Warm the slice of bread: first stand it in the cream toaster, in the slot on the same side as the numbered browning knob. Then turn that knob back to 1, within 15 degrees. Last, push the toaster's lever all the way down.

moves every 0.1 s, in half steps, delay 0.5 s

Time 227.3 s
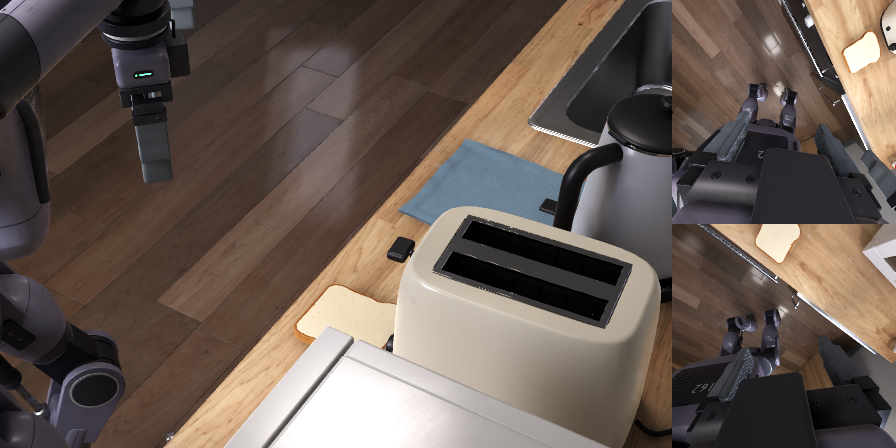C540 R454663475500600500523500403094e412630421 L453654534500600500523500403094e405619584

hold
R500494500 L500494500
R500480500e500482500 L500480500e500482500
R500464500e500464500 L500464500e500464500
R500454500e500456500 L500454500e500456500
R500450500e499454502 L500450500e501458496
R500454500e499456502 L500454500e501460498
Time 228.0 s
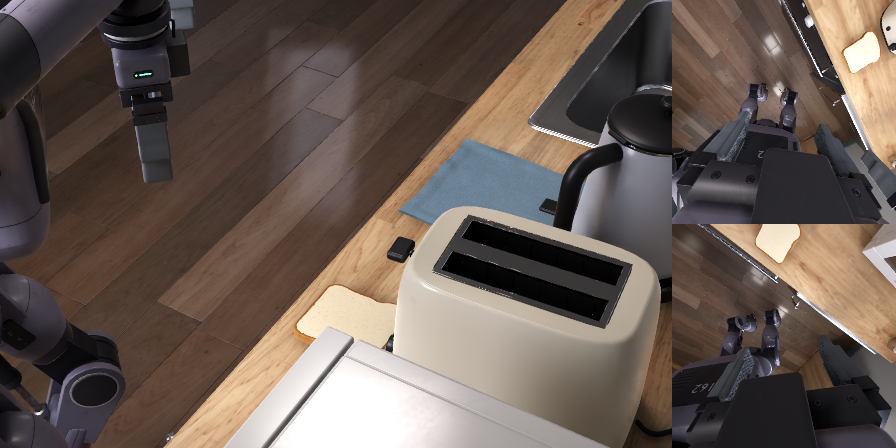C540 R454663475500600500523500403094e412630421 L453654534500600500523500403094e405619584

R500460500e500460500 L500460500e500460500
R500474500e501466496 L500474500e500458506
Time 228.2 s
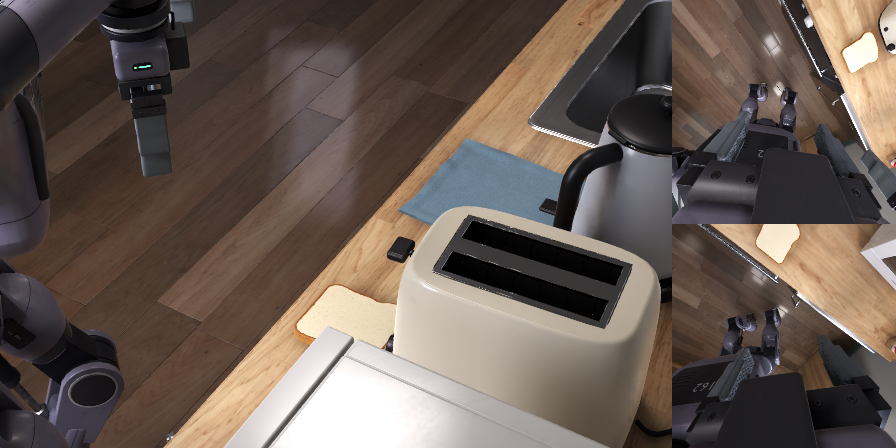C540 R454660475500600500523500403094e412628421 L453651534500600500523500403094e405618584

R500488500e501480496 L500488500e500474506
Le501492502
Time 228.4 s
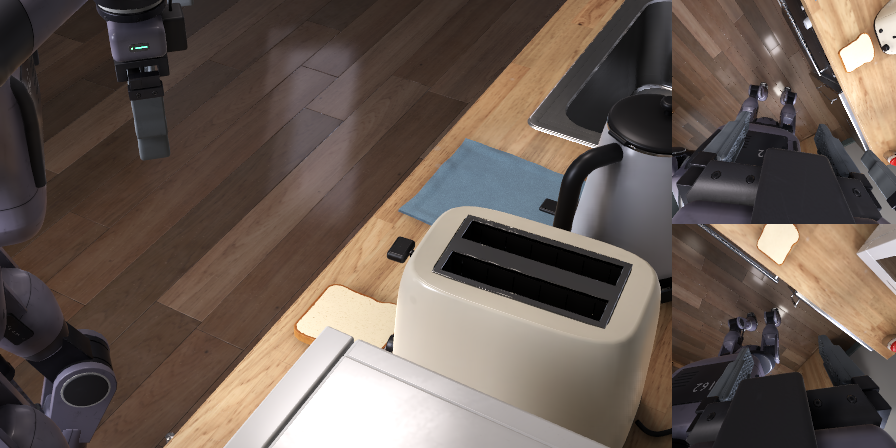C540 R454655475500600500523500403094e412623421 L453646534500600500523500403094e405613584

hold
hold
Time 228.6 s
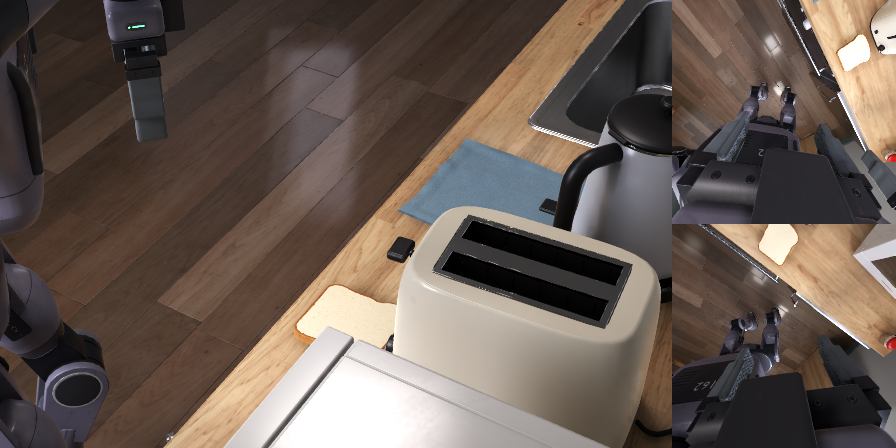C540 R454650475500600500523500403094e411618421 L453641534500600500523500403094e405608583

hold
R521528502511506496500
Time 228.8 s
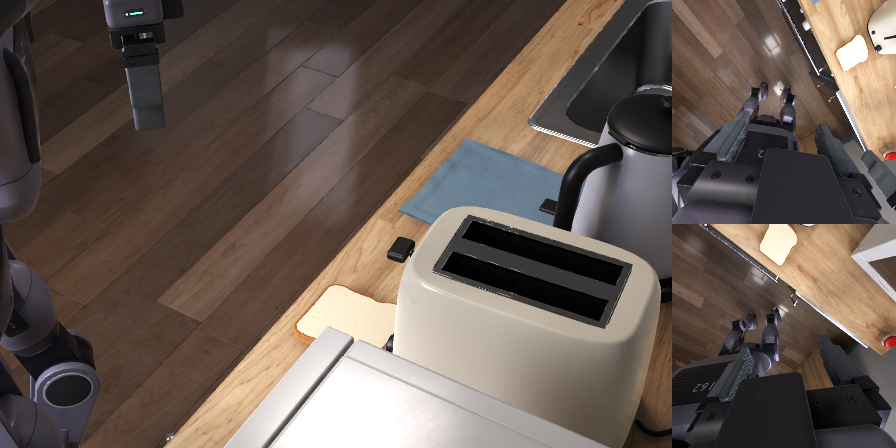C540 R454647475500600500523500403094e412614421 L453638534500600500523500403094e405604584

R544554501525514492495
R554566498529516491500
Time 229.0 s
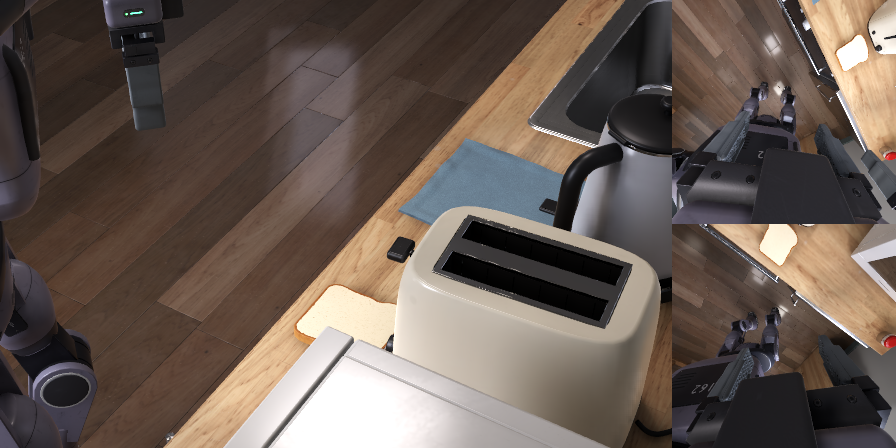C540 R454647475500600500523500403094e412614421 L453638534500600500523500403094e405603584

R552564501529518491492
R551562503529518491500
R551560501528516489487
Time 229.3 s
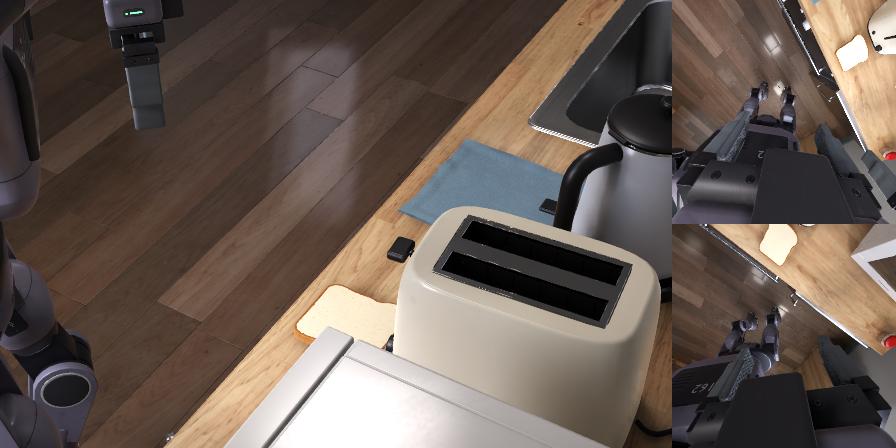C540 R454647475500600500523500403094e412614421 L453638534500600500523500403094e405603584

R549562497528516489500
R545564497528518489484
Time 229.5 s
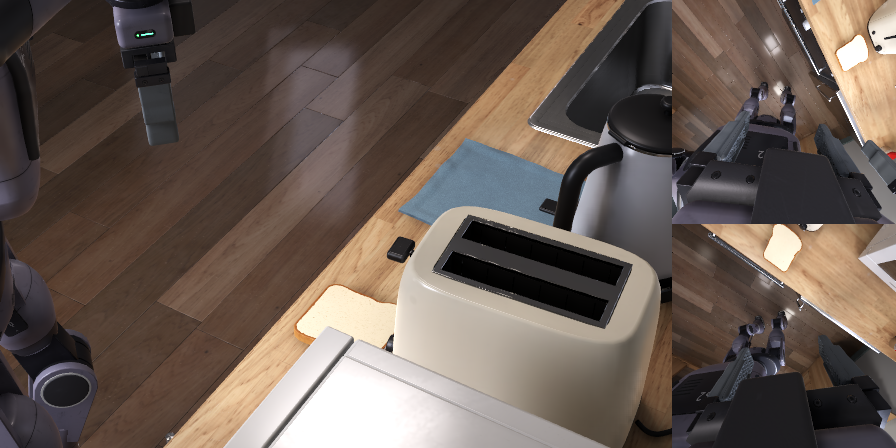C540 R459653476503600509519508402094e413618417 L453638534500600500523500403094e405603584

R539566498528520489500
R537566499527520492492
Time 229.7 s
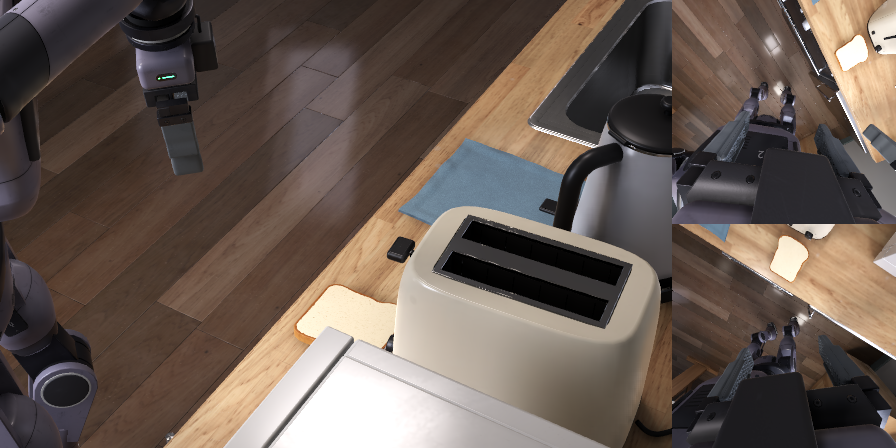C540 R465660475507598519512518402092e415625412 L453638534500600500523500403094e405603584

R541568504527520494500
R547570511526520496494
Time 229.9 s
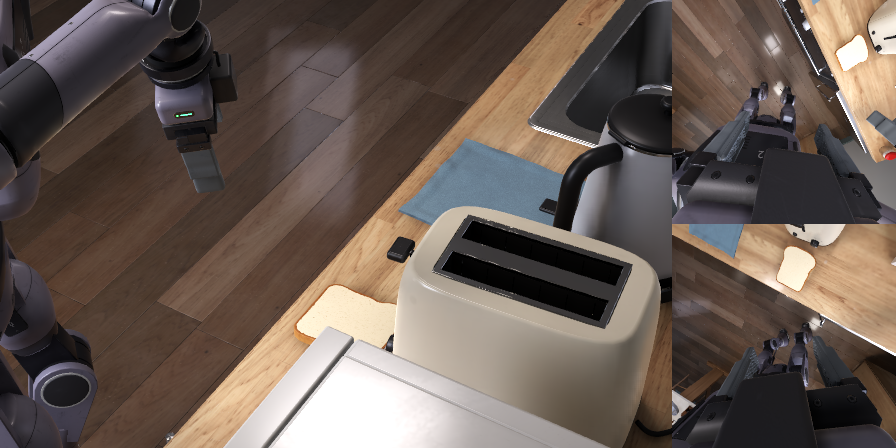C540 R470667476512595529507528404079e416633408 L453638534500600500523500403094e405603584

R553574515527520500500
R555574517527520500494
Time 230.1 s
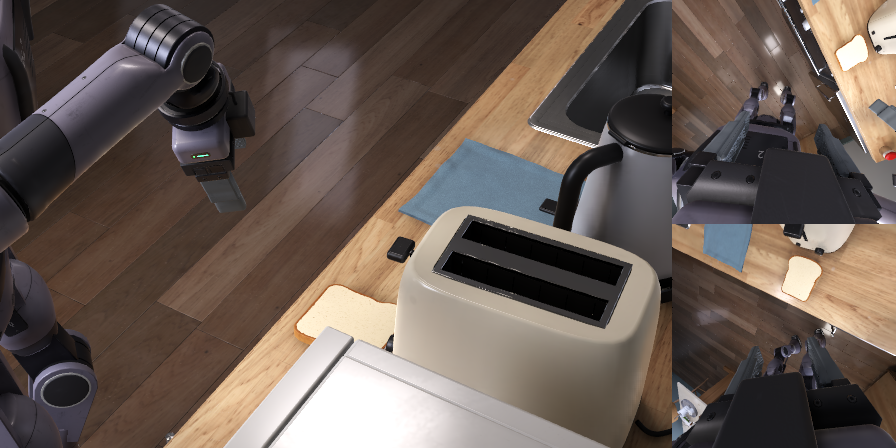C540 R475674475517591538502538408063e417643404 L453638534500600500523500403094e405603584

R557574516529520499500e504546507
R559574515529520499493e508572514
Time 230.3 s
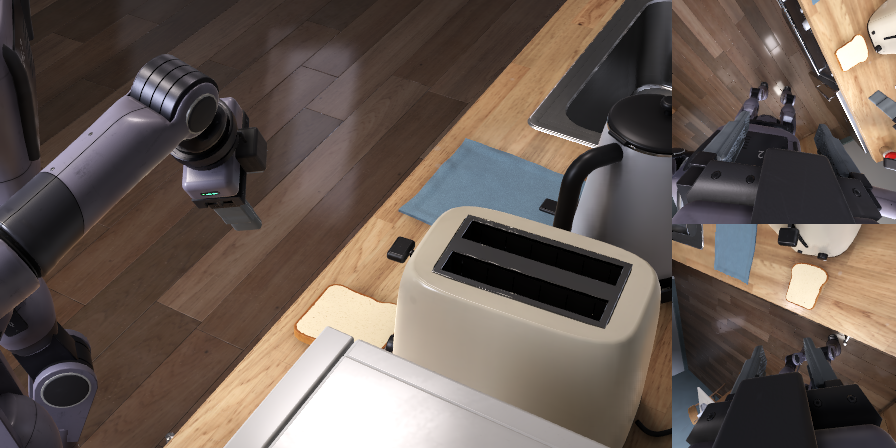C540 R479682475523586546496548412055e418656401 L453638534500600500523500403094e405603584

R560570517527520500500e510584520
R560572517527520500494e511586528
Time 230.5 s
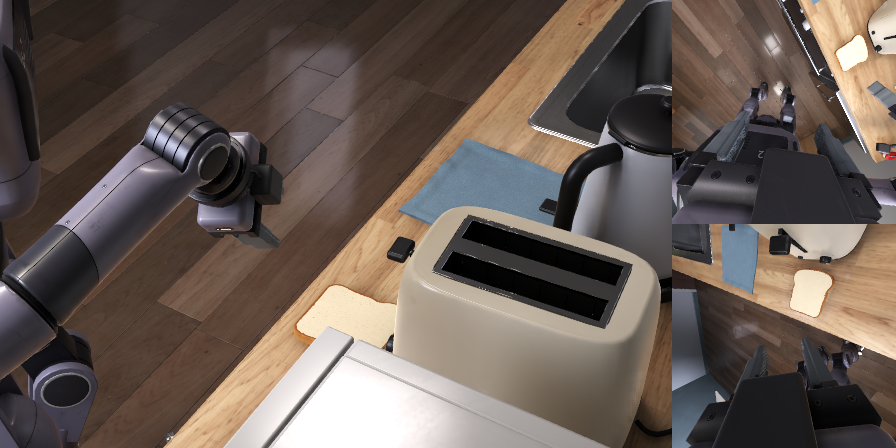C540 R484689476528580552491556418049e418667401 L453638534500600500523500403094e405603584

R561572515529520499500
R556568512527520498500
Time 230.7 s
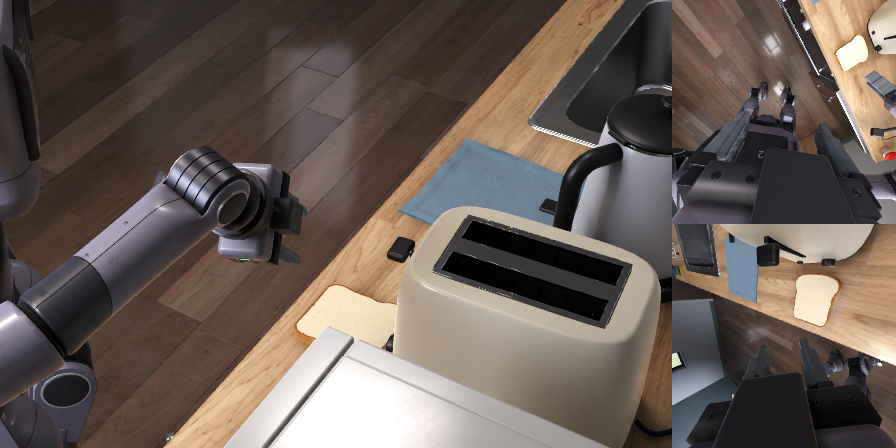C540 R490698478532575558485564425043e418672401 L453638534500600500523500403094e405603584

R535544504515512500500
hold
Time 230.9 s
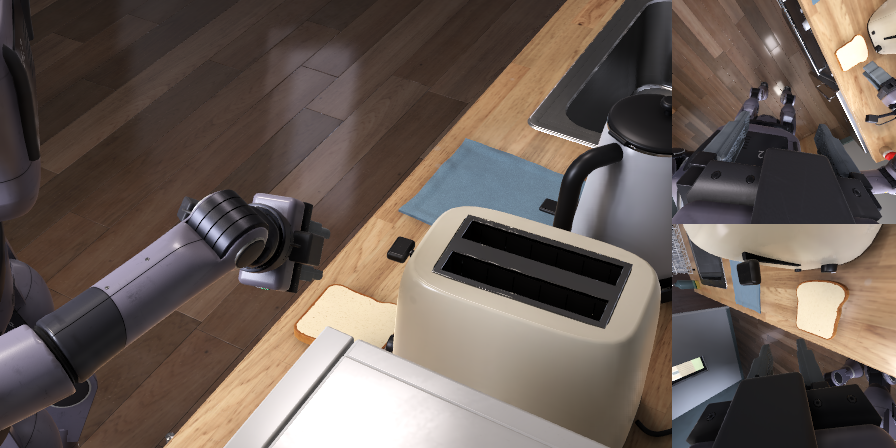C540 R496706479536568563480572434036e419679402 L453638534500600500523500403094e405603584

R501500498500502500500
L500500500
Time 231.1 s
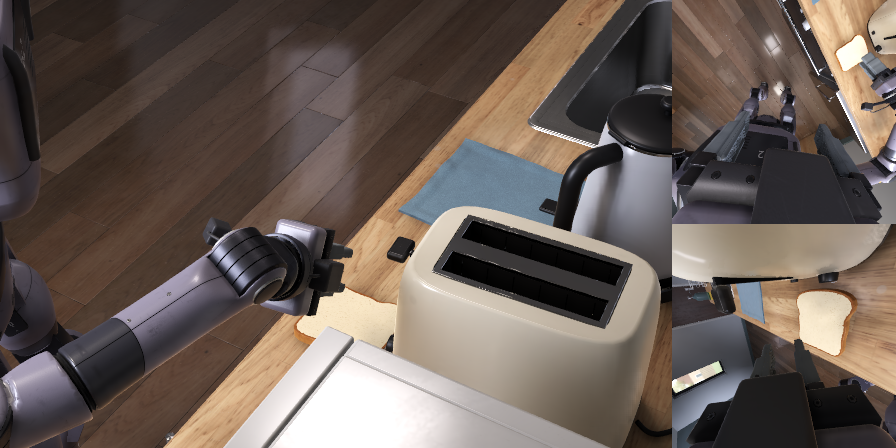C540 R503714482541562567475579443030e420689405 L453638534500600500523500403094e405603584

hold
hold
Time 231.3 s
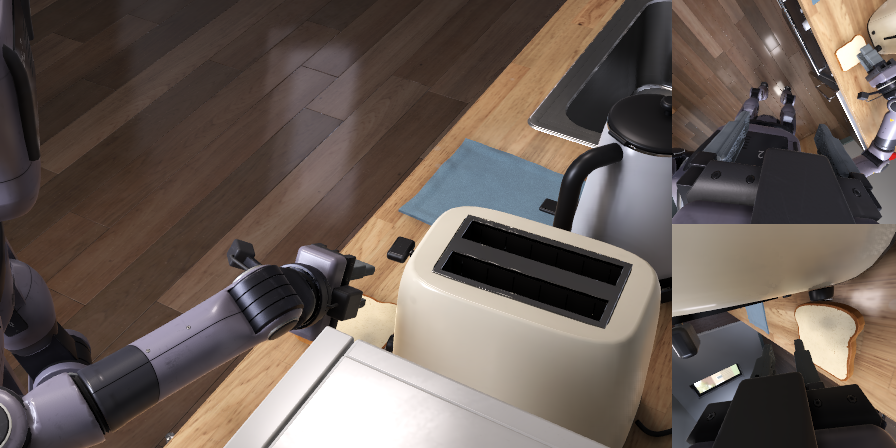C540 R509722483546554570471584454030e421698409 L453638534500600500523500403094e405603584

hold
R499502498
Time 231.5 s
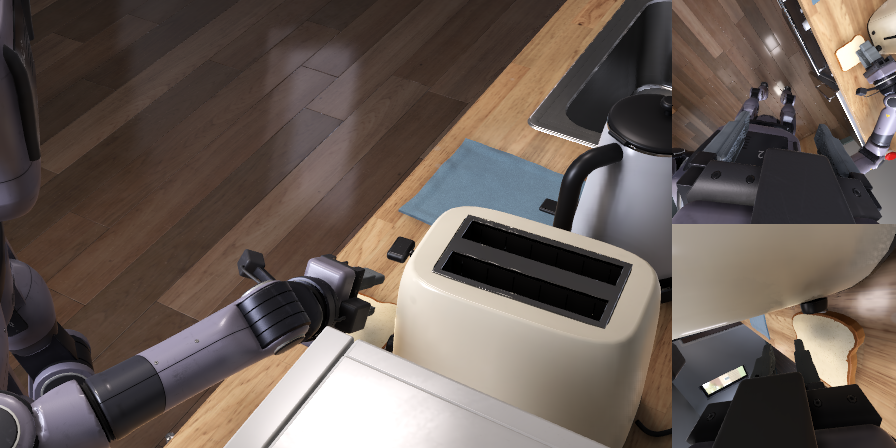C540 R510724483547553571471585456030e421700411 L453638534500600500523500403094e405603584

R498506499
R498508499
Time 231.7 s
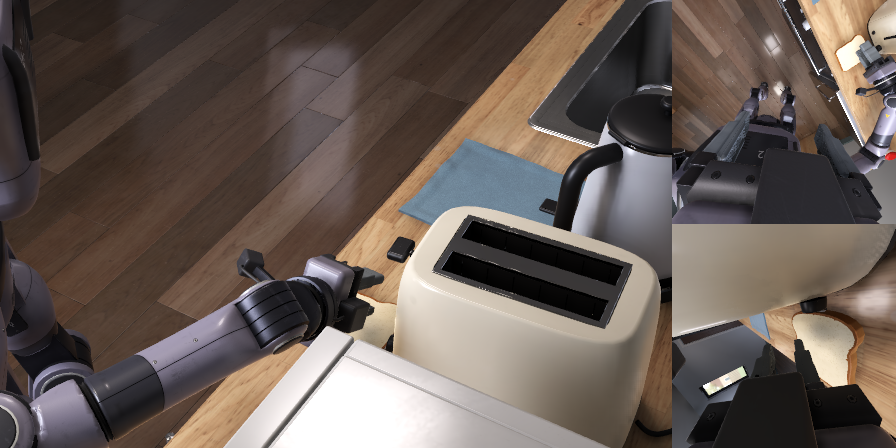C540 R510724483548553570470585456030e421700410 L453638534500600500523500403094e405603584

R498510499
R497510497
R497510497
R498510499
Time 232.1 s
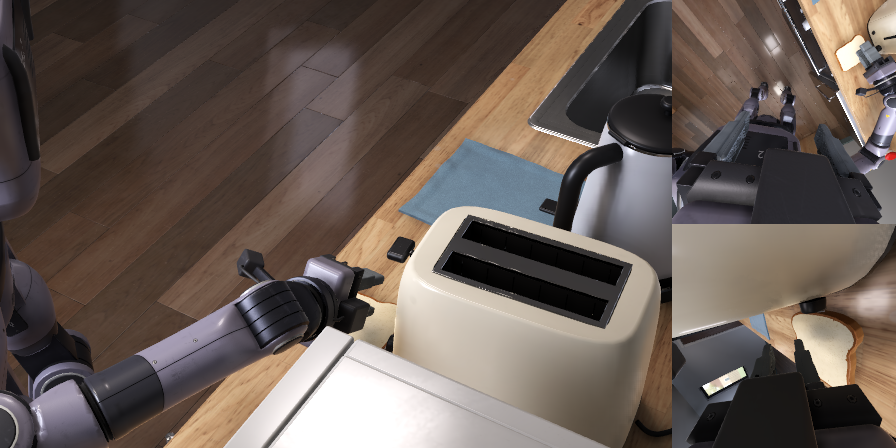C540 R510724483548553570470585456030e421700410 L453638534500600500523500403094e405603584

R496512499
R496512499
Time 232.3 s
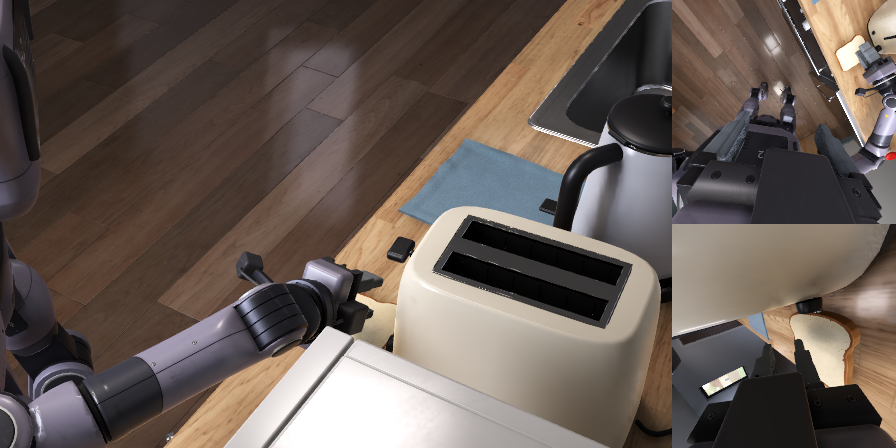C540 R510725483548553570470585456030e420700410 L453638534500600500523500403094e405603584

R498510499
R499510498
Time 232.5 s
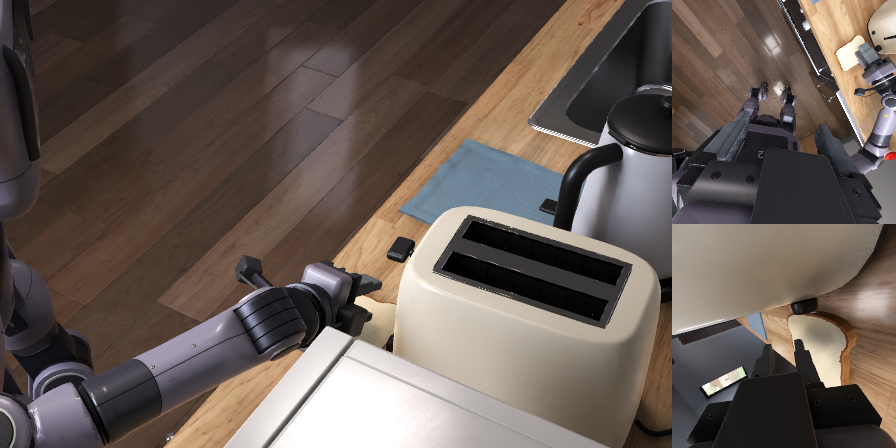C540 R509726483548553570470585456030e420700410 L453638534500600500523500403094e405603584

R500512500
R500512500
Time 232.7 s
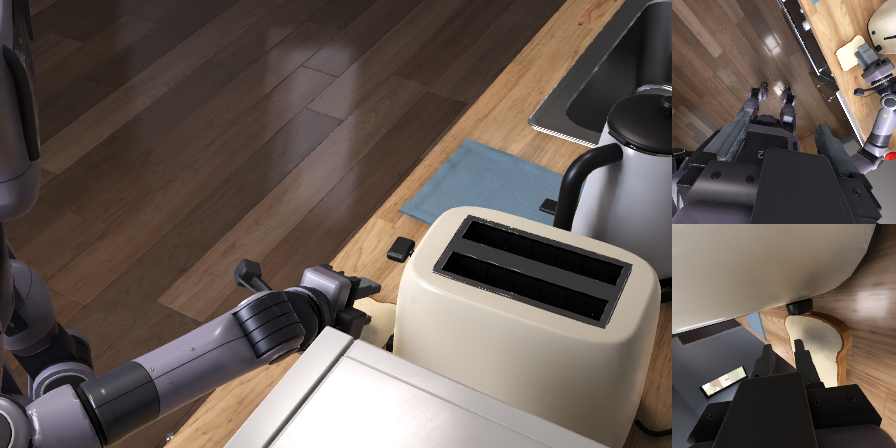C540 R509727483548553570470585456030e419701410 L453638534500600500523500403094e405603584

R500514500
R500498500
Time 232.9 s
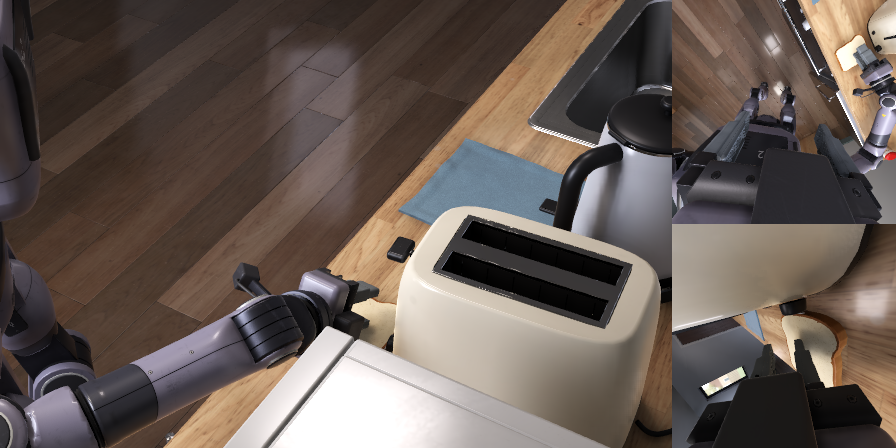C540 R508728482548553570470585456030e419701410 L453638534500600500523500403094e405603584

hold
hold
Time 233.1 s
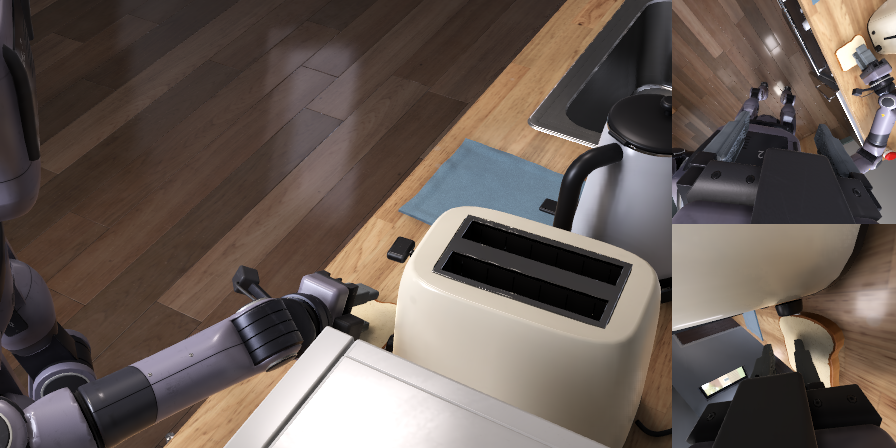C540 R508729482548553570470585456030e419701410 L453638534500600500523500403094e405603584

hold
hold
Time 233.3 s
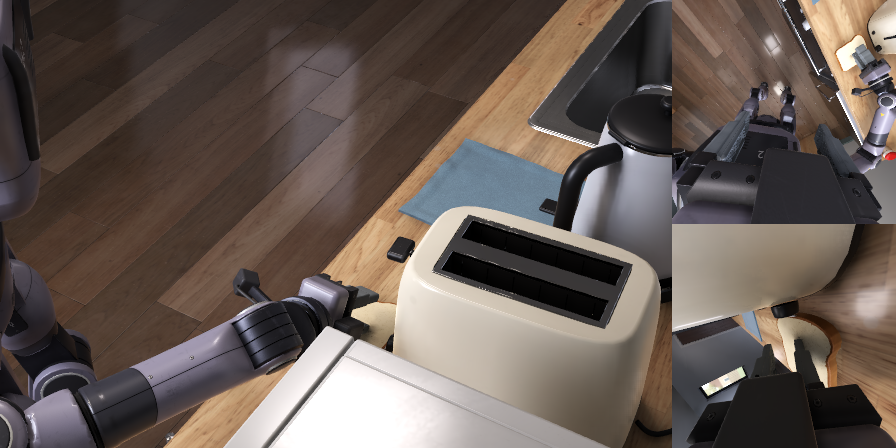C540 R508730482548553570470585456030e418702411 L453638534500600500523500403094e405603584

hold
R497500518
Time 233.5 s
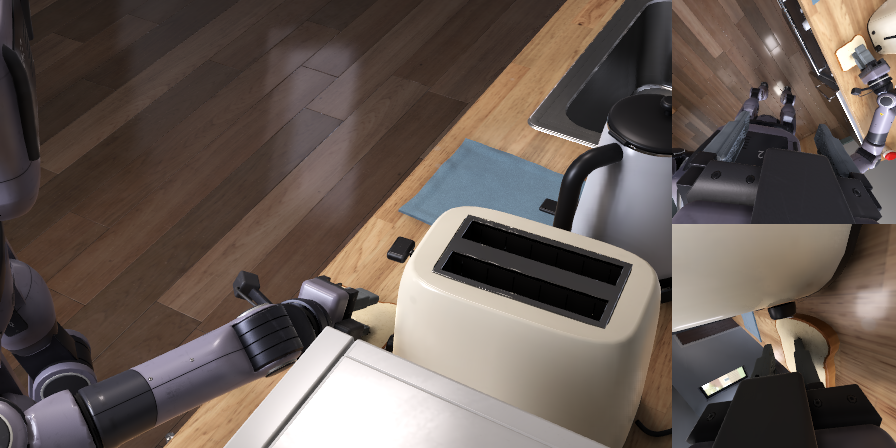C540 R508731482548553570470585456030e418702411 L453638534500600500523500403094e405603584

R494500535
R491500547
R489500554
R488500556
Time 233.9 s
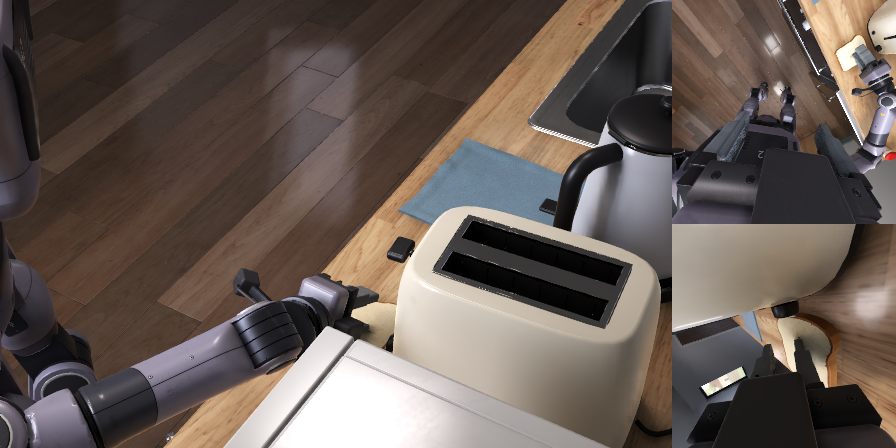C540 R508730482548553570470585456030e418702410 L453638534500600500523500403094e405603584

R488500556
R489500554
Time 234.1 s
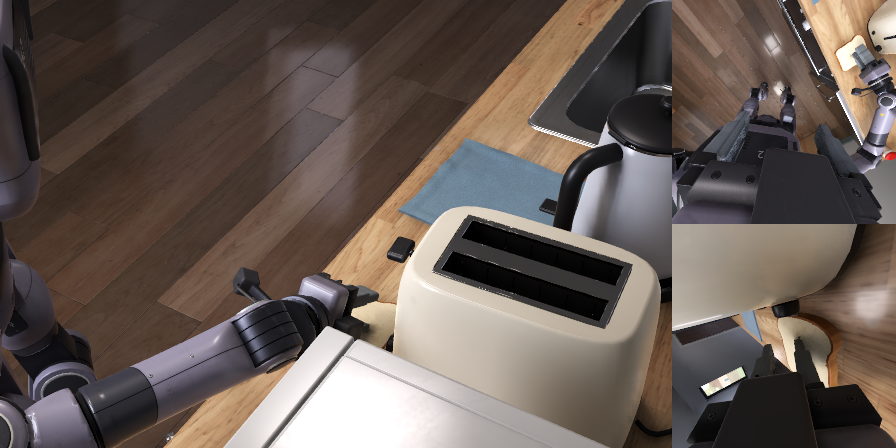C540 R508730484548553570470585456030e419702411 L453638534500600500523500403094e405603584

R489500554
R491500547
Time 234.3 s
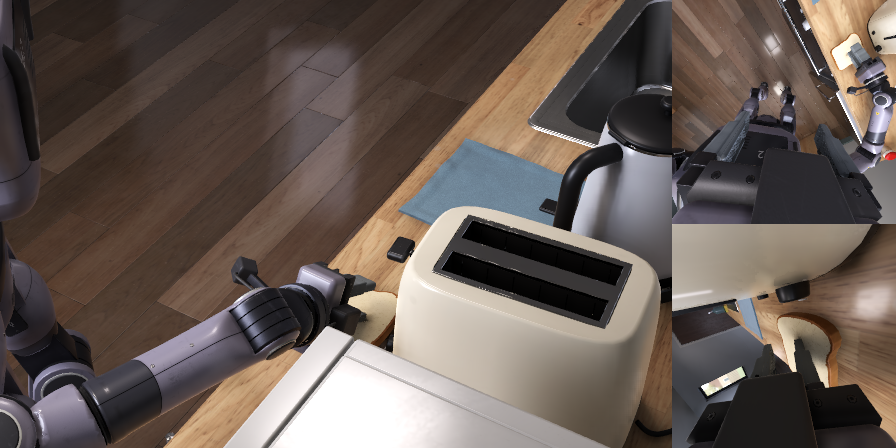C540 R507730489548553570470585456030e420703412 L453638534500600500523500403094e405603584

R492498536
R496486520
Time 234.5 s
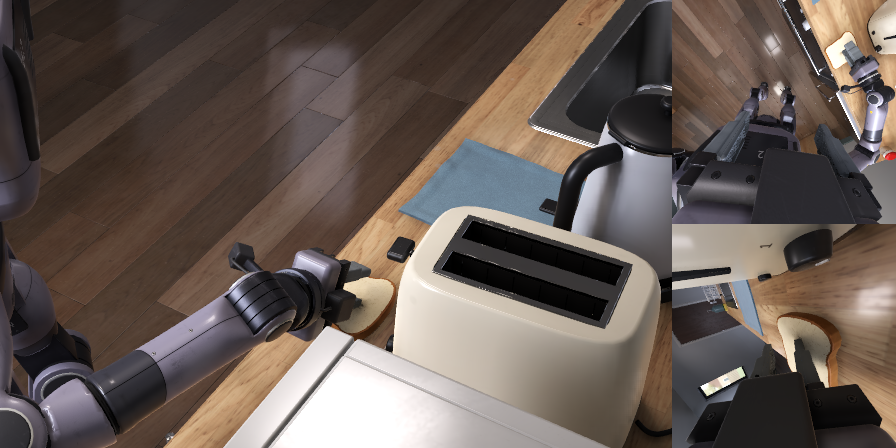C540 R506730495548553570470585456030e422705414 L453638534500600500523500403094e405603584

R498476507
R500480500
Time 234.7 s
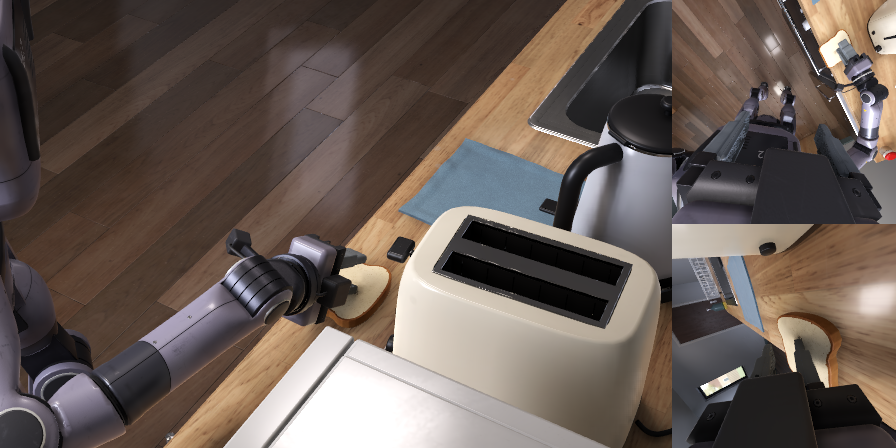C540 R505730501547553570470585456030e424707416 L453638534500600500523500403094e405603584

hold
hold
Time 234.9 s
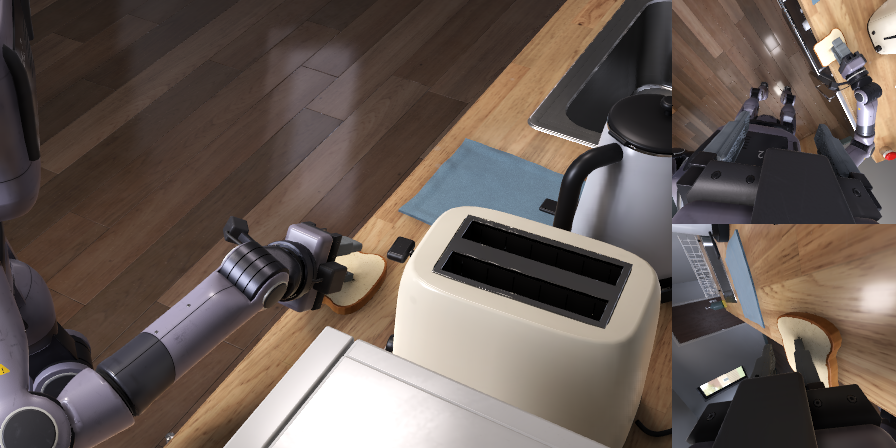C540 R504730506547553570470585456030e425710419 L453638534500600500523500403094e405603584

hold
R471496486508510491508e454506480
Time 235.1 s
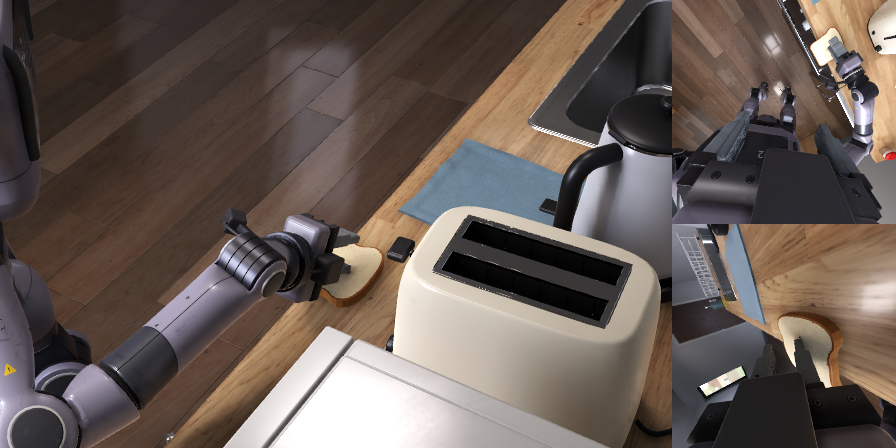C540 R503729509547553570470585456030e426711421 L453638534500600500523500403094e405603584

R441492472518520484517e407508463
R427490468522522483500e384512469
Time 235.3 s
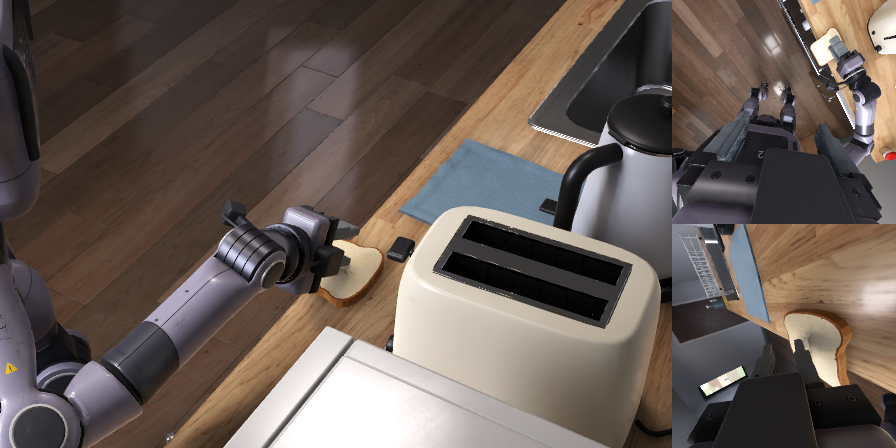C540 R503727509547553570470585456030e427710420 L453638534500600500523500403094e405603584

R430492469522520483522
R442504474518518484500
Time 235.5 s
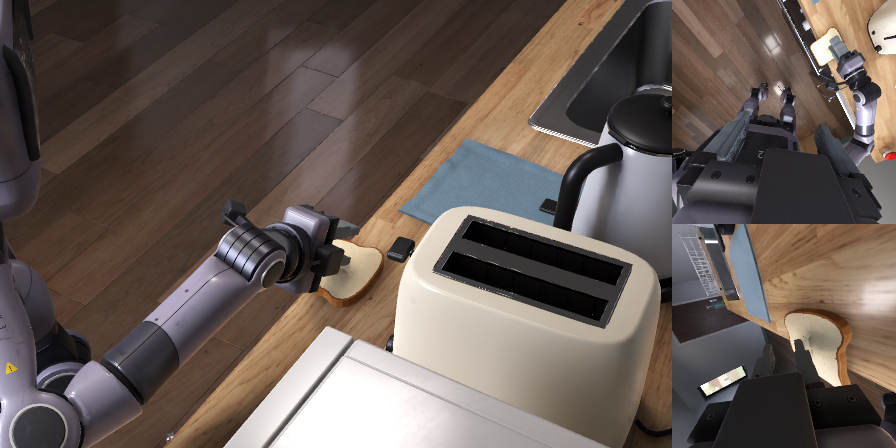C540 R503727509547553570470585456030e427710420 L453638534500600500523500403094e405603584

R454518479513516488500
R476540489508510491500
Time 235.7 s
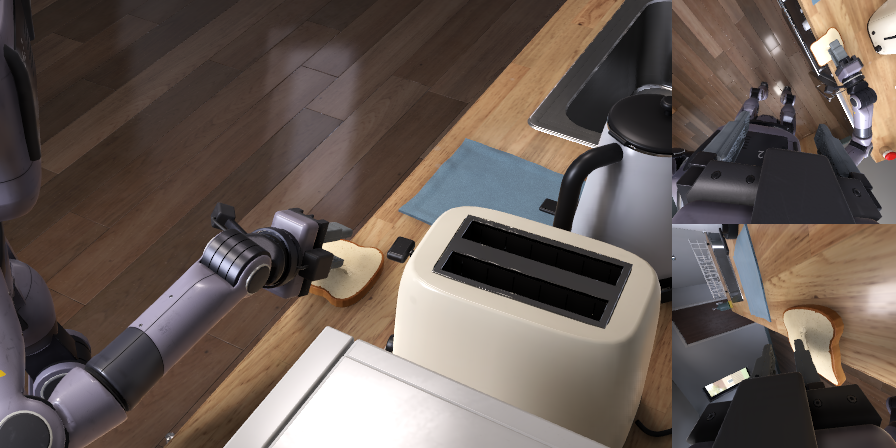C540 R499726507553548570472588461030e423711419 L453638534500600500523500403094e405603584

R496556499
R512548511
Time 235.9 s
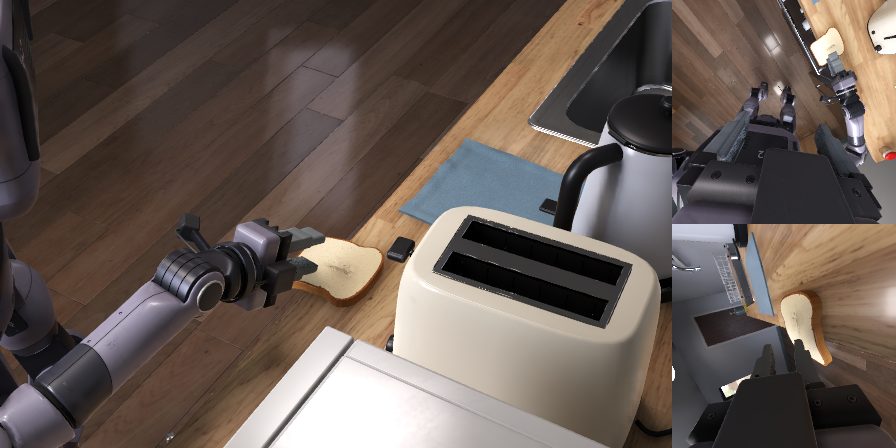C540 R491725503561539569475592471031e410712415 L453638534500600500523500403094e405603584

R522524518
R527508525
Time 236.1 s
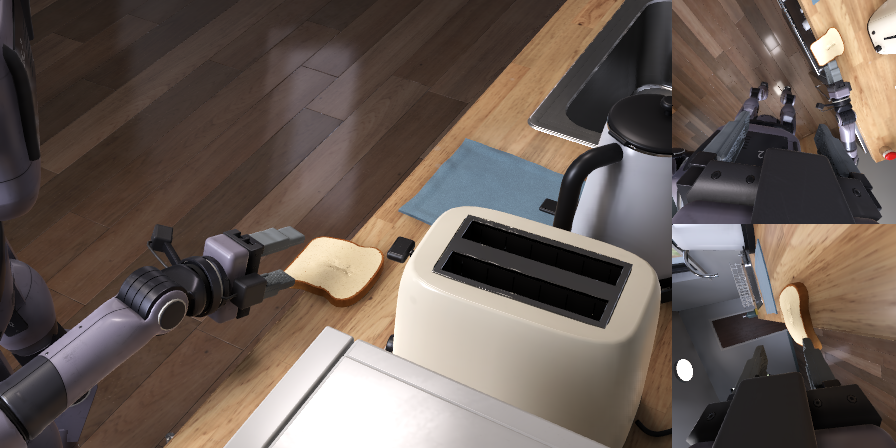C540 R485726501567531567478595478052e398714415 L453638534500600500523500403094e405603584

R527502525
R518500518
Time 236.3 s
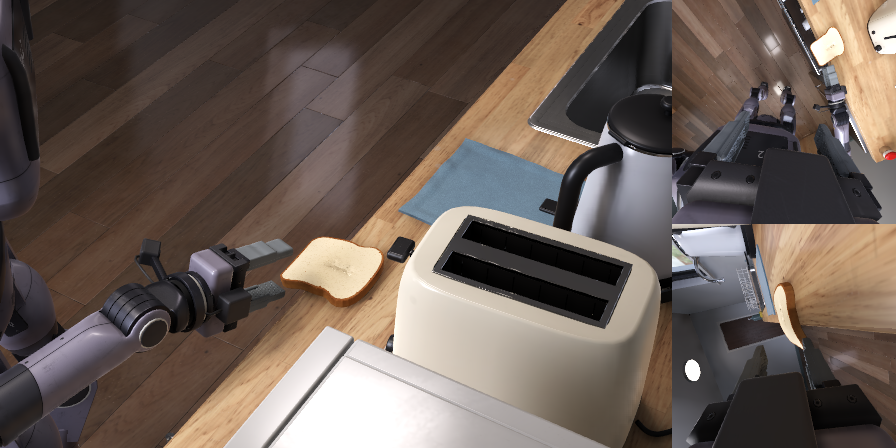C540 R483731500570527566480596481052e390716417 L453638534500600500523500403094e405603584

hold
hold
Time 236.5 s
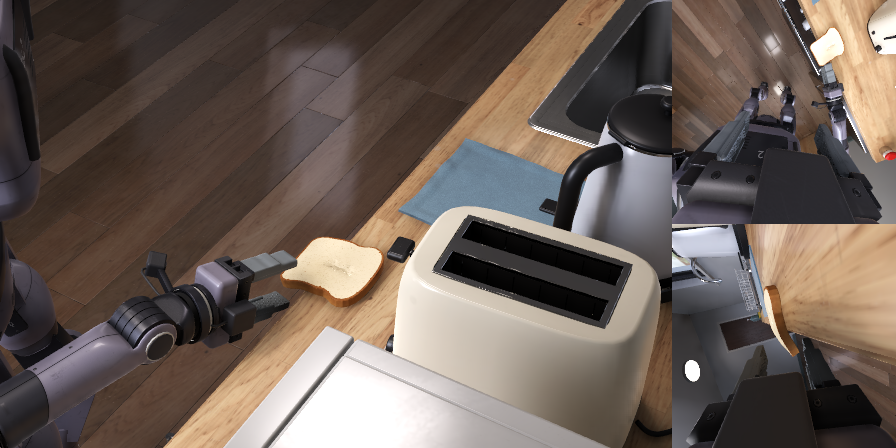C540 R484735501570527566481596481052e390717418 L453638534500600500523500403094e405603584

R499500498500500500460
R500500500500500500460
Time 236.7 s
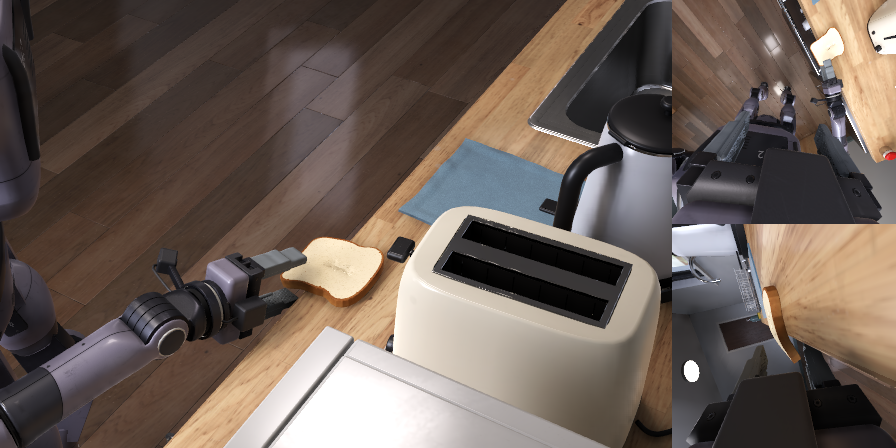C540 R487736504570527566481596481052e393720421 L453638534500600500523500403094e405603584

R500500500501500502460
hold
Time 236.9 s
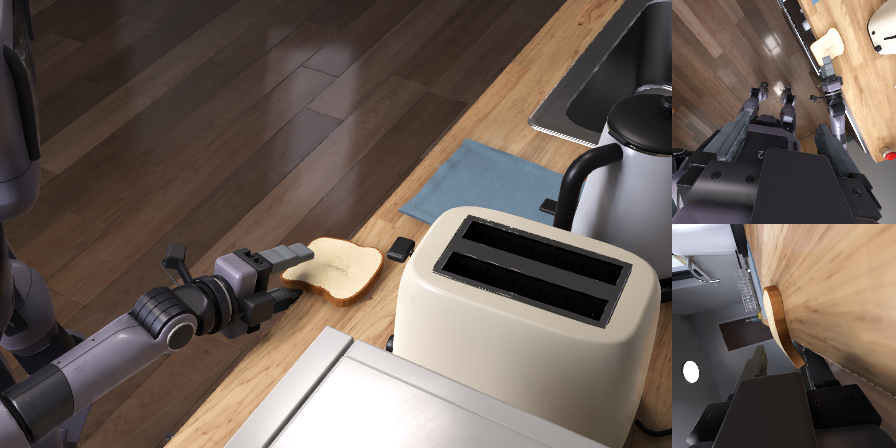C540 R489736506570528566480596481052e395722423 L453638534500600500523500403094e405603584

R500498500500500500464
hold
R500500500
hold
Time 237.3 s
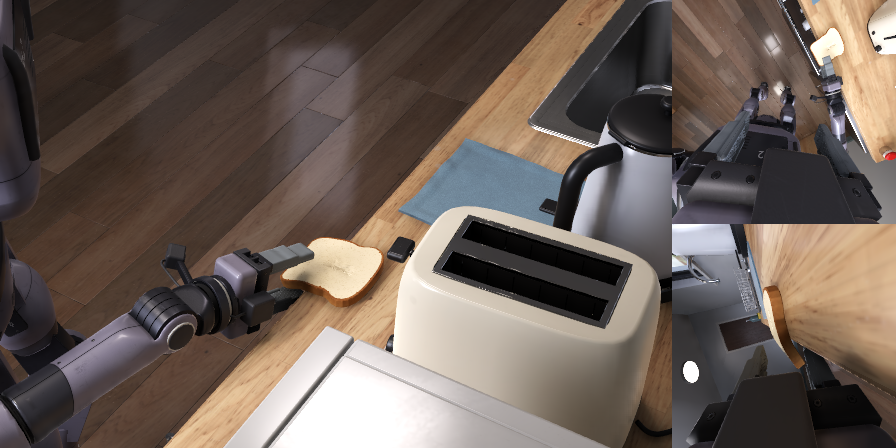C540 R489736506570528566480596481052e395722423 L453638534500600500523500403094e405603584

hold
hold
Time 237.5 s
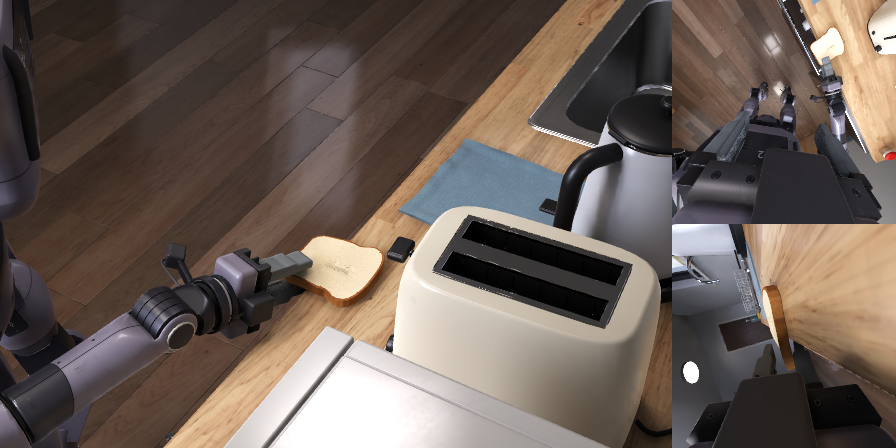C540 R489736506570528566480596481013e395722423 L453638534500600500523500403094e405603584

hold
hold
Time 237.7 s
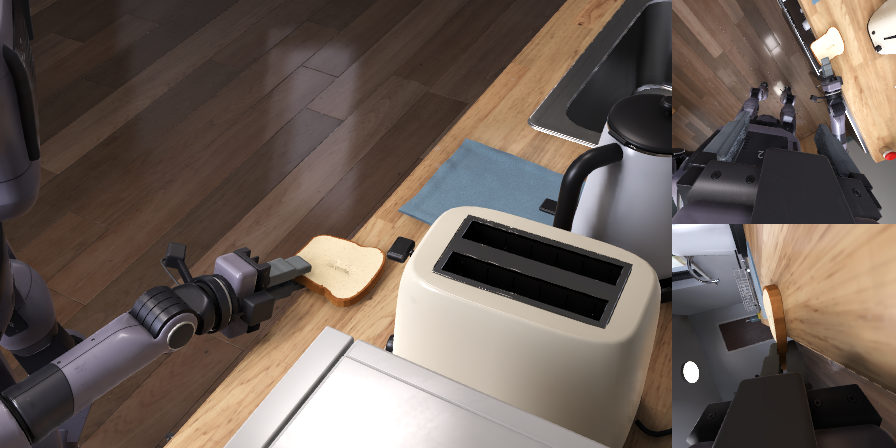C540 R489735506570528566480596481012e395722423 L453638534500600500523500403094e405603584

R499470498492500502500
R499438498485500505500
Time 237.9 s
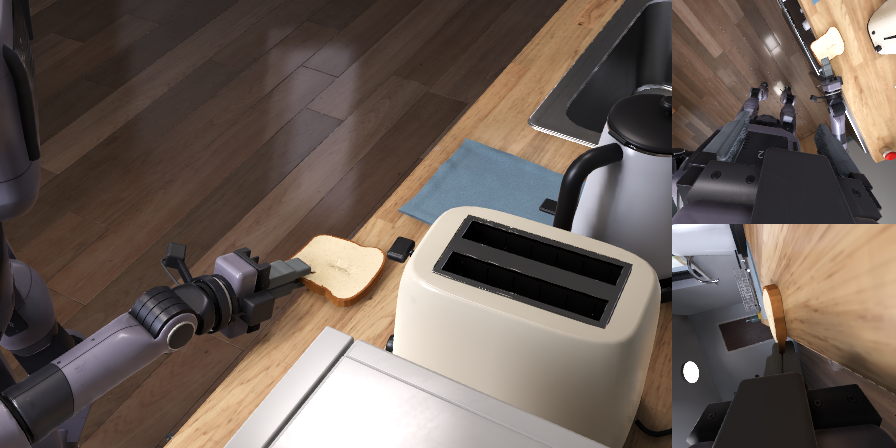C540 R489736506570528566480596481006e395722423 L453638534500600500523500403094e405603584

R505420496482500503500
R515418495480498504500
R529418493477498507500
R541416490475498508500
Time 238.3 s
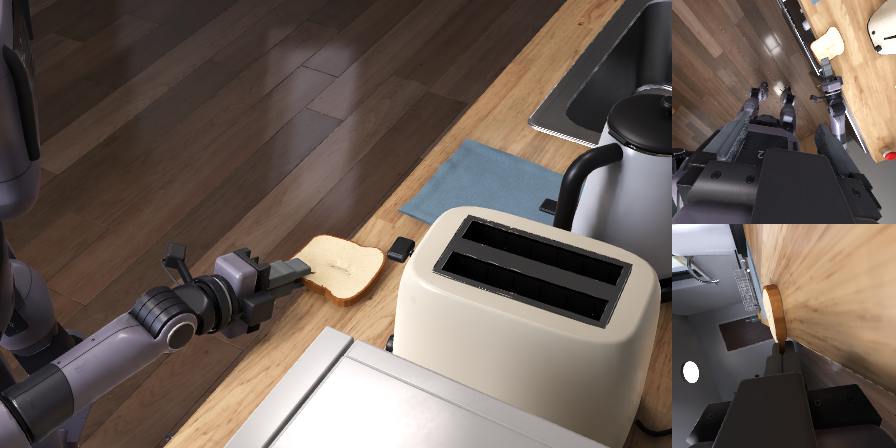C540 R489736506570528566480596481005e395722423 L453638534500600500523500403094e405603584

R545412488473498506500
R543414489473500506500
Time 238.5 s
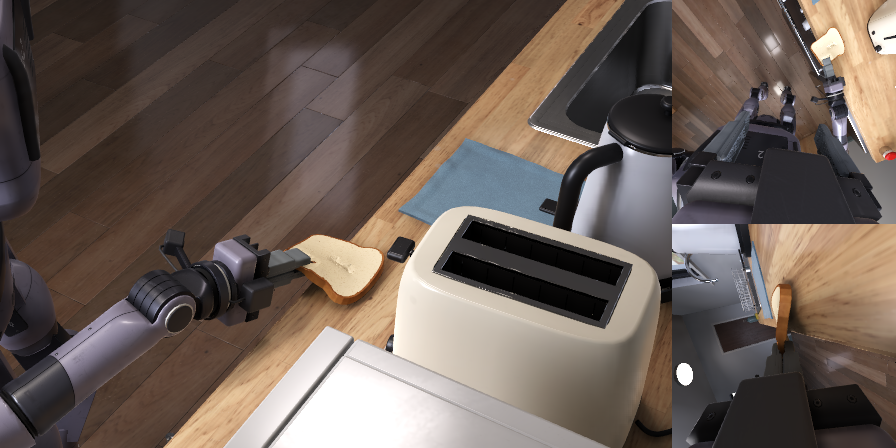C540 R489729505569533565478595476005e397723424 L453638534500600500523500403094e405603584

R544412487475500508500
R546412486475498508500
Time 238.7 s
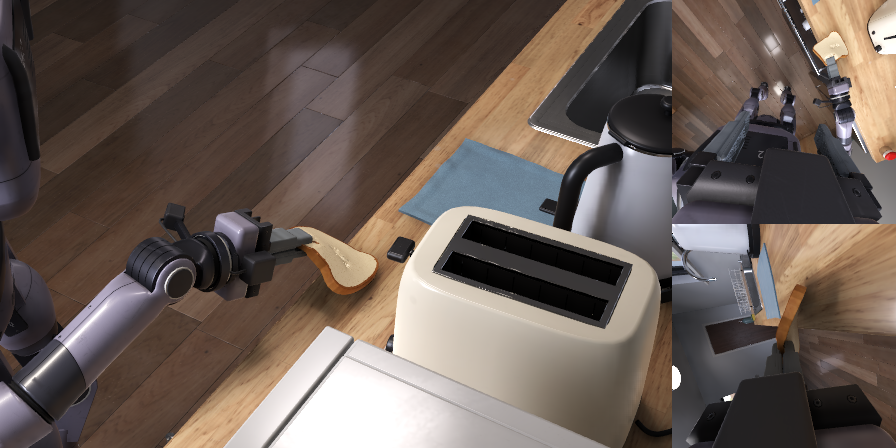C540 R490720505568538562477592469005e404721423 L453638534500600500523500403094e405603584

R546410486473498506500e596432542
R545408488473498506500
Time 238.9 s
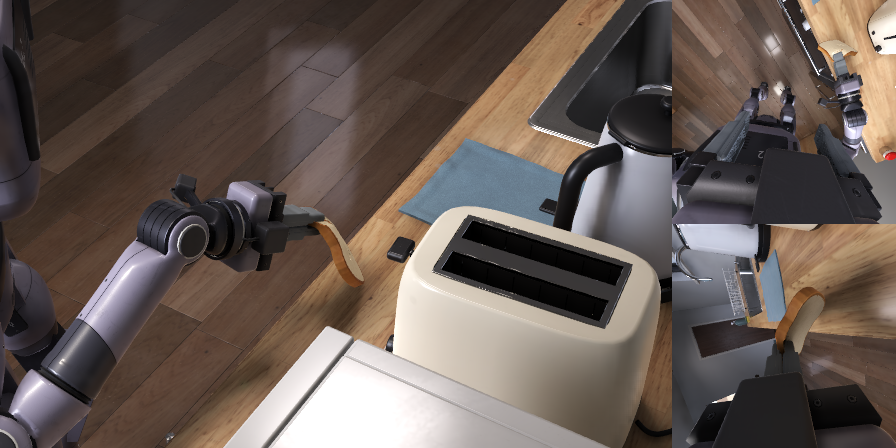C540 R495711504567546559475588460005e417717422 L453638534500600500523500403094e405603584

R544412487475498506500
R544416480475500506500
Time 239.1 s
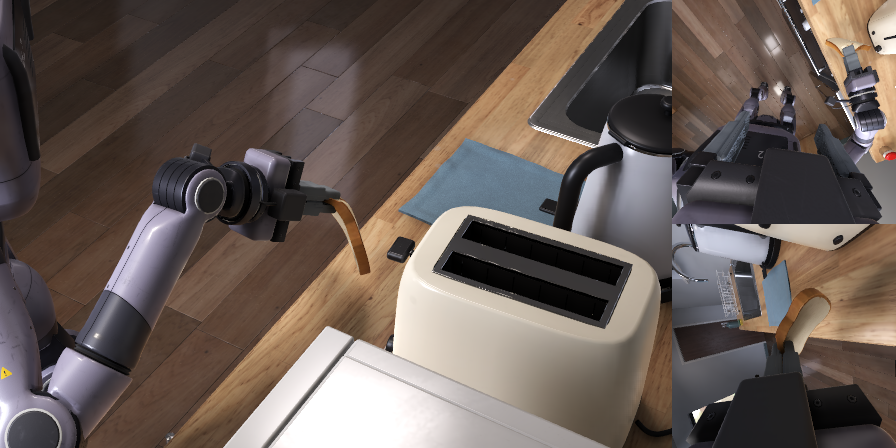C540 R500701503565553554473583451005e430710423 L453638534500600500523500403094e405603584

R545428470473500506500
R544444459473498506500e527418515
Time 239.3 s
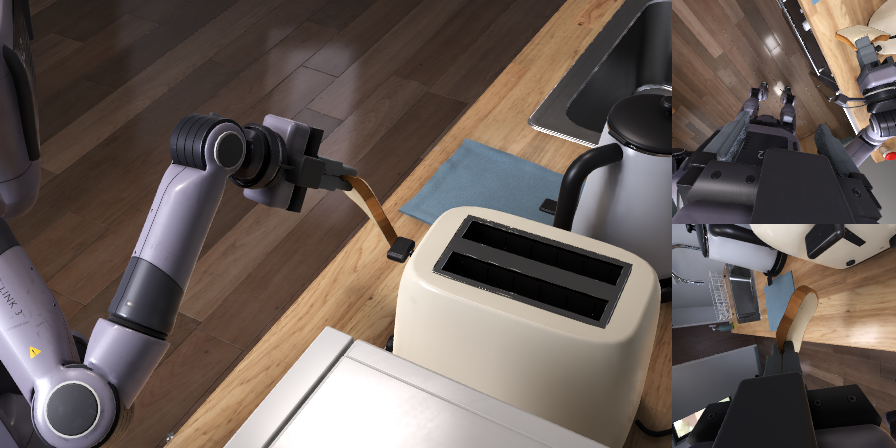C540 R505692501563560548470577443005e441703425 L453638534500600500523500403094e405603584

R544458445471498507500e510414493
R544472432466500506500e503420489
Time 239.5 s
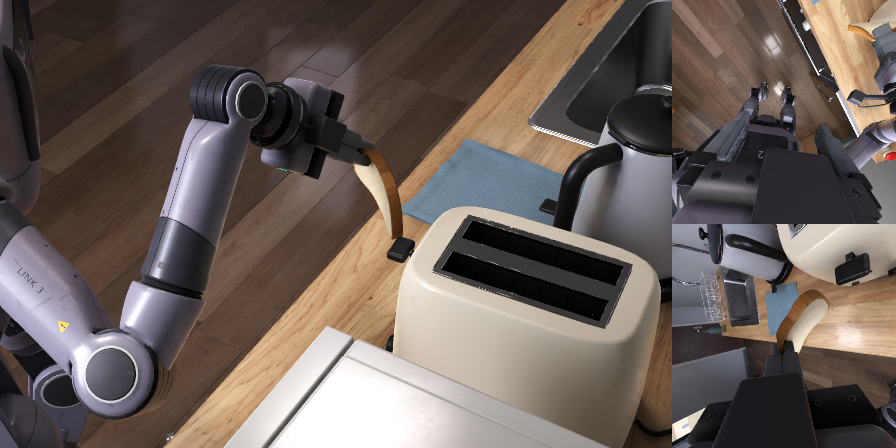C540 R510682500561567542468570435005e451695431 L453638534500600500523500403094e405603584

R545484421464500507500e497436490 Le500500500
R546494413465500509500
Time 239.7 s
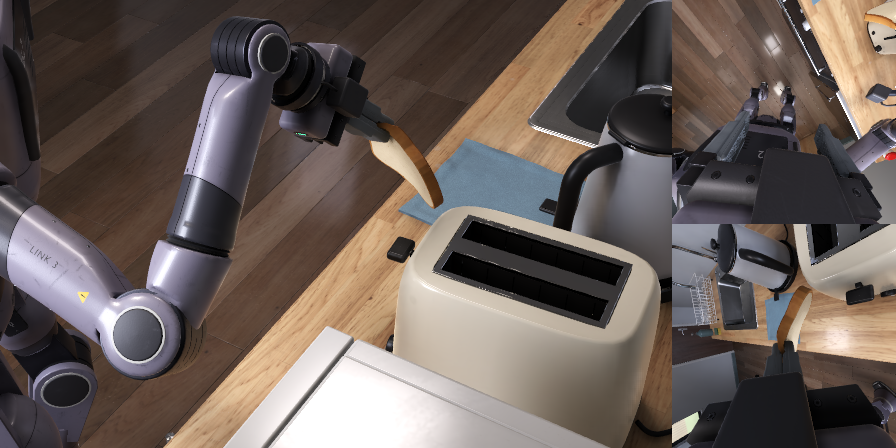C540 R515673497559572536467562429005e458686436 L453638534500600500523500403094e405603584

R547498408467500508500
R547500408465498509500
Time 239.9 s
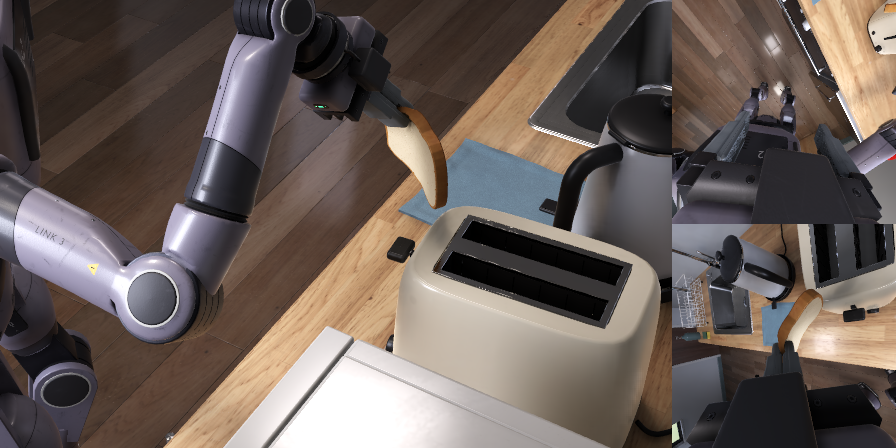C540 R520667493557577528466553422005e461677438 L453638534500600500523500403094e405603584

R546498411465498509500
R542496418466500506500
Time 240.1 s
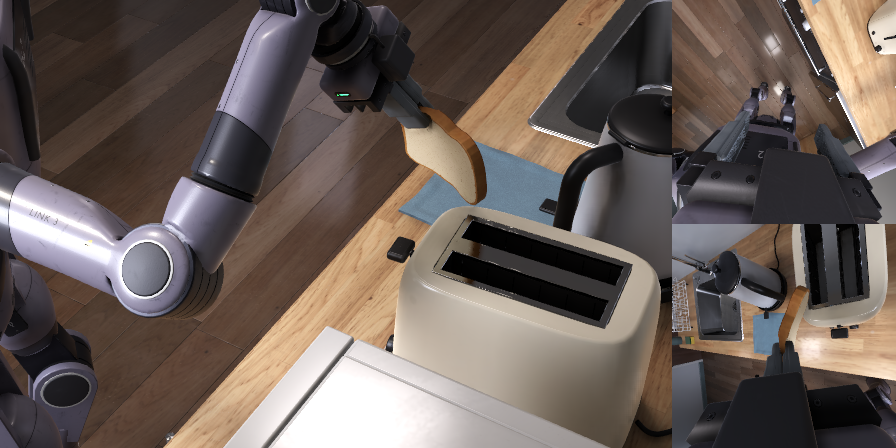C540 R525664486554582518465542416005e461668436 L453638534500600500523500403094e405603584

R526498448478500503500
R509500483
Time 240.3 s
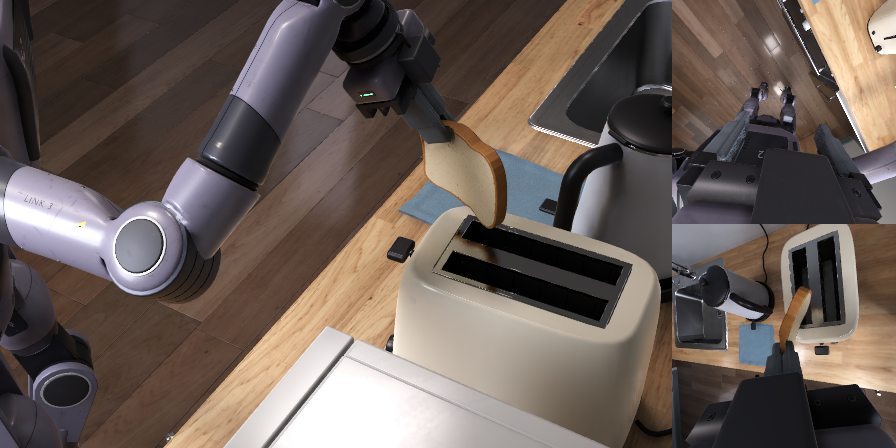C540 R530663476551586507464529412005e461663436 L453638534500600500523500403094e405603584

R502500501
hold
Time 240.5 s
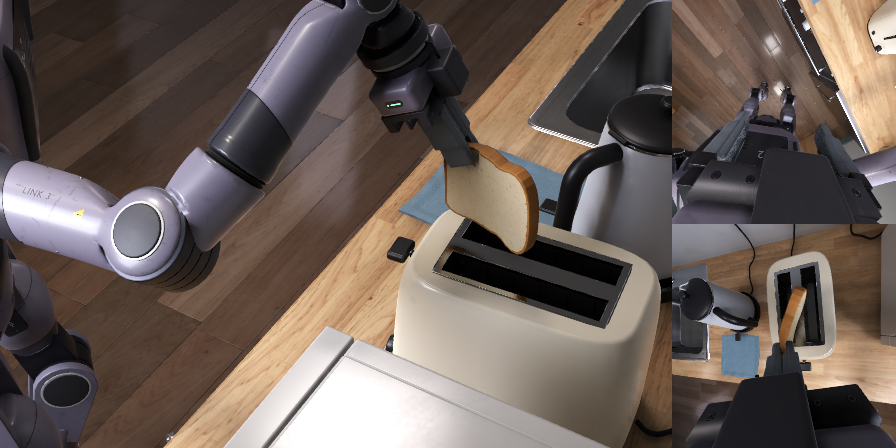C540 R535663466548588496463516408005e461659437 L453638534500600500523500403094e405603584

hold
hold
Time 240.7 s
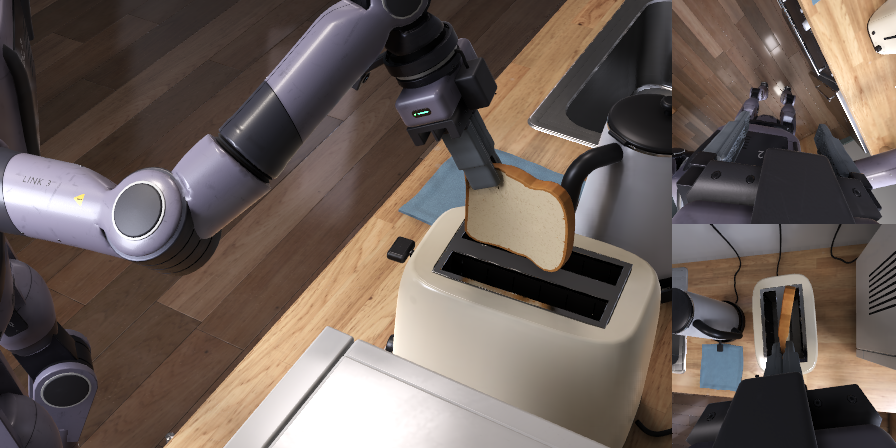C540 R539663457545588486463504407005e462656438 L453638534500600500523500403094e405603584

hold
hold
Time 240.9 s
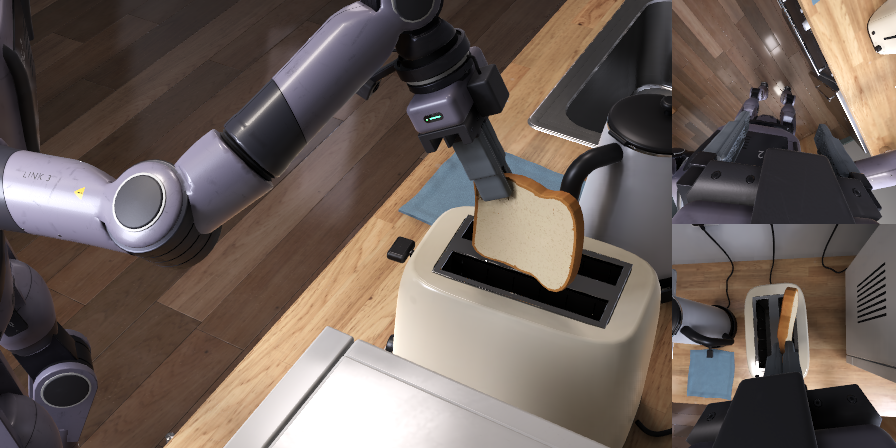C540 R541663454545588483464500407005e462655439 L453638534500600500523500403094e405603584

hold
hold
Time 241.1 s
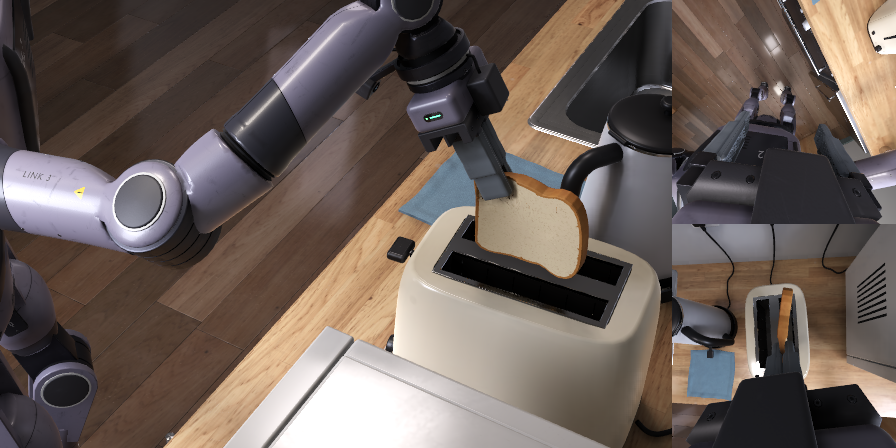C540 R541663454545588482464500407005e462655439 L453638534500600500523500403094e405603584

hold
hold
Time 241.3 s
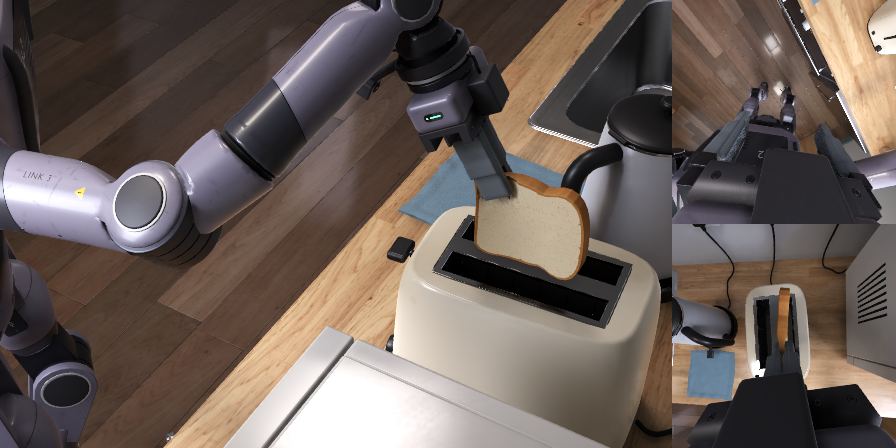C540 R541663454545587482464500407005e462655439 L453638534500600500523500403094e405603584

hold
hold
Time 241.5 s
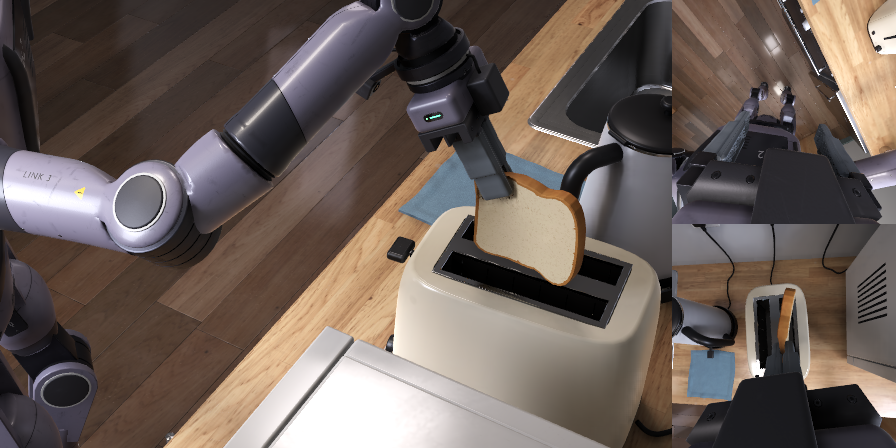C540 R541663454545587482464500407005e462655439 L453638534500600500523500403094e405603584

hold
hold
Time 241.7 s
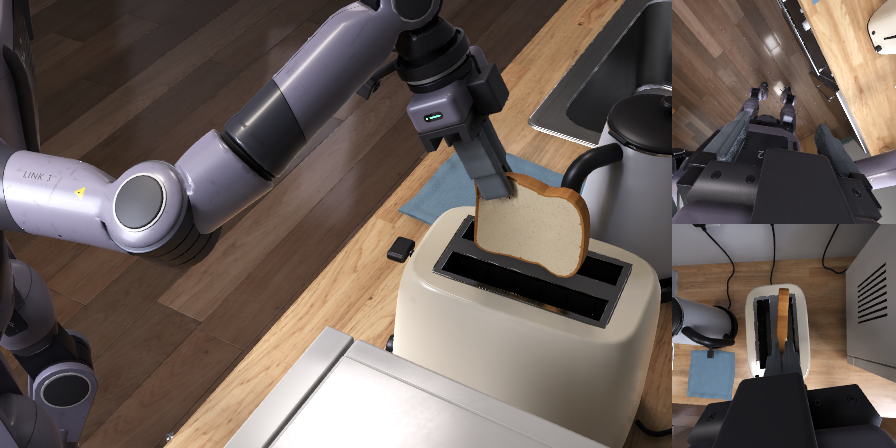C540 R541663454545587482464500407005e462655439 L453638534500600500523500403094e405603584

hold
R500512494500494500500
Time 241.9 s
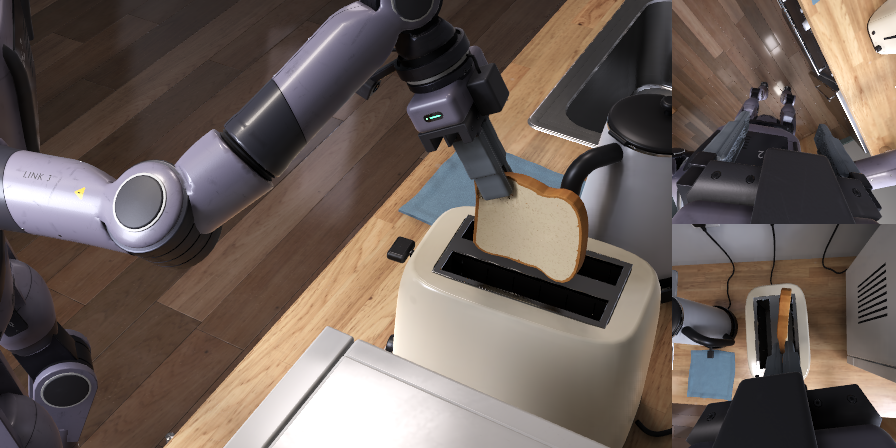C540 R541663454545587482464500407005e462655439 L453638534500600500523500403094e405603584

R501528489500488500500
R501540489
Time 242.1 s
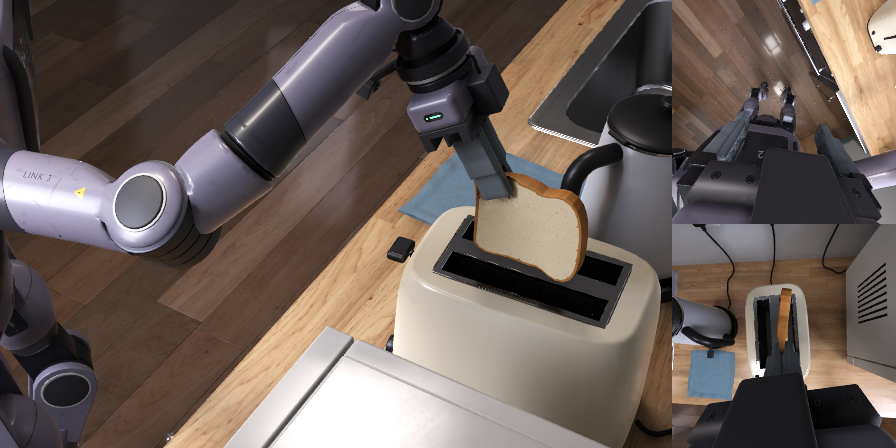C540 R541663454545587482464500407005e462655439 L453638534500600500523500403094e405603584

R501544496500496500500
R501548502
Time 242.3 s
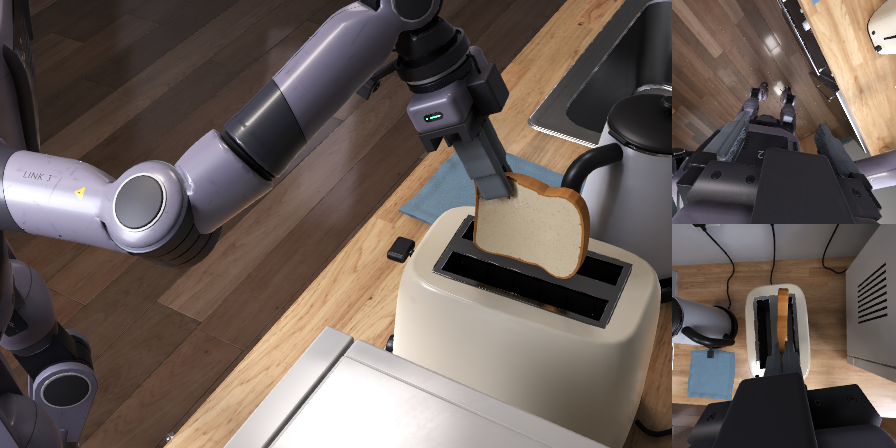C540 R541663454545587482464500407005e462655439 L453638534500600500523500403094e405603584

R501552504
R501554502
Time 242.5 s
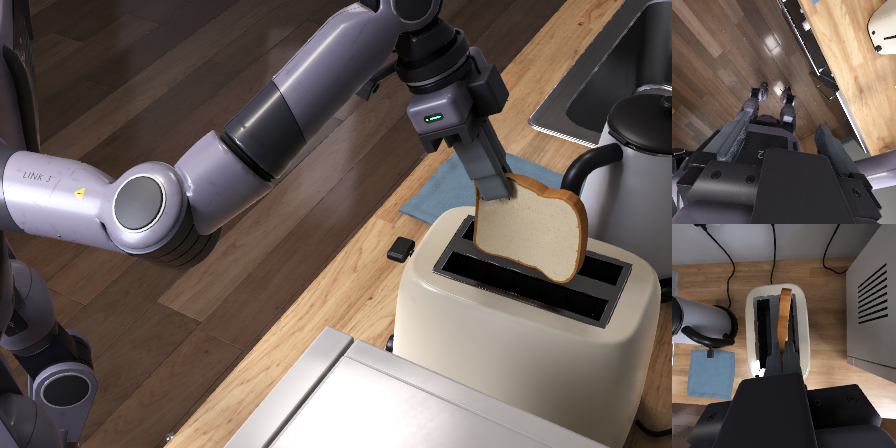C540 R541664454546587483465500406005e462656438 L453638534500600500523500403094e405603584

R501552502
R501542502
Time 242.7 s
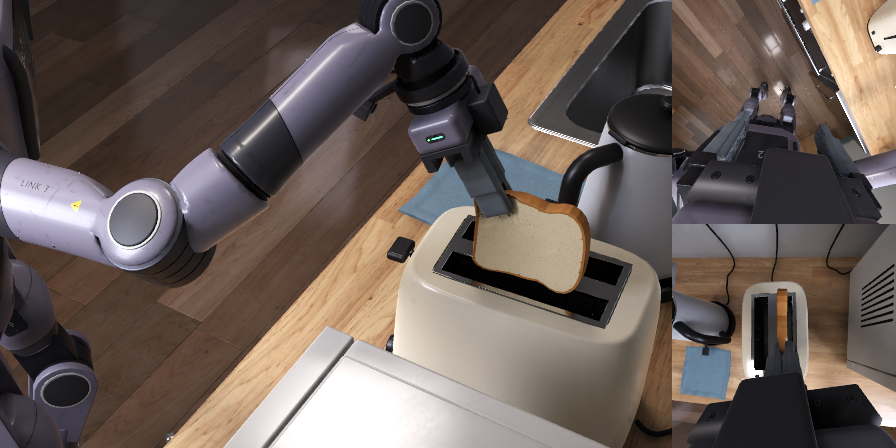C540 R541668453546587485469500405005e461658435 L453638534500600500523500403094e405603584

R502532501
R501518502
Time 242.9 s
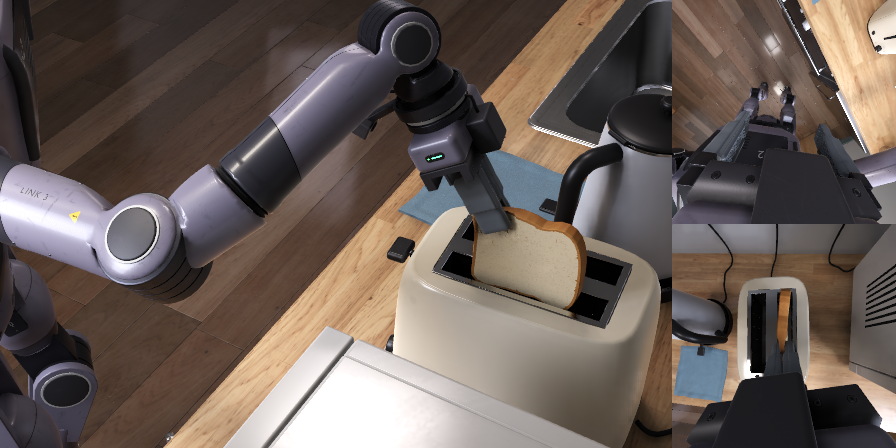C540 R541673453546587485469500405005e460661434 L453638534500600500523500403094e405603584

hold
hold
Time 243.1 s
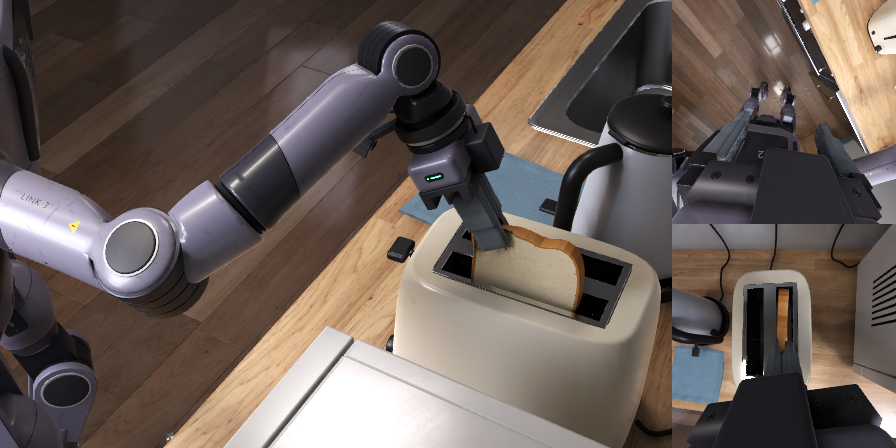C540 R541679453546587485469500405005e459664432 L453638534500600500523500403094e405603584

hold
hold
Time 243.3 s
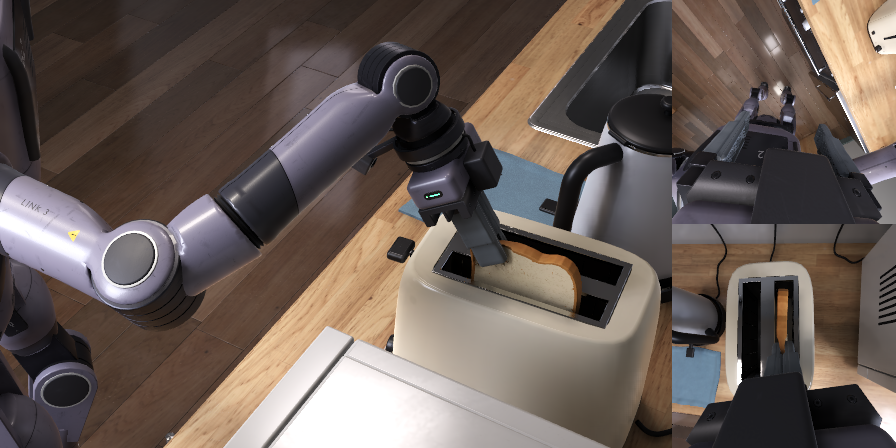C540 R541684453546587485469500405005e458667431 L453638534500600500523500403094e405603584

R500500500500500500531
hold
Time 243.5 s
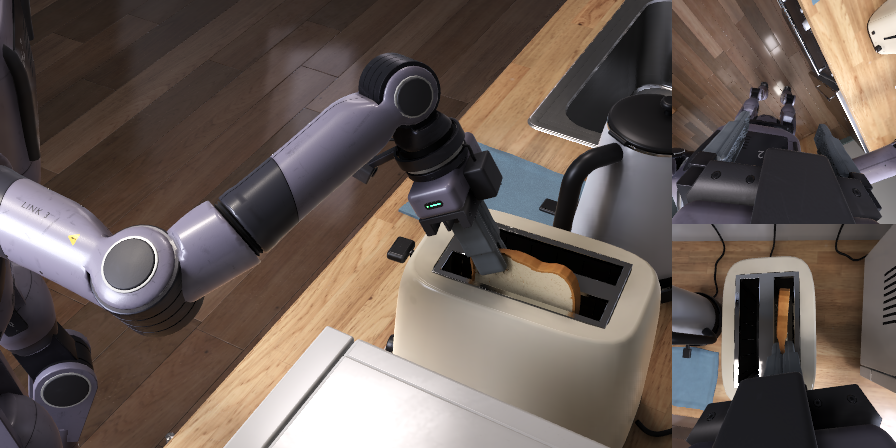C540 R541687453546587485469500405005e458668431 L453638534500600500523500403094e405603584

hold
hold
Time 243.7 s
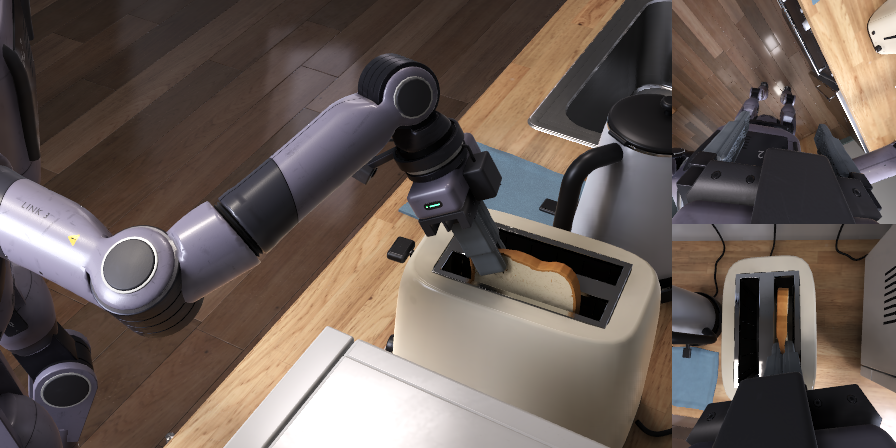C540 R541687453546587485469500405005e458668430 L453638534500600500523500403094e405603584

hold
hold
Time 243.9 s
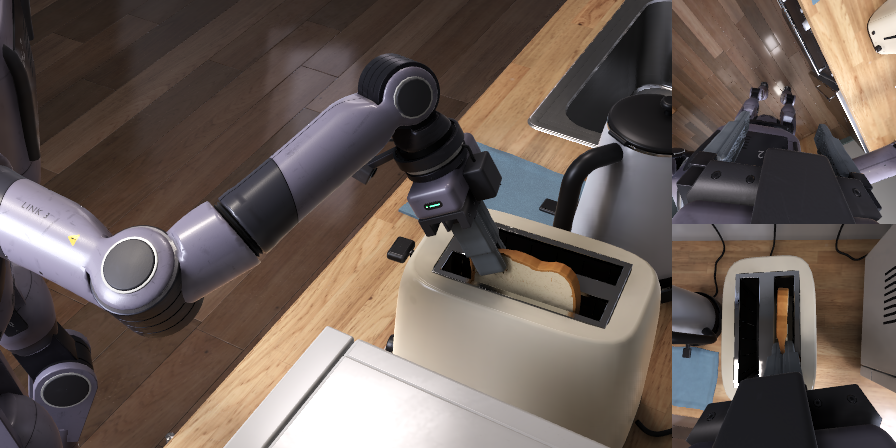C540 R541687453546587485469500405005e458668430 L453638534500600500523500403094e405603584

R500498500
R489476504
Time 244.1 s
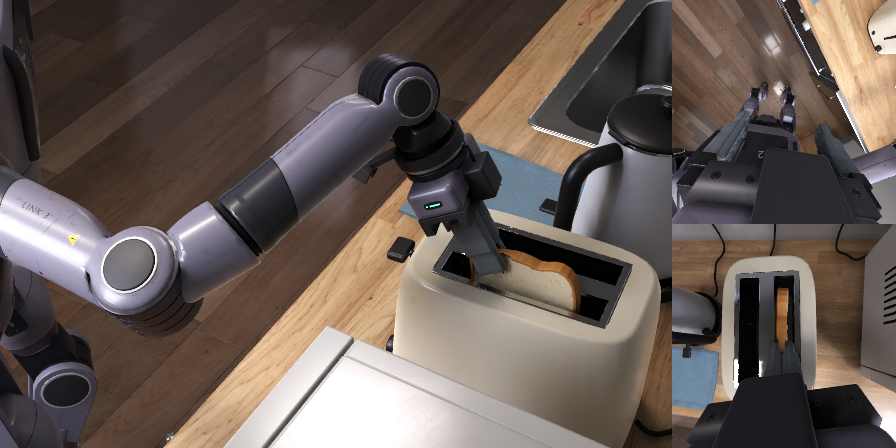C540 R541687453546587485469500405005e458668430 L453638534500600500523500403094e405603584

R472450511
R448462520504502499500
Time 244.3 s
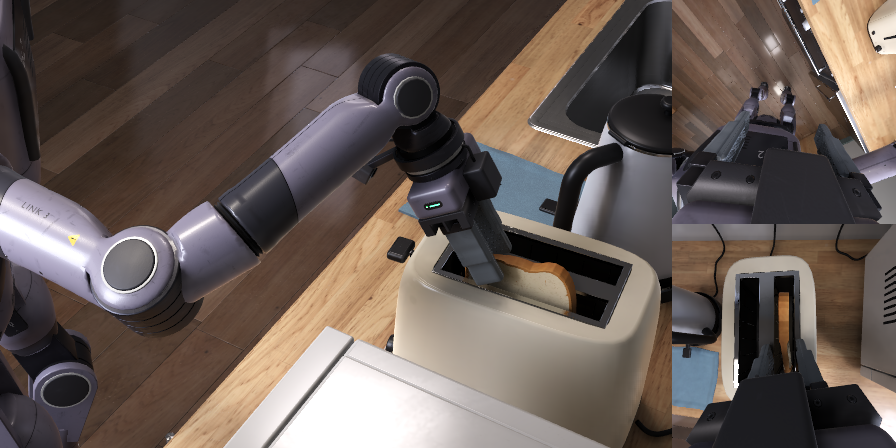C540 R541687453546587485469500405036e458668430 L453638534500600500523500403094e405603584

R426494531505502496500e476520470
R415520536507504496500e469528461
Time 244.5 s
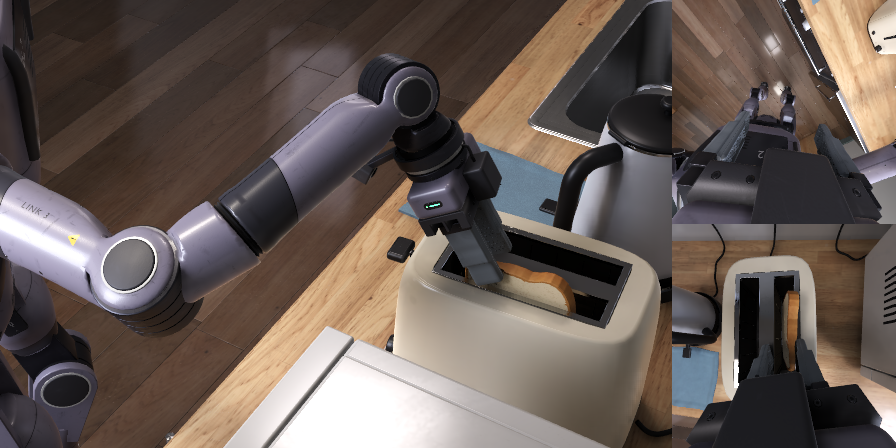C540 R541687453546587485469500405036e458668430 L453638534500600500523500403094e405603584

R414528539509504495500
R417538538509504495500
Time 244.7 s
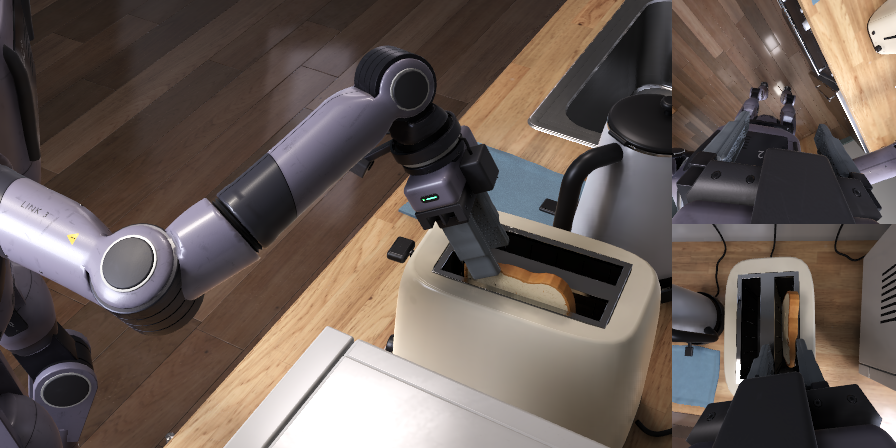C540 R539683454546587485469500405036e458667430 L453638534500600500523500403094e405603584

R428546532509504495500
R446558527512504492500
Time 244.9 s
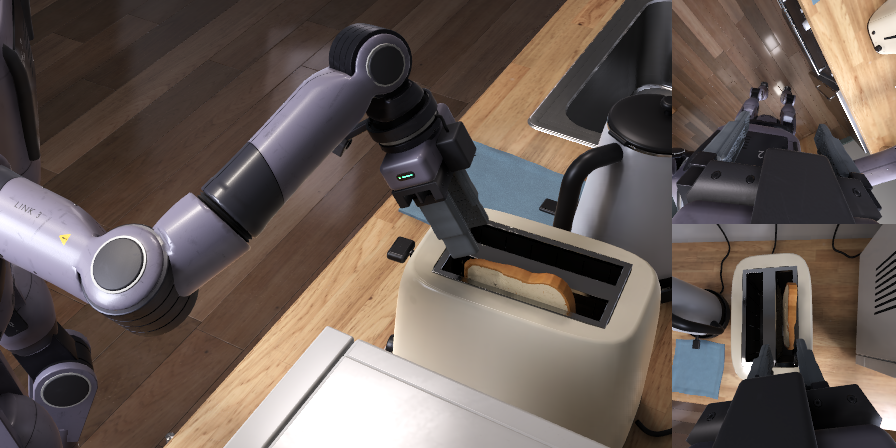C540 R533680457547587486469502405036e457666429 L453638534500600500523500403094e405603584

R461568522519506488500
R476580518524510484500
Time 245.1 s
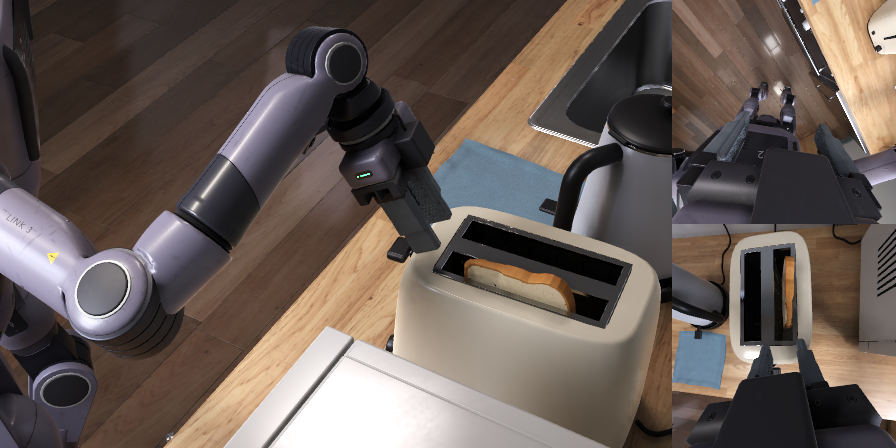C540 R523682461549586488468505406036e453669425 L453638534500600500523500403094e405603584

R491588511528510483500
R502596508530510481500
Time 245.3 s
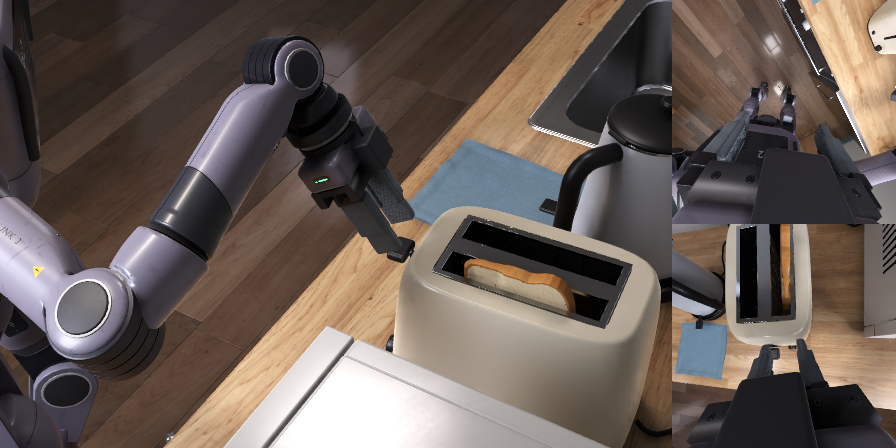C540 R515686465551585490467509406036e450671420 L453638534500600500523500403094e405603584

R509600503529510479500
R511602503529510479500
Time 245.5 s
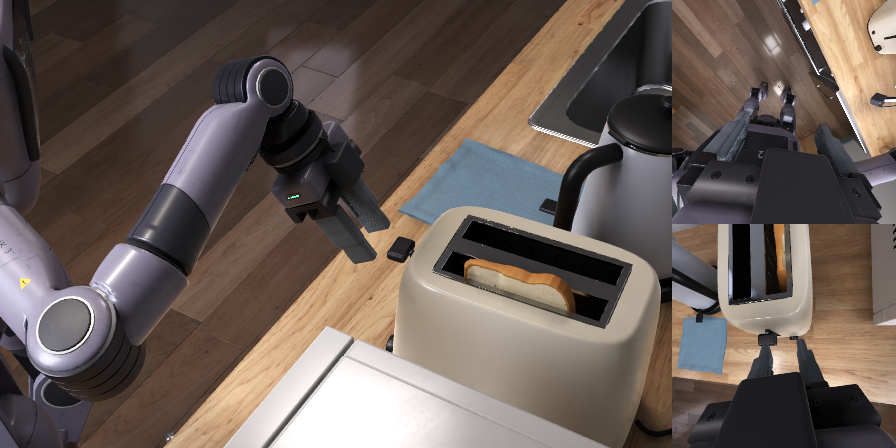C540 R509693468554584493465515407036e446673417 L453638534500600500523500403094e405603584

R511598503530510481500
R506566500521508487500
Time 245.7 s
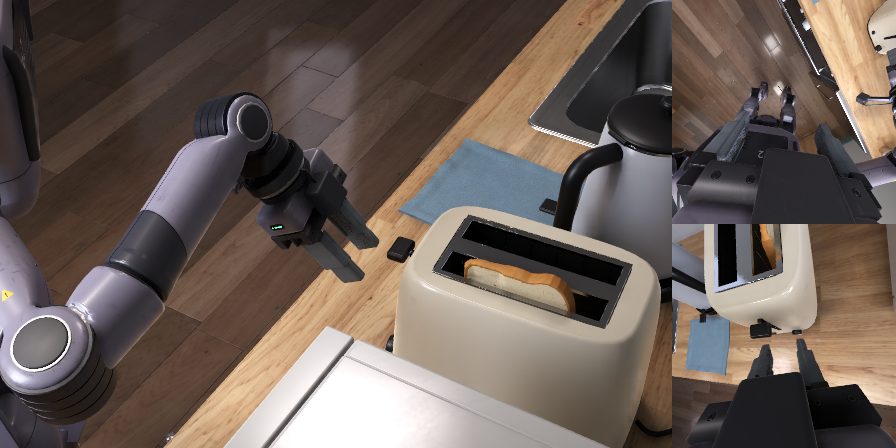C540 R507701470559580499463526411036e440675412 L453638534500600500523500403094e405603584

R502528499
hold
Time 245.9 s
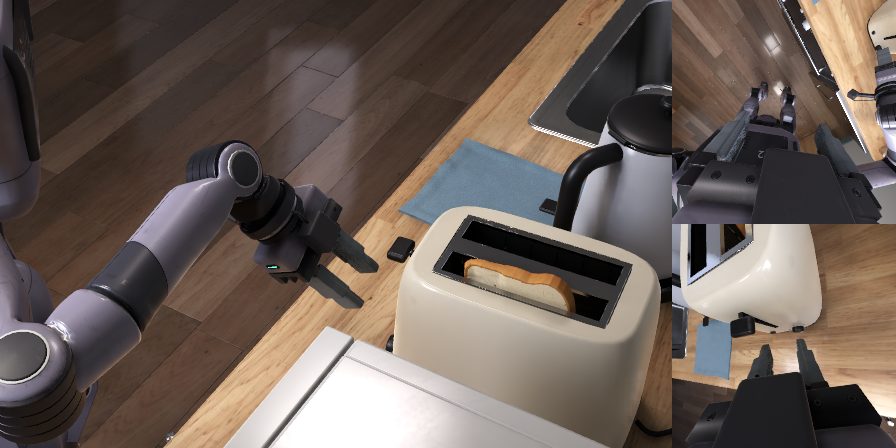C540 R508712470565575505462538416036e434677408 L453638534500600500523500403094e405603584

hold
R516506491
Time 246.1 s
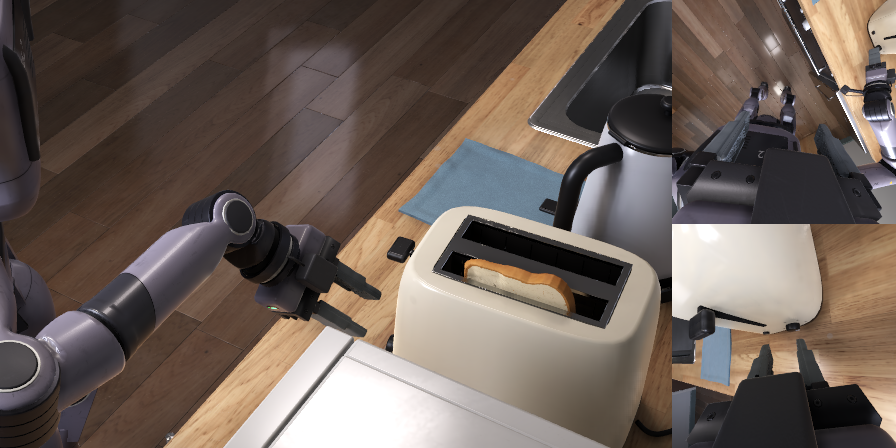C540 R509723471571569510462550422036e430678406 L453638534500600500523500403094e405603584

R530510482
R533506484
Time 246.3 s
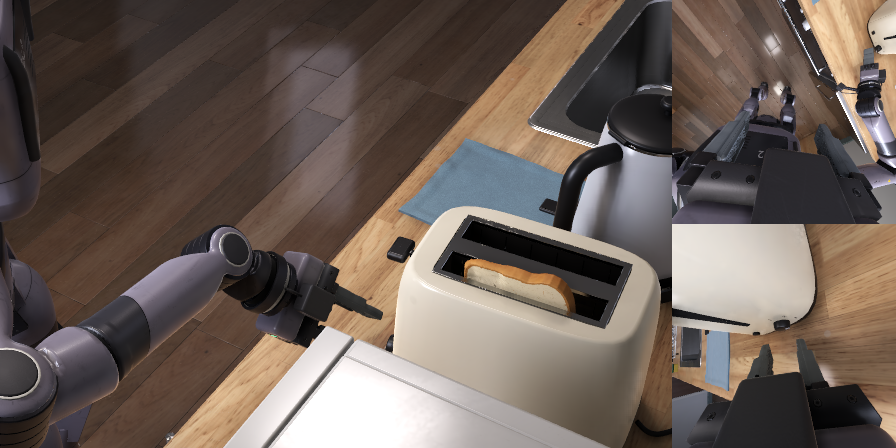C540 R509729471574566513462557427036e428680406 L453638534500600500523500403094e405603584

R526500488
R515498493
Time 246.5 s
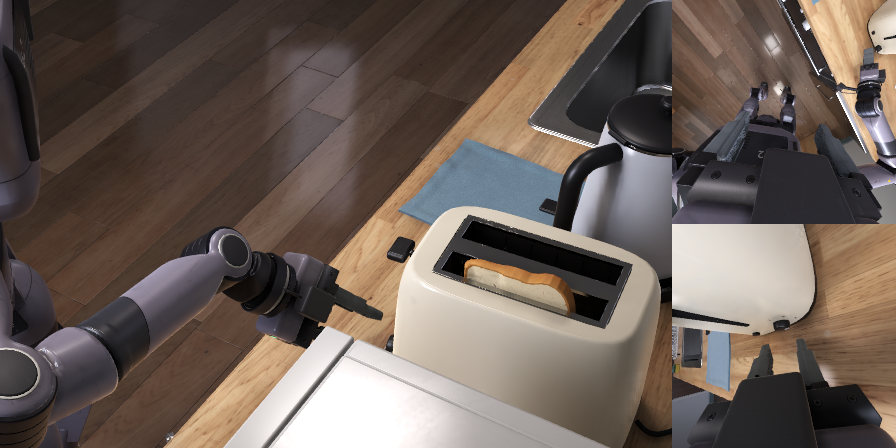C540 R509729471574566513463557427036e428680406 L453638534500600500523500403094e405603584

hold
hold
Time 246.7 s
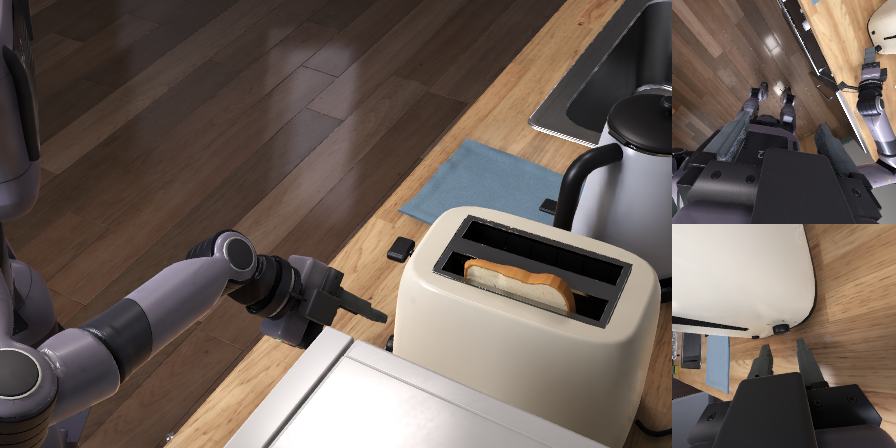C540 R512730469574566513462556427036e428680406 L453638534500600500523500403094e405603584

R499500498499500498483
hold
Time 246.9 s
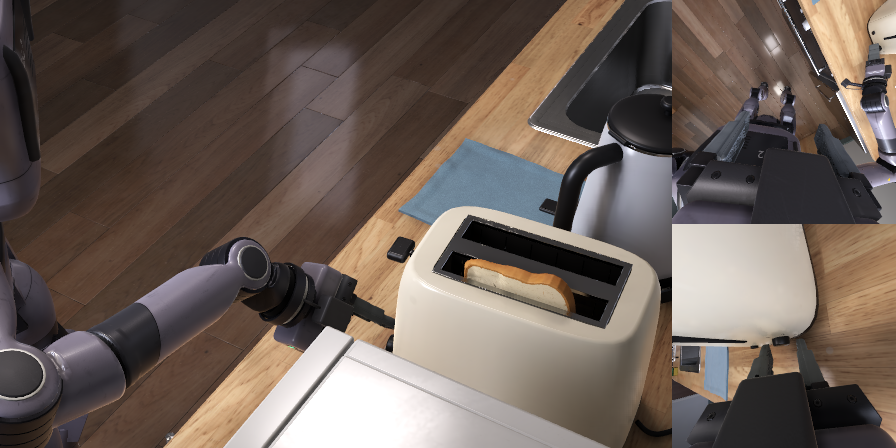C540 R515730468574566513462556427036e429681406 L453638534500600500523500403094e405603584

R500502500500500500500
hold
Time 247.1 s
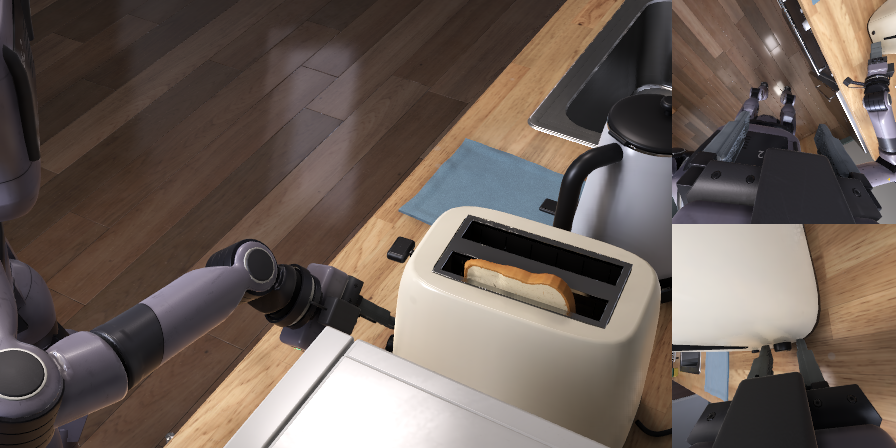C540 R516730467574566513463556426036e429681407 L453638534500600500523500403094e405603584

hold
hold
R499502498499500502500
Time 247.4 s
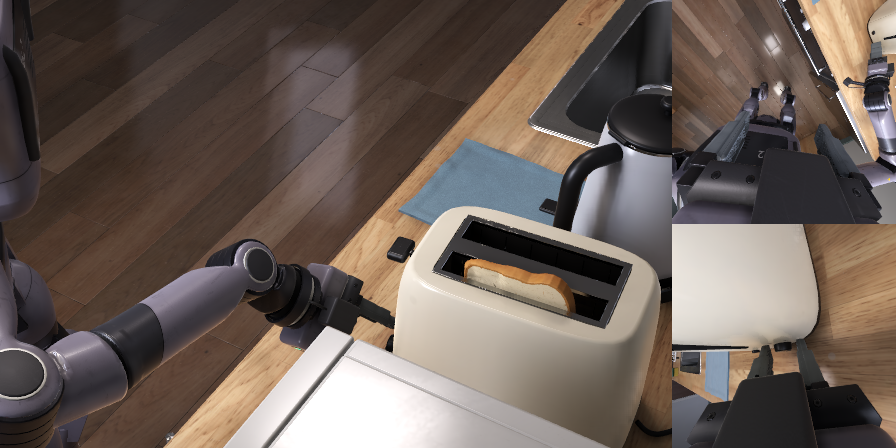C540 R516730467575565513463557426036e429681407 L453638534500600500523500403094e405603584

R501502498488500508494
R499502496474500512500
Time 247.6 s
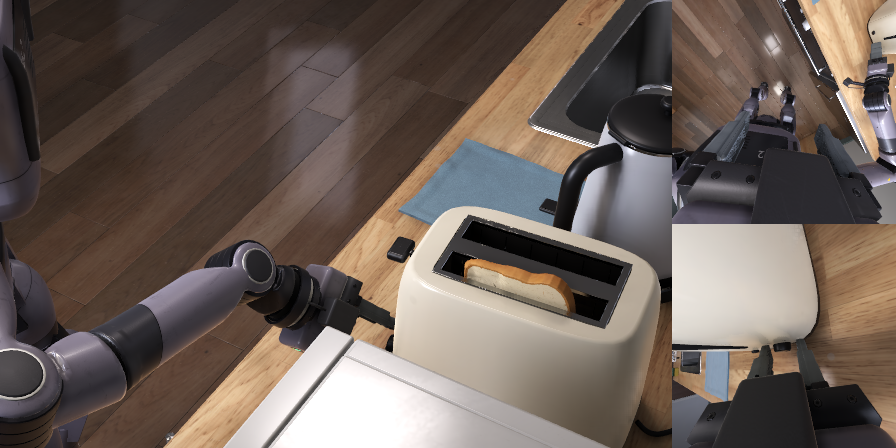C540 R516730467575565513463557426027e429681407 L453638534500600500523500403094e405603584

R499502496469502516500
R499502496469502516500
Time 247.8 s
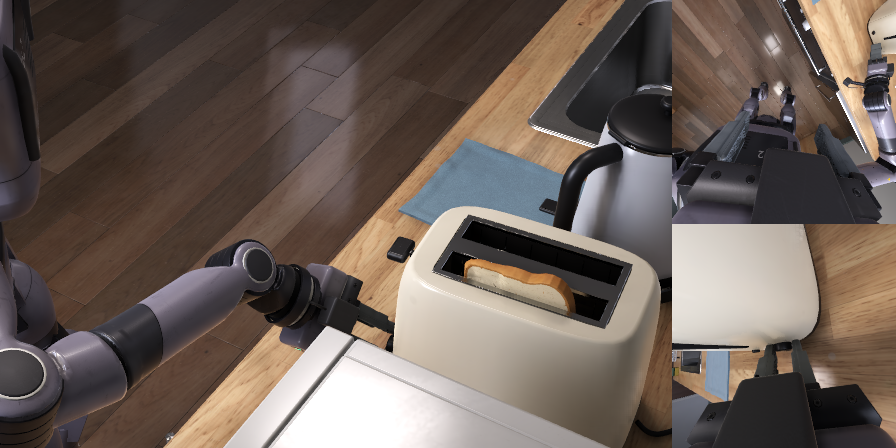C540 R516730467575565513463557426023e429681407 L453638534500600500523500403094e405603584

R499502496469500516500
R499502498469500516500
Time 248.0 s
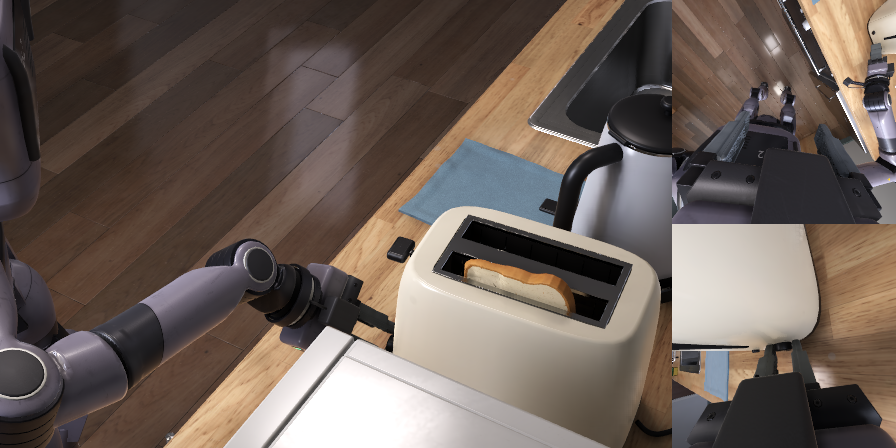C540 R516730467574566512463555425023e429681407 L453638534500600500523500403094e405603584

R499502498469500516500
R499502498471502515500
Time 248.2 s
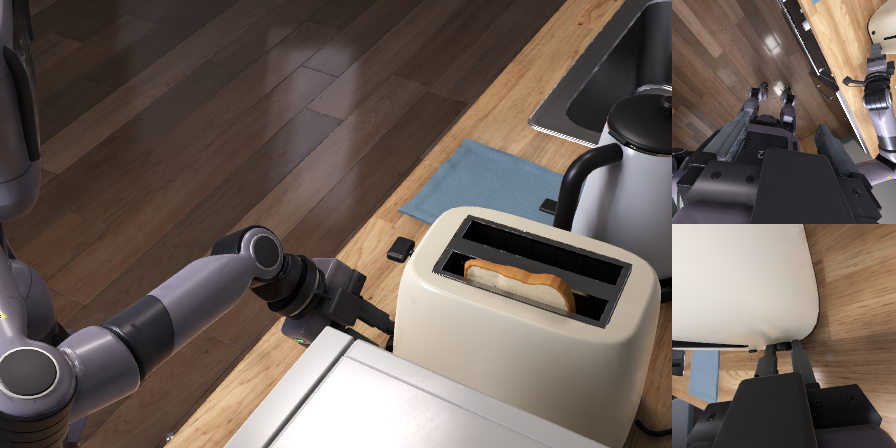C540 R516730467570571504460545420023e431682408 L453638534500600500523500403094e405603584

R501502498471502515500
R501502498469500516500
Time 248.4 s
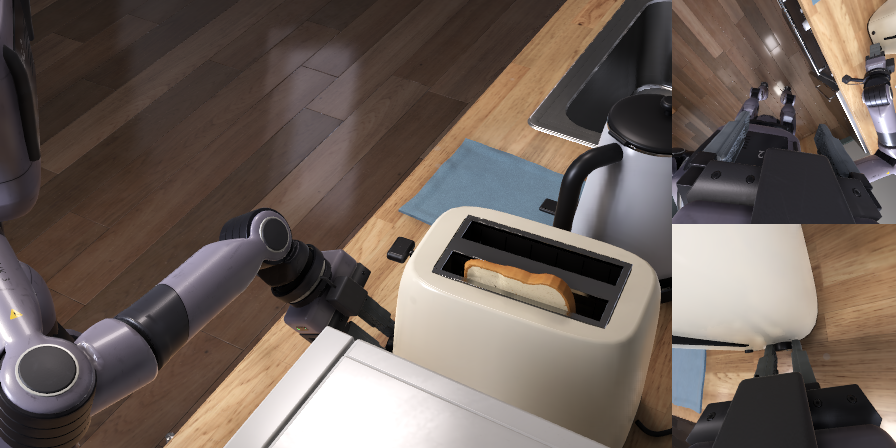C540 R516730467566575496458533416023e435684411 L453638534500600500523500403094e405603584

R501502498469500516500
R501502498471500515500
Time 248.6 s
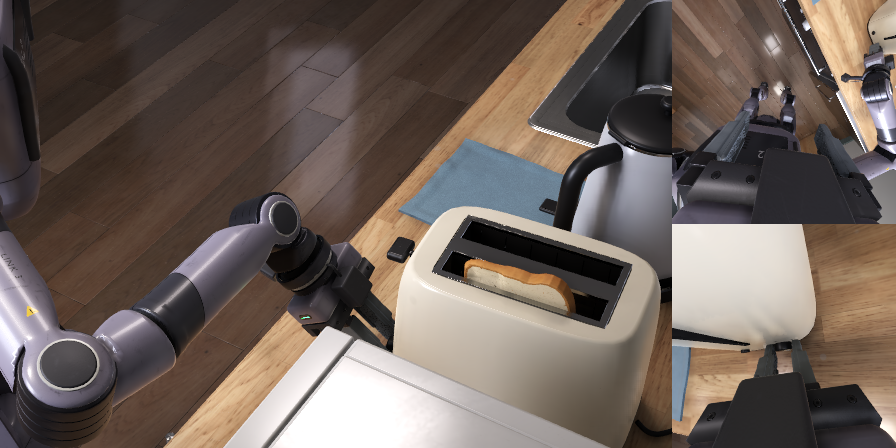C540 R516730466561578487456519412023e439686414 L453638534500600500523500403094e405603584

R502502499471500515500e532494536
R502502499473502515513e531486534
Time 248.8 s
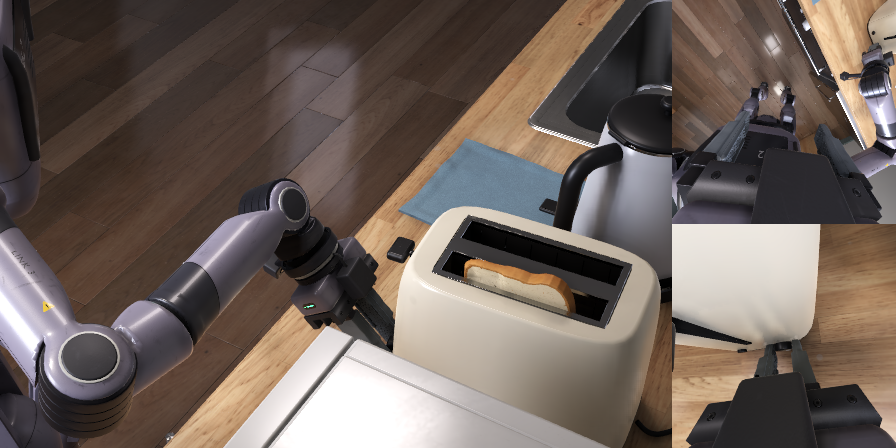C540 R515730466557579478455507411023e443687418 L453638534500600500523500403094e405603584

R502500499483502507500
R502502501494500502500
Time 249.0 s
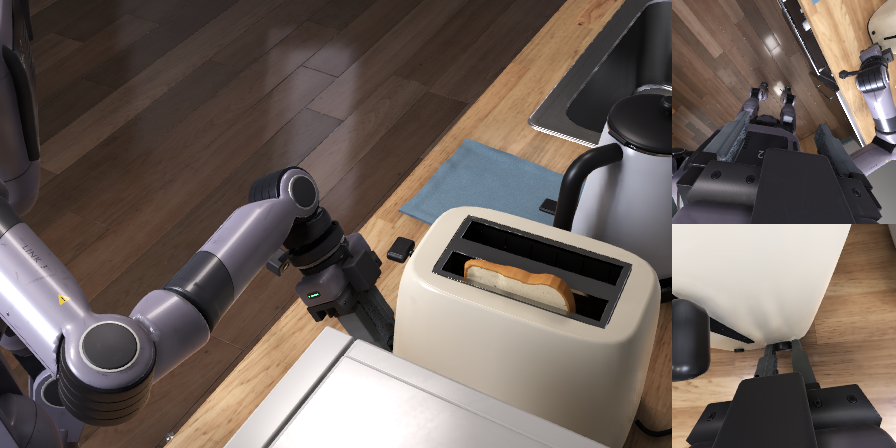C540 R515730466552579468455494411023e447688422 L453638534500600500523500403094e405603584

hold
R502500499
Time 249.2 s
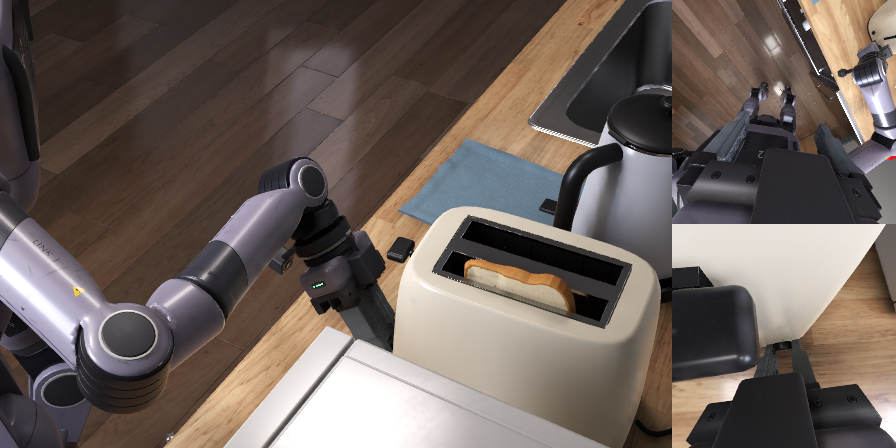C540 R515730466547578459456481412023e450688426 L453638534500600500523500403094e405603584

hold
hold
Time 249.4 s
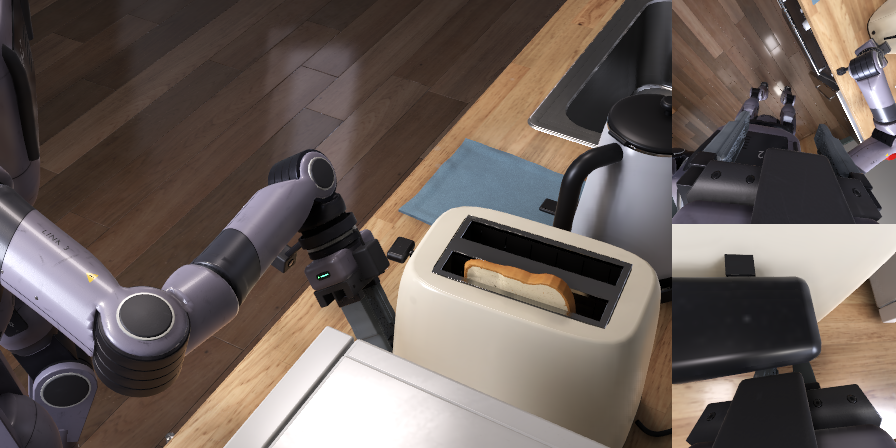C540 R515730466543576451457470415024e454687430 L453638534500600500523500403094e405603584

hold
R502502499513500494500
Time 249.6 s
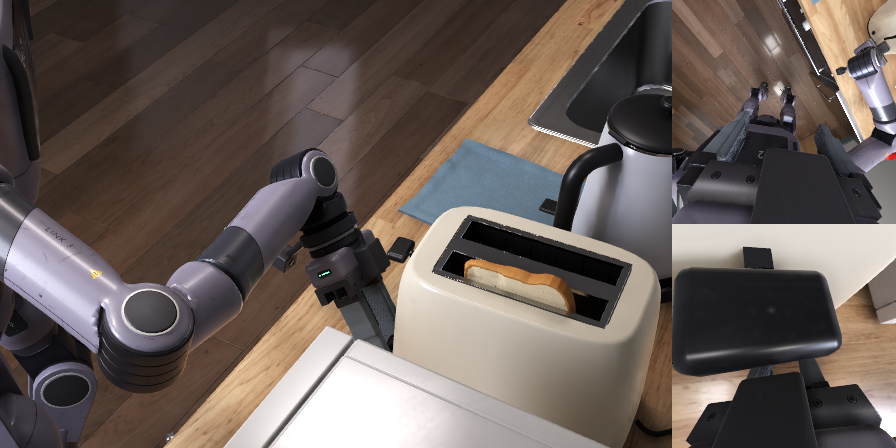C540 R515731466543576451457469415036e455687431 L453638534500600500523500403094e405603584

R502502499525500486500
R502500499531500484500
R502500501533500484500
R502502501533500484500
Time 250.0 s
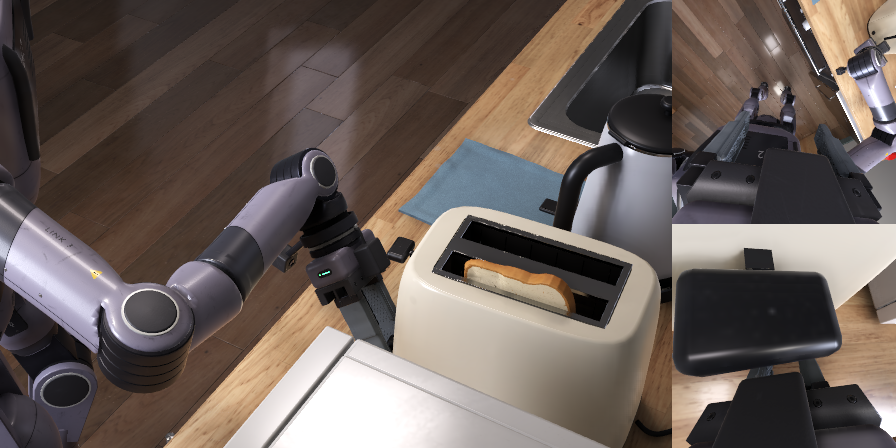C540 R515730466543576451457469415036e455687431 L453638534500600500523500403094e405603584

R502502501531500484500
R502500501531500484500
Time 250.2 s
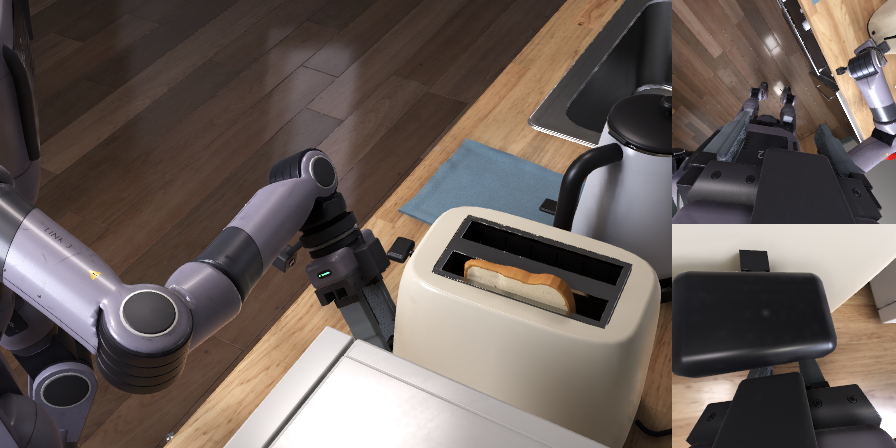C540 R515731466544577454457473414036e454687430 L453638534500600500523500403094e405603584

R502500501533500484500
R502500501530500482500
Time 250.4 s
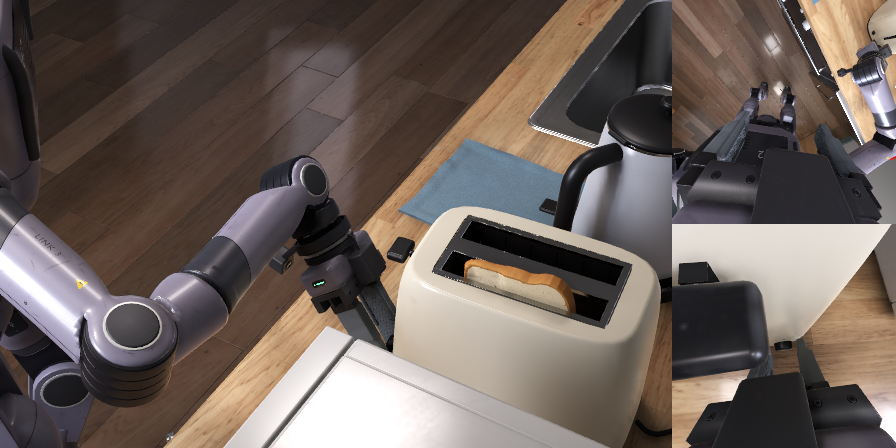C540 R515730466549579462455485412036e451686426 L453638534500600500523500403094e405603584

R502500501530500482500
R503500503531500484500
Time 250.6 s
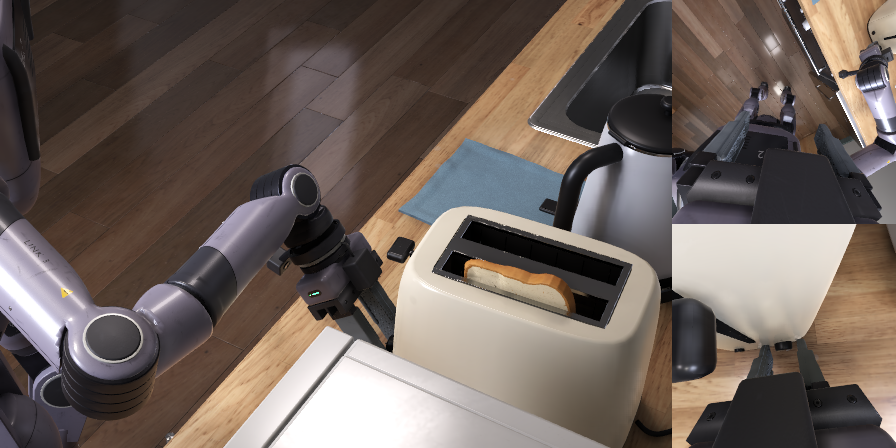C540 R515731466554580472455499411036e447686421 L453638534500600500523500403094e405603584

R502500501531500484500
R502500501531500484500
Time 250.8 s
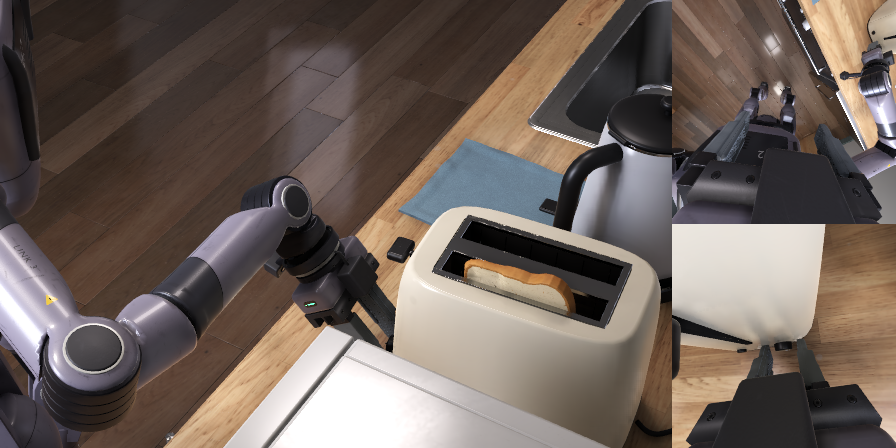C540 R516731466558579481455511411036e443685417 L453638534500600500523500403094e405603584

R502498499529500485500
R500500500519500492500
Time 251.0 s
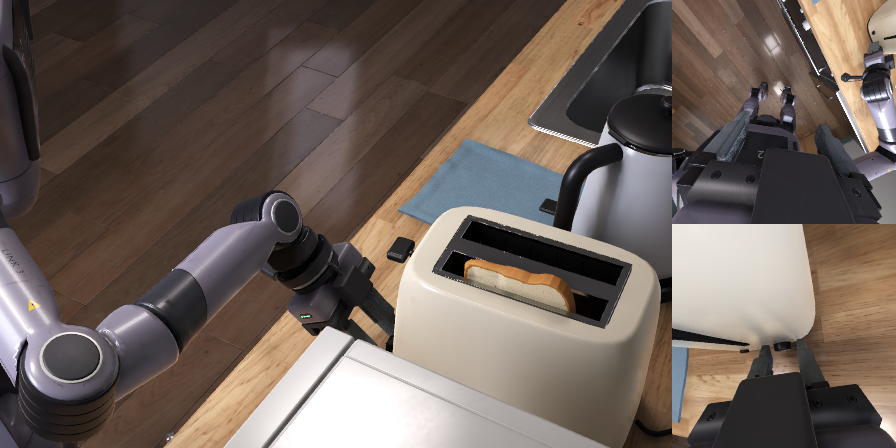C540 R516731466563577490456524413036e439684414 L453638534500600500523500403094e405603584

hold
hold
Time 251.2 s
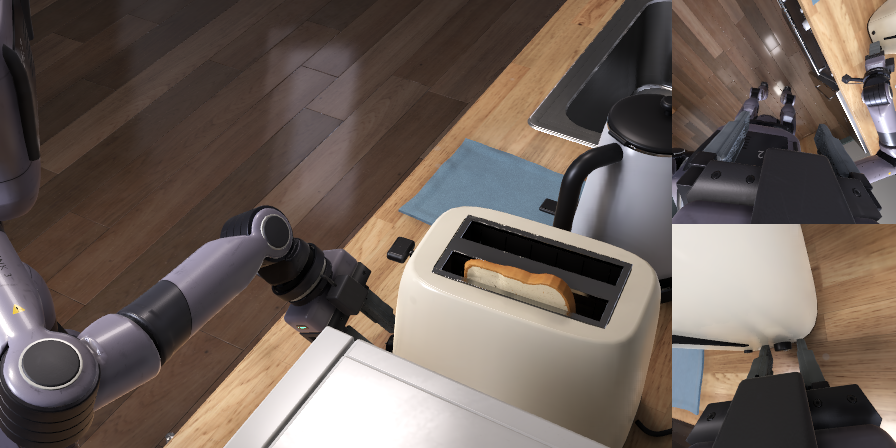C540 R516730467568574499458537417036e435682411 L453638534500600500523500403094e405603584

R500500500500500500483
hold
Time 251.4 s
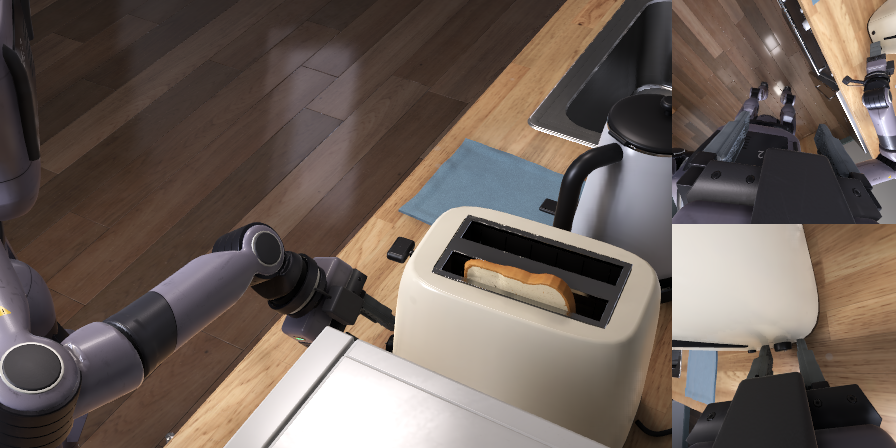C540 R516730467572569507461549422036e432681408 L453638534500600500523500403094e405603584

hold
hold
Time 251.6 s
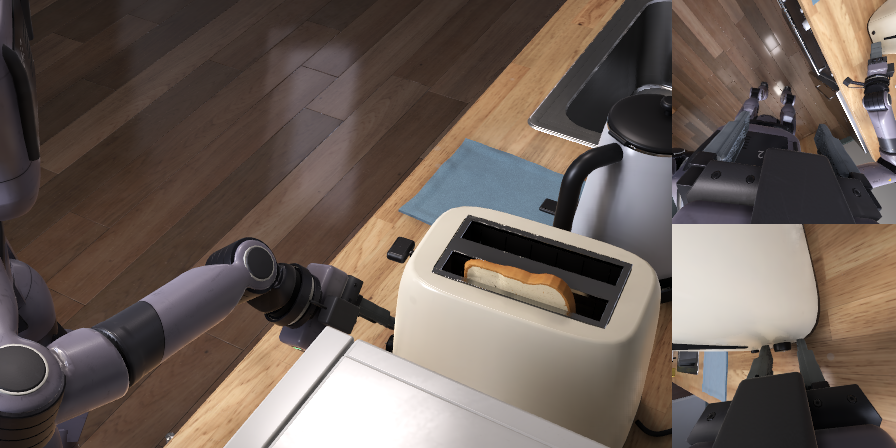C540 R516730467574566512463556426036e429680407 L453638534500600500523500403094e405603584

R501502498498500501494
R501502498487500506500
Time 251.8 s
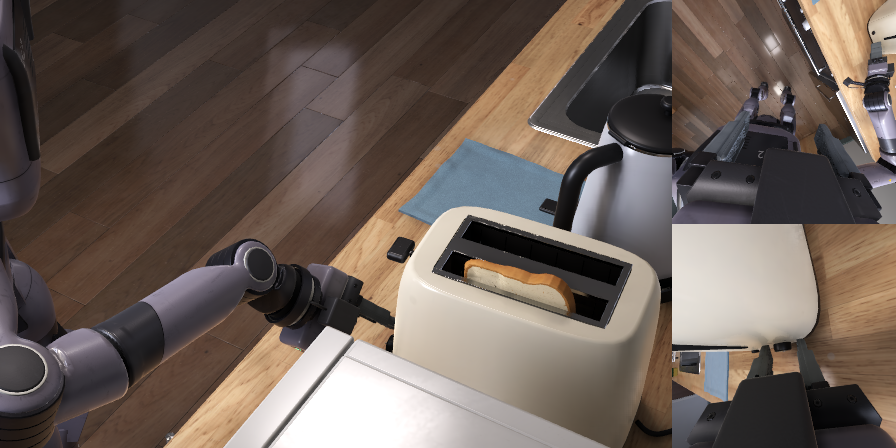C540 R516730467574566513463556426036e429680407 L453638534500600500523500403094e405603584

R501502498474500512500
R501502498469500516500
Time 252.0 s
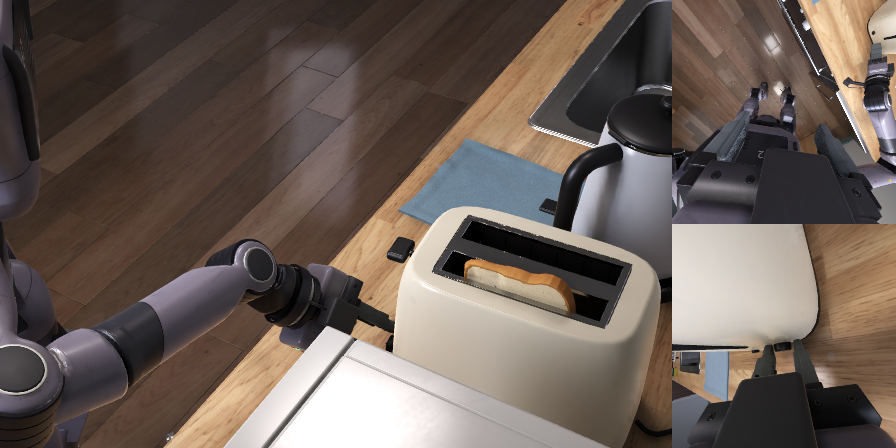C540 R516730467574566513463556426023e429680407 L453638534500600500523500403094e405603584

R499502498469500516500
R499502498469502516500
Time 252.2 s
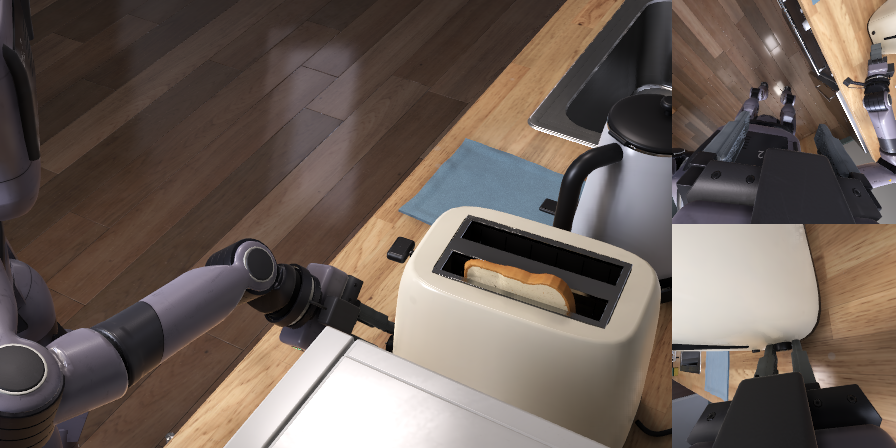C540 R516730467574566513463556426023e429680407 L453638534500600500523500403094e405603584

R499502498469502516500
R501502498469500516500
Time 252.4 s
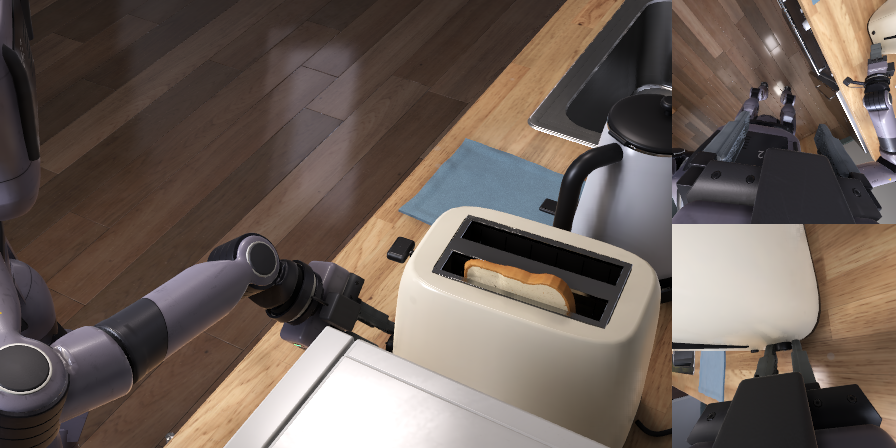C540 R516730467572569509461550423023e430680407 L453638534500600500523500403094e405603584

R501502498469500516500
R501502498469500516500
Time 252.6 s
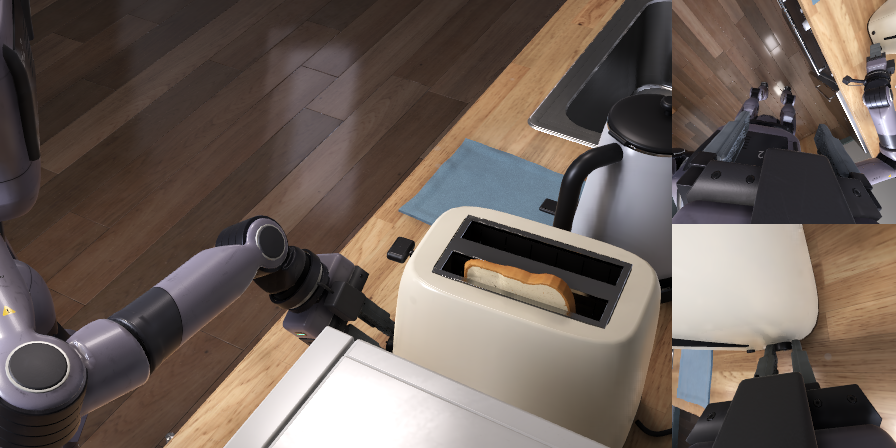C540 R516730467568574500459539418023e434682410 L453638534500600500523500403094e405603584

R501502498469500516500
R501502498471500515500
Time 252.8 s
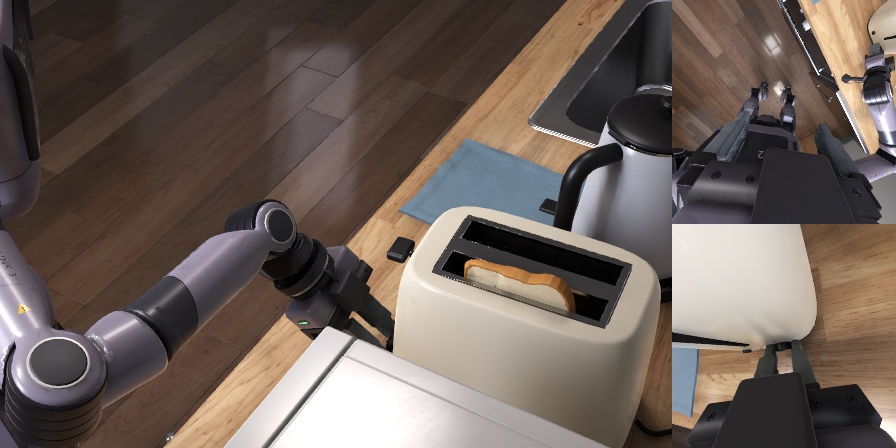C540 R516730467563577491456526414023e438683413 L453638534500600500523500403094e405603584

R501502498471500515500
R501502498469500516500
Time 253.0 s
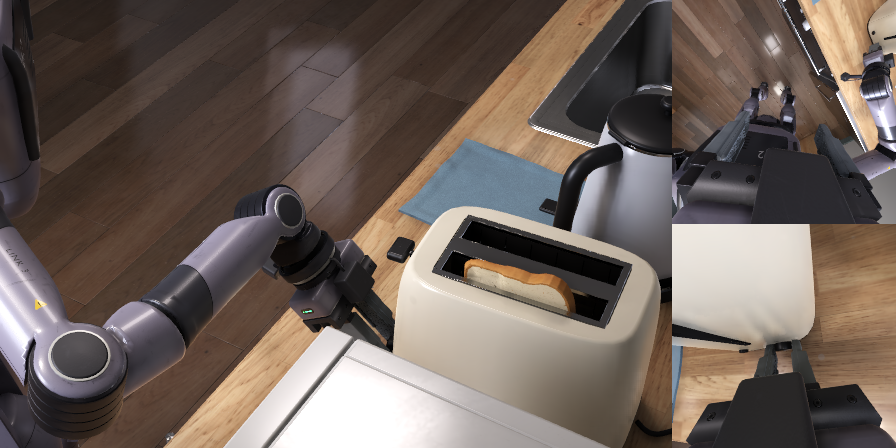C540 R516730466559579482455513412023e442685416 L453638534500600500523500403094e405603584

R502502499471500513513e532490536
R502502499483502507500
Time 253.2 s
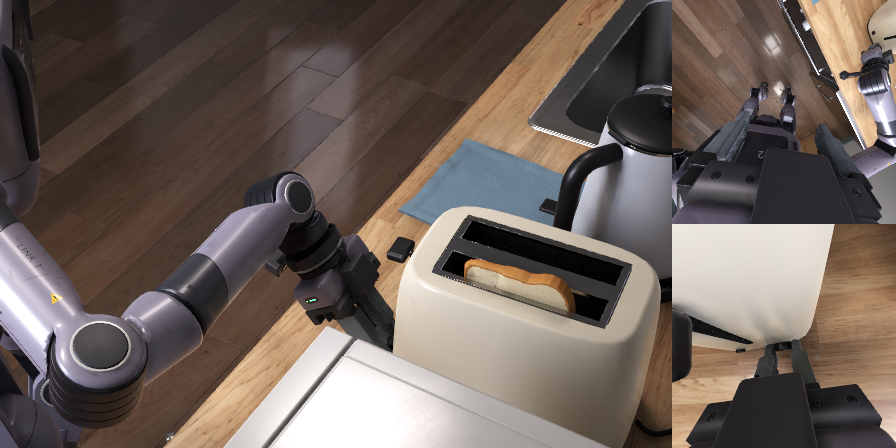C540 R515730466554580473455500411023e446686420 L453638534500600500523500403094e405603584

hold
R502502499498500501500
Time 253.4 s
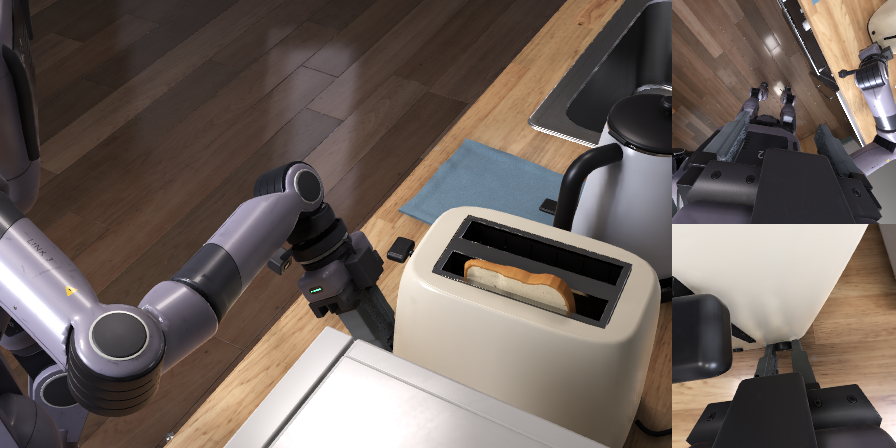C540 R515730466550579464456488411023e449686424 L453638534500600500523500403094e405603584

hold
R502500499500500500500
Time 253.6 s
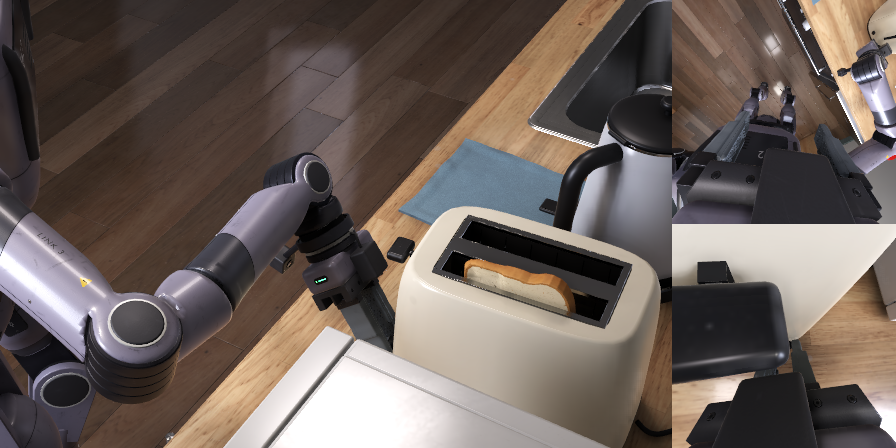C540 R515730466545577455457475413023e452687428 L453638534500600500523500403094e405603584

R499500502
R478500511e501488498
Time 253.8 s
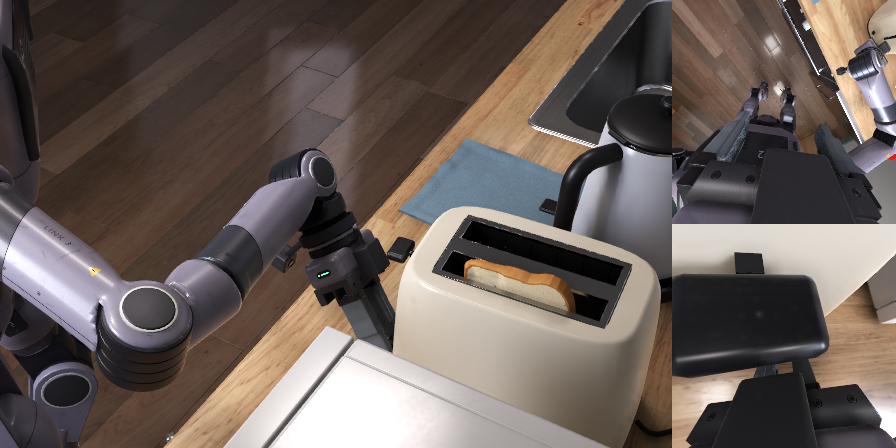C540 R515730465543576451456470415028e455685431 L453638534500600500523500403094e405603584

R458500521e503482497
R467500516e504484499
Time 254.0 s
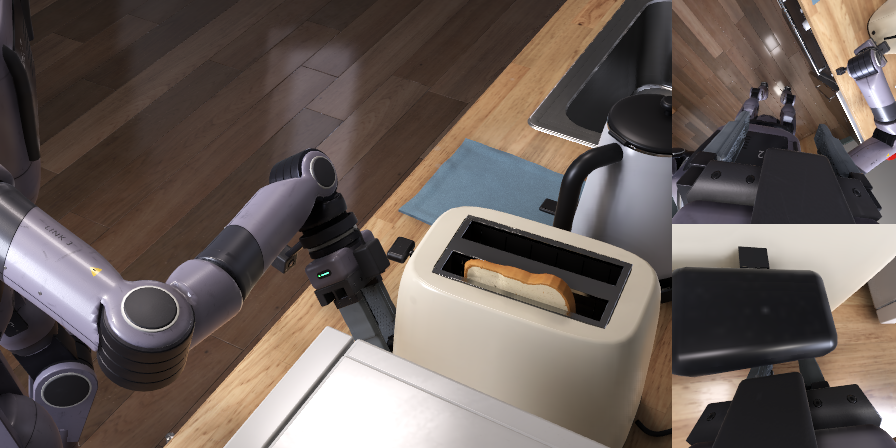C540 R515730466543576451457469415036e455685431 L453638534500600500523500403094e405603584

hold
hold
hold
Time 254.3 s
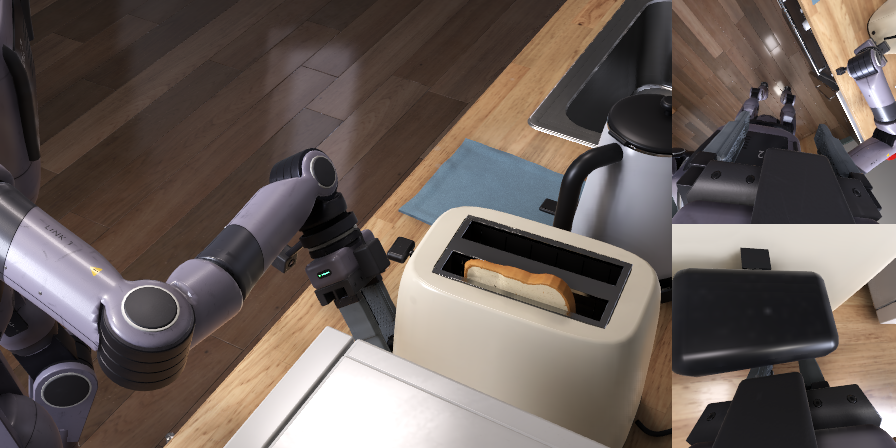C540 R515730466543576451457469415036e455685431 L453638534500600500523500403094e405603584

R497458511508494498490e501468489
R494416521515488493480e495450476
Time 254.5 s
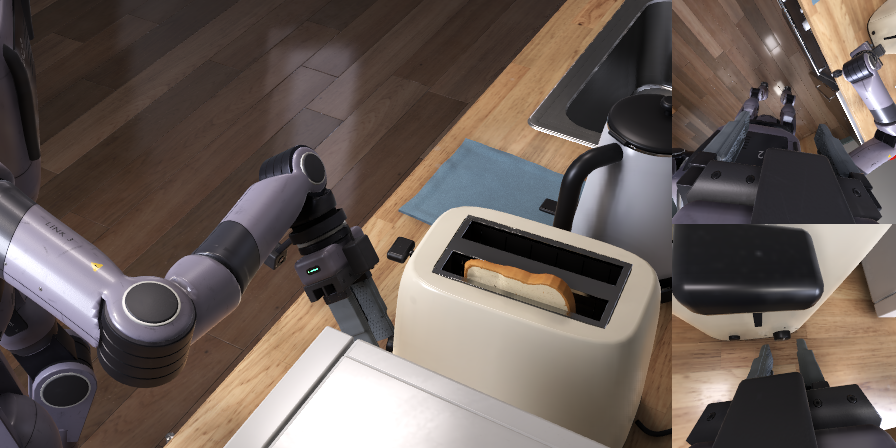C540 R511730468543576451457470415036e455683431 L453638534500600500523500403094e405603584

R492400521517486493500
R492402521517486493472
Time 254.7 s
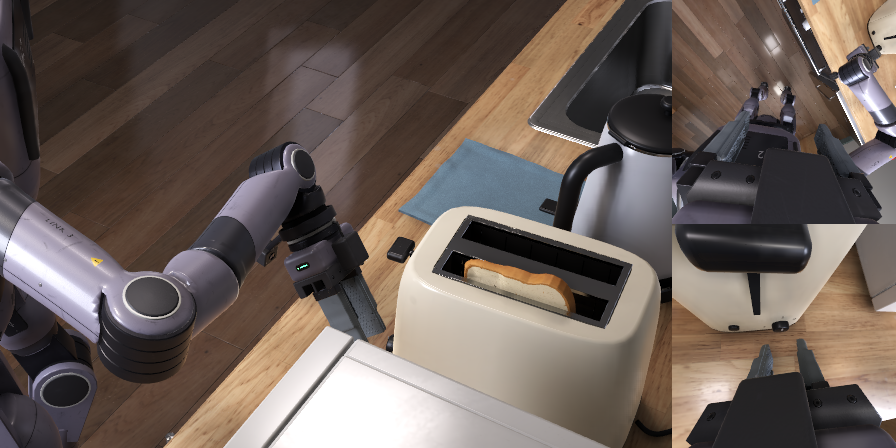C540 R509730469543576451457470415036e456682431 L453638534500600500523500403094e405603584

R494400523517486493500
R496404522517486493491
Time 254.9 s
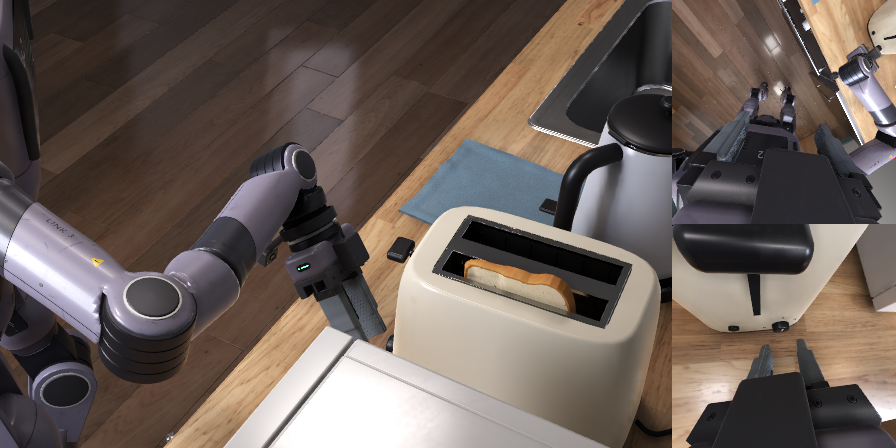C540 R509730469543576451457470415036e456682431 L453638534500600500523500403094e405603584

R507418515515488493500
R521438502513490494500
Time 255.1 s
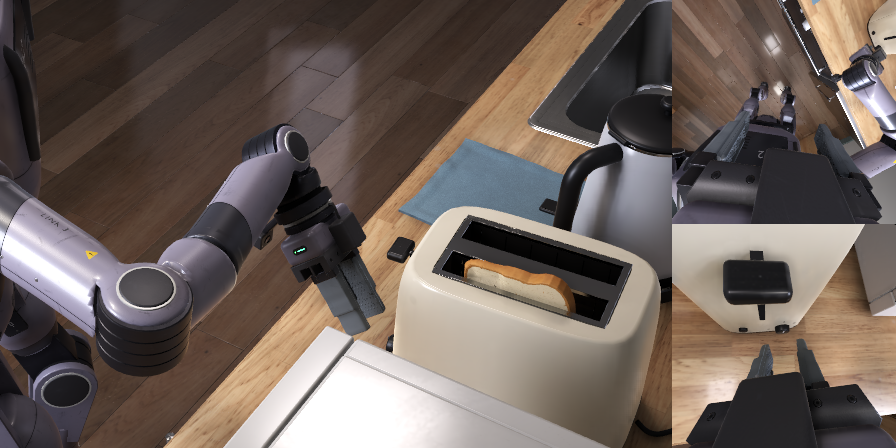C540 R509721471547577457460475412036e455677428 L453638534500600500523500403094e405603584

R542466487511490495500
R554492477510492497500
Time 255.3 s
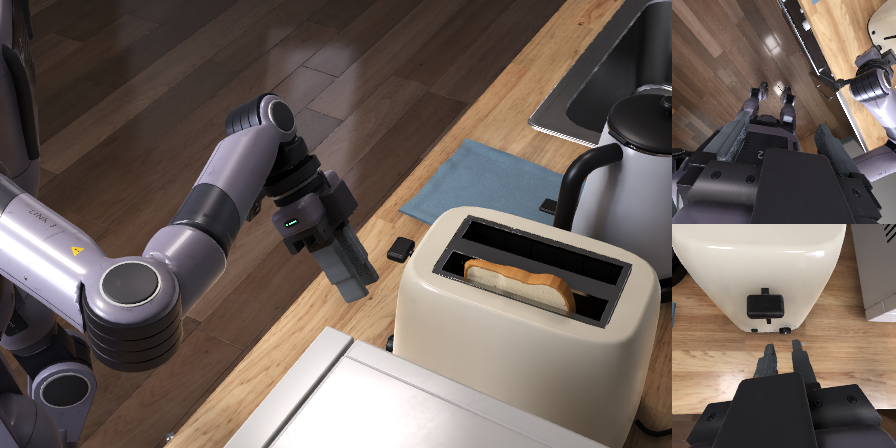C540 R508711473551578465464482408009e454673426 L453638534500600500523500403094e405603584

R540522481506496498500
R520544492
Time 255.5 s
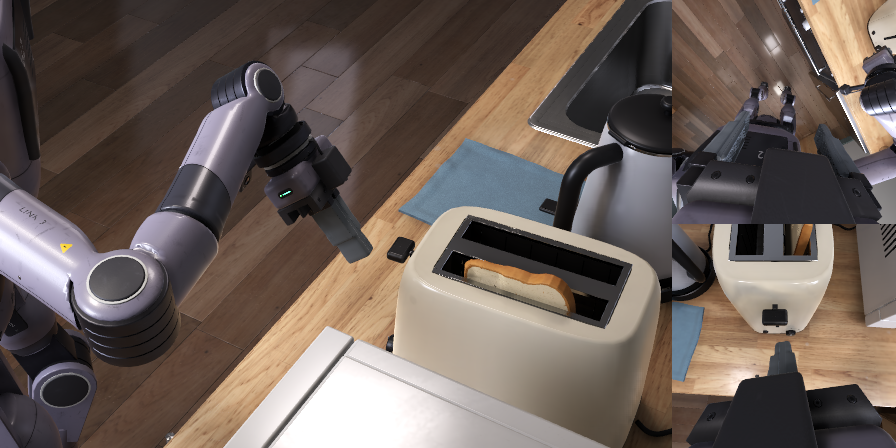C540 R507700476555579473469489406000e453669424 L453638534500600500523500403094e405603584

R508558498
R504564499
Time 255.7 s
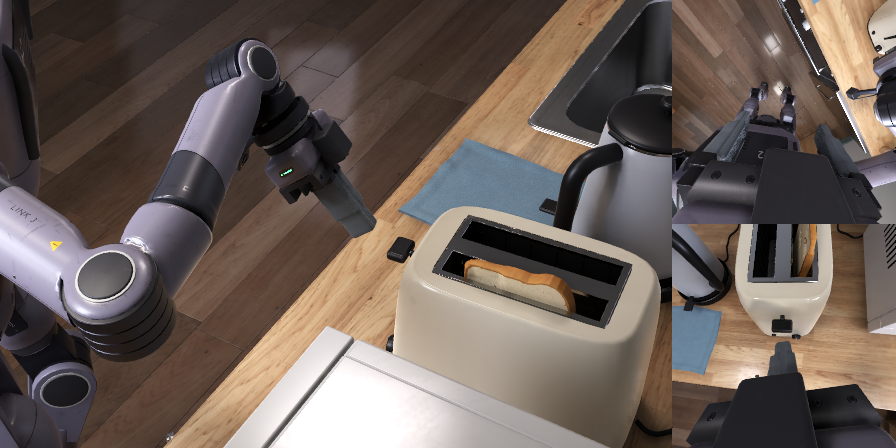C540 R510693477558579479472495404000e452667423 L453638534500600500523500403094e405603584

R502564499
R500564500
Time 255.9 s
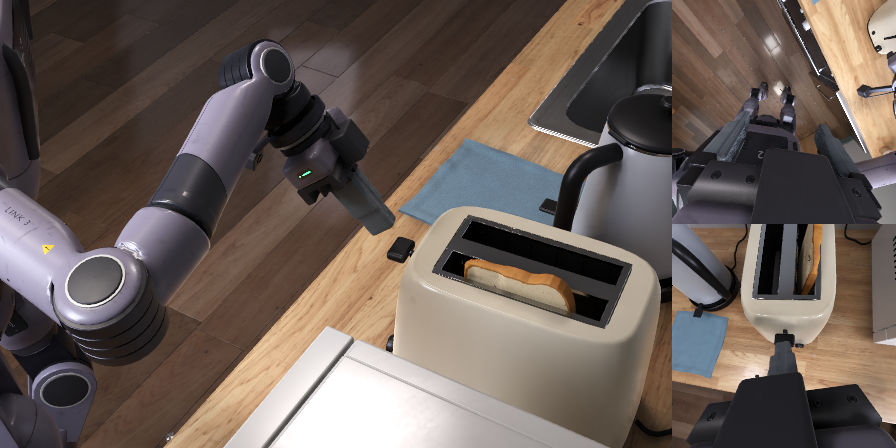C540 R515691474559579484475498403000e451667422 L453638534500600500523500403094e405603584

R500548500
R500534500
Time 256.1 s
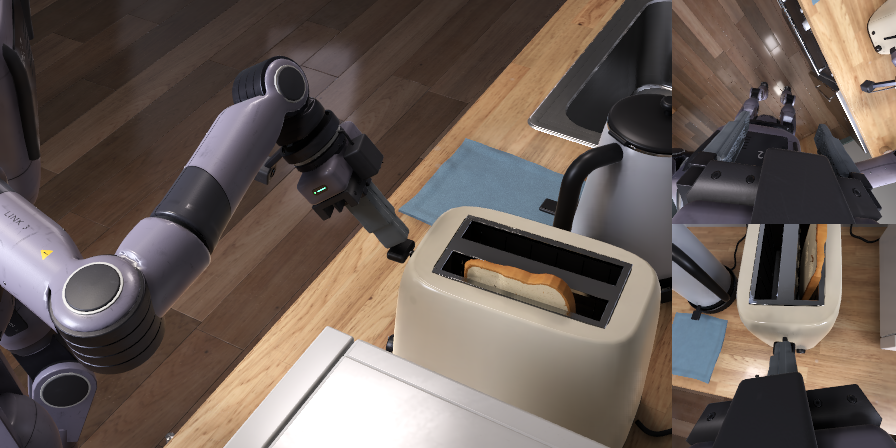C540 R518696473560579485476500403000e450669421 L453638534500600500523500403094e405603584

R501514502
hold
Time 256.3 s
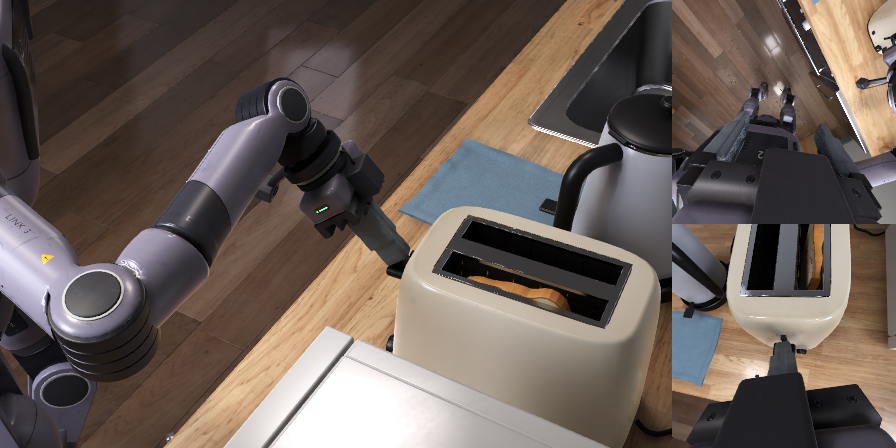C540 R518702473560578485476500403000e449671420 L453638534500600500523500403094e405603584

hold
R500500500
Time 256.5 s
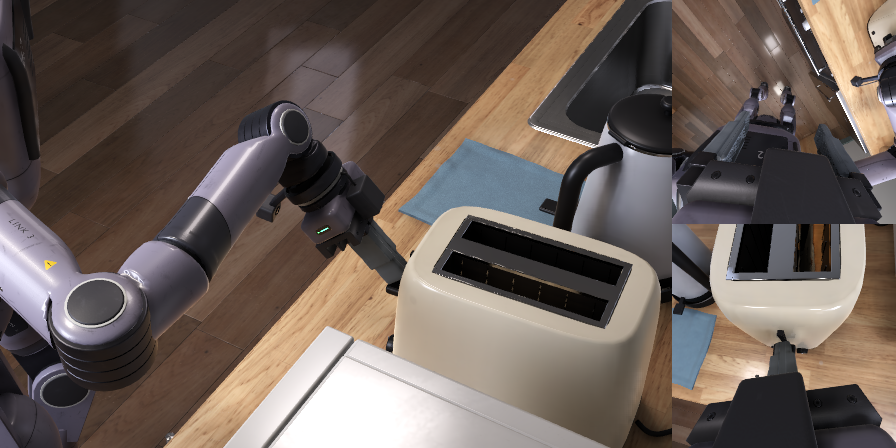C540 R518709473560578485476500403000e449673420 L453638534500600500523500403094e405603584

R500498500500500500510
R492484502500500500508
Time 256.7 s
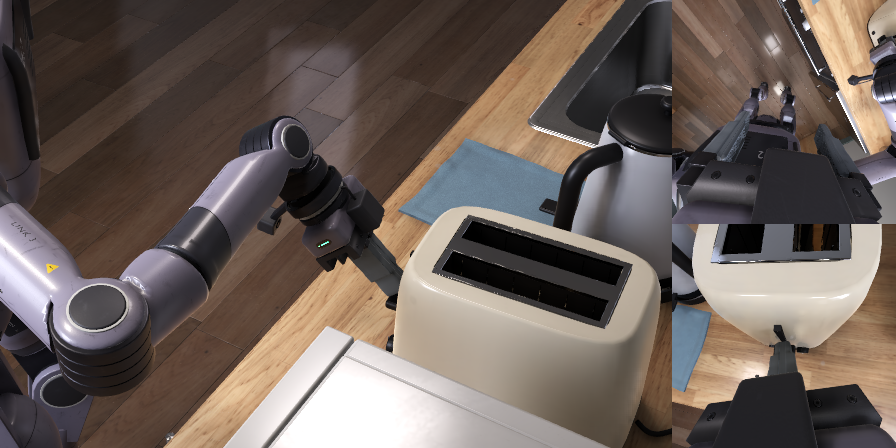C540 R518713473560578485476499403000e449674420 L453638534500600500523500403094e405603584

R481466508500500500540
R467460516500500500540
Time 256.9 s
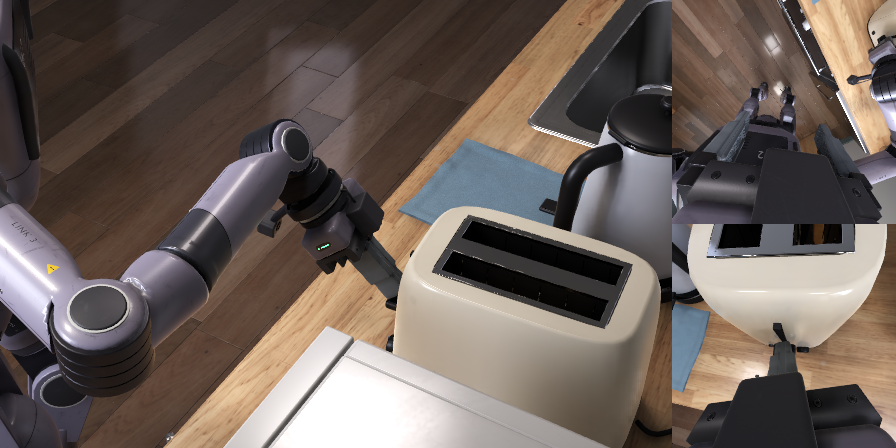C540 R518714473560578485476499403000e449674420 L453638534500600500523500403094e405603584

R455460522500500500540
R449460526500500500540
R451462523500500500539
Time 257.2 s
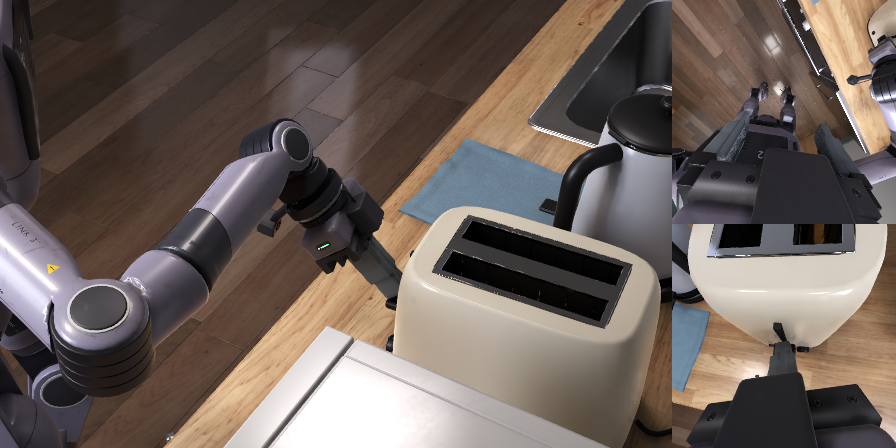C540 R518713473560578485476499403000e449674420 L453638534500600500523500403094e405603584

R469478516
R491494505
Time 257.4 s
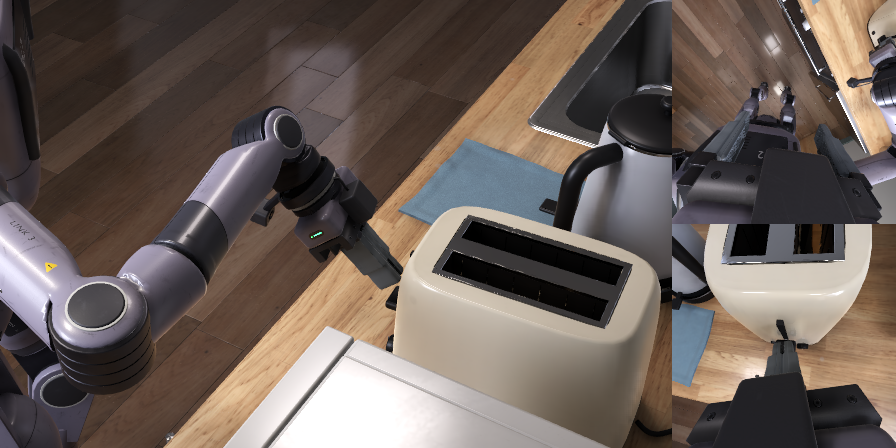C540 R515709474560578485476499403006e449673420 L453638534500600500523500403094e405603584

R500500500
hold
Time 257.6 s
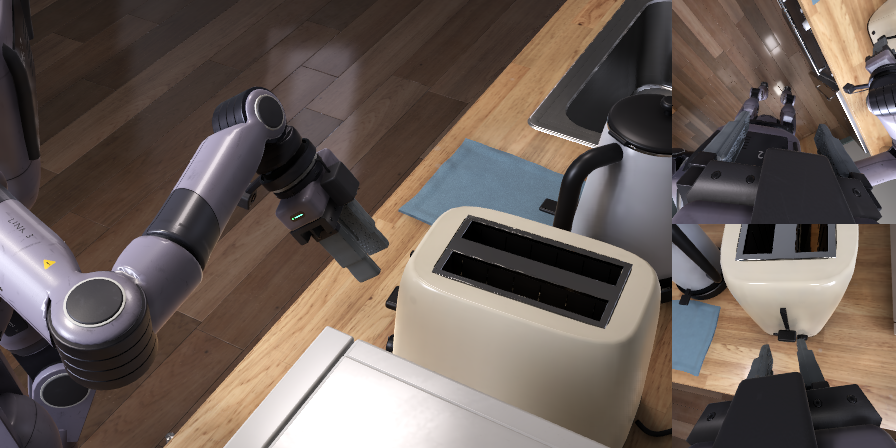C540 R510705477560578485476500403046e449672420 L453638534500600500523500403094e405603584

hold
hold
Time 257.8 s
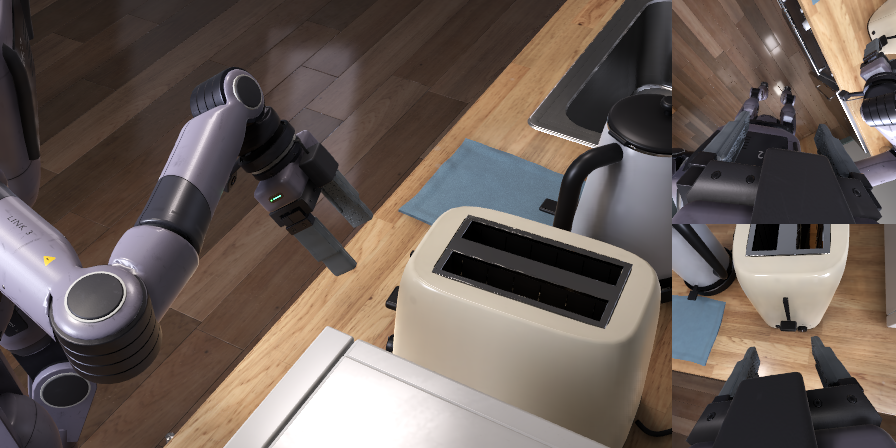C540 R505701480561578485476500403075e450671420 L453638534500600500523500403094e405603584

hold
hold
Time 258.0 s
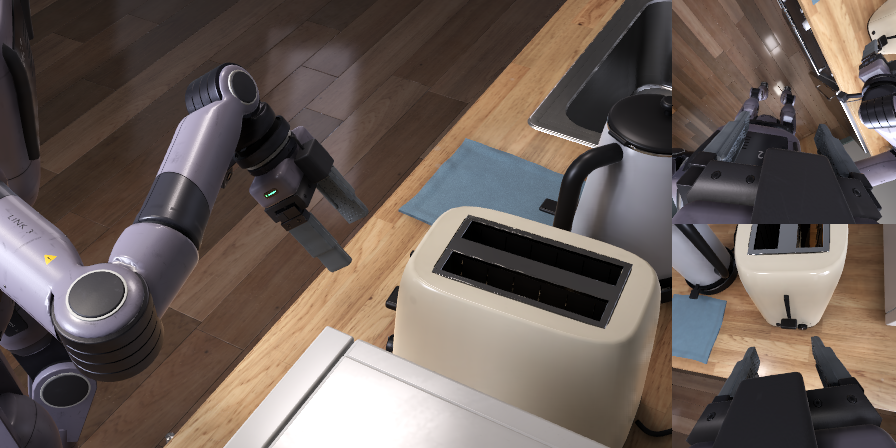C540 R505701480560578485476500403075e450671421 L453638534500600500523500403094e405603584

hold
hold
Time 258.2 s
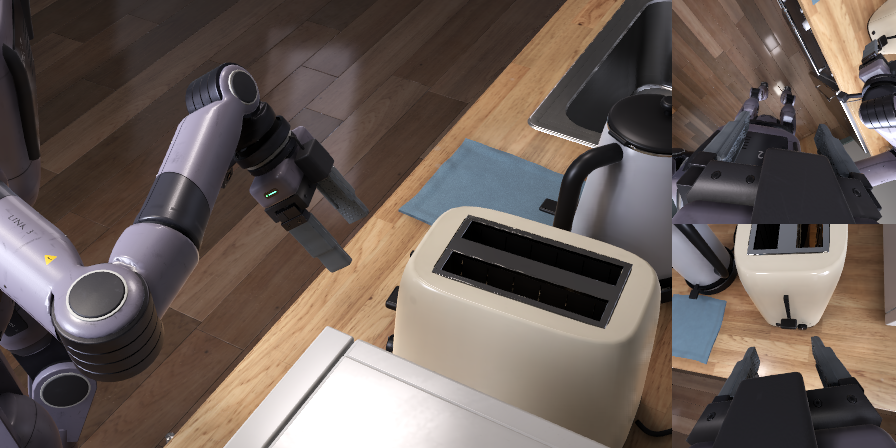C540 R505700480560578485476500403075e450671421 L453638534500600500523500403094e405603584

hold
hold
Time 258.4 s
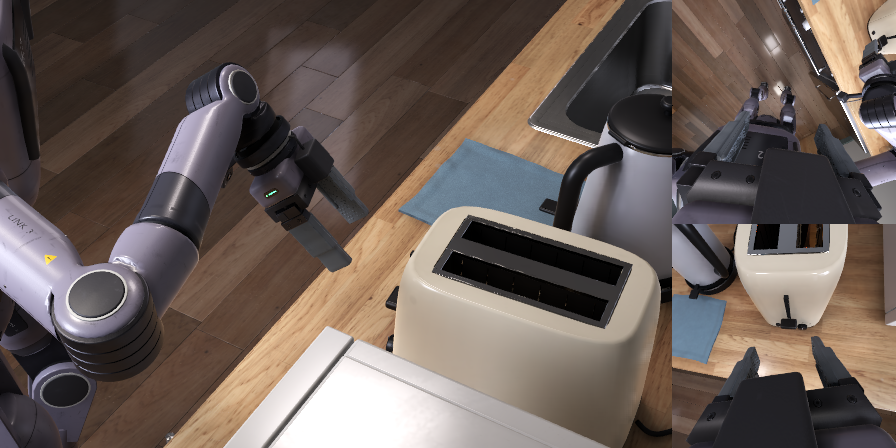C540 R505700480560578485476500403075e450671421 L453638534500600500523500403094e405603584

hold
hold
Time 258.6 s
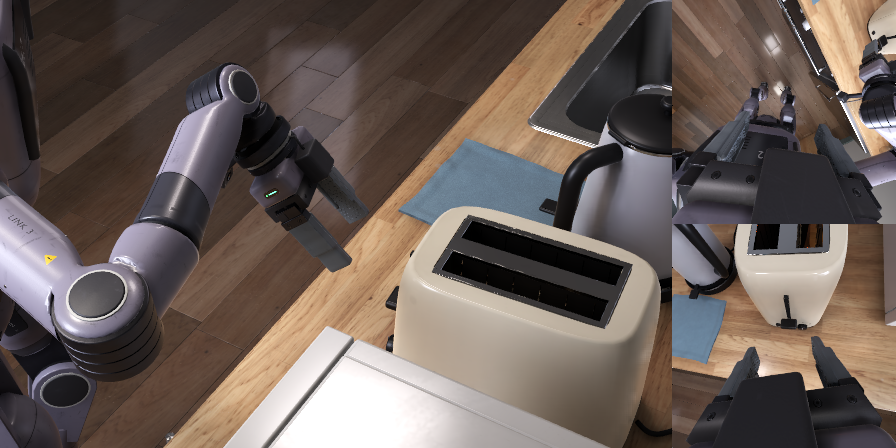C540 R505700480560578485476500403075e450671421 L453638534500600500523500403094e405603584

hold
hold
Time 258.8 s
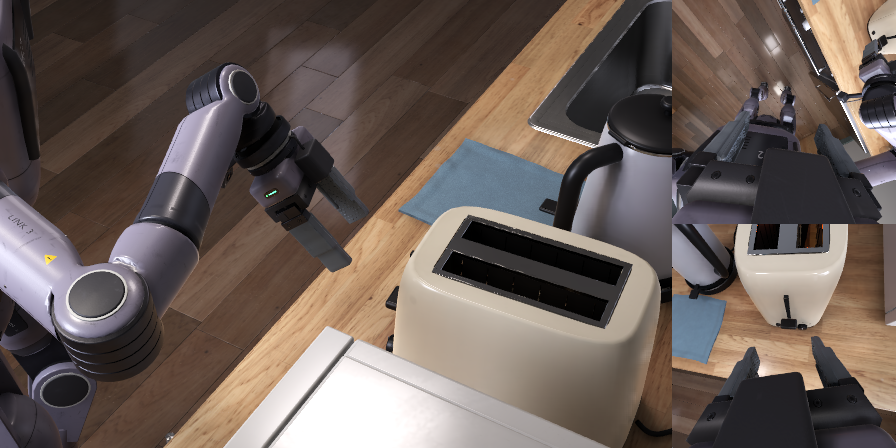C540 R505700480560578485476500403075e450671421 L453638534500600500523500403094e405603584

done
